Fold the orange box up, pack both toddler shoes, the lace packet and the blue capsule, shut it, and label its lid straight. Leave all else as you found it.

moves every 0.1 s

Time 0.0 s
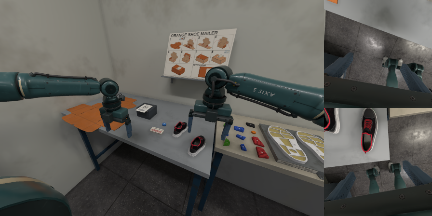C527 R538571335500600500594500465110e588528281 L444584352500600500594500466110e389516302 E521527

hold
E511503
E536510
E567520
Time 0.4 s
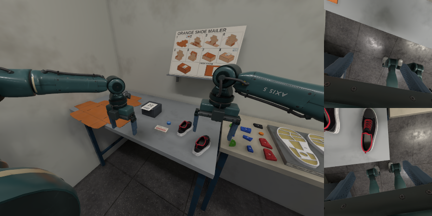C528 R546571332500600500591500457110e592528274 L454584356500600500591500458110e395516311 E525528

E589526
E591527
E571521
hold
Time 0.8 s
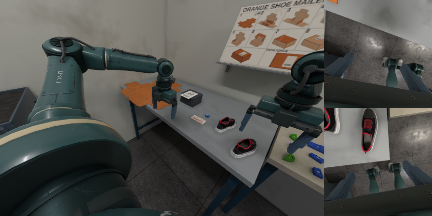C534 R578569309500600500570500429110e601526239 L500582363500600500571500430110e429514341 E545534

hold
hold
hold
hold
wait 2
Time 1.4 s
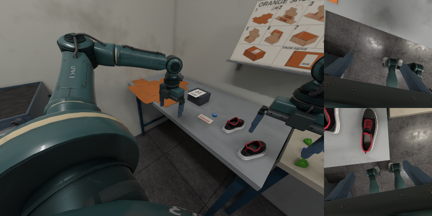C535 R580568306500600500568500426110e601525235 L505581363500600500568500427110e433513343 E548535

R500498500 L500498500
R500493500e500493500 L500493500e500493500
R500486500e500485500 L500486500e500485500
R500479500e500480500 L500479500e500480500
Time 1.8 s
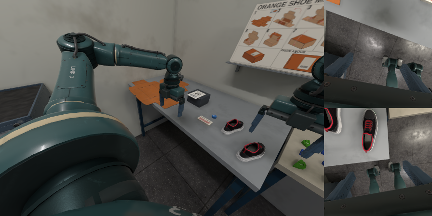C535 R580568306500600500568500426110e601526235 L505581363500600500568500427110e433514343 E548535

R500475500e499477500 L500475500e500478499
R500476500e499478500 L500476500e500479499
R500479500e500481500 L500479500e500481500
R500480500e500481500 L500480500e500481500
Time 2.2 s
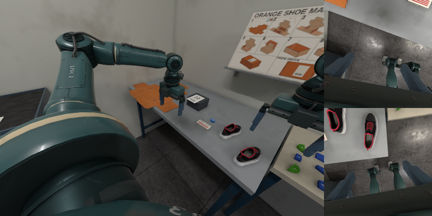C535 R580566306500600500568500426110e601525235 L505579363501600500568500427110e433514343 E548535

R500482500e500481500 L500482500e500481500
R500482500e500481500 L500482500e500481500
R500482500e500481500 L500482500e500481500
R500482500e500481500 L500482500e500481500
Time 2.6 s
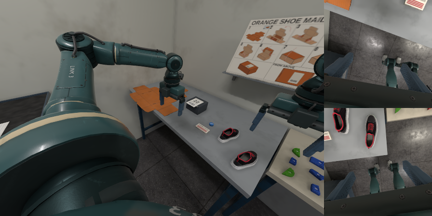C535 R580567306500600500568500426110e601525235 L505579363500600500568500427110e433514343 E548535

R500482500e500482500 L500482500e500481500
R500481500e500482500 L500481500e500481500
R500482500e501482500 L500483500e500482501
R500487500e501484500 L500487500e500483501
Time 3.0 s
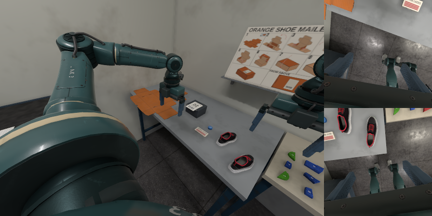C535 R580567306500600500568500426110e601526235 L505580363500600500568500427110e433514343 E548535

Re501491499 Le500490501
hold
hold
hold
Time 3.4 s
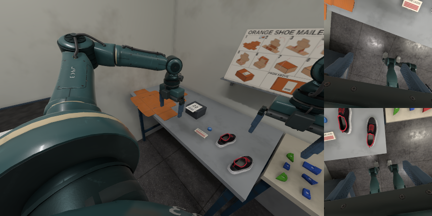C535 R580569306500600500568500426110e601525235 L505582363500600500568500427110e433514343 E548535

hold
hold
L501500501
L502500502501502499500
L504499505503504497500
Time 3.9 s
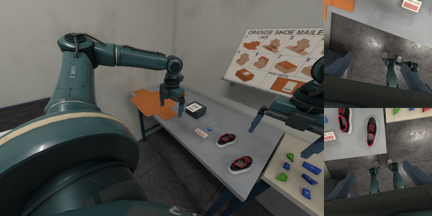C535 R580569306500600500568500426110e601525235 L505582363501600501567500426110e434514343 E548535

L505499507505506495500e496500498
L507499510506508493500e495499497
L510498512507510492500e494499497
L512496514509512491500e494499497
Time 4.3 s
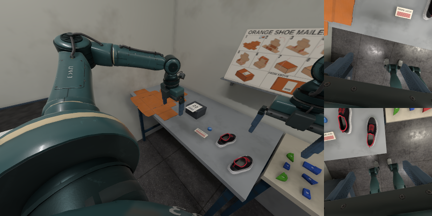C535 R580568306500600500568500426110e601525235 L508581367511599509559501419110e431513342 E548535

L514494515511514491500e493502498
L516492516514516490500e492502497
L518490517516519489500e490501496
L520486517518521488500e489501495
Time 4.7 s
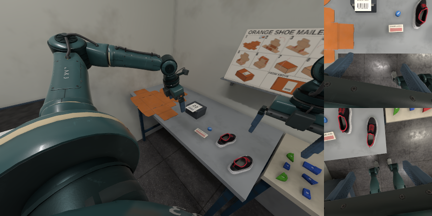C535 R580568306500600500568500426110e601525235 L515578374529593523538511408110e428514341 E548535

L521482516520523488500e488502495
L522478514523525488500e488503495
L524474511526526488500e488503495
L524471506528527488500e488505495
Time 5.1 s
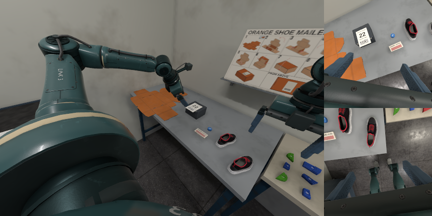C535 R580569306500600500568500426110e601525235 L525569380555575537508539408110e424515339 E548535

L523467500531529488500e487506494
L522463494534530488500e486507494
L521461487538530488500e487508495
L517460482542529488500e487510495
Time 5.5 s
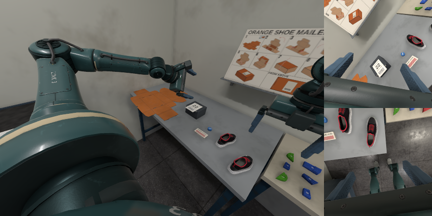C535 R580568306500600500568500426110e601525235 L534553378582544537483580442110e418517337 E548535

L511460480546529488500e485514495
L502463482550526489500
L495471488552520492500
L491482490551516495500e488522497
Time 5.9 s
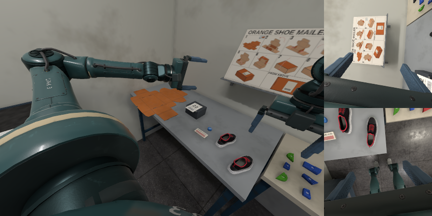C535 R580568306500600500568500426110e601525235 L536538371597509522487598517110e412523334 E548535

L491492490549514497500
L493501486549514498500
L495508482549515498500e495522501
L496515478549516499500e499523503
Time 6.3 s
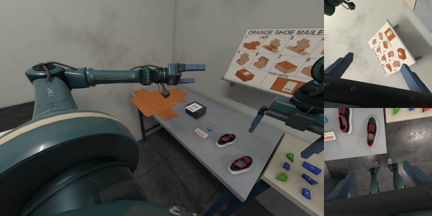C535 R580569306500600500568500426110e601525235 L533538364600497501501560580110e409533334 E548535

L497522474548517500500e500522504
L498529472547519501500e504519506
L499536472546520502500e507517508
L498542474545522502500
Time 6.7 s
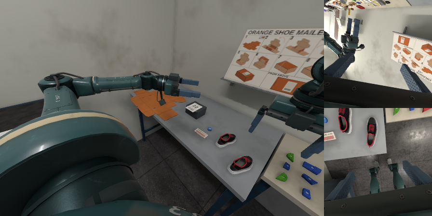C535 R580568306500600500568500426110e601525235 L532550353596507474526495596110e410541336 E548535

L496545475544523503500e510517509
Re499499500 L495547479543524503500e512511509
L493548483542526504500e512508510
L490552487544529505500e516508511
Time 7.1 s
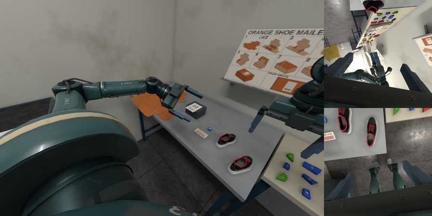C535 R580569306500600500568500426110e601525235 L530569343583534455556445562110e415547340 E548535

L488551494540528506500e516505511
L486546500535527507500e515501510
L484541506533526508500e515500509
L483537512530525509500e513499508
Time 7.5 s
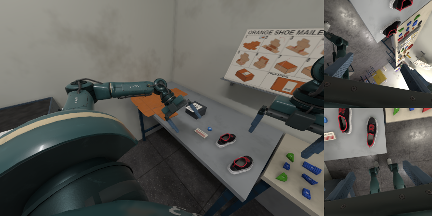C535 R580568306500600500568500426110e601525235 L524589343558567453575434498110e421548344 E548535

L482533516528524510500e514498508
L482527519526523510500e513497507
L482522522524522511500e513495507
L483516524521520511500e511494506
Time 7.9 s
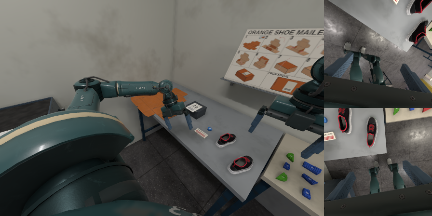C535 R580569306500600500568500426110e601525235 L517601351531589468574456449110e427547347 E548535

L484512524519517511500e510494505
L485508523517515510500e508495504
L487505522515513509500e508494504
L489502520512511509500e508495504
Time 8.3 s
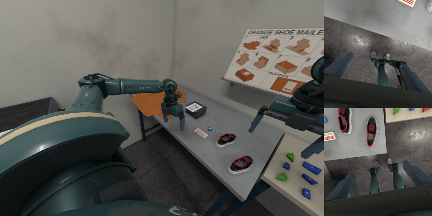C535 R580569306500600500568500426110e601525235 L510605361512598487564483425110e431544349 E548535

L491500517510509508500e507496504
L492500514508507506500e504497502
L494500510506505504500e503497500
L496499506504503503500e502498500
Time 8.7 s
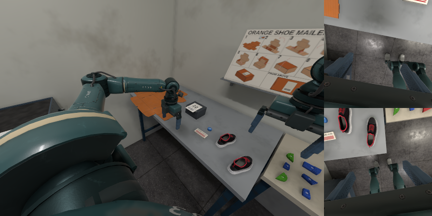C535 R580569306500600500568500426110e601525235 L506605367502600498556498417110e433543349 E548535

Le503498500
L500500501
L500500500500500500500
L500500500
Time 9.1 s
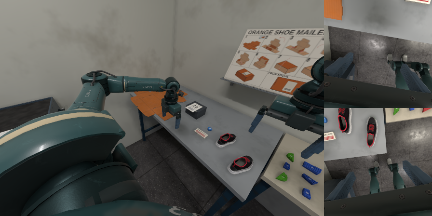C535 R580568306500600500568500426110e601525235 L506605368500600500555500416110e433542349 E548535

hold
B501501500
B502503500
B504507501
B507512501
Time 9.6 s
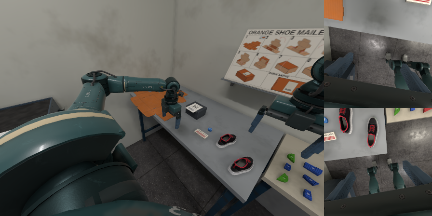C535 R580568306500600500568500426110e601525235 L506605368500600500555500416110e433542350 E548535

B510516501
B512519501
B514522501
B516525502
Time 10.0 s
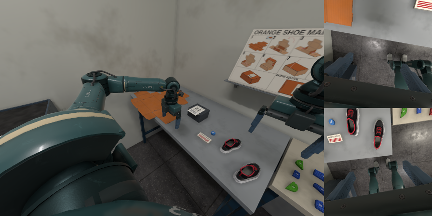C535 R580568306500600500568500426110e601525235 L506605368500600500555500416110e433542350 E548535

B518528502
B519531502
B520533502
B522535502
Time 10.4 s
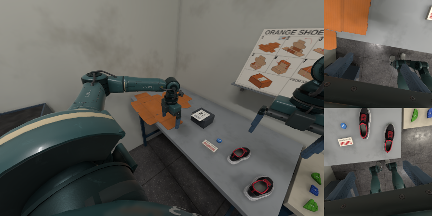C535 R580569306500600500568500426110e601525235 L506605368500600500555500416110e433542350 E548535

B523537503
B524538503
B524539503
B524539502
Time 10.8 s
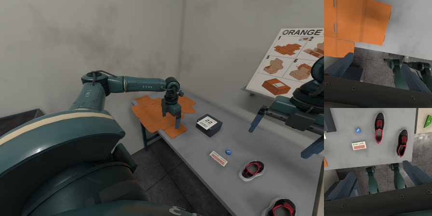C535 R580568306500600500568500426110e601525235 L506605368500600500555500416110e433542350 E548535

B524539502
B524538502
B524538503
B523537503
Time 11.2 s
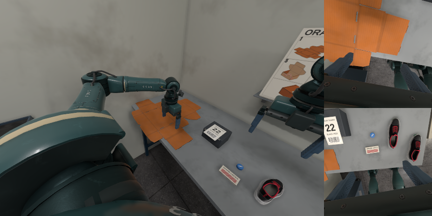C535 R580569306500600500568500426110e601525235 L506605368500600500555500416110e433542349 E548535

B522535503
B520533502
B519530502
B517528502
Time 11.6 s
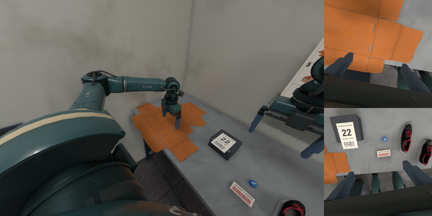C535 R580569306500600500568500426110e601525235 L506605368500600500555500416110e433542349 E548535

B516525502
B514522501
B512518501
B509515501
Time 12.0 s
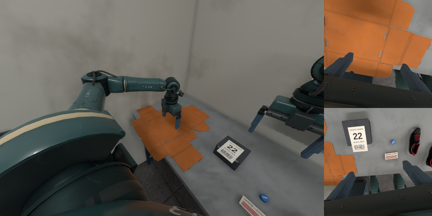C535 R580569306500600500568500426110e601525234 L506605368500600500555500416110e433542349 E548535

B507511501
B504507500
B502503500
B501503500
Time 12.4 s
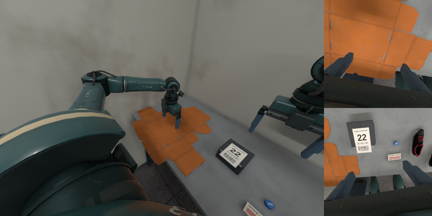C535 R580569306500600500568500426110e601525234 L506605368500600500555500416110e433542349 E548535

B502507500
B504514500
B506520500
B508525500
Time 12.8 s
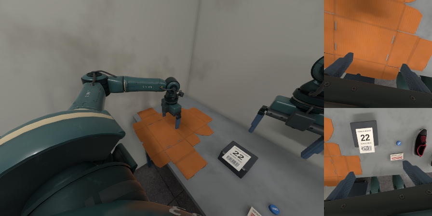C535 R580568306500600500568500426110e601525235 L506605368500600500555500416110e433542350 E548535

B509529500
B510532500
B510535500
B510536499
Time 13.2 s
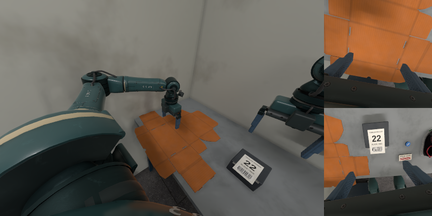C535 R580569306500600500568500426110e601525235 L506605368500600500555500416110e433542350 E548535

B511536499
B511534500
B510532500
B508529500
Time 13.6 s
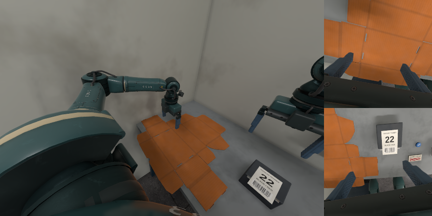C535 R580569306500600500568500426110e601525234 L506605368500600500555500416110e433542349 E548535

B507524500
B506519500
B504514500
B502508500
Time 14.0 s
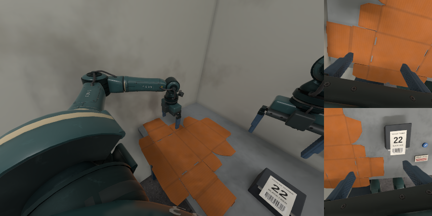C535 R580569306500600500568500426110e601525234 L506605368500600500555500416110e433542349 E548535

hold
hold
hold
hold
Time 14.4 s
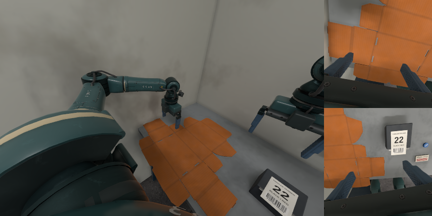C535 R580569306500600500567500426110e601525235 L506605368500600500555500416110e433542350 E548535

hold
E493501
E472503
E441506
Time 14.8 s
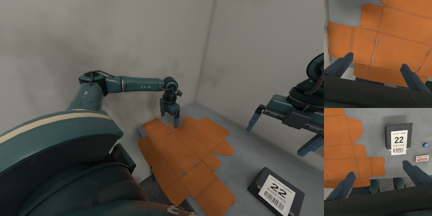C535 R578568308500600500570500428110e601525238 L502605368500600500557500418110e429542347 E546535

E407509
E381511
E367512
E370512
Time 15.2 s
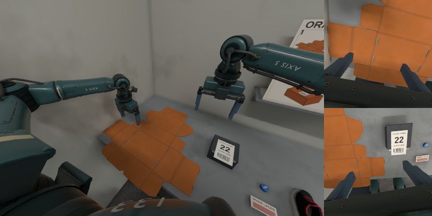C538 R536568337500600500594500466110e587524283 L442604358500600500587500451110e386541308 E520538

E389511
E421508
hold
hold
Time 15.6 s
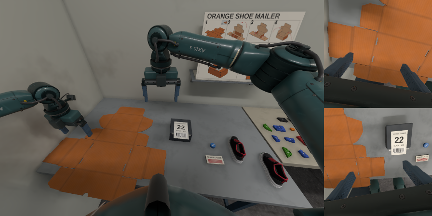C540 R492567345500600500600500505110e560524315 L397603327500600500599500489110e365540259 E497540

hold
hold
hold
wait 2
R490518491500502500460
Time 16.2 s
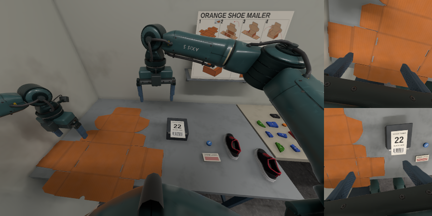C540 R490567345500600500600500507110e558524317 L395603325500600500600500491110e364540257 E496540

R480536483500503500460
R475544478500503500460
R475542479500503500460
R476543479500504500460
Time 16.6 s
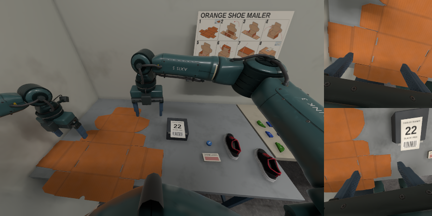C540 R480584337500600500600500502082e553531318 L395603325500600500600500491110e364540257 E496540

R476543479500504500460
R475543479500504500467
R475543478500503500500 L498503500500499500460
R476543479500503501500 L486518499500495500460
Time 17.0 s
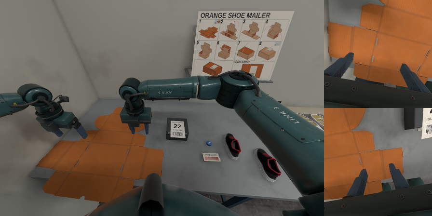C540 R470602327501600500600499497046e543540319 L395604325500600500600500491104e364541256 E496540

R476542479500504501500 L474535497500490500460
R476543480500504500500 L468545497500488500460
R478544482500503500500 L470546498500488500460
R485546487 L479547498500492500463
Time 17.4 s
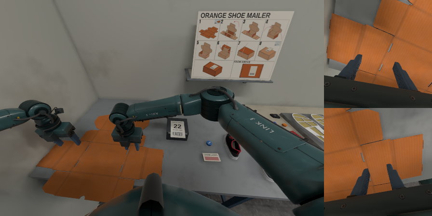C540 R460621319501600500600499491040e533551316 L383621324500600500600500507068e364545254 E496540

R492545493501501501500 L489546499501495500500
R497537497 L496539500
R499527499 L499528500
R500514500500500500500 L500514500
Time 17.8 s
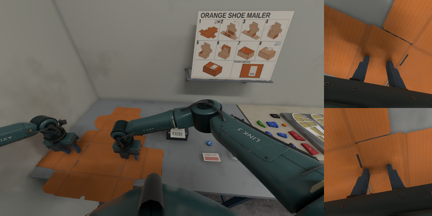C540 R458637317500600500600500490040e529559313 L380637324500600500599500512040e365549257 E496540

L500507500
hold
hold
R512506502 L511505501
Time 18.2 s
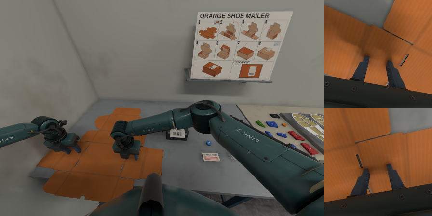C540 R457637317500600501600500490040e528559314 L380637324499600501599501512040e364549258 E496540

R524503504 L523504502499500499500e503499509
R532503506 L532504502
R532503506500499500500 L533504502
R532503506 L531503502
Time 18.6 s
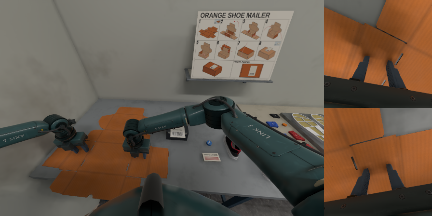C540 R469636319500600500600500491040e539558316 L391637325499600500599501512040e366549262 E496540

R531503506 L531504502
R532503506 L531504502500499499500
R529503505 L530504502
R519503503 L520504501
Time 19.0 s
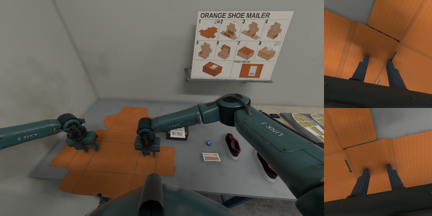C540 R481636321500600501600500491040e550556318 L403637326499600500599501513041e368550267 E496540

hold
R503503501
hold
R502502501499499500538 L501502500500500499538
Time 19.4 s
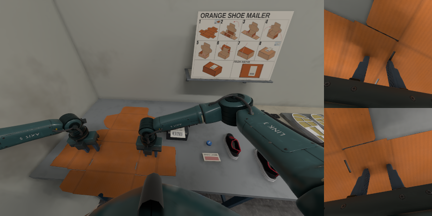C540 R481636321500600500600500491041e552556318 L404637326499600500599501513040e369550267 E496540

R502494501 L501494500
R502485504 L499486503
R498484518501500501500 L496484519500500498500
R495491534501500502500 L493491535500500497500
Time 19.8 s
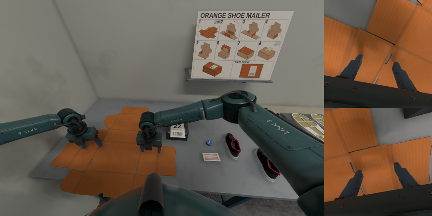C540 R481631326499600500600501492077e553554319 L403632331502600500599498513074e369549268 E496540

R493496543500500503500 L491496545500499497500
R493498543500499504500 L490499544499499497500
R495504537501499504500 L491503540500500497500e520504527
R496511530 L493509533500500497500
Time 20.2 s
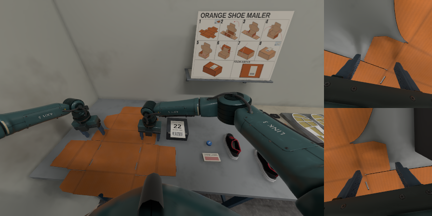C540 R479632343494600500600506493078e550555318 L399632349506600499599494513078e377551279 E496540

R497516517 L496515520
R498516505500500501500 L498518506
R500511500 L499512500
hold
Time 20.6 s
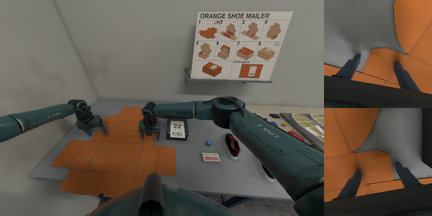C540 R478637346493600500600507493078e546559318 L398637353507600500599493514078e381555285 E496540

hold
R495503501 L508504500
R491502502 L514502500
R490501502 L516501500
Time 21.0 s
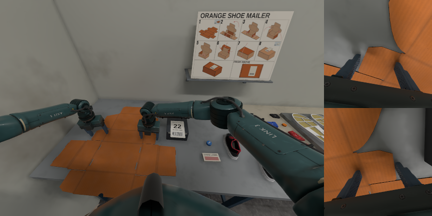C540 R476636346495600500600505492079e545558317 L401637353506600499599494514079e381554285 E496540

R492501501 L510501499500500499500
R494501500500499499500 L506502499500500501500
R495501500500499496500 L506501500501500504500
R495499500500500493500 L506500500501500507500
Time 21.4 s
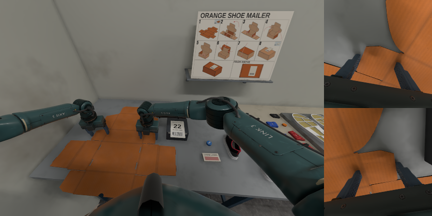C540 R476636346501600500600499493080e541558317 L401637353499600500599501514080e382554285 E496540

R495498499500500491500 L506498500501500509500
R494497500500500490500 L507497500500500510500
R494495500499500492500 L508495500500500508500
R492489500500500502500 L510488499500500497500
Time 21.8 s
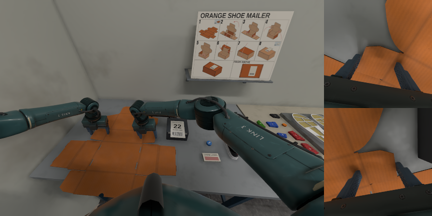C540 R476634346514599498599486493080e532557315 L402634353485599501598514514080e384551287 E496540

R489481499501500513500 L512481499499500486500
R486476499502500520500 L515476499499500480500
R483476499502500521480 L518476499499500479480
R479477499501500521500 L522477499499500479500
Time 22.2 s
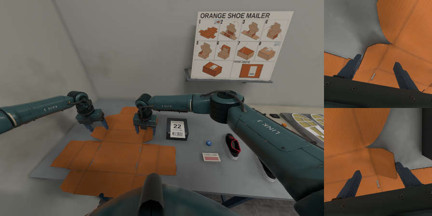C540 R472624347490600501599510493075e543553318 L405624352510599499598490515071e379550284 E496540

R475479500501500522461 L526480499499501479465
R470486500501499522500 L529487499498501478500
R470495500500499521500 L528495498498500479500
R469505501500500518500 L529504498499500482500
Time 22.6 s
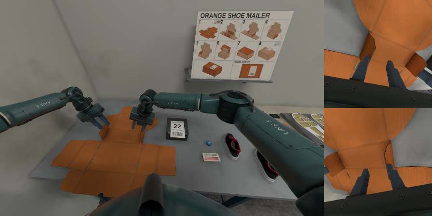C540 R461617347462593503592538494040e550554318 L417617351538592497592463514040e378551281 E496540

R470514501501500514500 L529513497500500486500
R474526501500500508500 L526525496500500492500
R478531501 L521532496e506511504
R486530500 L514531497
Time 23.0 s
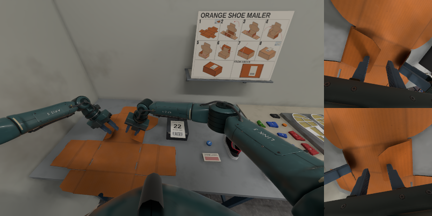C540 R451628348454589503588547494041e544563316 L428628350547588497588454514040e380556282 E496540

R493522500 L507523499
R502498500501501497500 L498498500500500503500
R509474500500500494500 L491474501500500506500
R515467500500500494500 L485467501501500506500
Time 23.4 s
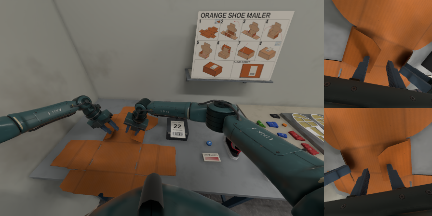C540 R452624348458591503591542494041e542562316 L426625350542591497590459514040e380555283 E496540

R518473498499500494500 L483473501500500506500
R520477499499500494500 L481477501500500506500
R520479495499500494538 L480479498500500506538
R518487477499500493500 L478487479501502507500
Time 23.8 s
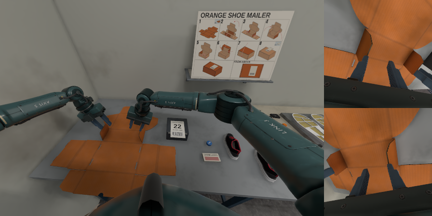C540 R461615346466594502594534493048e548554318 L417615349534594498593467514049e377549280 E496540

R516496456499500492500e516486502 L478496459502505507500
R515500446500500492500e511485502 L477501449502506507500
R515501446499500492500 L478501448502506508500
R515502447499500492500 L478501448501506508500
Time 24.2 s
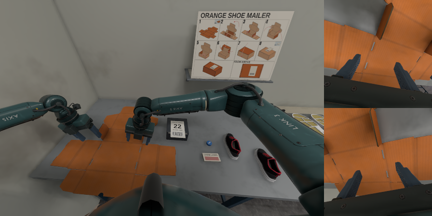C540 R467614324477597502597523493079e553548319 L408615328522597498597478505078e367546263 E496540

R515502446499500492500 L478501448501506508500
R515501445499500492500 L477501448501506508500
R515503446499500492500 L478503449501506507500
R513514453499500492500 L480514454501505506500
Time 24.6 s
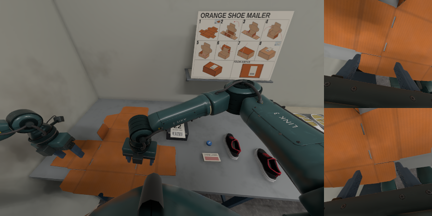C540 R474616301489599502599512493079e551545319 L398616306511599499599489496078e361544242 E496540

R510528462499500494500 L484527463501504506500
R506538479499500497500 L491538479
R502542493 L497542493
R500537499 L499537500
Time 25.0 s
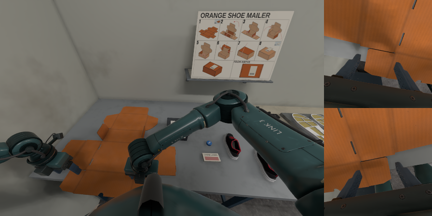C540 R476632293493600501599507492079e547553318 L395632298507600499599493493078e360545236 E496540

R500528499 L500528500
R500514500 L500515500
R500505501 L500505500
hold
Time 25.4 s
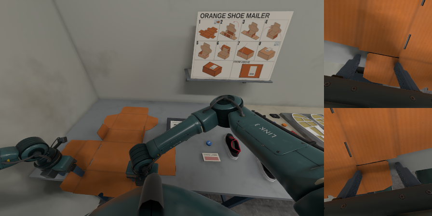C540 R476636293493600501599507492078e545557317 L395637298506600500600494493078e360547239 E496540

hold
R492502501 L507502499
R485501502500499501500 L514502498
R483501502 L514501498
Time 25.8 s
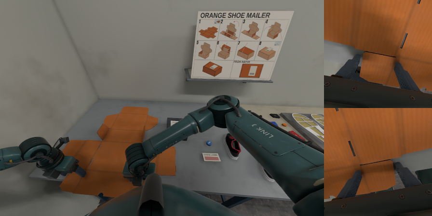C540 R472636293494600500600506493079e543557317 L397637298505600500600495493079e361547240 E496540

R490501501 L509501499500500498500
R496501501500500499500 L507502499500500501500
R496501500500500496500 L506501499500500504500
R496499500500500493500 L506500500500500506500e500498510
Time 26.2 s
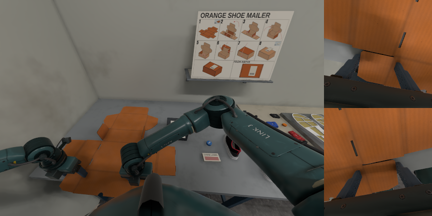C540 R472636293501600500600499493080e539557316 L398637298499600500600501493080e361547241 E496540

R496498500499500491500 L506498500501500508500
R495497500499500490500 L506497499501500509500
R495495500499500492500 L507495499500500508500
R493489501500500502500 L509489499499500497500
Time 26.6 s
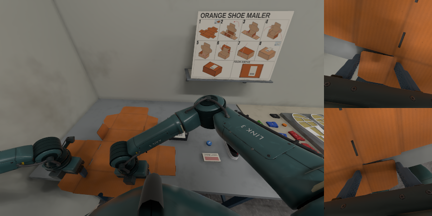C540 R472634293514599499599486493080e532556315 L398635297485599501599515493081e362547245 E496540

R490481501501500513500 L512481499498500486500
R486475501502500520500 L515476499499500480500
R483474501501500521479 L517476499499501479480
R479476501501500521500 L521478498499501478500
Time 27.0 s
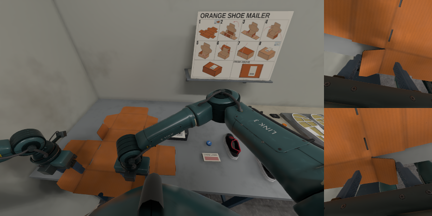C540 R468624294491600501599509493077e540552318 L401624298509600500599491494070e360544238 E496540

R476479501501500522460 L526480498498501478465
R470484501501500523500 L531487498498501477500
R469494501501500521500 L530495498498500478500
R469505501500500518500 L530505498499500480500
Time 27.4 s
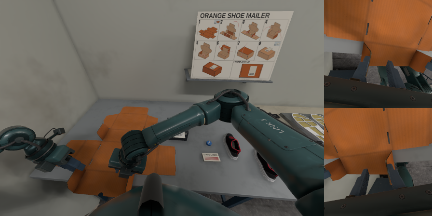C540 R457617295463593503593537494040e546552318 L413618297537593497593463494039e360543234 E496540

R470514501500499515500 L530513498499500485500
R474525502500500509500 L527524499499500491500
R478529502 L521529499
R485530501 L514530499
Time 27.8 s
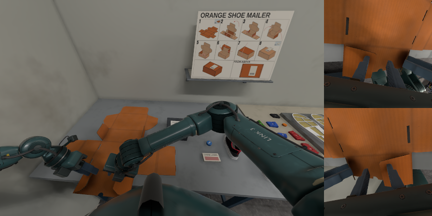C540 R447628295454589503588546494041e543562316 L423628296547588496588453494040e361546240 E496540

R493522500 L507522500
R502497500500500498500 L499497500501500503500
R510474500500500495500 L491474500501500506500
R515468500500500494500 L485468501501500506500
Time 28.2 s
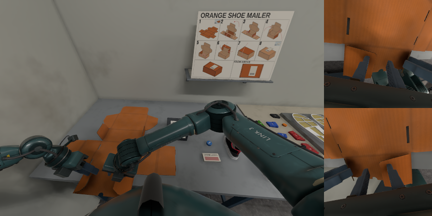C540 R448624295458591503590542494041e541561316 L422625296542591497591458494040e361546240 E496540

R518473498499500494500 L482473501500500506500
R519477498499500494500 L481477501500500506500
R521478502500500493540 L482480505500500506510
R528483517500500492540 L489488520501500509500
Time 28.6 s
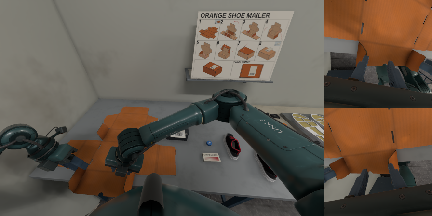C540 R457614295467594503594534494051e545552318 L414615298533594498594467494048e360544235 E496540

R536490532499500491540 L497499536501500513500e504502543
R544499534499500490540 L505512542501500516500e508503555
R550507526499500490532 L508522538501500516500e513505556
R553513518499500491500 L509530532501500515500e517508553
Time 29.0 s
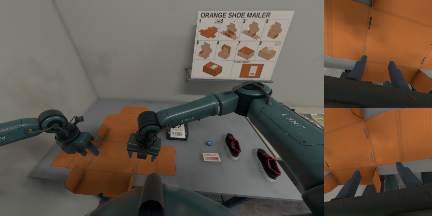C540 R477615308480598501598520493087e558547319 L416621314512599499599488494050e364545255 E496540

R554515516499500491500 L508534527501500514500
R554517516499500491500 L505536517501500509500
R551519515500500492500 L502536507501500504500
R538529510500500494500e521507493 L500530501
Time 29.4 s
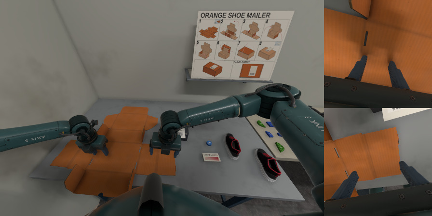C540 R499623314491600501599509493096e574547316 L418636321500600500600500493050e370550269 E496540

R523539506500500496500e508514496 L500522499500500500500
R510538503e498516499 L500514500
R502530502e495514500
R499516502e496508500
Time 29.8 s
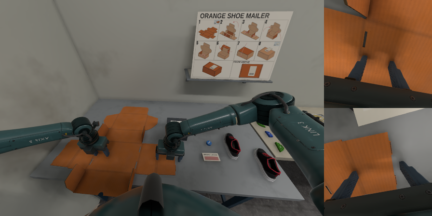C540 R503636316494600501600506493096e575553315 L417637321499600500600501493050e371551271 E496540

Re498503500
hold
hold
R492502502
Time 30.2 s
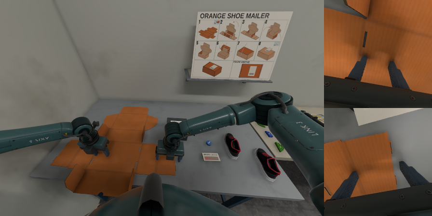C540 R503636316495600501600505493096e574553316 L417637321499600500600501493050e371551271 E496540

R485501503
R484500503
R489500502
R495500502500500499500
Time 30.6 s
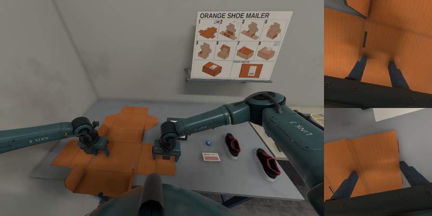C540 R499636316496600501600504493097e571553317 L417637321499600500600501493050e370551271 E496540

R495500502499500497500
R495499502499500495500
R495497502500500493500
R495496502500500491500
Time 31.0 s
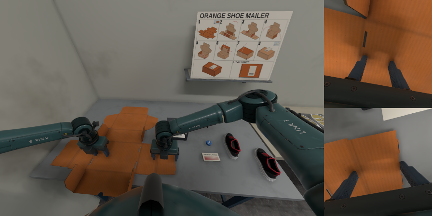C540 R499635316506600500600494493097e565552318 L417637321499600500600501493050e370551271 E496540

R494494502499500490500
R493491502499500497500
R491488502500500507500
R490486502501500512500
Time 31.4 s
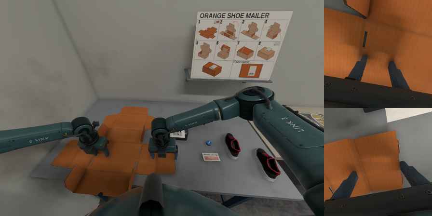C540 R498631316507600499599493493098e562550319 L417637321499600500600501493050e370551271 E496540

R489484502501500513500
R485480502501499516500
R480476503501499519500
R476474503501500521500
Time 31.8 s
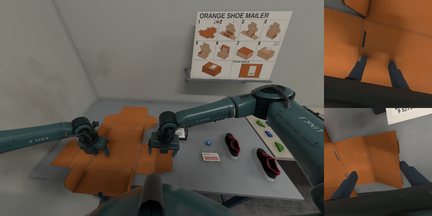C540 R494622317487599501599513493099e571548317 L417637322499600500600501494050e370551271 E496540

R477477503501500521500
R492487502501500517500
R511497500501499513500
R523501499500500510500
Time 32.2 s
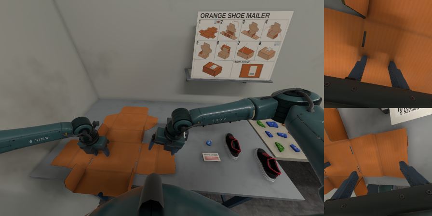C540 R496617316467594502594533494096e584548312 L418637321499600500600501493050e371551271 E496540

R527502499500500508500
R523517500501500510500
R518532500501500513500
R507529501500500515500
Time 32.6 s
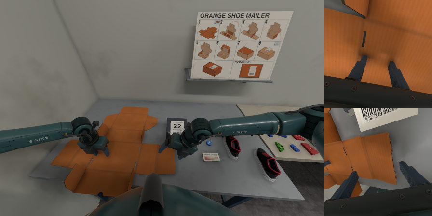C540 R505626316452588503588548494096e599554302 L417637321499600500600501493050e370551271 E496540

R496516502500500514500
R487506503501500509500
R483500503
R484491502
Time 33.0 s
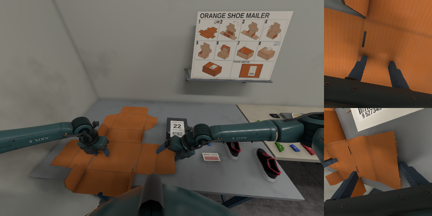C540 R500627316443582504582557495096e601559300 L417637321499600500600501493050e370551271 E496540

R487484502e492491509
R485482502
R481485503
R470492503499500501500
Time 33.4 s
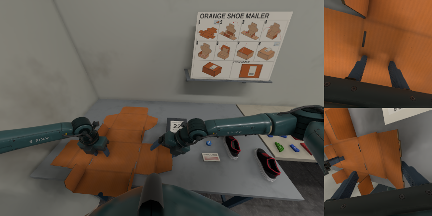C540 R493620317443582504582557495096e597556304 L417637321499600500600501493050e370551271 E496540

R462495504500500502500
R464486504
R472473504500500501494
R473467504
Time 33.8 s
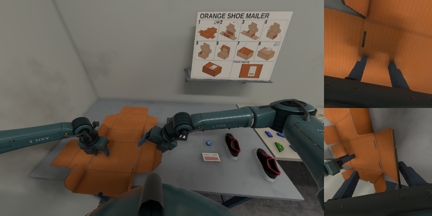C540 R479612318442581504581559495091e586556310 L417637321499600500600501493050e370551271 E496540

R468470503500500500487
R464476503e467487515
R462483504e466491513
R462491504e466497510
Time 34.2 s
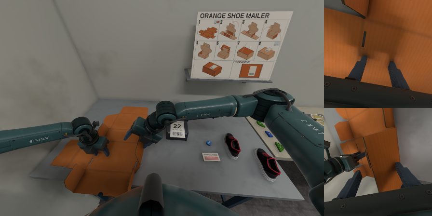C540 R464602318442581504581558495078e572551316 L417637321499600500600501493050e370551271 E496540

R463498504e465499508
R463505504
R469506505
R499494504499500495503
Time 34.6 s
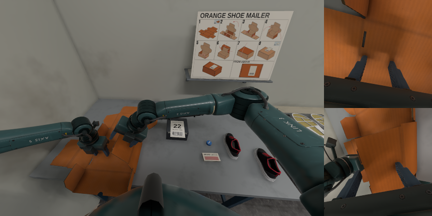C540 R451603319443582504582558495078e558551319 L417637321499600500600501493050e371551271 E496540

R530478503499500489500
R537465506499500485500
R527463508499500483500 L499512499500500499490
R508470512498500481500 L498501500
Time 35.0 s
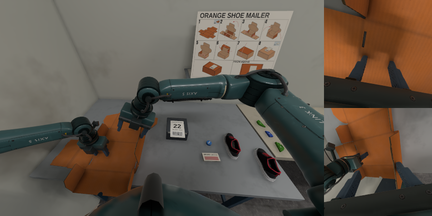C540 R464588321462592503592538494081e560538319 L417636321499600500600501494041e370551271 E496540

R491482514498500480504 L495489502499500499500
R475502513499500481500 L488481508498500499500
R468521508499500483500 L481480513497500500500
R472538497499500486500 L479485518496500500500
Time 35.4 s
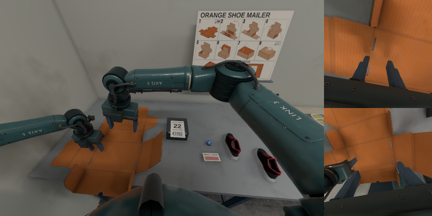C540 R454591325488599500599512493085e538532317 L412630325500600496600500494040e370549269 E496540

R481547487500500490500 L482489522496500500500
R486551481500500492500 L489492526
R487551481500500493500 L495495529
R490552486500500495500 L499499531499500500500e516498524
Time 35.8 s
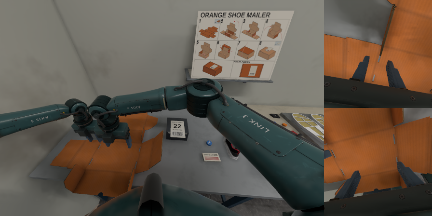C540 R448613318500600500600500493085e522542313 L407626336500600493600500494040e373548275 E496540

R494554492500500497500 L501500532e519500526
R498552497 L503499533
R500547499 L503499532
R500537500 L502500532
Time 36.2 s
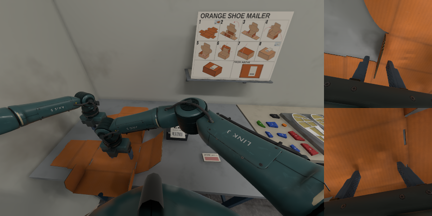C540 R447635316502600499600497493085e516554309 L408627350500600492600499494040e381549285 E496540

R500527500 L502500530
R500514500 L502500518
L500501507
R502513500
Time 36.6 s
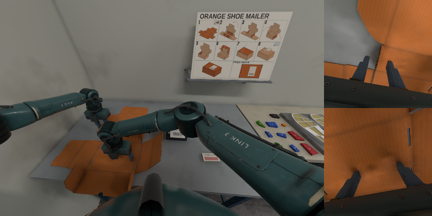C540 R446637317500600500600500493084e516557309 L408626357500600493600500494040e387551292 E496540

hold
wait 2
L498502502
L498502503
hold
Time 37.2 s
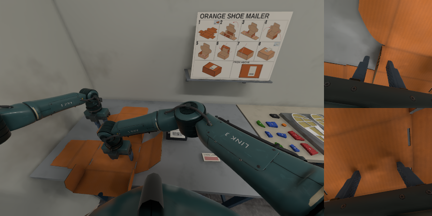C540 R446637317500600500600500493084e516557309 L408626357500600493600500494040e387551292 E496540

hold
hold
L499502501500500500496
hold
hold
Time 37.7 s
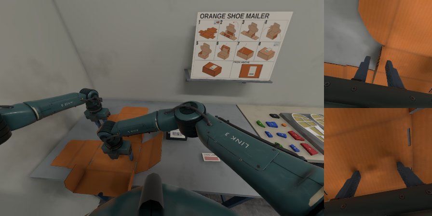C540 R446637317500600500600500493084e516557309 L408627357500600493600500494036e387551292 E496540

L499501501500500500496
hold
L499501501500500500496
hold
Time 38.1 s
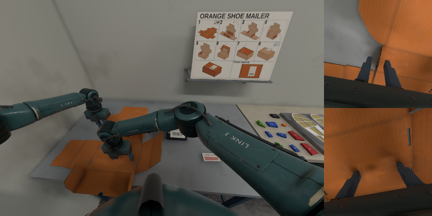C540 R446637317500600500600500493084e516557309 L408626357499600493600500494028e387551292 E496540

L499502502500500500496
hold
L500502501499500499496
hold
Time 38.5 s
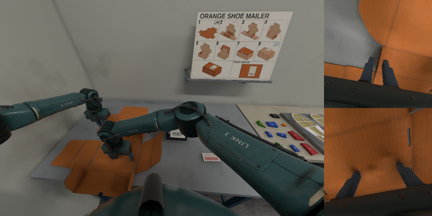C540 R446637317500600500600500493084e516557309 L408627357500600493600500494020e387551292 E496540

L499501501500500500496
hold
L499501501500500500496
hold
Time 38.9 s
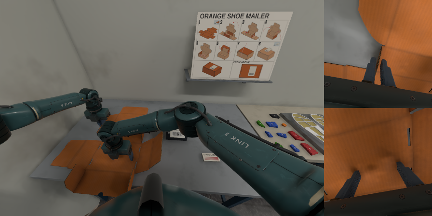C540 R446637317500600500600500493084e516557309 L408626357500600493600500494012e387551292 E496540

L499502501500500500497
hold
L499502501500500500497
hold
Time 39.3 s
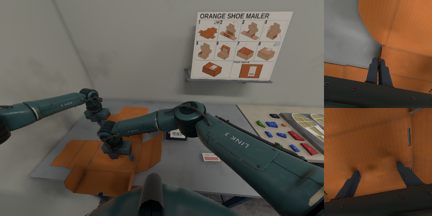C540 R446637317500600500600500493084e516557309 L409626357500600494600500493003e387551292 E496540

hold
L497497498503500500500
L498488491509500500500
L498483483513500500500
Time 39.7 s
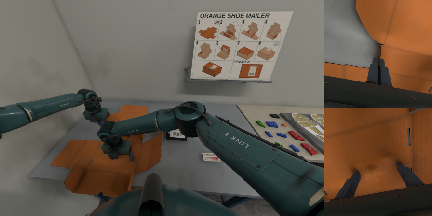C540 R446637317500600500600500493084e516557309 L409625355500600500600500493003e383549287 E496540

L497483476514499499497
R502513500500500498500 L497486472514499499500
L498491470514500499500
L498496469514500499506
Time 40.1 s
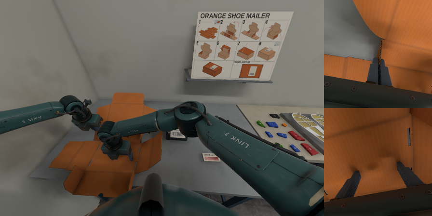C540 R446637316500600500600500495084e516557309 L408620345500597523600501494003e370546270 E496540

R503513502 L499501467513501498500
L499508467512501498500
L499515470512501498500
L499517465506501499537
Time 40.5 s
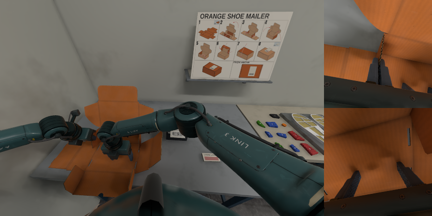C540 R446637317500600500600500495084e515557309 L407621333502590544600501494003e362547252 E496540

L498514457496501500500
L496507454489501500500
L495505452486500500500
L495505452486500501500
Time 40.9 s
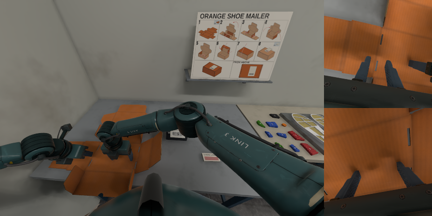C540 R446637317500600500600500495084e515557309 L406625313502594534600500493038e360546240 E496540

L495505453486500501500
L495505453486500501500
L495504453487500501500
L496503464490500500500
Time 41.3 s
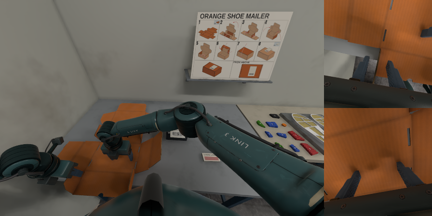C540 R446637316500600500600500495084e515557309 L404626292501599516600500494040e360543229 E496540

L497503483494500500500
L499502497
hold
hold
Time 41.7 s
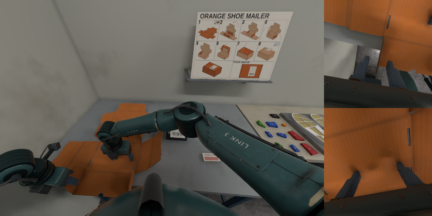C540 R446637316500600500600500495084e515557309 L404627288501599511600500494040e360543227 E496540

L499501502500500500496
hold
hold
L499501501500500500496
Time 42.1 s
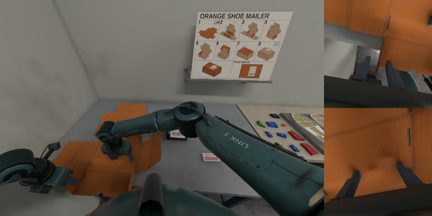C540 R446637316500600500600500495084e515557309 L404627288501599511600500494036e360543227 E496540

hold
L500501501499500500496
hold
L499501502500500500496
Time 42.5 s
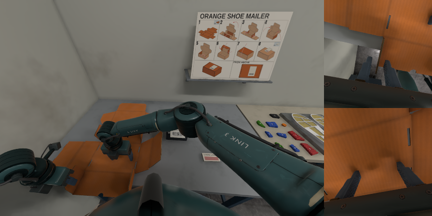C540 R446637316500600500600500495084e515557309 L404627288500599510600500493028e360543228 E496540

hold
L499501501500500499496
hold
L499501501500500500496
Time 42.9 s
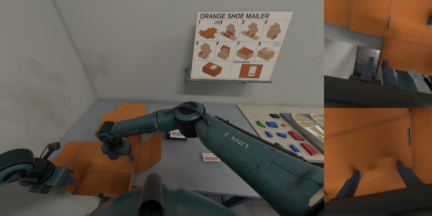C540 R446637316500600500600500495084e515557309 L404627288501599511600500494020e360543227 E496540

hold
L500501501499500500496
hold
L499501501500500500497
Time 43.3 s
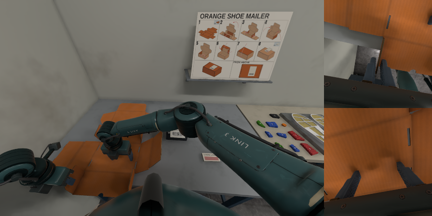C540 R446637316500600500600500495084e515557309 L404627288501599510600500494012e360543228 E496540

L499501501
L499501501500500500497
hold
hold
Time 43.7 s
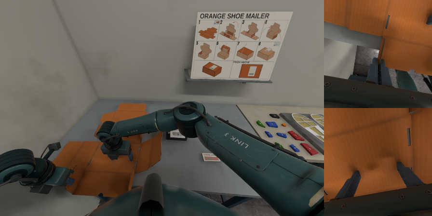C540 R445637316500600500600500495084e515557309 L404627288501599511600499494003e360543227 E496540

L498496505495499501500
L500487511488498502497
L501482520483498502500
L501482528482499502500e504504554
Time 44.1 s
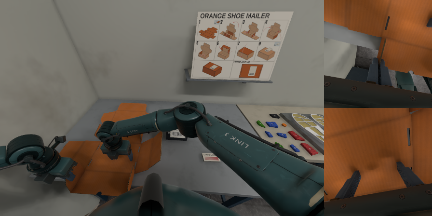C540 R445637316500600500600500494084e516557308 L405623291500600494600500496003e360545238 E496540

L501486535482499501506e509501558
L502491540483499501500e515501560
L502499539483499501500e520503558
L502508539483499501500
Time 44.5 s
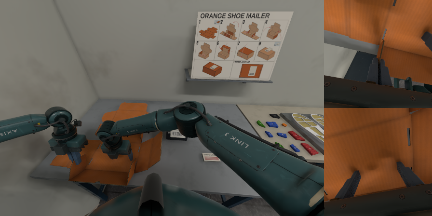C540 R445637317500600500600500493085e515557309 L405619305499594466600500495003e366546263 E496540

L502516536483499501500
L502523532483499501500
R506502500499500498496 L502522523488499501500
R509482500 L501514511495500500500
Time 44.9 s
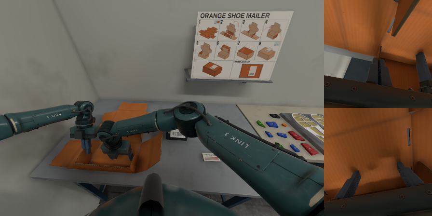C540 R446636317501600500600499493084e516557308 L406626317498583444600500496003e380552283 E496540

R510461500
R508448498501499499496
R508451493
R507457485501499499496
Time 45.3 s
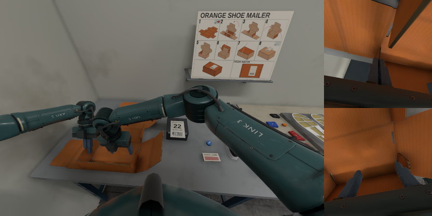C540 R450618315502600501600498493077e522545313 L406626318498583444600500496003e380552284 E496540

R505471472502498498500
R502491460503498497500
R501503463503498498500
R500503481
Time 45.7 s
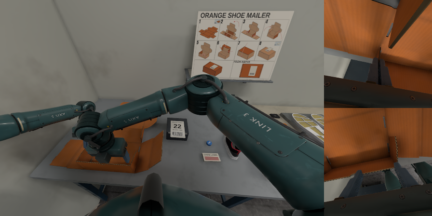C540 R451611301504600505600496496073e521539312 L406626318498583444600500496003e381552284 E496540

R500501496
R500501501500500500497
hold
hold
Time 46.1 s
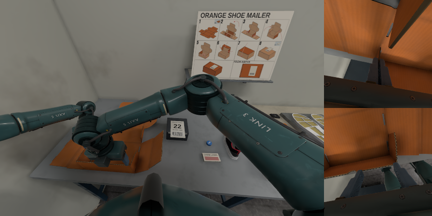C540 R451611300504600506600496496070e520539312 L406627318498583444600500496003e380552284 E496540

hold
R498503500499501500500
R497505500500502500500
R497509500500502500500
R499511500
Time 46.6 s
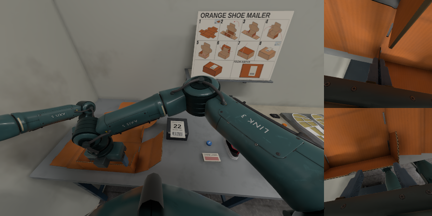C540 R451613300504600505600496494070e519540312 L406627318498583444600500496003e380552284 E496540

R500512500
R500512501
R501513501
L499501501500498500540
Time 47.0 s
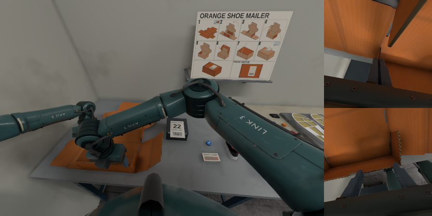C540 R450615300502600505600498494068e519541312 L406627318498583445600500496003e380552284 E496540

R501512501 L500487506501492502540
L500472513503486504540
L500468517505484506535
L500473516505483506540
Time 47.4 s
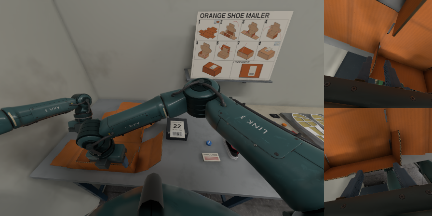C540 R450615300501600505600499494068e520541313 L406617322502586449599506513033e379548284 E496540

L501481516504483505540
L501488516504483505540
L501494516504483506540
L500497516505483506540
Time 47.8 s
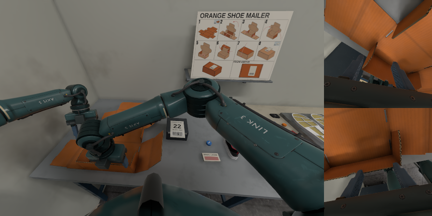C540 R450615300501600505600499494068e520541313 L407611329506589456592512538069e379545284 E496540

L500499516505483505535
L500499516505483505500
L501499516505483505500
L500499516504483506500
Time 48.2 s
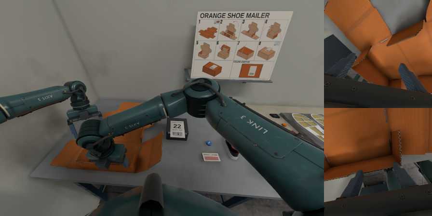C540 R450615300501600505600499494068e520541313 L407610335509593465578516561104e379544284 E496540

L500500516504483506500
L500500515505483506500e501494501
L499499515505483505500
L499499515505483505500
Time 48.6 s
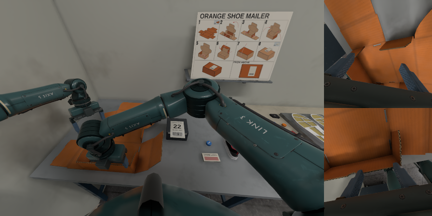C540 R450615300501600505600499494068e520542313 L408609341508596474558517580104e380543285 E496540

L500501516505483505500
L500502516505483506500
L499506514505483506500
L499510512505483505500
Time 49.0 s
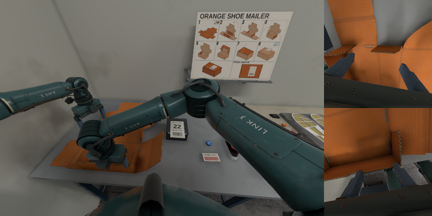C540 R450615300501600505600499494068e520542313 L408610347505598483534514593104e381543287 E496540

L499519509504484505500
L499527506504486505500
L498533504503487504500
L498532502503489504500
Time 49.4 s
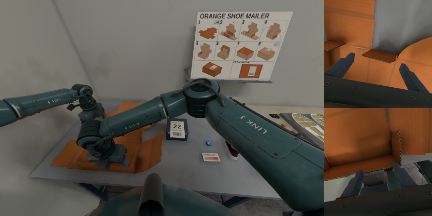C540 R450615300501600505600499494068e520542313 L408620350501599490512510599104e382546287 E496540

L498521501502493502500
L499508501
hold
hold
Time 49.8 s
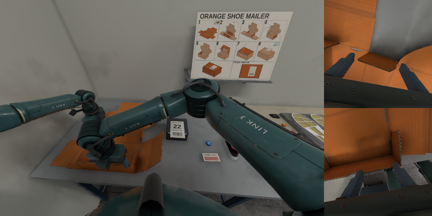C540 R450615300501600505600499494068e520542313 L408625350500600492506508599104e382548287 E496540

L498502496
L497501490
L497493483
L497484477e483487482
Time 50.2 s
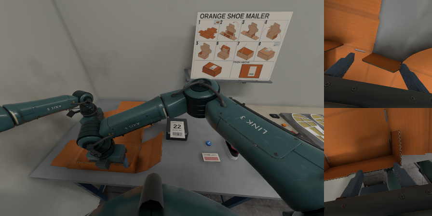C540 R450615300501600505600499494068e520542312 L407623346500600493506507600105e379547284 E496540

L497485471
L497489468497500499473
L496493467494500496500
L495497466491501491500
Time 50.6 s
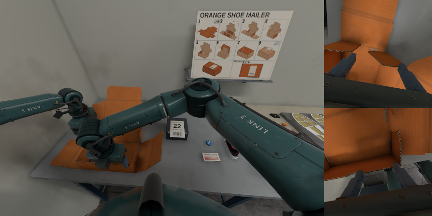C540 R450614300501600505600499494069e520541313 L406614335502600493506507600093e371542274 E496540

L496505471491501489500
L496511478495500489500
L498516483503499493500
L498518486509498497500
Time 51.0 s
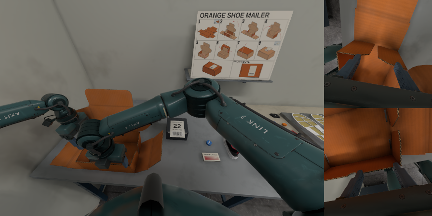C540 R450614300501600505600499494069e520541313 L406615326516598493507506600078e366543264 E496540

L499516490507498499500
hold
hold
hold
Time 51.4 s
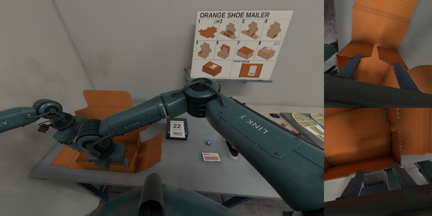C540 R450614300501600505600499494069e520541313 L406615325517599501506498600077e364543259 E496540

L498513492
L498513489
hold
R501508504500501496482
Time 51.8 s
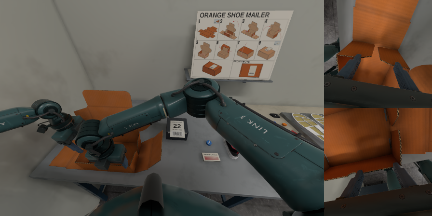C540 R450614300501600505600499495069e519541313 L405615324517599501505498600076e364543258 E496540

R502489506
R506468508500501497500
R514456513500500503500
R524461521499500507500
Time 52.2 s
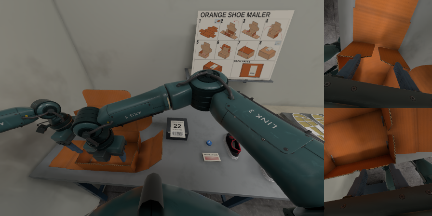C540 R453603303501600505600500494051e525535314 L406615324517598500505499600077e364543257 E496540

R530470528498500511500e555484513
R533476531498500512500e562490510
R538481529498500513500e568500506
R542486524499500513500
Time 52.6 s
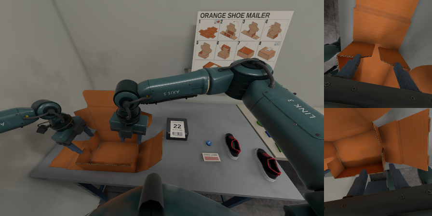C540 R468593315483598502598518494051e551532319 L406616323517598500505499600077e364543257 E496540

R546495514499500512500
R549503504500500510500
R550508499500500509500
R550509498500500509500
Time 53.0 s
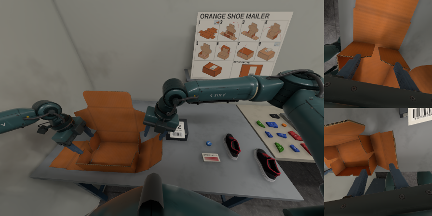C540 R488593318466594502594534494051e581538313 L406616323517598500506499600077e364544257 E496540

R551510497500500510500
R549513497501500510500
R539525498501500509500
R526538499500500507500
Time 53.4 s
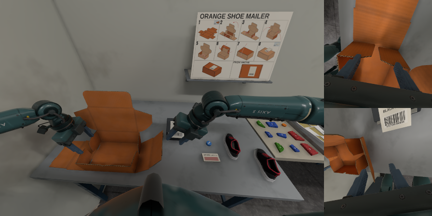C540 R509599317452588504588548495051e607546296 L405616323517599500506499600077e364544258 E496540

R510547500500500506500e511519485
R496551501500500505500
R477543502500500505500
R462531503500500505500
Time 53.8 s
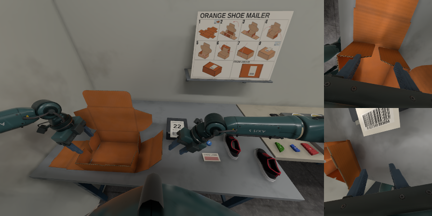C540 R508618317445583503583555495051e607554294 L405616323517599500506499600077e364543257 E496540

R454515504500501505500
R453501504500501505500
R455487504501500505500
R458479503501500504500
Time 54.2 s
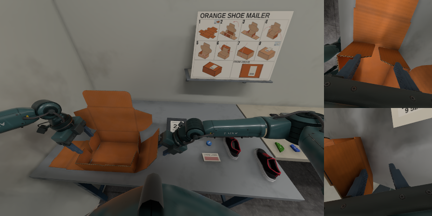C540 R489620318439579504579561495051e594561304 L406616323517599500506499600077e364543257 E496540

R460479503500500503500e471497519
R461484503500500503500e470498517
R463492503e469500515
R465499503500500500490e469505512
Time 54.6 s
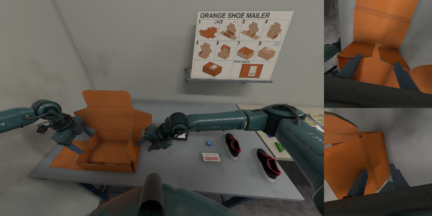C540 R472613319436577504576564495051e581561311 L406616323517599500506499600077e364543257 E496540

R468505503500500498500e467505511
R472508502500501497500
R482506501
R492504500500500499500
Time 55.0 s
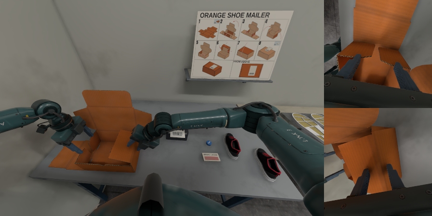C540 R462614320438578504578562495040e570562314 L406615323517599500506499600077e364543257 E496540

hold
hold
hold
hold
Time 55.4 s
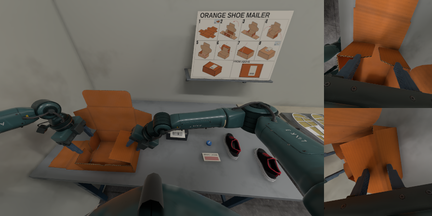C540 R461614320438578504578562495041e569562315 L406615323517599500506499600077e364543257 E496540

R499507504501500492500
R498510507503501484500
R498513509506503481500
R499516510507504481500
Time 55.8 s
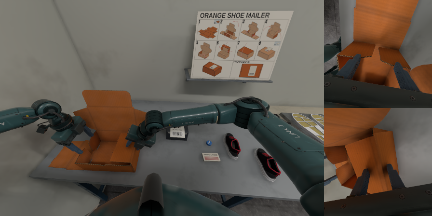C540 R461616321452587509588548496041e561558317 L406615323517599500506499600077e364543258 E496540

R499518511507504481500
R499519511508503481500
R500522512508503481497
R499523512508503482500
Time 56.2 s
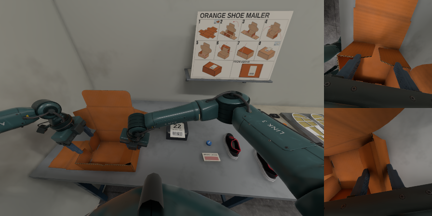C540 R461622325478596519597523496040e545554318 L405615323517599500506499600077e364543258 E496540

R499521511508502482500
R500519510508501484500
R502515508508500489500
R504510506507500495490
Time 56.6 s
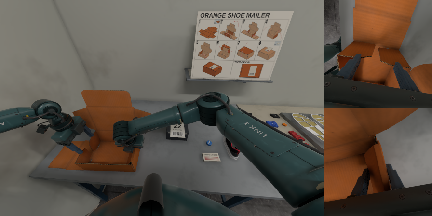C540 R461629328500595531600501496039e532554316 L406615323517599500506499600077e364543258 E496540

R508506504504500498491
R509503502502500500483
R508502501
R504500501500500499473
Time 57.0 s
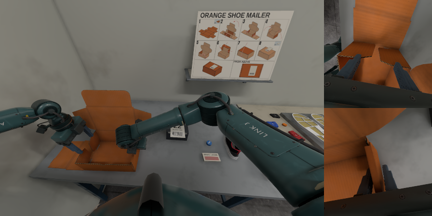C540 R464631329501594535600501496018e534554316 L406615323517599500506499600077e364543257 E496540

R501499501
hold
hold
R499499501
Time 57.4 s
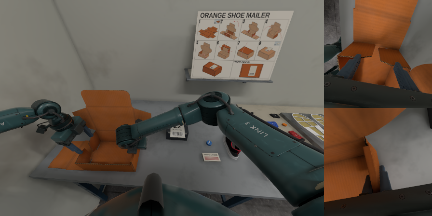C540 R465630329502594535600500496009e534553316 L405615323517599500506499600077e364543257 E496540

R499497501
R499495501 L500514496
R499496501
hold
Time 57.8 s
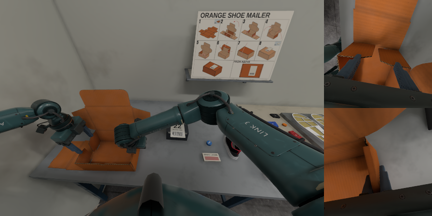C540 R465629328503594535600498496009e533553316 L405615323517599500506499600076e364543257 E496540

hold
R499506501500501502509
R499513501
R499516501
R498516501
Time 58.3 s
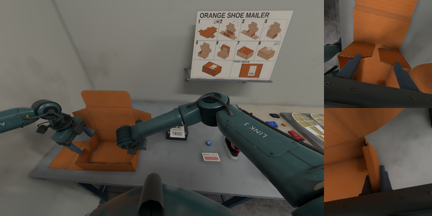C540 R464632329501594535600500496010e533554316 L405615323517599500506499600077e364543258 E496540

R498518500
R499520501500500500509
R499519501
R499517502
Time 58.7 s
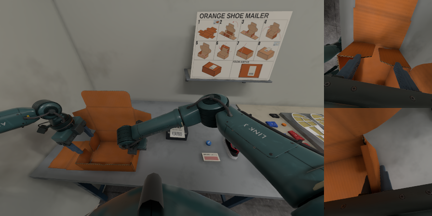C540 R464633329501595533600500496011e533555316 L405616324517599500506499600077e364544258 E496540

R499511502
R499506502
R499504502
hold
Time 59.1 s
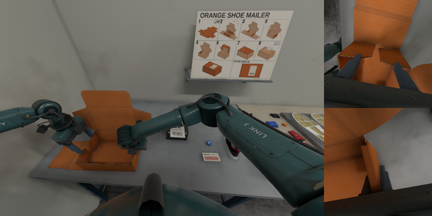C540 R464632329501594533600500496011e533555316 L406615323517599499506500600076e364543258 E496540

hold
hold
R498506501501500499490 L498493496500501500520
R501506501 L498474496500502500500
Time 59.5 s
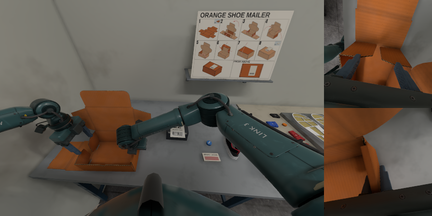C540 R464632328501594533600500496010e534554316 L406613322517598498506501600083e364543257 E496540

R513506499 L499475500502508500500
R528506497 L500491500503515501500
R535506496 L500502500503518501500
R536506496501500500500 L499503500503519501500
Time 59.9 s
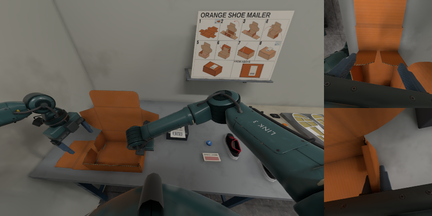C540 R475632327501594533600501495009e542553318 L405608321516599498527497596097e364542255 E496540

R536506496 L499503500502519501500e500498503
R537506496501500499500 L500503499502519501500
R537506495 L500503500502519501500
R537506495 L499504499502519501500
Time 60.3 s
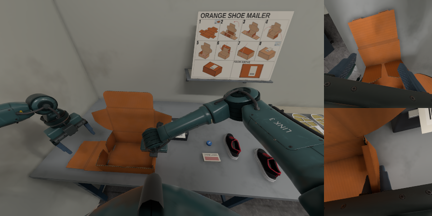C540 R489633325501594533600501495009e555551319 L405610321514599497553495584097e364542256 E496540

R536506496 L499504499503519501500
R534506496501500499500 L499503499503518501500
L499503500502518501500
R506506499 L499504500502519502500
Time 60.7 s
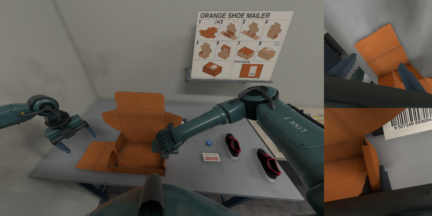C540 R499633324501594533600501494009e565549318 L405611321512599497575493566097e364543256 E496540

R500506500 L499505500502519501500
L500506500502518501500
L499507500503518501500
L499508500503519501500e500499501
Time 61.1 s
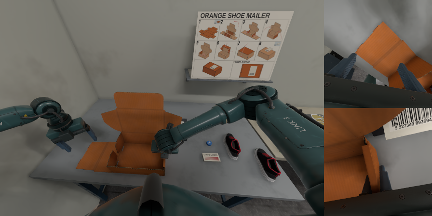C540 R499633324502594533600500494009e565549318 L404614320510600498590492542097e364543257 E496540

L499510500502519501500e501499503
L500512500502519501500
L499520500502518501500
L499528501503518501500
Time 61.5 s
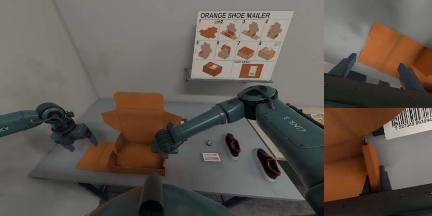C540 R499633324502594533600500494009e565549318 L404620320508600498599493516097e364544258 E496540

L500536501503518501500
L500539500502516501500
L500535500501511501500
L500527501501505500500
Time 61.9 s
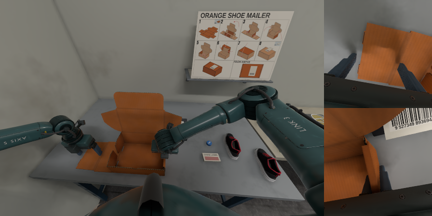C540 R499633324502594533600500494009e565549318 L404635320506600499600494495097e366548261 E496540

L500515500
L500505500500500500500
hold
hold
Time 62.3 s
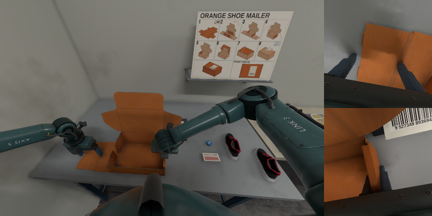C540 R499633324502594533600500494009e565549318 L404637321505600500600495495096e366549262 E496540

L505504501
L509502502500501498500
L511502502
L510502502
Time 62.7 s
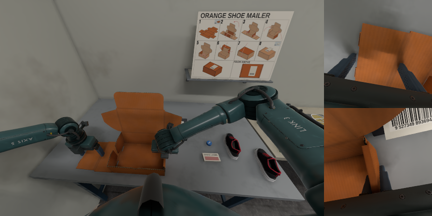C540 R499632324502594533600500494009e565549318 L406637321504600500600496494097e367550264 E496540

L507501501500500499500
L505501501500500502500
L503500500501500505500e503496507
L504498500501501507500
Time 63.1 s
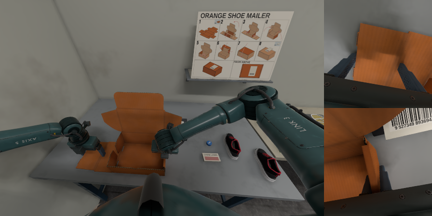C540 R499633324502594533600500494009e565550318 L407637321497600501600503494097e368549266 E496540

L504497500501500509500
L505495500500500509500
L506492500500500502500
L508488500500501494500
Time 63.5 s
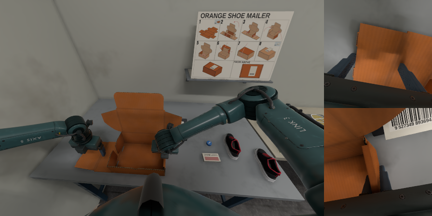C540 R499633324502594533600500494009e565549318 L407634321489599501599511494098e369548268 E496540

L509485500499501489500
L510484500499500487500
L514480499499500484500
L518476499499500481500
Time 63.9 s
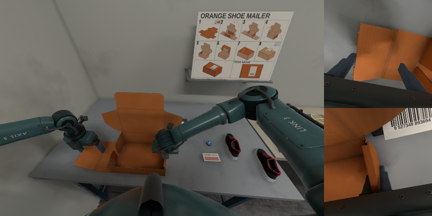C540 R500633324502594533600500494009e565549318 L410626321507600500600493494099e367546263 E496540

L522475499498500479500
L521477499498500479500
L506487502497496483500
L488497505496491488500
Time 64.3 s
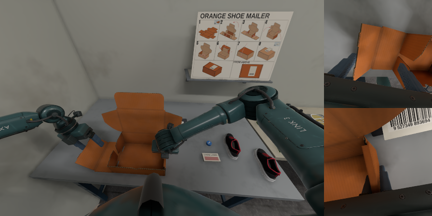C540 R499633324502594533600500494009e565549318 L412618321530595498595470499097e364545258 E496540

L476501508495488491500
L472501508495487493500
L478508507495488493500
L486517506495490493500
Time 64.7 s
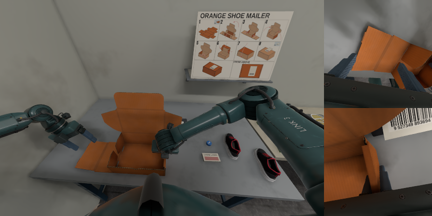C540 R499633324502594533600500494009e565549318 L403620324540591497590461518097e364546256 E496540

L490522506495491493500
L491522505496491492500
L497518504496492490500
L505512503496495488500
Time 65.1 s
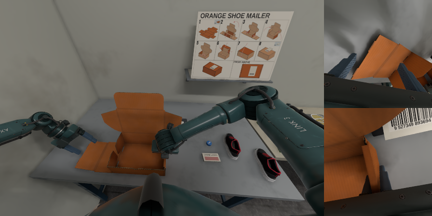C540 R499633324502594533600500495009e565549318 L401629326553585497581451531097e365551259 E496540

L512505501498498492500
L516500499499499497500
L515491499e499494500
L512483499
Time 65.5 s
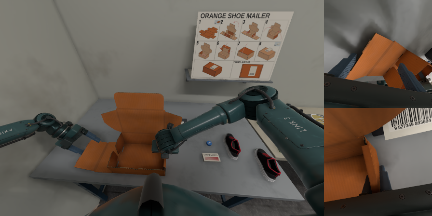C540 R499633324502594533600500495009e565549318 L406627326557582496578447533097e366551260 E496540

L515481499
L519484499
L530491499500500498500
L537495498
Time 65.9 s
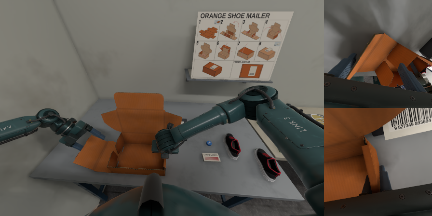C540 R499633324502594533600500495009e565549318 L417621325558582496578446533097e365549259 E496540

L534486497501502498500
L527472497503504499493
L528466495505508499500
L533468492508511498485e500490502
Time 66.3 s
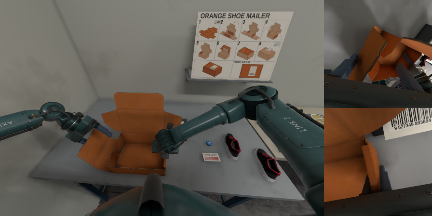C540 R499633324502594533600500495009e565549318 L429610323558581496580444523086e365547259 E496540

L536475491509512498500
L537482491509512499500
L537490492508512499500
L537497492508512499500
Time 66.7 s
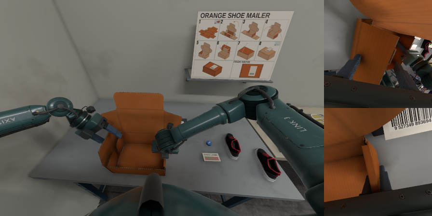C540 R499633324502594533600500495009e565549318 L445603319558581496581442500078e366545263 E496540

L536503494505507499500
L529505497
L499499499497496500500
L467492499494492500500
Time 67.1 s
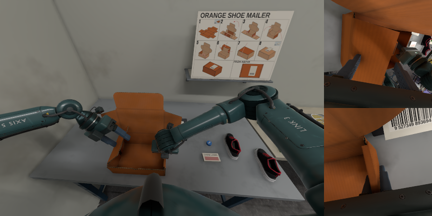C540 R499633324502594533600500495009e565549318 L450602318558582497582442500078e368545267 E496540

L448490499493490501500e486492468
L444489499492489502500
L445491500492489503500
L444493500493489503472
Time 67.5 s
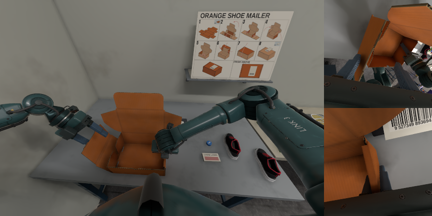C540 R499633324502594533600500495009e565549318 L427598317556583497582446519078e363543253 E496540

L444495501494491503500
L443496503495492503500
L443499505496494504500
L446503506498497505500
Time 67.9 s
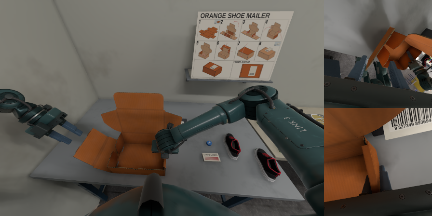C540 R499633324502594533600500495009e565549318 L403597318552585497582451531050e361542246 E496540

L456518505498498503500
L469534504
L486547502499499498500
L503550501500500496500e502506512
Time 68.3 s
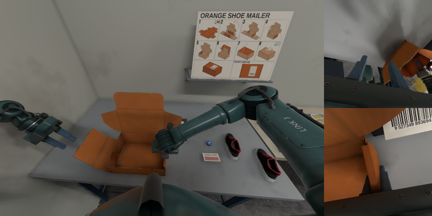C540 R499633324502594533600500495009e565549318 L393612319553585496581451533050e362545248 E496540

L522542499500500496500e503506512
L537529499500500496500
L544515497500500495500
L545502497500500495500
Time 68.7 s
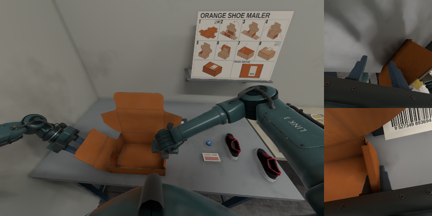C540 R499633324502594533600500495009e565549318 L409622318559581496577445532050e363547252 E496540

L543488499502503495500
L541479500505506495500
L539480501507509496500
L537486501508510497500
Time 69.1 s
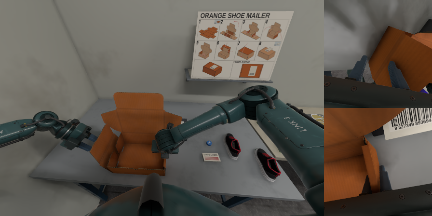C540 R499633324502594533600500495009e565549318 L426615318563578496577439520050e363547254 E496540

L536492501508510497500
L534499501508510498491e505501515
L531505502509511501500e507501519
L526508502509511503500e507501518
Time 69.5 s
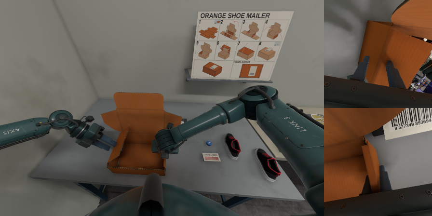C540 R499633324502594533600500495009e565549318 L440615319563578497578437500040e365548260 E496540

L517506501505507502500
hold
hold
L500502500500500500500
hold
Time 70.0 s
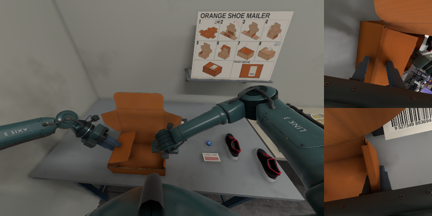C540 R499633324502594533600500495009e565549318 L443616319562579496578438495040e367548263 E496540

L500503500500500501500
L501506502502498507500
L502509504505497514500
L502512507507496517500
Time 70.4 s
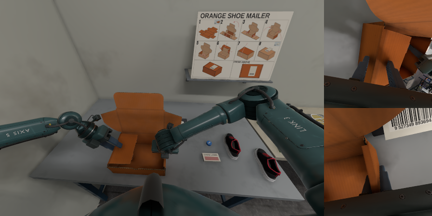C540 R499633324502594533600500495009e565549318 L443618320551586502586449494041e367547265 E496540

L501514508508495518500
L500515509509496518500
L499517509509497518500
L499519509509497518500
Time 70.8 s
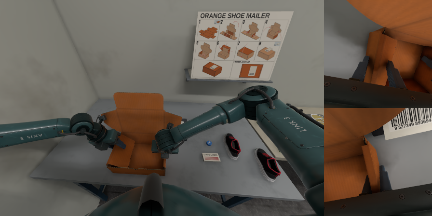C540 R499633324502594533600500495009e565549318 L444624323528595516596473493041e371546272 E496540

L500518509509497518500
L500517509509498517500
L499517509509499515500
L497513507508499510500
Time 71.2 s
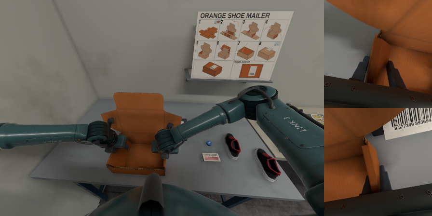C540 R499633324502594533600500495009e565549318 L444630327505596529600497493041e377548281 E496540

L494509505507499505489
L491505504505499502500
L488503503502500501478
L491501502
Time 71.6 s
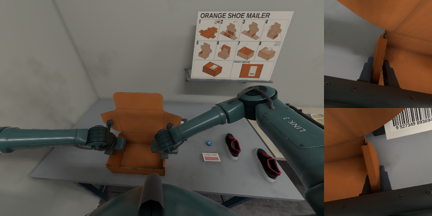C540 R498633324502594533600500494009e565549318 L441631328503594534600499493019e377550280 E496540

L494501501500499501477
L497500501
hold
hold
hold
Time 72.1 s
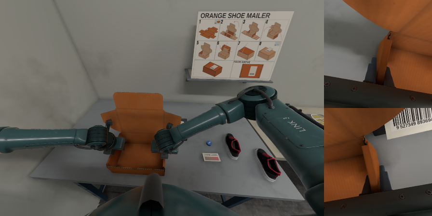C540 R499633324502594533600500494009e565549318 L440631328501594535600501494009e377550280 E496540

L500497500
L500495500e498493499
L501495501e498494499
hold
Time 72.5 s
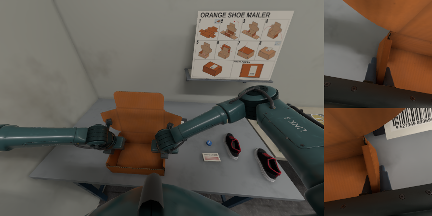C540 R498632324500594533600502494009e565549318 L440630328500594535600502494009e377548281 E496540

hold
R502506500501500498500
L500499500499501497509
L500505500
L499512500
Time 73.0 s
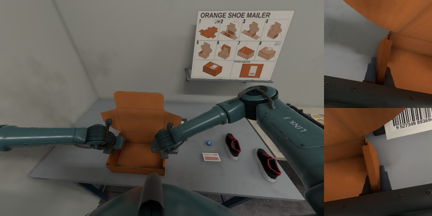C540 R498632324501594533600501494009e565549318 L440631328501594534600501494010e377549280 E496540

L499516500
L499517500500500500509
L499519499
L499521500
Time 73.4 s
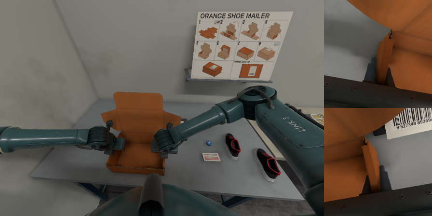C540 R498633325502594533600500494009e564550318 L440633328502594534600500494011e377550281 E496540

L499520500
L499518500501500500500
L499513500
L499507501
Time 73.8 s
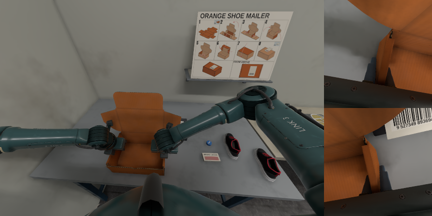C540 R498632325502594533600500494009e564549318 L440633328502595533600500494010e377550281 E496540

L499506501
hold
hold
R502506500501500500521 L499507501502500500520
hold
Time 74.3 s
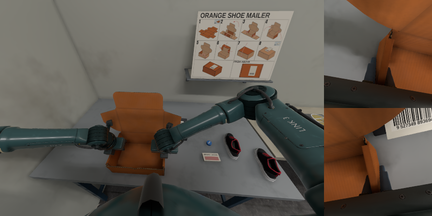C540 R498632325502594533600500494013e564549318 L440633328502594533600500494015e377550281 E496540

hold
hold
R502502500 L499504500
R502483500 L499485500
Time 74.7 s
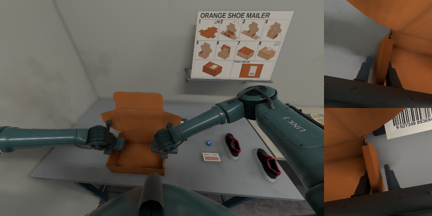C540 R498632324502594533600500494030e565549318 L440633328502594533600500494030e377549280 E496540

R502461500501500499522 L499462500
R501447500 L500446501
R505449498 L500448499499499499500
R523465496499500500500 L496460495495494496500
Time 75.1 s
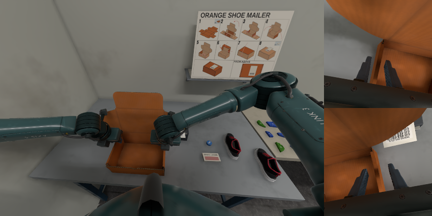C540 R500613324502594534600500494051e569538317 L440613328502594533600499495030e374541277 E496540

R543484494496500500500 L492471492492489493500e492485486
R553500493494500501500 L491477490491486492500e490487484
R554508495493500501500 L490479491491486492500
R553515499492500500500 L489481493490486492500
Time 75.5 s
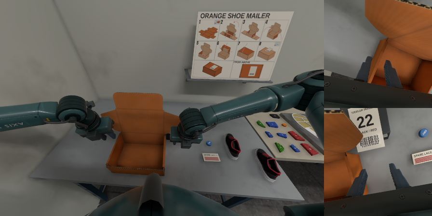C540 R520611322501596527600501494052e591535309 L436603324508597523598489514030e370537270 E496540

R551518504492500500500 L489481495490486491500
R549520510492501500500 L491481497490486491500
R548521514491501500500 L492481499490486492500
R546520519491500500500 L493481502490486492500
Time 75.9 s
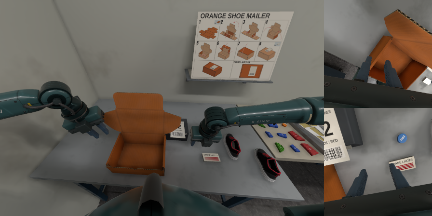C540 R541619325501599515600500493052e608539296 L432594322517598511591480537030e367535265 E496540

R545519523491500500500 L494482503490486492500
R543517528491500500500 L495482504490486492500
R538514528492500501500 L496481506490486492500
R523508518495500500500 L497481508490486492500
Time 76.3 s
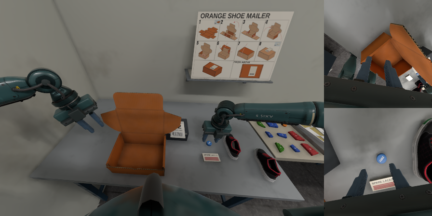C540 R560626336500600501600500493052e612541291 L430586324528596502578477558030e367534264 E496540

R509503507 L498481509490486491500
L498482509491486491500
L498482509491486492500
L498481510490486492500
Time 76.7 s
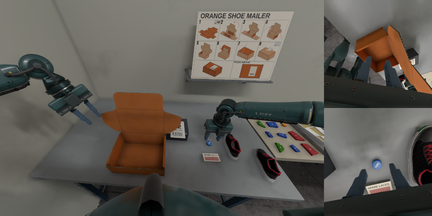C540 R562627338500600500600500493052e612542291 L429578328540591496561477576030e368533266 E496540

L499481511490486492500
L499482512491486492500
L500481512491486492500e503495504
Re499497501 L500481511490486491500e503495504
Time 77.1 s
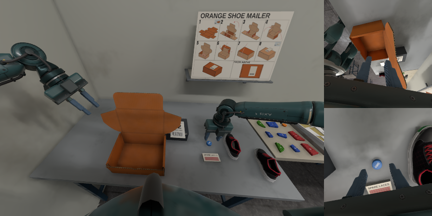C540 R562627338500600500600500493052e612542291 L429569333552585493540483590030e369532268 E496540

L500482511490486491500e503496504
L499483511490486492500
L499484510491486492500
L501486509491486491500
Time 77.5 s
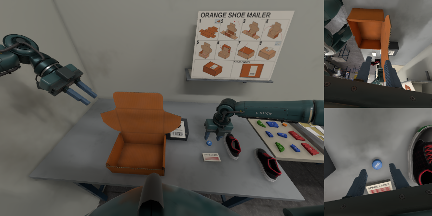C540 R562626338500600500600500493052e611540291 L428561337564576493519493598030e370530269 E496540

L501490507491487492500
L501494504495492495500
hold
L500500500500500500500
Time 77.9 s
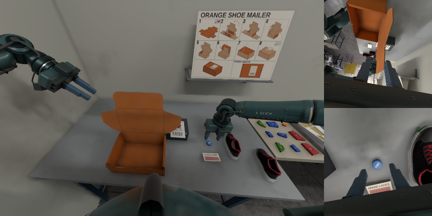C540 R562626338500600500600500493052e611540291 L429558339571571496506500600030e370531269 E496540

hold
L500502499500501501512
L501507495504506504500
L502513492508511507500
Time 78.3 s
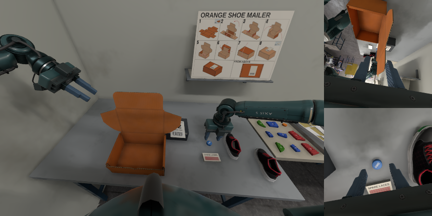C540 R562626338500600500600500493052e612540291 L429560338569573495510498599041e370531269 E496540

L503517492510514508500
L503518492510515508500
L502518492510515509500
L502518493510514509500
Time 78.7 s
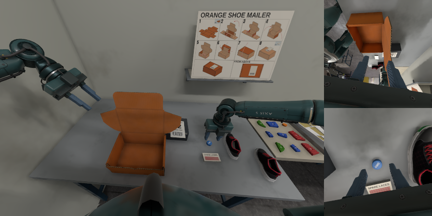C540 R562626338500600500600500493052e611540291 L430567335558581493532486594042e370531269 E496540

L502518493509514508500
L502519493509514508500
L502519493510514509500
L502518493510514509500e499498498
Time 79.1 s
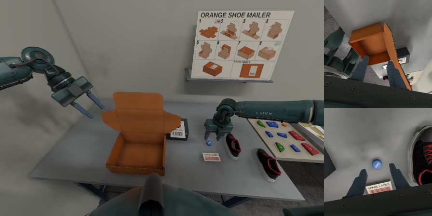C540 R562626338500600500600500493052e612540291 L431575332545589494553479582042e370532269 E496540

L502518493510514508500
L502518494510514508500
L502518494510514509500
R497499498501500500494 L503518495510514509500
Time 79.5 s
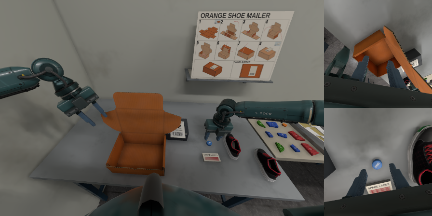C540 R562627338500600500600500493052e611541292 L432583329533594499572476566042e370533268 E496540

R481493489504500500500 L504519495509514509500
R464486479507500500494 L504519495509514508500
R455482477509500500496 L504519496510514508500
R454480479509500499500 L505519497510514508500
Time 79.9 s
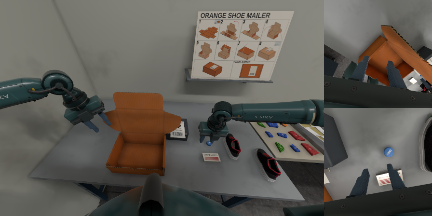C540 R549622331501600509600500493042e610539293 L433591327521598507586478545042e370534269 E496540

R452480483508500499500e478489523 L507519498510514509500
R451480487508500500500 L507520499510514509500
R449481490507500500500 L507520499510514508500
R448483493507500500500 L507521500509514508500
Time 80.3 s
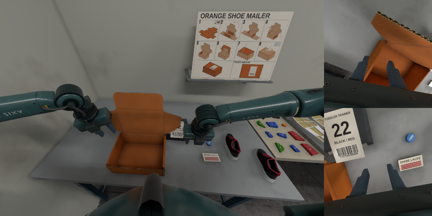C540 R528613325502598521600500493042e598536304 L436600326511598518596485523042e371536271 E496540

R446487497507500500500 L508522502510514508500
R446493500507500500500e445496526 L507523502510514508500e506504510
R449503502507500500500 L506524502509514508500
R456516503506500500500 L504526502508512507500
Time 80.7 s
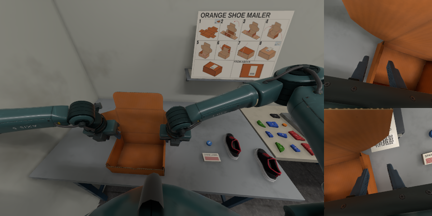C540 R505610324502595531600500493042e575534315 L439609327504595530600496501042e373538276 E496540

R473534502 L503538501505507505500
R491547501501499500494 L501548501502503502494
R500545501 L500545500
R501536500500500500494 L499535500500499499494
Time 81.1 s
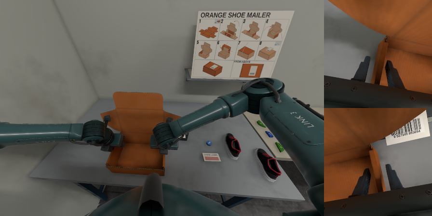C540 R498627325503594534600500494036e564545318 L440627328502594534600500493036e376546279 E496540

R501524500500500500494 L499523500
R500516500500500501494 L500515500500500500494
R500511500500500501494 L500512500
R501513500500500500494 L499515500500500500494
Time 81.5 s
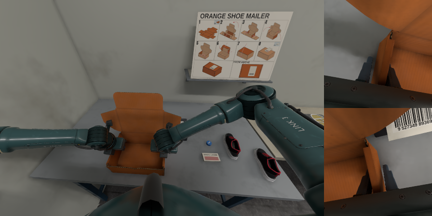C540 R498633326501594534600501494024e564549318 L440633328503594534600500493026e377550281 E496540

R502513500 L499515500
hold
hold
hold
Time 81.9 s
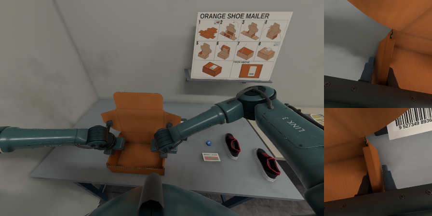C540 R498633325501595532600501494021e564550319 L440633328504595532600498493020e377550281 E496540

R503504501502500498480 L498505501502499502480
R503497502 L498498501e500496501
R501495502 L499497501
R501495502 L499497501
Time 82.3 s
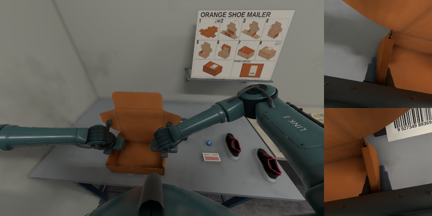C540 R498632325502595532600500494009e564548318 L440632327502595533600501494009e377548281 E496540

R500496501 L499497500502500499500
R500497501 L499497500
hold
L500499500
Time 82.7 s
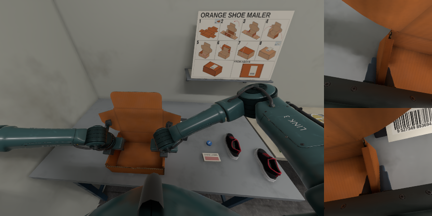C540 R498631325502594534600500494009e564548318 L440632328502594534600500494009e377548280 E496540

R501500500
hold
R501501500500501500506 L500501500500500500506
R501506500 L500506500
R501511500 L499511500
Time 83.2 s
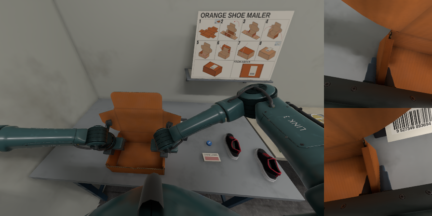C540 R498632325503594534600500494009e564548318 L440632328502594534600501494009e377548281 E496540

R501513500 L499514500
R502514500502500500500 L499516499
R502514500 L499515499
hold
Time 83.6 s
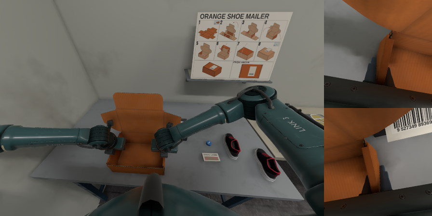C540 R498633326502595532600501494010e564549319 L440634329501594533600501494010e378549282 E496540

hold
hold
hold
hold
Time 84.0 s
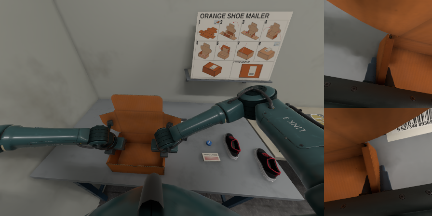C540 R498633326502595532600500494010e564549318 L440633329501594533600501494009e378549282 E496540

R502513500503500499521 L499515498501500499521
hold
hold
hold
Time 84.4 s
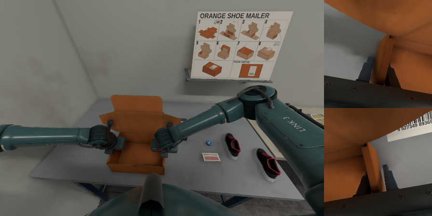C540 R498633326501595532600501494029e564549318 L440634329502595532600500494030e378549282 E496540

R502513500
L497514499503500500500
R502509500 L497510500
R502490500 L497491499
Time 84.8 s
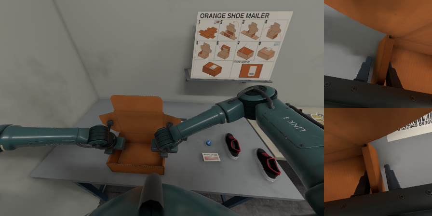C540 R498633325501595532600501494031e564549318 L440633328502595532600500494030e377549282 E496540

R502466500 L498468499
R500447501 L500447501
R503445499502500500522 L500444499
R520461497498500500500 L496454497497495497500
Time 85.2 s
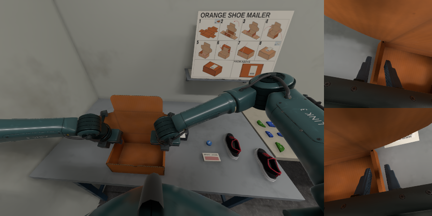C540 R499614325502594534600500494031e568538318 L440615328502594534600500494030e374541277 E496540

R538478495496500500500 L493464494493490494500
R550494493494500500500e552490480 L490471492491487492500e491486484
R554505494493500500500 L489474492490486491500
R554513498492501500500 L488477494490485491500
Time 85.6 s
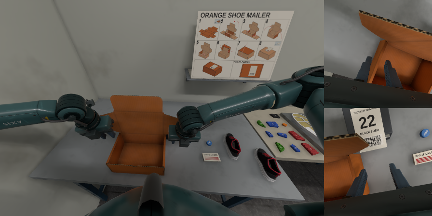C540 R519610322502596526600500494053e589533309 L436601324508597523599489513030e370535270 E496540

R553518503492501500500 L489478496490486492500
R552521508492500500500 L490478497490486492500
R550521513492500501500 L491478498490486492500
R547521518491500501500 L492479500490486492500
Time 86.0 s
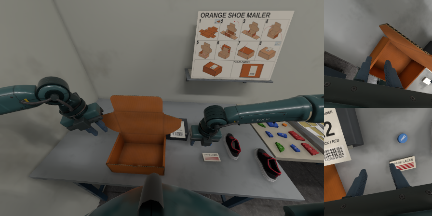C540 R541618325501599515600500493053e607537296 L431591323516598512591481535030e367534265 E496540

R545520523491500500500e515504484 L492480502490486491500
R544518528491500500500e507502492 L493480504490486491500
R540515528492500500500 L494480504490486492500
R525510518495500500500 L496480506490486492500
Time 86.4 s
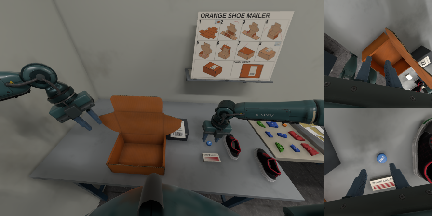C540 R560626336500600501600500493053e612540291 L429583324527596502579476557030e367532263 E496540

L497481507490486492500
L497481508490486492500
L498481510490485491500
L499482511491485491500
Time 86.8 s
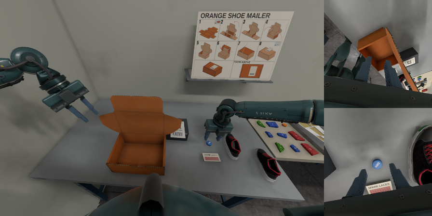C540 R562627338500600500600500493053e611540292 L427574327540592495561477576030e368531265 E496540

L499483511490486492500
L500483512490486492500
L501483513491486491500
L501485513491486491500
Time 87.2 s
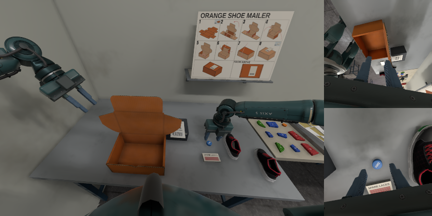C540 R562627338500600500600500493053e611540292 L427566332552585493541482590030e369531267 E496540

L501486514490486492500e505496508
L502486514490486492500e505495507
L503487513490486491500
L503491511490486491500
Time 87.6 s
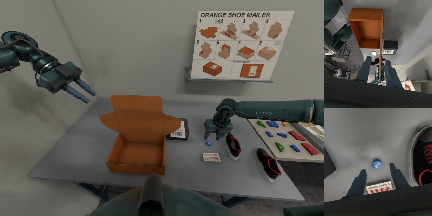C540 R562626338500600500600500493053e611540292 L428560338564576493519493598030e371529270 E496540

R500500500 L503494508491486492500
L502498504495491495500
L501500502
hold
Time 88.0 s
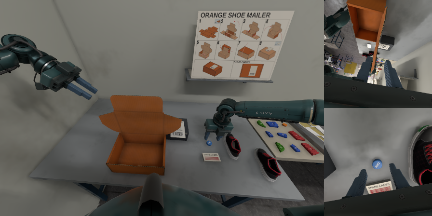C540 R562626338500600500600500493053e611540292 L429558341571571496506500600030e371530270 E496540

hold
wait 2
L501499499
L501499498
hold
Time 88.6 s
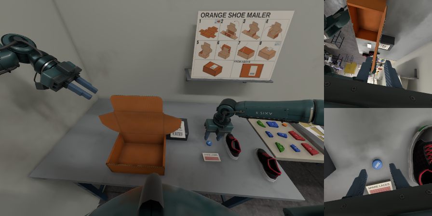C540 R562626338500600500600500493053e611540291 L429558340571571496506500600030e371530270 E496540

hold
hold
R499512499
R498522499
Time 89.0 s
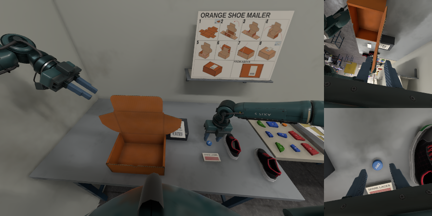C540 R561630338500600500600500493053e611541292 L429558340571571496506500600030e371530270 E496540

R498525499
R499520500
R500511499
hold
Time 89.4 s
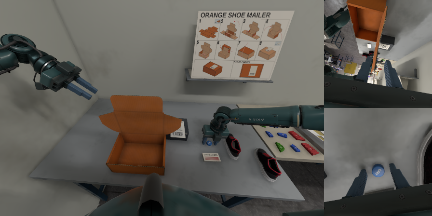C540 R561636337500600500600500493053e609544294 L429558340571571496506500600030e371530270 E496540

R500500500
R500500500500500500494
hold
R500500500500500500494
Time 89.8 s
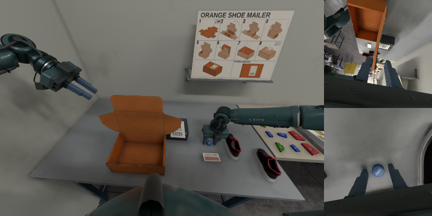C540 R561636337500600500600500493044e609544294 L429558340571571496506500600030e371530270 E496540

R500500500500500500494
R500500500500500500494
R500500500500500500494
R500500500500500500494
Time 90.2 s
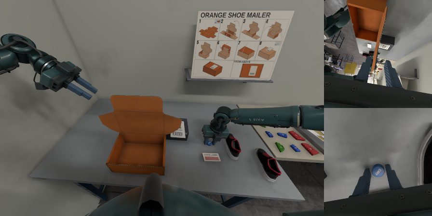C540 R561636337500600500600500493032e609544294 L429558340571571496506500600030e371530270 E496540

R500500500500500500494
R500500500500500500494
R500500500500500500494
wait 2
R500499500500500500494
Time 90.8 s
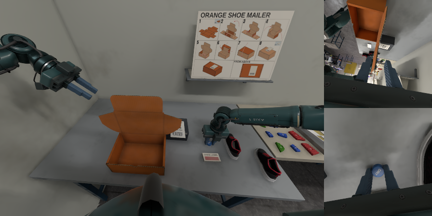C540 R561636337500600500600500493027e609544294 L429558340571571496506500600030e371530270 E496540

R500494500
R500487500
R500475500e505488496
R500468500e506485493
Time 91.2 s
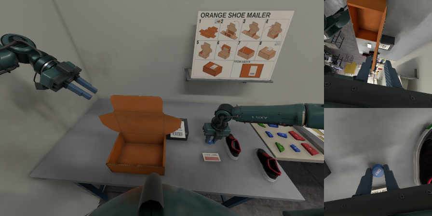C540 R561631337500600500600500493026e611542292 L429558340571571496506500600030e371530270 E496540

R500477500e504490495
Re501497499
hold
hold
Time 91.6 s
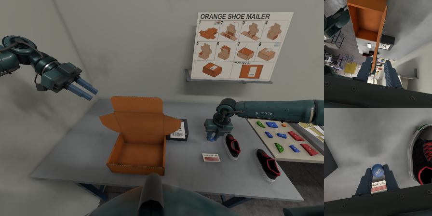C540 R561626337500600500600500493026e612540291 L429559340571571496506500600030e371530270 E496540

hold
hold
R485492484
R470484468
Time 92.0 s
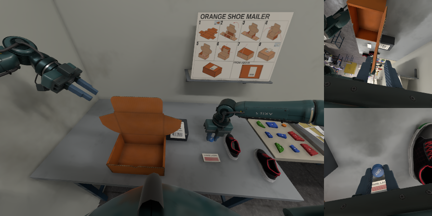C540 R559625335500600500600500493026e612540291 L429560340571571496506500600030e371530270 E496540

R461482464
R457484468
R453484473
R450484478e472491527
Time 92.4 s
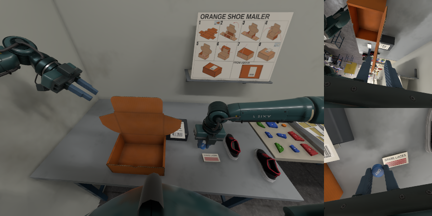C540 R541617321500600500600500493026e607538296 L429560340571571496506500600030e371530270 E496540

R448485483e462491531
R447486488e457492531
R446487493
R445489496
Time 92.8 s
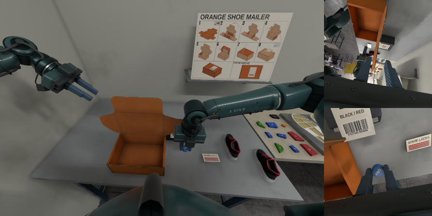C540 R518612316500600500600500493026e589535309 L429560340571571496506500600030e371530270 E496540

R445491499
R444492502
R444493505
R444495506e445498509
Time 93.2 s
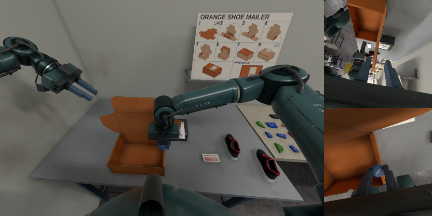C540 R494608316501600500600499493026e566535317 L429560340571571496506500600030e371530270 E496540

R443497507
R444499508501499500500
R444501507
R445505507
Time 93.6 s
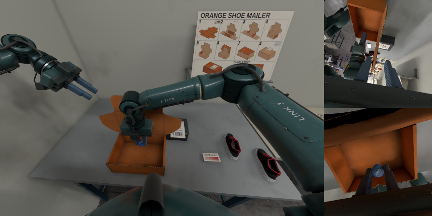C540 R470606319501600500600499494026e542535318 L429558340571571496506500600030e371530270 E496540

R447510506
R452516504
R471529502
R490541502
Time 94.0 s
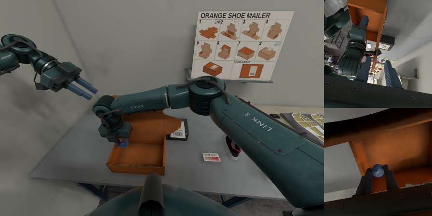C540 R451613320501600500600499494026e523542313 L429559340571571496506500600030e371530270 E496540

R500546502 L501500500
R501545501500500501500
R501537500
R501527500500500500514
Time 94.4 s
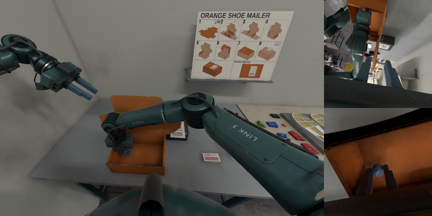C540 R451632320500600500600500494026e521553311 L429559340571571496506500600030e371530270 E496540

R500514501
hold
R500500500
hold
hold
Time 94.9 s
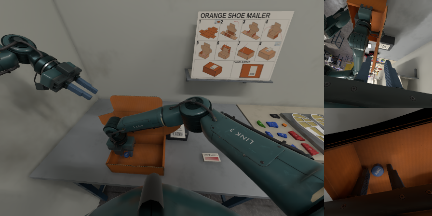C540 R450635320500600500600499494040e520555311 L429559340571571496506500600030e371530270 E496540

hold
hold
R500477500
R501454500500500500540
R502444500500500500540
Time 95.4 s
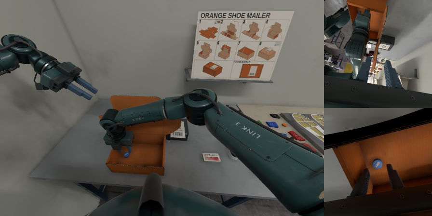C540 R451623320500600500600500494040e522549312 L429559340571571496506500600030e371530270 E496540

R506449498500500500540
R523466495500501500540
R543484492500502500540
R554494492500502500540
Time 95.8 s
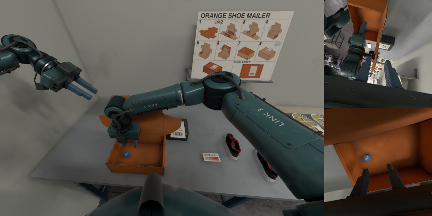C540 R463610318500600501600500492046e533539317 L429559340571571496506500600030e371530270 E496540

R555497493499502500540
R555499493499502499532e551490504
R556500494499503499500e552491500
R556500496e553493496
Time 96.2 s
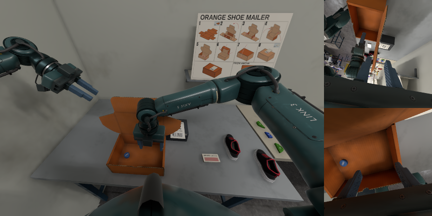C540 R487610316500600500599500489081e556536319 L429560340571571496506500600030e371530270 E496540

R556501497500502499500e553495492
R555500499500502499500e553495488
R556501500e555496483
R556501502499502500500e552498479
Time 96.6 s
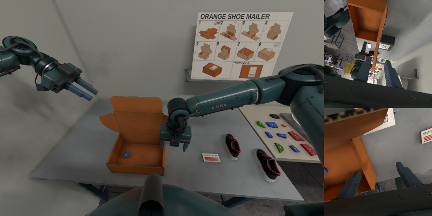C540 R510610315500600500599500487082e579533314 L429559340571571496506500600030e371530270 E496540

R555502502
R555502504500502499500
R555503505500502499500
R555502507500502499500
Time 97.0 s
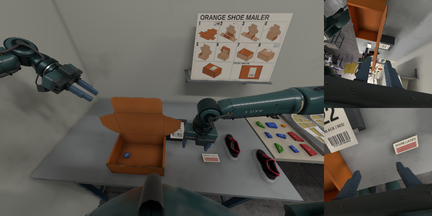C540 R534612317500600500599500483082e601535301 L429560340571571496506500600030e371531270 E496540

R555502508500502499500
R554502509500502500500
R554503510500502500500
R554503512500502499500
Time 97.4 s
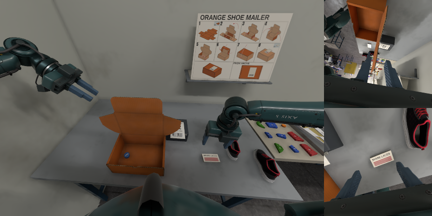C540 R557613321500600500598501481082e617537284 L429560340571571496506500600030e371531270 E496540

R553503514500502499500
R552504515500502500500
R552505516500502500500
R552506518500503499500
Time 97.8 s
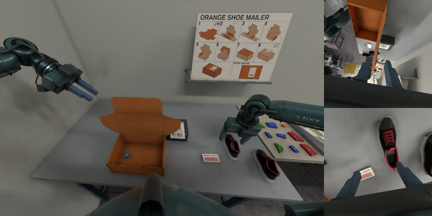C540 R580614328499600500597501478082e624540271 L429560340571571496506500600030e371531270 E496540

R547507517500503499500
R529505511
R511502504
hold
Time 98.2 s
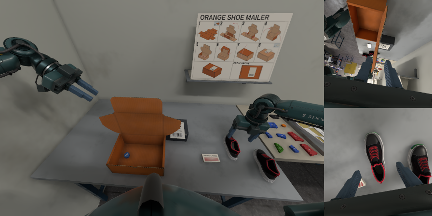C540 R591616332500600500597500476082e625541269 L429560340571571496506500600030e371531270 E496540

hold
R497516499e498499505 Le500500499
R496532497e496502510
R498535498
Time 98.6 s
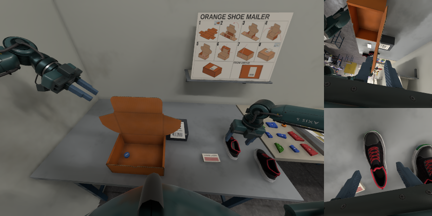C540 R590624331500600500597500476082e624540271 L429560340571571496506500600030e371530270 E496540

R499528499
R500516500
R500506500
hold
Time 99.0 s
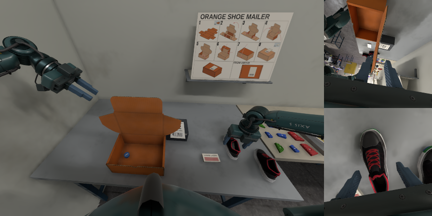C540 R590630331500600500597500476082e623542273 L429560340571571496506500600030e371530270 E496540

R499499500500500500494
hold
hold
R500500500500500500494
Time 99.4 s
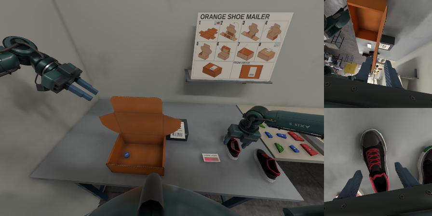C540 R589630331500600500597500476072e623542273 L429560340571571496506500600030e371530270 E496540

hold
R500500500500500500494
hold
R500500499500500500494
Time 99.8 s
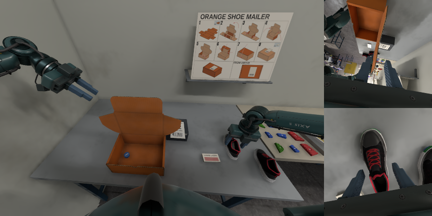C540 R589630331500600500597500476060e623542273 L429560340571571496506500600030e371530270 E496540

hold
R500500500500500500494
hold
R500500500500500500494
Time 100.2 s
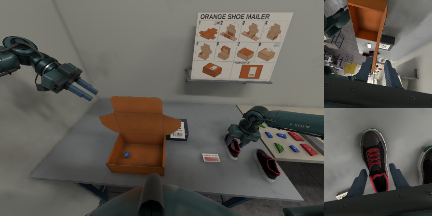C540 R589630331500600500597500476048e623542273 L429560340571571496506500600030e371530270 E496540

hold
R501500500500500500494
hold
R500500500
R500499500
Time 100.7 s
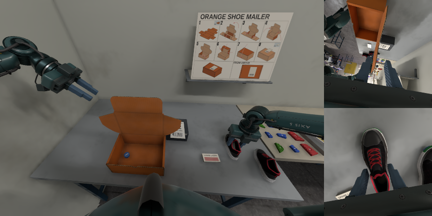C540 R590630331500600500597500476044e623542273 L429560340571571496506500600030e371530270 E496540

R500494500500500500494
R500487500
R500475500
R500467500
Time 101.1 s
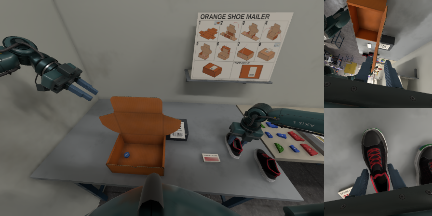C540 R590624331500600500597500476044e624541271 L429560340571571496506500600030e371530270 E496540

R500476500
R500491500
hold
hold
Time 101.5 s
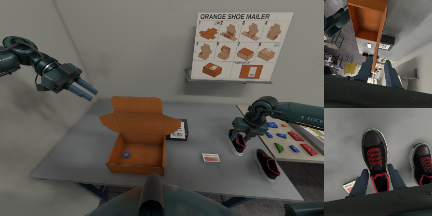C540 R590618331500600500597500476044e625540269 L429560340571571496506500600030e371530270 E496540

R478494496501507501500
R457489492503514502500
R448487489504517502500e495493511
R448488489504517503500
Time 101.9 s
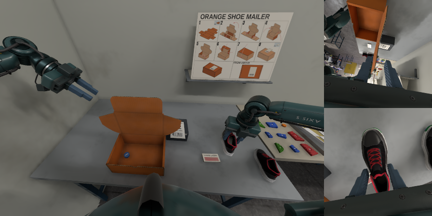C540 R575614328499600504592503460044e623538272 L429560340571571496506500600030e371530270 E496540

R449488490503517503500
R449488490503517503500
R448488490503517503500
R448488490503518503500e481491531
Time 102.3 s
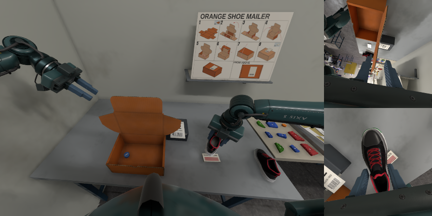C540 R553609324497599509579508439044e618536282 L429559340571571496506500600030e371530270 E496540

R449488491504518503500e475490534
R449488492504518503500e469490536
R448490492503517503500e464491537
R448490493503517504500e458493536
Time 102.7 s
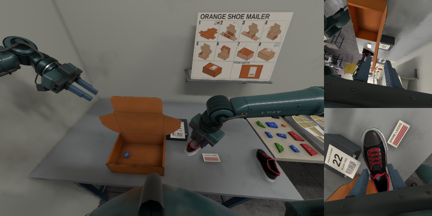C540 R531604320496599516560515421044e604532298 L429560340571571496506500600030e371530270 E496540

R448491494504518504500e454494534
R448492495504518503500e450494532
R447494496504518503500e445496529
R447495497503517503500e444499524
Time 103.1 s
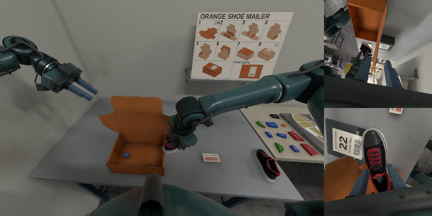C540 R508601318497597522537522410044e582529312 L429560340571571496506500600030e371530270 E496540

R447497498503517503500e442500519
R448498499504517503500e440500513
R447500501504517503500
R448503503504516503500
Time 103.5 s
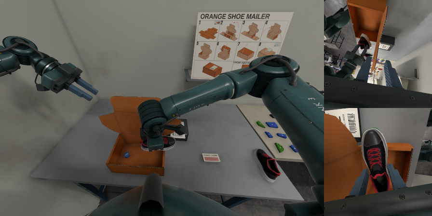C540 R486600317500596527512527405044e557530318 L429560340571571496506500600030e371530270 E496540

R454511506503514503500
R462519508503512502500
R479529511502507501500
R494537513501502501500
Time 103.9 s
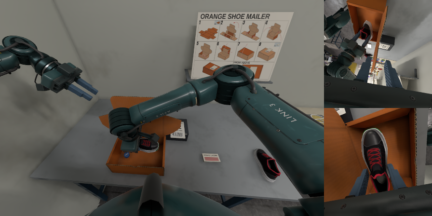C540 R470608320503595531495531405044e539536318 L430559340571571496506500600030e371530270 E496540

R501540514
R502539513
R501532510
R501524508500500500518
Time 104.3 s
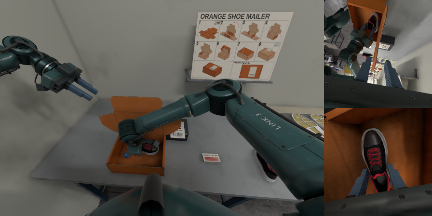C540 R470624325502595531495531405044e538545318 L429559340571571496506500600030e371530270 E496540

R501512505
R501504501
hold
hold
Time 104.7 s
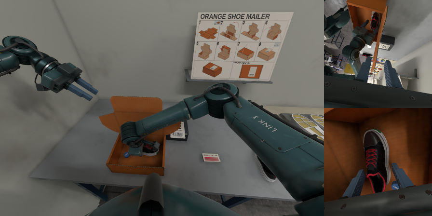C540 R470628327502595531495531405062e538547317 L429559340571571496506500600030e371530270 E496540

hold
R500477493
R501456486500500500520
R509453484499497500500
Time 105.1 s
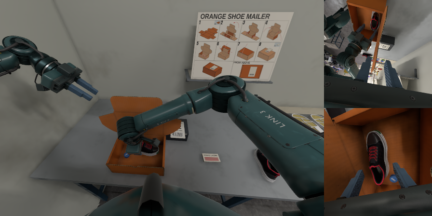C540 R470616323501595531495531405072e539542318 L429559340571571496506500600030e371530270 E496540

R521463485498494499500
R537477489498490498500
R550489493497486497500
R556496495496485497500e560488496
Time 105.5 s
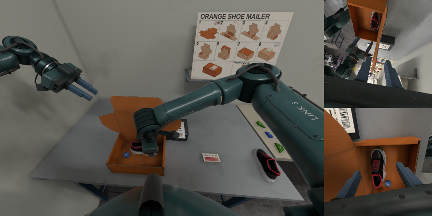C540 R487607319499596528512528405082e555534319 L429559340571571496506500600030e371530270 E496540

R557498497496485497500e562489491
R557499498496485497500e562492485
R557500498496485498500e562495478
R556501499496485498500
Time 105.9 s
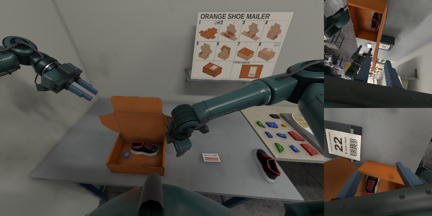C540 R512607318496597522534522409082e582530312 L429559340571571496506500600030e371530270 E496540

R556502500497485497500
R556503500497485497500
R556503500497485497500
R556503500497486497500e545503455
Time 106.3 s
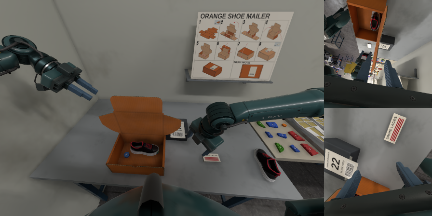C540 R536608318495598517554517418082e606532296 L429559340571571496506500600030e371530270 E496540

R557504500497486497500e540503452
R556504499496486497500
R556505499496486497500
R556505499497486498500
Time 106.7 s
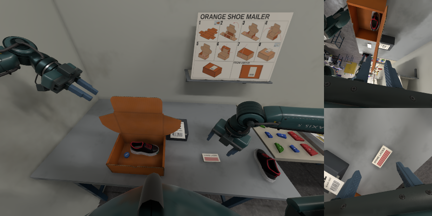C540 R560610318495599511570511430082e622535275 L429560340571571496506500600030e371530270 E496540

R557505498497486498500
R557505496497486497500
R556505495497486497500
R556504494497487497500
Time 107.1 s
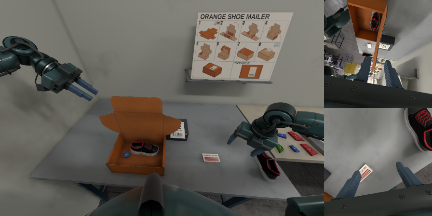C540 R584612316496600506583506445082e629542255 L429560340571571496506500600030e371530270 E496540

R556504492498487497500
R556505490498487498500
R556505488497488498500e500511470
R554505485497488497500e499511473
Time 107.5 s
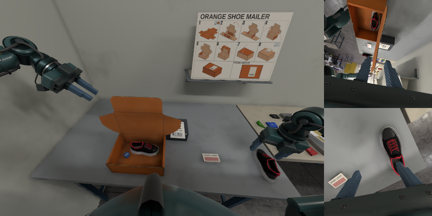C540 R608614311498600502592503461082e630546240 L429559340571571496506500600030e371530270 E496540

R549505485498488497500e498509478
R531504490498492498500e499504486
R511501496e499503498
R501500500e500501500
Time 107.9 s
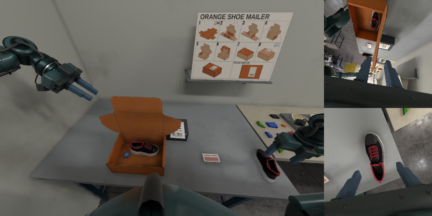C540 R619616307500600500595500469082e629549234 L429560340571571496506500600030e371530270 E496540

hold
hold
R497516500
R496532498500499500500
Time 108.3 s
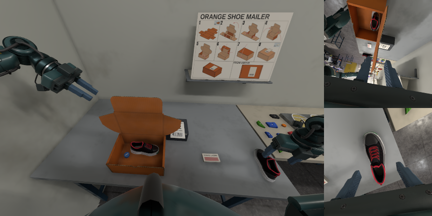C540 R618620307500600500595500470082e629549235 L429560340571571496506500600030e371530270 E496540

R497535498
R499528499e502491511
R499516500
R499506500
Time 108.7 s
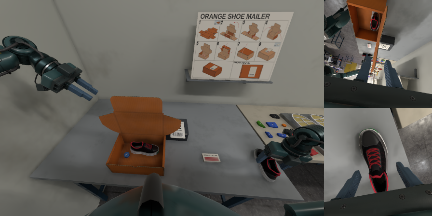C540 R618630307500600500595500470082e630546239 L429559340571571496506500600030e371530270 E496540

R500500500
R501500500500500500494
R500499500
R500500500500500500494
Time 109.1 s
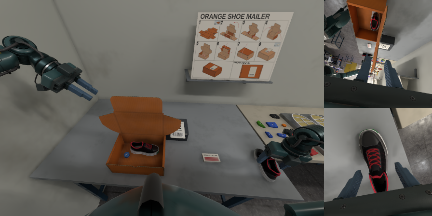C540 R618630307500600500595500470072e630546239 L429559340571571496506500600030e371530270 E496540

R500500500
R500500500500500500494
hold
R500500500500500500494
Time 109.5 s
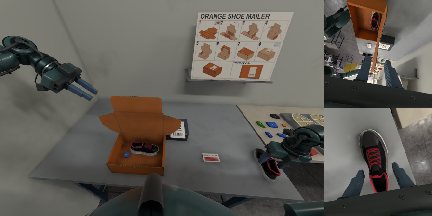C540 R618630307500600500595500470060e630546239 L429559340571571496506500600030e371530270 E496540

hold
R500500500500500500494
hold
R500500500500500500494
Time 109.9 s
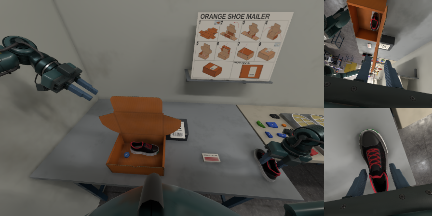C540 R618630307500600500595500470048e630546239 L429559340571571496506500600030e371530270 E496540

hold
R500500500500500500494
hold
R500499500
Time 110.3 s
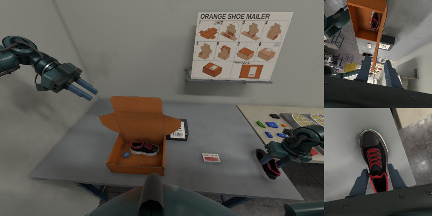C540 R618630307500600500595500470045e630546239 L429559340571571496506500600030e371530270 E496540

R500494500
R500487500500500500494
R500475500
R500467500
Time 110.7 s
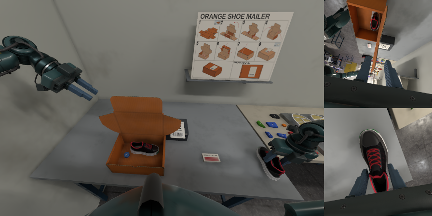C540 R618622307500600500595500470044e630546237 L429559340571571496506500600030e371530270 E496540

R500476500
R500491500
hold
hold
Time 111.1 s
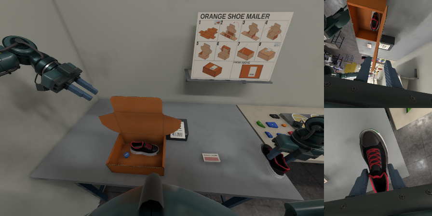C540 R618618307500600500595500470044e629546235 L429559340571571496506500600030e371530270 E496540

R477497501500506500500
R455494501500511500500
R446492502499513499500
R446492502499514499500
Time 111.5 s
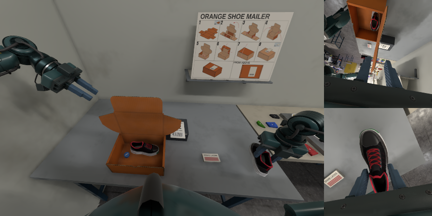C540 R600615308501600499590498456044e630545240 L429559340571571496506500600030e371530270 E496540

R446492501499514500500
R446492501499514500500
R446491502499514500500
R446491501499514500500e491488546 Le500500499
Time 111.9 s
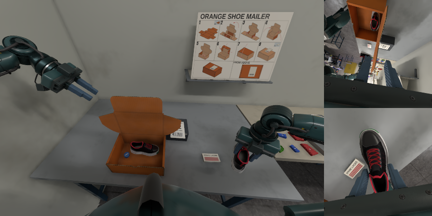C540 R577612308502600497579497438044e628542256 L429559340571571496506500600030e371530270 E496540

R446490501499514500500
R447489502499514500500
R446490501499514500500
R446490501499514500500
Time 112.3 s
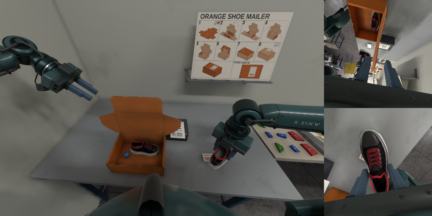C540 R554608309502600495565495424044e620536278 L429559340571571496506500600030e371530270 E496540

R447490501499514500500e465487550
R447491502499515500500e461487547
R446491503500515500500e458489543
R446491502499514500500e455492539
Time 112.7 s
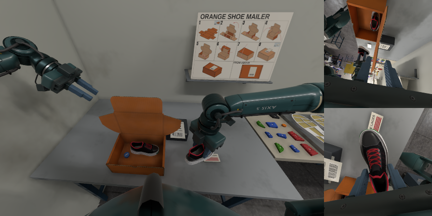C540 R531604309502600494547493412044e604531299 L429560340571571496506500600030e371530270 E496540

R446492501499514500500e454493534
R446493501499514500500e450495530
R446493502499514500500e451495525
R446494502500514500500
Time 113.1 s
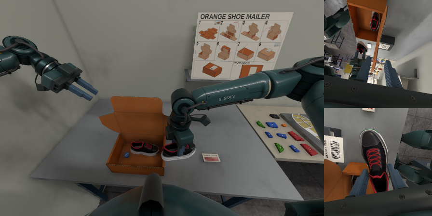C540 R507601310501600491527491404044e582529312 L429560340571571496506500600030e371530270 E496540

R446496502500514500500
R446498502499513500500
R446500502499513500500
R446503502500513500500
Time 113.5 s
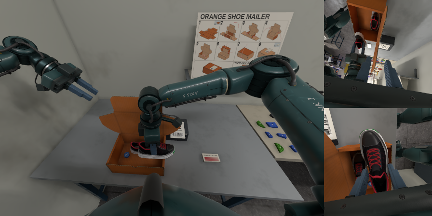C540 R484600310500599490508490401044e560529318 L429560340571571496506500600030e371530270 E496540

R450509502500513500500
R457517502499512500500
R474529502500507500500
R491539502e487519500
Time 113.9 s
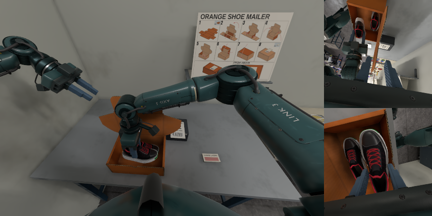C540 R469610311500599489494489401044e542535318 L429560340571571496506500600030e371530270 E496540

R501544502e493519500
R502542501e495522500 Le500503501
R501534500e495521499
R500525500500500500512e497514499 Le500497500
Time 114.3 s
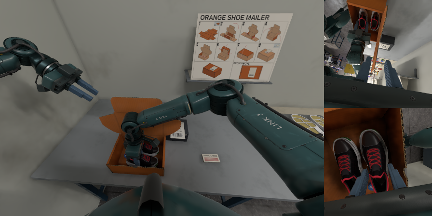C540 R469627311500599489494489401046e539546318 L430561340571571496506500600030e371532270 E496540

R501514500
R501505500
hold
hold
R500500500
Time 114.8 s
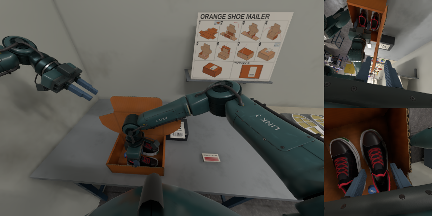C540 R469628311500599489494489401056e539546318 L429559340571571496506500600030e371530270 E496540

hold
hold
R500477500
R502455500500500500510
R514453499501500500500
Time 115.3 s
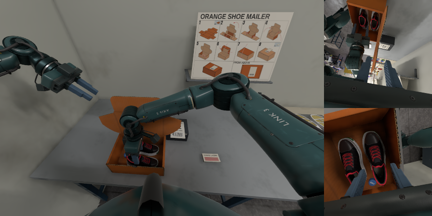C540 R470616311499599490494490401062e541540318 L429560340571571496506500600030e371530270 E496540

R529465498501499500500
R544479498501499500500
R553491498502499500500
R556500498
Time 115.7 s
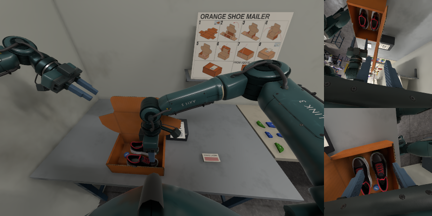C540 R489609310499600493496493400066e558532318 L429559340571571496506500600030e371530270 E496540

R556504499501499499500
R556508500501499499500e549497487
R556511501502499499500e551498483
R555513502e549502480
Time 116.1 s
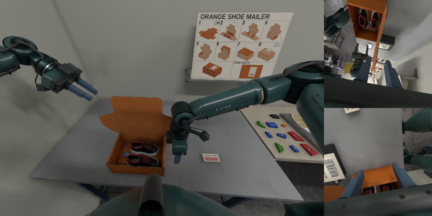C540 R513612310499600495497495400066e581531313 L429560340571571496506500600030e371530270 E496540

R554514504501499499500e549505476
R554516505501499500500e546507472
R553517506501499500500e542507470
R553518508502499499500
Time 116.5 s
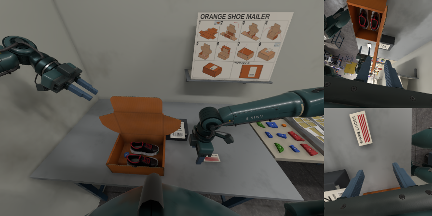C540 R536619313499600497498497400066e601534301 L429559340571571496506500600030e371530270 E496540

R552519510
R551520511502499500500
R547519511502499500500e527516467
R530512507e516513479
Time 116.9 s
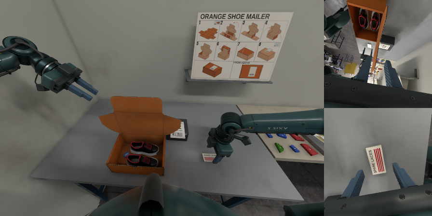C540 R557627317499600499500499400066e615539287 L429559340571571496506500600030e371530270 E496540

R511504503
hold
hold
R498511498500502500500
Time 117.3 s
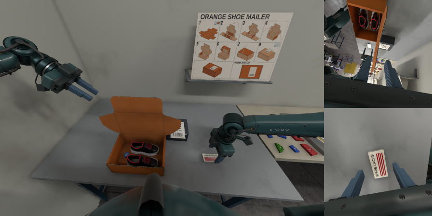C540 R558628318500600500499500400066e617540285 L429560340571571496506500600030e371530270 E496540

R497522497500503500500
R498524498
R499519499
R500511500
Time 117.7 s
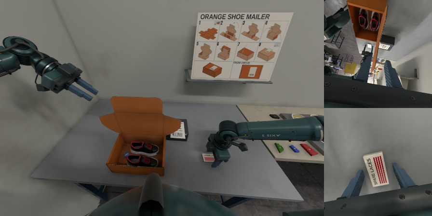C540 R557637317500600499497499400066e615544288 L429560340571571496506500600030e371530270 E496540

R500504500
hold
R500500500500500500494
hold
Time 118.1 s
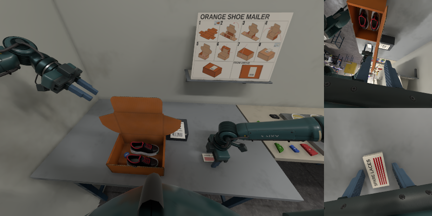C540 R557638317500600500497500400060e614545288 L429560340571571496506500600030e371530270 E496540

R500500500500500500494
R500499500500500500494
R500499500500500500494
R500500500500500500494
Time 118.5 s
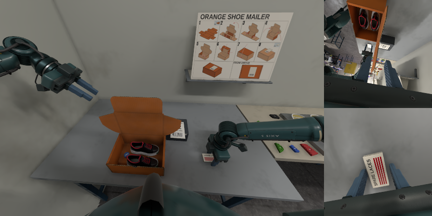C540 R557638317500600500497500400048e614544288 L429560340571571496506500600030e371530270 E496540

R500500500500500500494
R500500500500500500494
R500500500500500500494
R500500500500500500494
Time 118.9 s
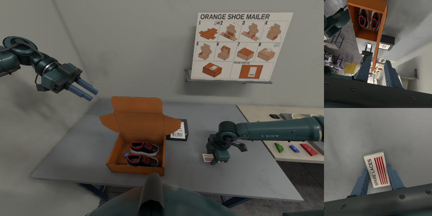C540 R557638317500600500497500400040e614544288 L429560340571571496506500600030e371530270 E496540

R500500500500500500494
hold
R500499500500500500494
R500494500
R500487500
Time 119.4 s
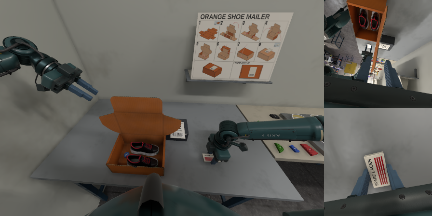C540 R557636317500600500497500400039e615544287 L429560340571571496506500600030e371530270 E496540

R500475500
R500468500e506486492 Le500501500
R500477500
R500492500
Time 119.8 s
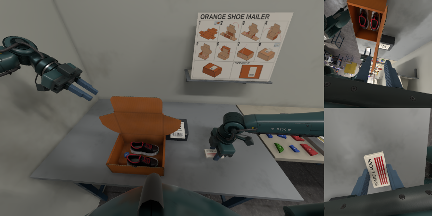C540 R557626317500600500497500400039e617540285 L429560340571571496506500600030e371530270 E496540

hold
hold
R484491495500492500500
R468482491500484500500
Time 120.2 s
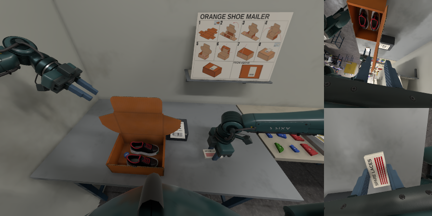C540 R552623316500600500505500400039e616539286 L429560340571571496506500600030e370530270 E496540

R460480490500481499500
R459483490500481500500
R458484492500480500500e471488530
R459485493500480500500
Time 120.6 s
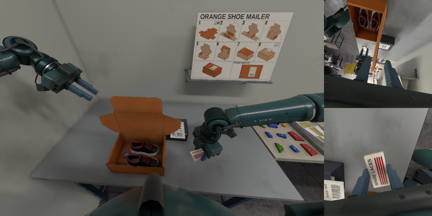C540 R535616312501600500534500406039e605535298 L429560340571571496506500600030e371530270 E496540

R458486495500481500500
R458488497500481501500
R458489498500480501500
R458491499500480500500
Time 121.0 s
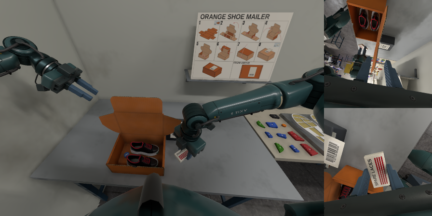C540 R517611310500600500559500420039e590532309 L429560340571571496506500600030e371530270 E496540

R459492501500481500500e461493518
R458493502500481501500
R458494504500481501500
R458496505500481500500
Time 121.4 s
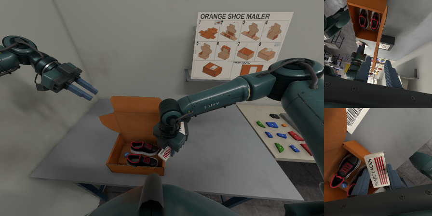C540 R499608311500600500580500440039e572530316 L429559340571571496506500600030e371530270 E496540

R457498507500481500500
R458499507500481500500
R458501509500480501500
R458502511500480501500
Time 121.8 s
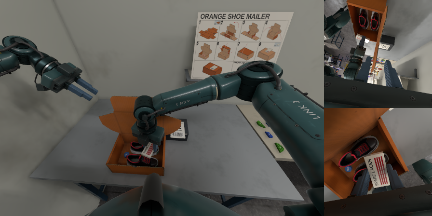C540 R481608315500600500594499465039e555533319 L429559340571571496506500600030e371530270 E496540

R457504512500481500500
R458507512501482500500
R465516511501484501500
R475523509500487501500
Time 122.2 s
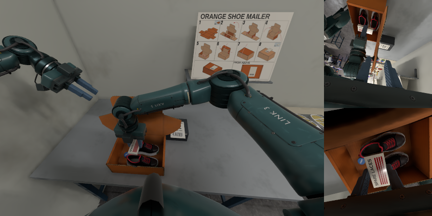C540 R464612319501600500600499490039e538538318 L429559340571571496506500600030e371530270 E496540

R487526505500493501500
R497523502501498500513
R501514500
hold
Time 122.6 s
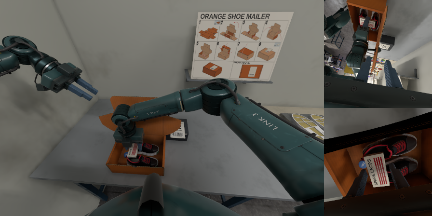C540 R462620320501600500600499494052e534544317 L429559340571571496506500600030e371530270 E496540

R500500500
hold
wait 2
R504481497499502502508
R510463492497505503500e521478504
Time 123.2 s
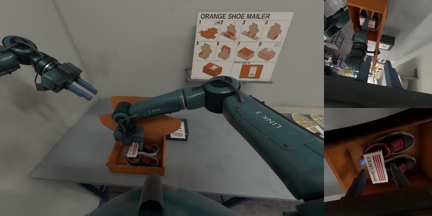C540 R464615319499600499600501492059e535542317 L429559340571571496506500600030e371530270 E496540

R520460484495509505500e536477505
R530468478493512508500e548483504
R535474479492514509500
R536476483492514508500
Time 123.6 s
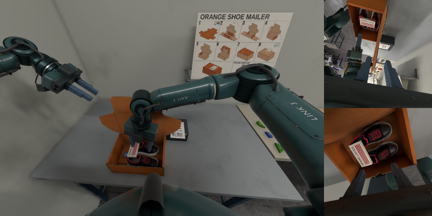C540 R476602311486599491596511474060e554535319 L429560340571571496506500600030e371530270 E496540

R536477488491514508500
R535478492491514509500
R535480497492515509500
R535481501492514508500
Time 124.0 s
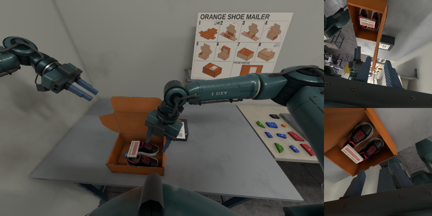C540 R491592309471594484586519453060e579534314 L429560340571571496506500600030e371530270 E496540

R534481506492514508500
R534482510492514508500
R533484514492514509500
R532485518492514509500
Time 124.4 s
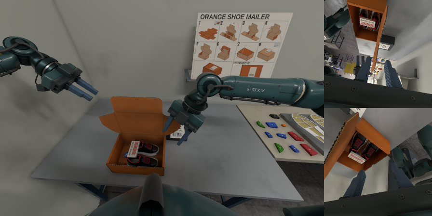C540 R506585313455588481571522433060e599537303 L429560340571571496506500600030e371530270 E496540

R531487523492514508500e529504474
R530488527492514508500e523504477 L501501500
R528490532492514508500e518505481 L509509500
R527493536492514509500 L517517499
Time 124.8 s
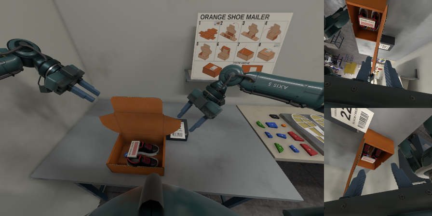C540 R518580326441579482553521418060e611539293 L432562340571571496506500600030e371531270 E496540

R523497540492514509500 L521522499
R519501542492514508500 L521522499
R510507541493514508500 L521521499
R501513537493514508500 L520521499
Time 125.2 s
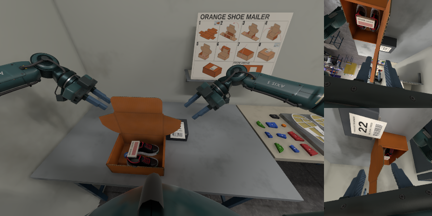C540 R525581343428569487532516407060e611543291 L441571340571571496506500600030e372533272 E496540

R490518528493514509500 L520521499
R481520519493514509500 L521521498
R476520511492515508500e495511504 L521521498
R474518506492515508500e495510504 L519520499
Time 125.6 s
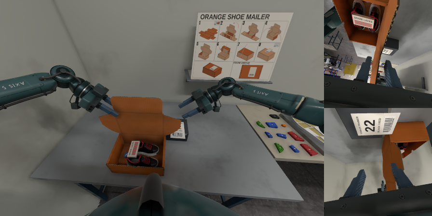C540 R517589351419558496510507401060e608549295 L450581339571571496506500600030e373536275 E496540

R473516504493514509500 L512513499
R476514503494513508500
R486507501496509505500 L500499500500499500500
R495502500
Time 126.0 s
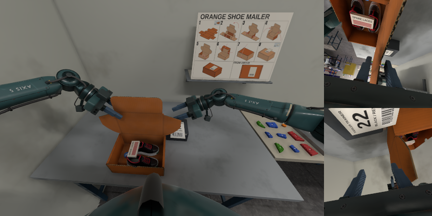C540 R509594352414550505494500400060e607553295 L452583339571571496506500600030e374537277 E496540

hold
R500500500 L500500500500500500470
hold
hold
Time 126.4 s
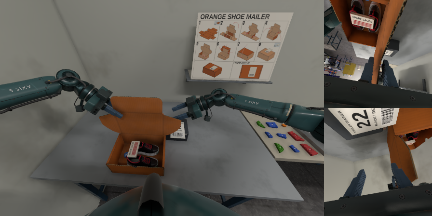C540 R509594352414550505494500400060e607553295 L452583339570571496505500600015e374537277 E496540

hold
hold
hold
hold
hold
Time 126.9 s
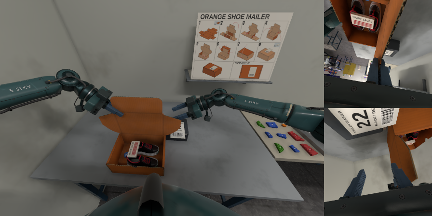C540 R509594352414550505494500400060e607553295 L452583339570571496506500600003e374537277 E496540

R502500485
R503500470
R496500466
R486500470
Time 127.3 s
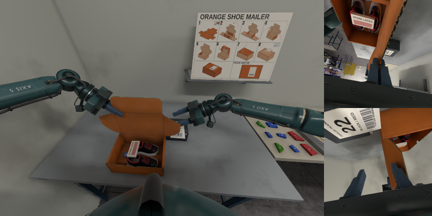C540 R508594341414550506494500400059e611552291 L452583339570571495507500600003e374537277 E496540

R476500475
R470500480500499500493
R469500486e486493517
R471500492499500501483 L501500501
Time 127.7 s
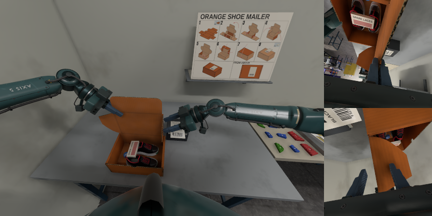C540 R496594333414550505495500400048e609550294 L452582339570571495507500600003e374537277 E496540

R475500499
R480500504500500500480
R485500508
R489500507500500500490
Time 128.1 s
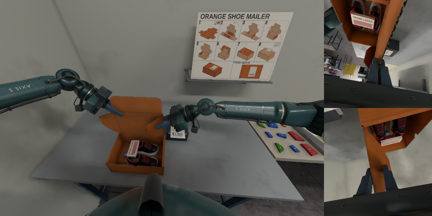C540 R489594335414550504495500400021e602549300 L452582339570571496506500600003e374537277 E496540

R493500506500501500490
R496500504500501500491
R497500502
hold
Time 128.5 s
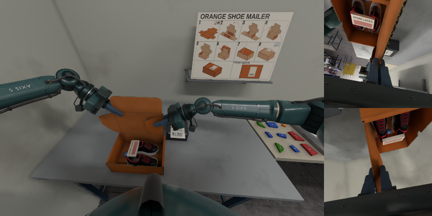C540 R487593336414550505494500400012e600549302 L452582339570571496506500600003e374537277 E496540

hold
R501501500500500500495
hold
R500501500 L501500500500500500517
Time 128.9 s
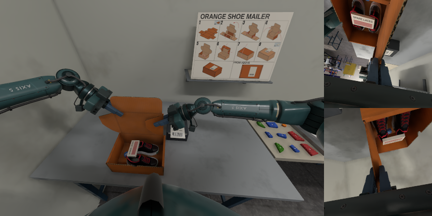C540 R487593336414550505494500400008e600549302 L452582339570571496506500600003e374537277 E496540

hold
R499501500500500500497
hold
L496497501500499500508
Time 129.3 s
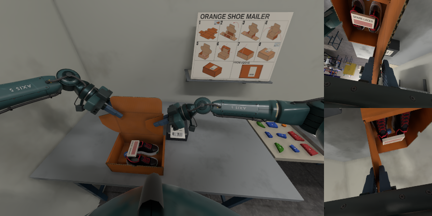C540 R487593336414550504495500400008e600549302 L452582339570571496506500600024e374537277 E496540

L483483502
L469470504500500500532
L464470512500501498500e498492496
L469479523499500496500e505495507
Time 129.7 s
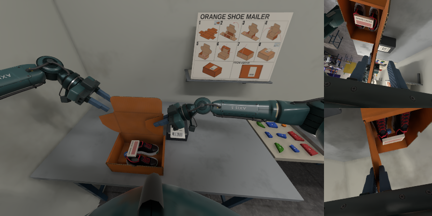C540 R487594336414550505495500400008e600550302 L440571343572569496506500600050e372534274 E496540

R500501501 L478495537499500494500e515502522
L487511545500500492500
L494529539499500490500
L499542525499500489500
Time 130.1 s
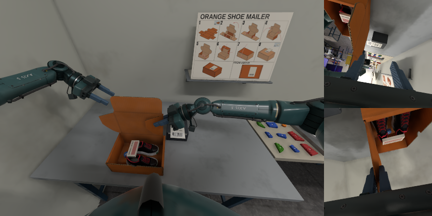C540 R487594336414550504495500400008e600550302 L435578358580559495506501600060e381539285 E496540

L502550509500500489500
L502550497500499491500
L495532487500499495500
L488512481500500498500
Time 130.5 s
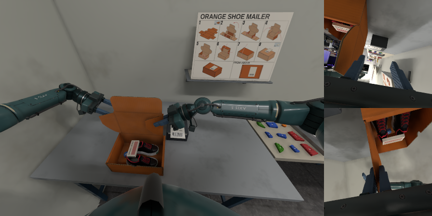C540 R487594336414550504495500400008e600550302 L434594356586550495506500600060e382551286 E496540

L489500477
L495500475e481495477
L503500472e481492475
L511500471
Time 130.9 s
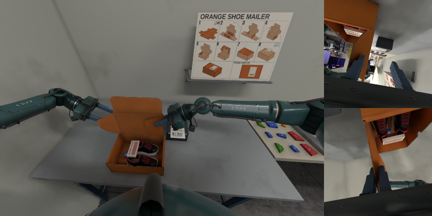C540 R487594336414550504496500400008e600550302 L432594345586550496505499600059e374549276 E496540

L521500473
L528500477499500500493
L530500483
L528500488499500499479
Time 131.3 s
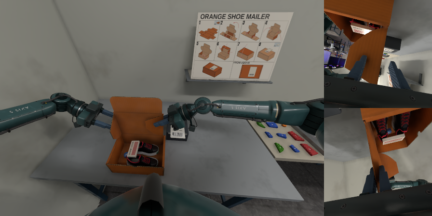C540 R487594336413550504496500400008e600550302 L443594336586550495505500600048e370548270 E496540

L524500496
L520500502500500500480
L516500506
L513500506500500500482
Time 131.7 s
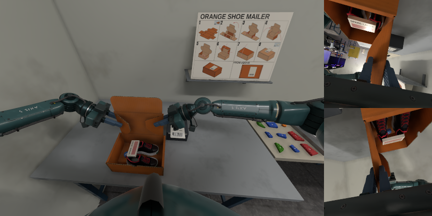C540 R487594336413550504495500400008e600550302 L451594337586550495506500600020e372549273 E496540

L508500505
L505500503
L503500502500500500497
hold
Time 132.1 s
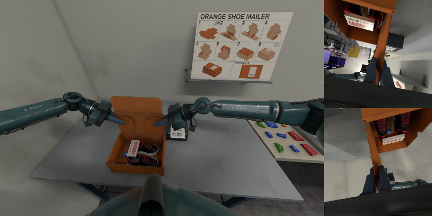C540 R487594336413550504495500400008e600550302 L453594338586550495506501600009e373549275 E496540

hold
L501500501501500500497
L501500501501500500497
R499500500500501500516 L501500502500499500497
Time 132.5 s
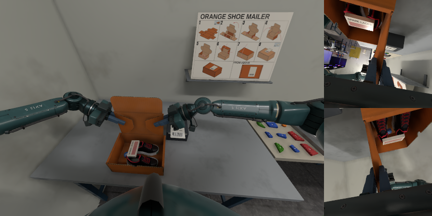C540 R487594336413550504495500400008e600550302 L453594338586550494507500600008e373549275 E496540

R501500498
R503500496500501500532
R507500494
R510500493500500500528
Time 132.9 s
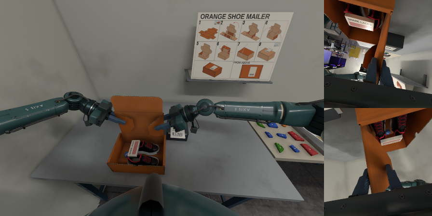C540 R489594334414550505494500400040e602549300 L453594338586550494507500600008e374549275 E496540

R515500494
R520500496500500500515
R525500502
R528498511500500499500
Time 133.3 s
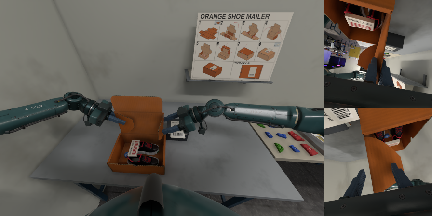C540 R498594334414550505494500400060e608550295 L453594338586550494506500600008e373549275 E496540

R528488520500500495500
R523476527499500490500
R511469532499500486500
R500468532499500484500e475464525
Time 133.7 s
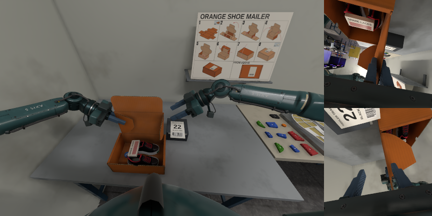C540 R506583346422563504494500400060e608544295 L453594338586550494506500600008e373549275 E496540

R491468530499500483500e467461528
R484469525499500482500e462464527
R477470516499500482500e457465525
R470472508500500483500e453464521
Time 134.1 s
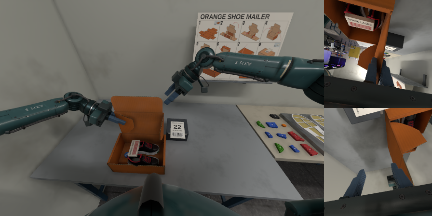C540 R498570354441581503495499400060e592528306 L453594338586550494506500600008e373549275 E496540

R465477503500500483500
R460482501499501483500
R456490499499501485500
R454497497500500487500
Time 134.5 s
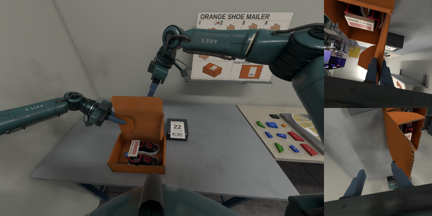C540 R480564355462592502494499400060e568516313 L453594338586550494506500600008e374549275 E496540

R454501497500500488500
R456501497500500489500
R472500498500500493500
R491500499
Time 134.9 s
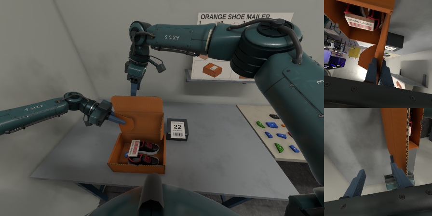C540 R466564354474597501494500400060e544514314 L453594338586550494506500600008e374549275 E496540

hold
hold
R499500500
hold
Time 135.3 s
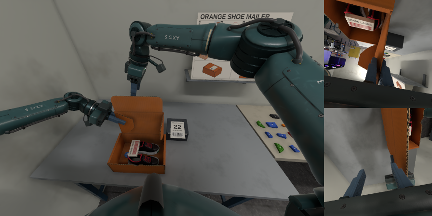C540 R466564354474597502494500400060e544514313 L453594338586550495506500600008e373549275 E496540

R499499492
R499498478
R499500468
R498507466e511489496
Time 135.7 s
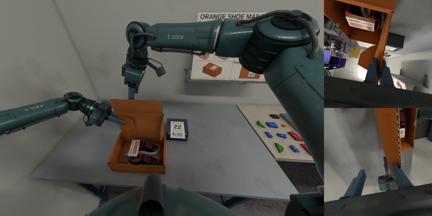C540 R465564344474596502494501400059e548511313 L453594338586550494507500600008e373549275 E496540

R498516468
R498525472
R498531479499500499497
R498533487
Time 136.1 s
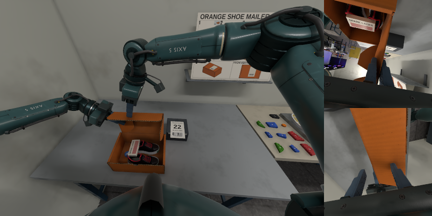C540 R465574334474597502494500400056e550510312 L453594338586551494507500600008e373549275 E496540

R499527493 L499500501499498499516
R499514497 L497500498
R500506500 L494500496499499500530
R500503502500500500500 L490499495
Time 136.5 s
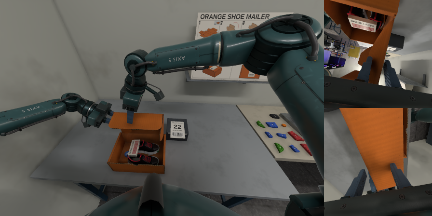C540 R465578332474597501494500400056e550512313 L451594337586550495506500600032e372549274 E496540

L486500495500500500527
L482500496
L478500502500500500514
L474500510e500498500
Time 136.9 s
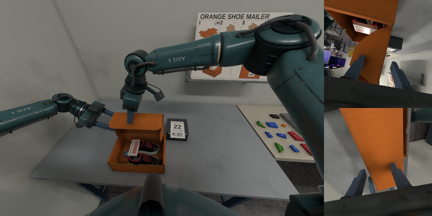C540 R465579332474597501494500400056e550512314 L443594337586550495506500600060e370549270 E496540

L472506519500500500460e505500508
L473515528500500499460e513507520
L483526531500501497460
R500502502 L498534530500501495500
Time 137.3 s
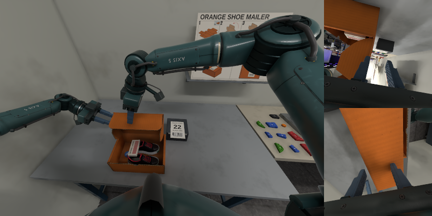C540 R465579332474597501494500400056e550513314 L434602348588547494507500600032e375552278 E496540

L512539525499501494500
L520542518499501494500
L525541509500501495500
L529538500500501496500
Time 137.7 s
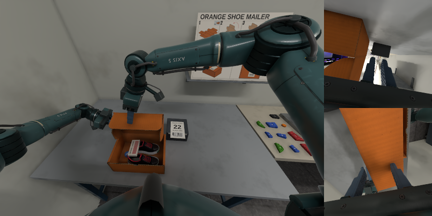C540 R465579332474597501494499400056e550513313 L442619354591540492509500600015e389565289 E496540

L530532493500501497500
L528525491
L520516493
L510507497
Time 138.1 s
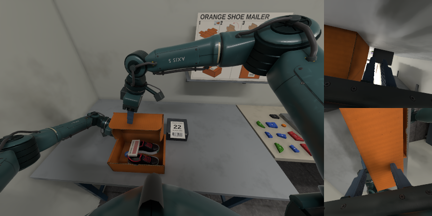C540 R465579332474597501494500400056e550513314 L453628351592538491509500600015e394572289 E496540

hold
hold
hold
hold
R500507492500499500496 L504500494500499500500
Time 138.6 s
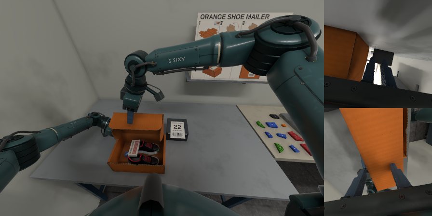C540 R465579332474597501494499400056e550513313 L453628351592538492509500600015e394572289 E496540

R499513481 L507500488
R499520475 L507500486500499500500e486496491
R499525474501499500509 L506500489e490496494
R499530477 L503500494e495499497
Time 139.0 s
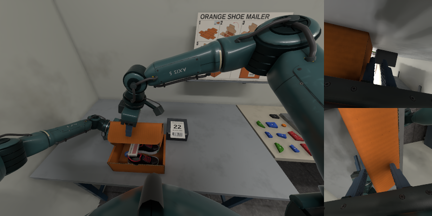C540 R464587321473596501496500400059e550513314 L456628345592538493508500600015e389571286 E496540

R500533482500500499512 L501500498e498499499
R500534489501500499500
R500533496503500499500
R500530498509500499500
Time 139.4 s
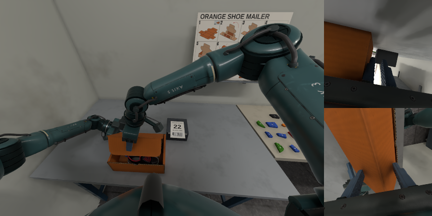C540 R464600317474597504495503400067e547516315 L456627345592538493508500600014e388570285 E496540

R500526497514500499500e477487493
R500521497516500499500e472482489
R501518497515500499500
R501513499
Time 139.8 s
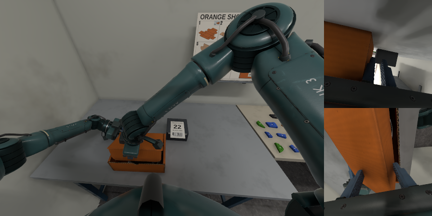C540 R464608314475594525496525403068e536510311 L456628346592538493508499600014e389570286 E496540

R501508500501500500515
R500505499497500500500
R500503496495500500522
R499501493494500500500
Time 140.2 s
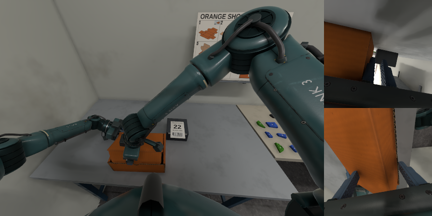C540 R464609312475595521496520402096e535511311 L456628345592538493508500600014e389570285 E496540

R499501491493500500518
R499503490493500500500
R499506491494500500500
R499509492496500501500
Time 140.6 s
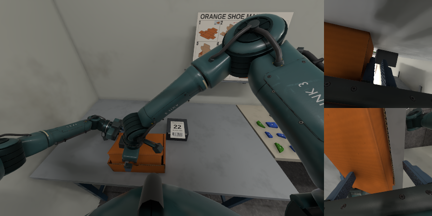C540 R464610309475596514496513401110e537513312 L456628345592538493508500600015e389570285 E496540

R499511494497500501500
R499513495497500500500
R500513497
R500513498e494506501
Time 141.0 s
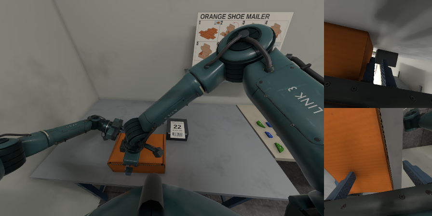C540 R464615307475596511496511401110e536516313 L456628345592538493508500600015e388570285 E496540

R500513499
R500508500
hold
hold
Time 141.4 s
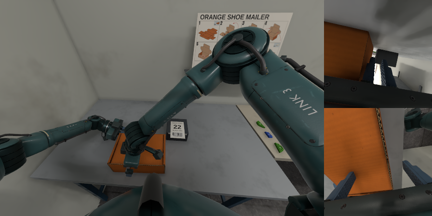C540 R463617307474596512496512401110e534517313 L456628345592538493508500600015e389571285 E496540

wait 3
L499501501
hold
hold
L500500501
hold
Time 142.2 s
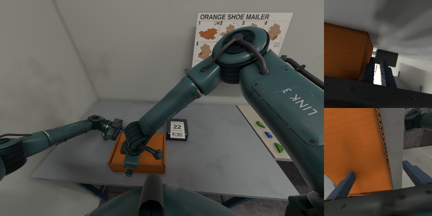C540 R463617307475596512496512401110e534517313 L456628345592538493508500600015e389571286 E496540

R500497500
R500486500
R500478501496502503460 L495495505500500502485
R502480500493505508460 L487485513500499506500
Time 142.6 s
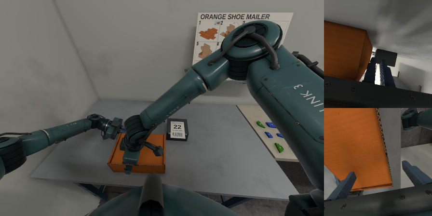C540 R464611307472596509493508401103e537515313 L455626347591540493508500600007e389570286 E496540

R503486500490508512460 L488476514500499511500
R504488501488509514460 L499470507501499516500
R505489501488509513460 L507468498501499518500
R506489501489509513460 L509469490501499519500
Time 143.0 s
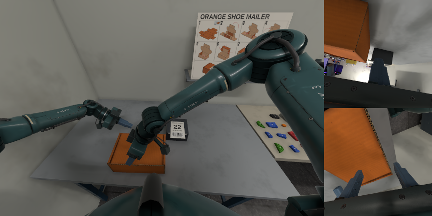C540 R466606307455589498481488403067e552518315 L454614349580560495506500600000e384557286 E496540

R507490501489509513460 L508472484501500519500
R508490501489509513468e536512499 L507473479501500519500
R508491502489510512500e532511497 L507474475501499520500
R509492502489510512500e532514496 L506475471501499520500e499456496
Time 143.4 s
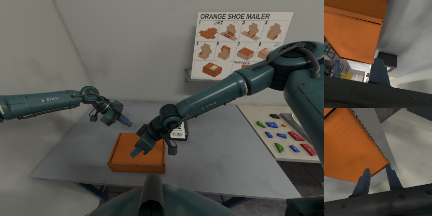C540 R469601308438578493471468410031e567522315 L457602340559581497505500600000e380539284 E496540

R509493502489510512500 L506477469500499519500
R510493503489511512500 L506478469500499519500
R510494503489511512500 L504484476500500515500
R511495503489511512500 L502492488500500508500
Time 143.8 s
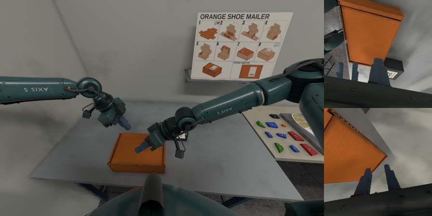C540 R473599309424564492465449422030e581530313 L459594329538593499504499600000e381523283 E496540

R512495504489511512500
R512496504490511511500
R513497505490512511500
R514498504490512511500
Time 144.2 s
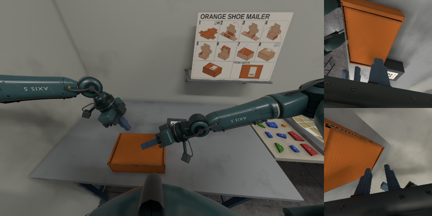C540 R479597311413550497462431438030e593538307 L459594328537593499504500600000e382522283 E496540

R515498505490512511500
R515499506490513511500
R515500506490513511500
R516501506491513510500
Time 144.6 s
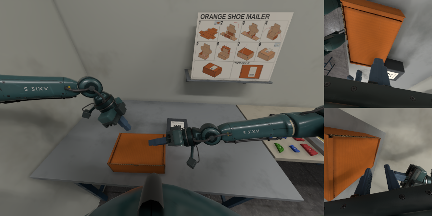C540 R486597314407536508464418456030e605550298 L459594328537593499504500600000e382522283 E496540

R518503506491514510500
R518503506491514510500
R519505507491514509500
R519507508491515509500
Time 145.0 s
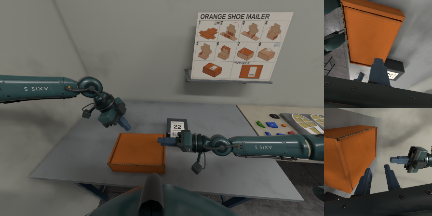C540 R494599317406525524469408475030e613560286 L459594328537593499504500600000e382522283 E496540

R519509508491515509500
R520510507491515508500
R521512508492516508500
R520515508492516508500
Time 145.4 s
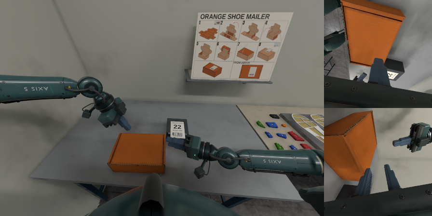C540 R503604320411518543477403493030e617564277 L459594328537593499504500600000e382522283 E496540

R519517509492516507500
R517518509492516507500
R516520509493516507500e497510497
R514521509493517508500e495513500
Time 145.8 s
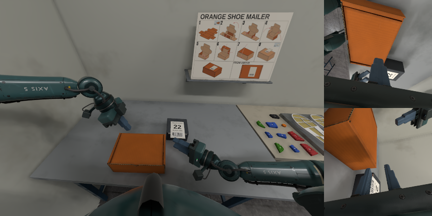C540 R510612324422515561488401509030e617568274 L459594328537593499504500600000e382522283 E496540

R511520509494517508500
R507521509494516508500
R504516508496513507500
R502508504
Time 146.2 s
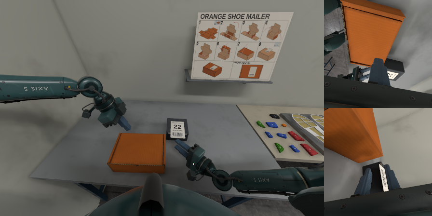C540 R513619327435512575501401517030e614576274 L459594328537593499504500600000e382522283 E496540

hold
hold
hold
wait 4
R501498512
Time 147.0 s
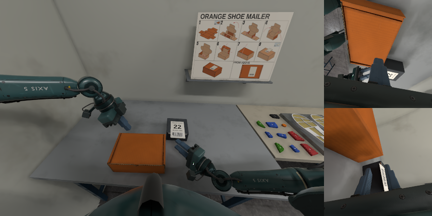C540 R513619328435512575501401517030e613576274 L459594328537593499504500600000e382522283 E496540

R503497523
R503497526 L500500500
R502499521
R501499512
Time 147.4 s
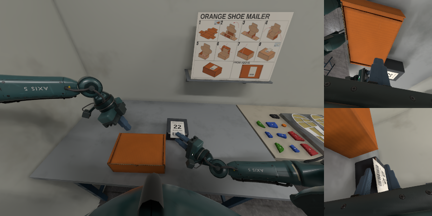C540 R514618337435512575501401517030e612575277 L459594328537593499504500600000e382522283 E496540

hold
hold
R500501500499500500470
hold
R500500500
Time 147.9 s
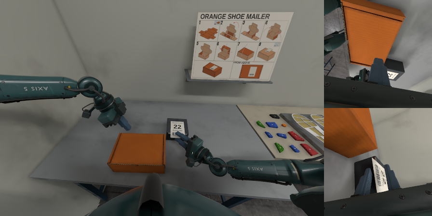C540 R514618338435512575501402518030e612575277 L459594328537593499504500600000e382522283 E496540

hold
hold
hold
hold
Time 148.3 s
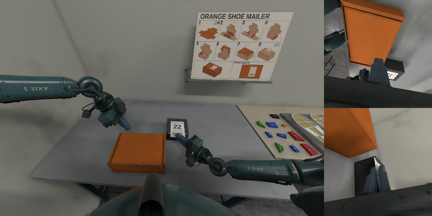C540 R514618338435512575501402518002e612575277 L459594328537593499504500600000e382522283 E496540

hold
R500499500
R500495499
R500490498
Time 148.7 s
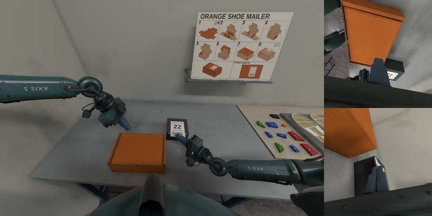C540 R514617338435513575501402518000e613575277 L459594328537593499504500600000e382522283 E496540

R499483493
R499475488e507488497
R499468480e510484495
R498467474
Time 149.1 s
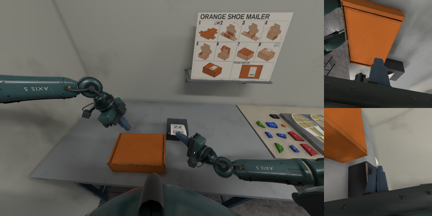C540 R514607332435513575501402518000e616570275 L459594328537593499504500600000e382522283 E496540

R498479482
R499493494
R500500500
R500500500
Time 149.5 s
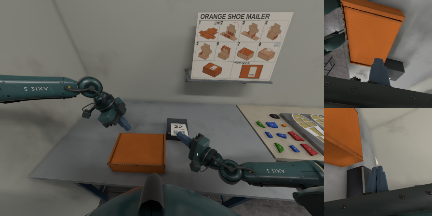C540 R513602328435513575501402518000e618568274 L459594328537593499504500600000e382522283 E496540

R497500500
R480498500
R462495499
R453492496501499500500e467523533
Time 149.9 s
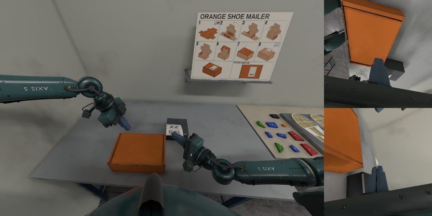C540 R505601328435512575502402518000e612573279 L459594328537593499504500600000e382522283 E496540

R453490492e463521532
R455490487500499500500e461521528
R456491482e460522523
R459496476500499500500
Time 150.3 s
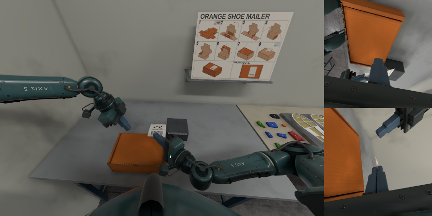C540 R485597322434512574501401517000e596582291 L459594328537593499504500600000e382522283 E496540

R463502471500499500500
R469512468500499500500
R475519470500499500500
R485514481500499500500
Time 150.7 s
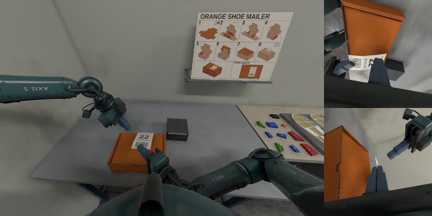C540 R472601310433512573501401517000e580594291 L459594328537593499504500600000e382522283 E496540

R495505493
hold
hold
hold
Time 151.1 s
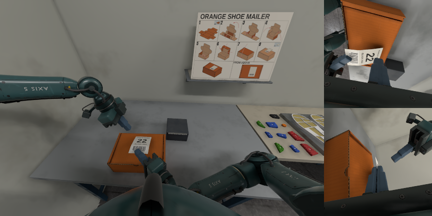C540 R470603308432512573501401517000e579596290 L459594328537593499504500600000e382522283 E496540

hold
R502502506e503494505 L513511500
R503506511 L527522501
R503511508 L533527501
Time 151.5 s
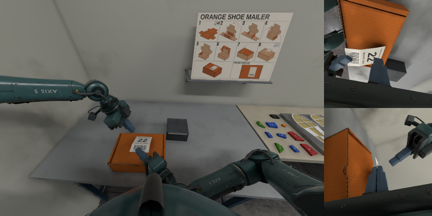C540 R471604310432512573501401517000e580594291 L464599329537593499504500600000e386523288 E496540

R501515501 L531526501
R500515495 L523526500e521507518
R500513494 L514526500
R500508496 L507525501
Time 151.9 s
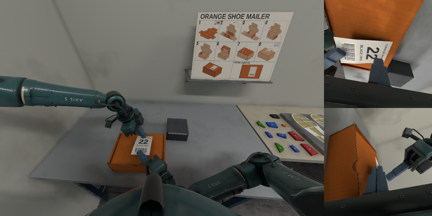C540 R471609309432512573501401517000e580596289 L474610329537593499504500600000e395527296 E496540

L502522500
L500513500
L500505500
R500500499500499500500
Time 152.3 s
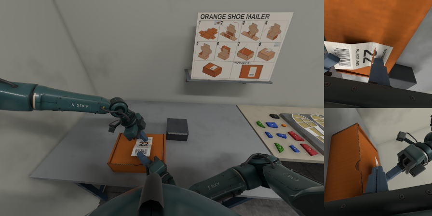C540 R471610309432512573501401517000e580596289 L475615329537593499504500600000e396530297 E496540

hold
R499499499
R499499499500500501512
hold
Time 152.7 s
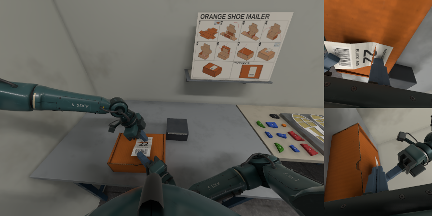C540 R471610309432512573501401517003e580596289 L475615329537593499504500600000e396530297 E496540

hold
hold
R502500500
R508499494
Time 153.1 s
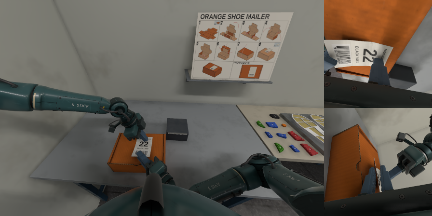C540 R471610309432512572501401517012e581596289 L475615329537593499504500600000e396530297 E496540

R516497486
R527496485500497500500
R536495489500493500500e543474493 L499502500
R537491494500490500500 L499495496
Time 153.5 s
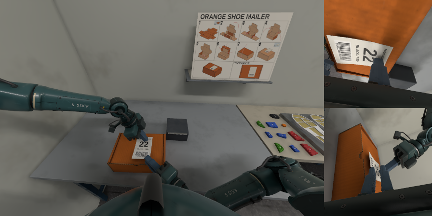C540 R482608303429512569500401517012e593591285 L475615329537593499504500600000e396530297 E496540

R534488497500488500540 L499488491
R533485499500486500540 L499488484
R533484501500486500540 L499496480
R532483503500487500535 L499509483
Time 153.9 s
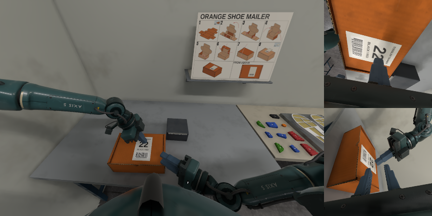C540 R497602302417512554497402517034e613572278 L475612323537593499504500600000e394527295 E496540

R531482505500488501500 L499516488
R527484504500489500500 L500512493
R524487504500491500500e516468479
R520490504500492500500 L500501497499500500500
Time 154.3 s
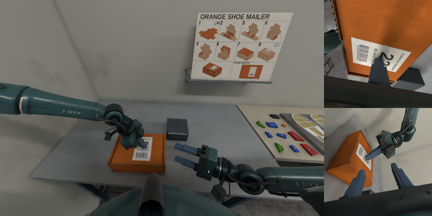C540 R509596304409512541494401516060e624556267 L475616320537593499504499600000e393528295 E496540

R511494502 L500494494
L500487490
R500499499 L500488485e496488494
R500500500 L499498480
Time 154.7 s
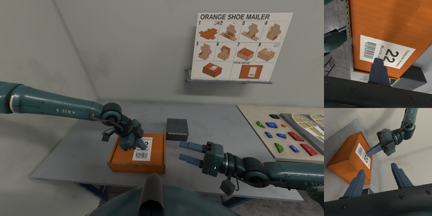C540 R512594305408512537493401516060e626553264 L475612316537593499504500600000e392525293 E496540

L499510483e495506498
L499516489e494516500
L500512494
L499500499500500500540
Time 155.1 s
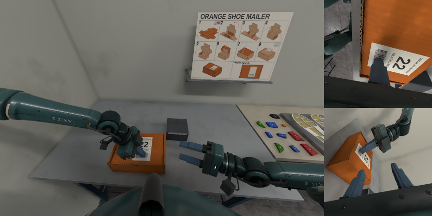C540 R512594305408512537493401516060e626553264 L474616310538593499504500600000e391528293 E496540

L496482501500500500540
L490464504500500500540
L478461508500500500540
L468467512500500500540
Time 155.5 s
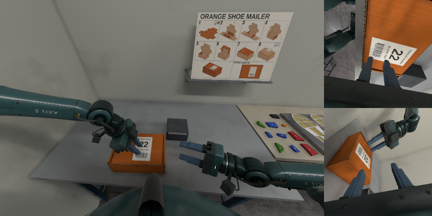C540 R512594305408512537494401516060e625553264 L469604312537593499503500600029e384524286 E496540

L463470515
L463471515
L463471514e483495474
L467474513e487496479
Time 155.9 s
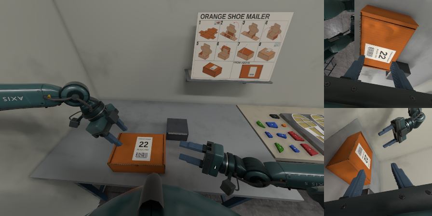C540 R512594305408512537494401516060e626553264 L454591318538593499503500600060e375523274 E496540

L480485508
hold
hold
L501500500
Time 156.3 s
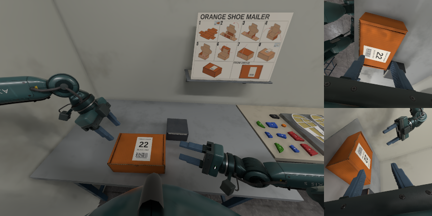C540 R512594305408512537494401516060e626553264 L448588320538593499503500600060e373523271 E496540

hold
hold
hold
hold
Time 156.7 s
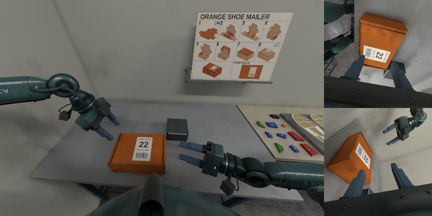C540 R512594305408512537494401516060e626553264 L448588320537593499503500600060e373523271 E496540

hold
hold
hold
hold
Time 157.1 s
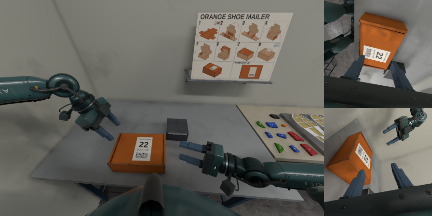C540 R512594305408512537494401516060e626553264 L449588320537593499503500600060e373523271 E496540

done
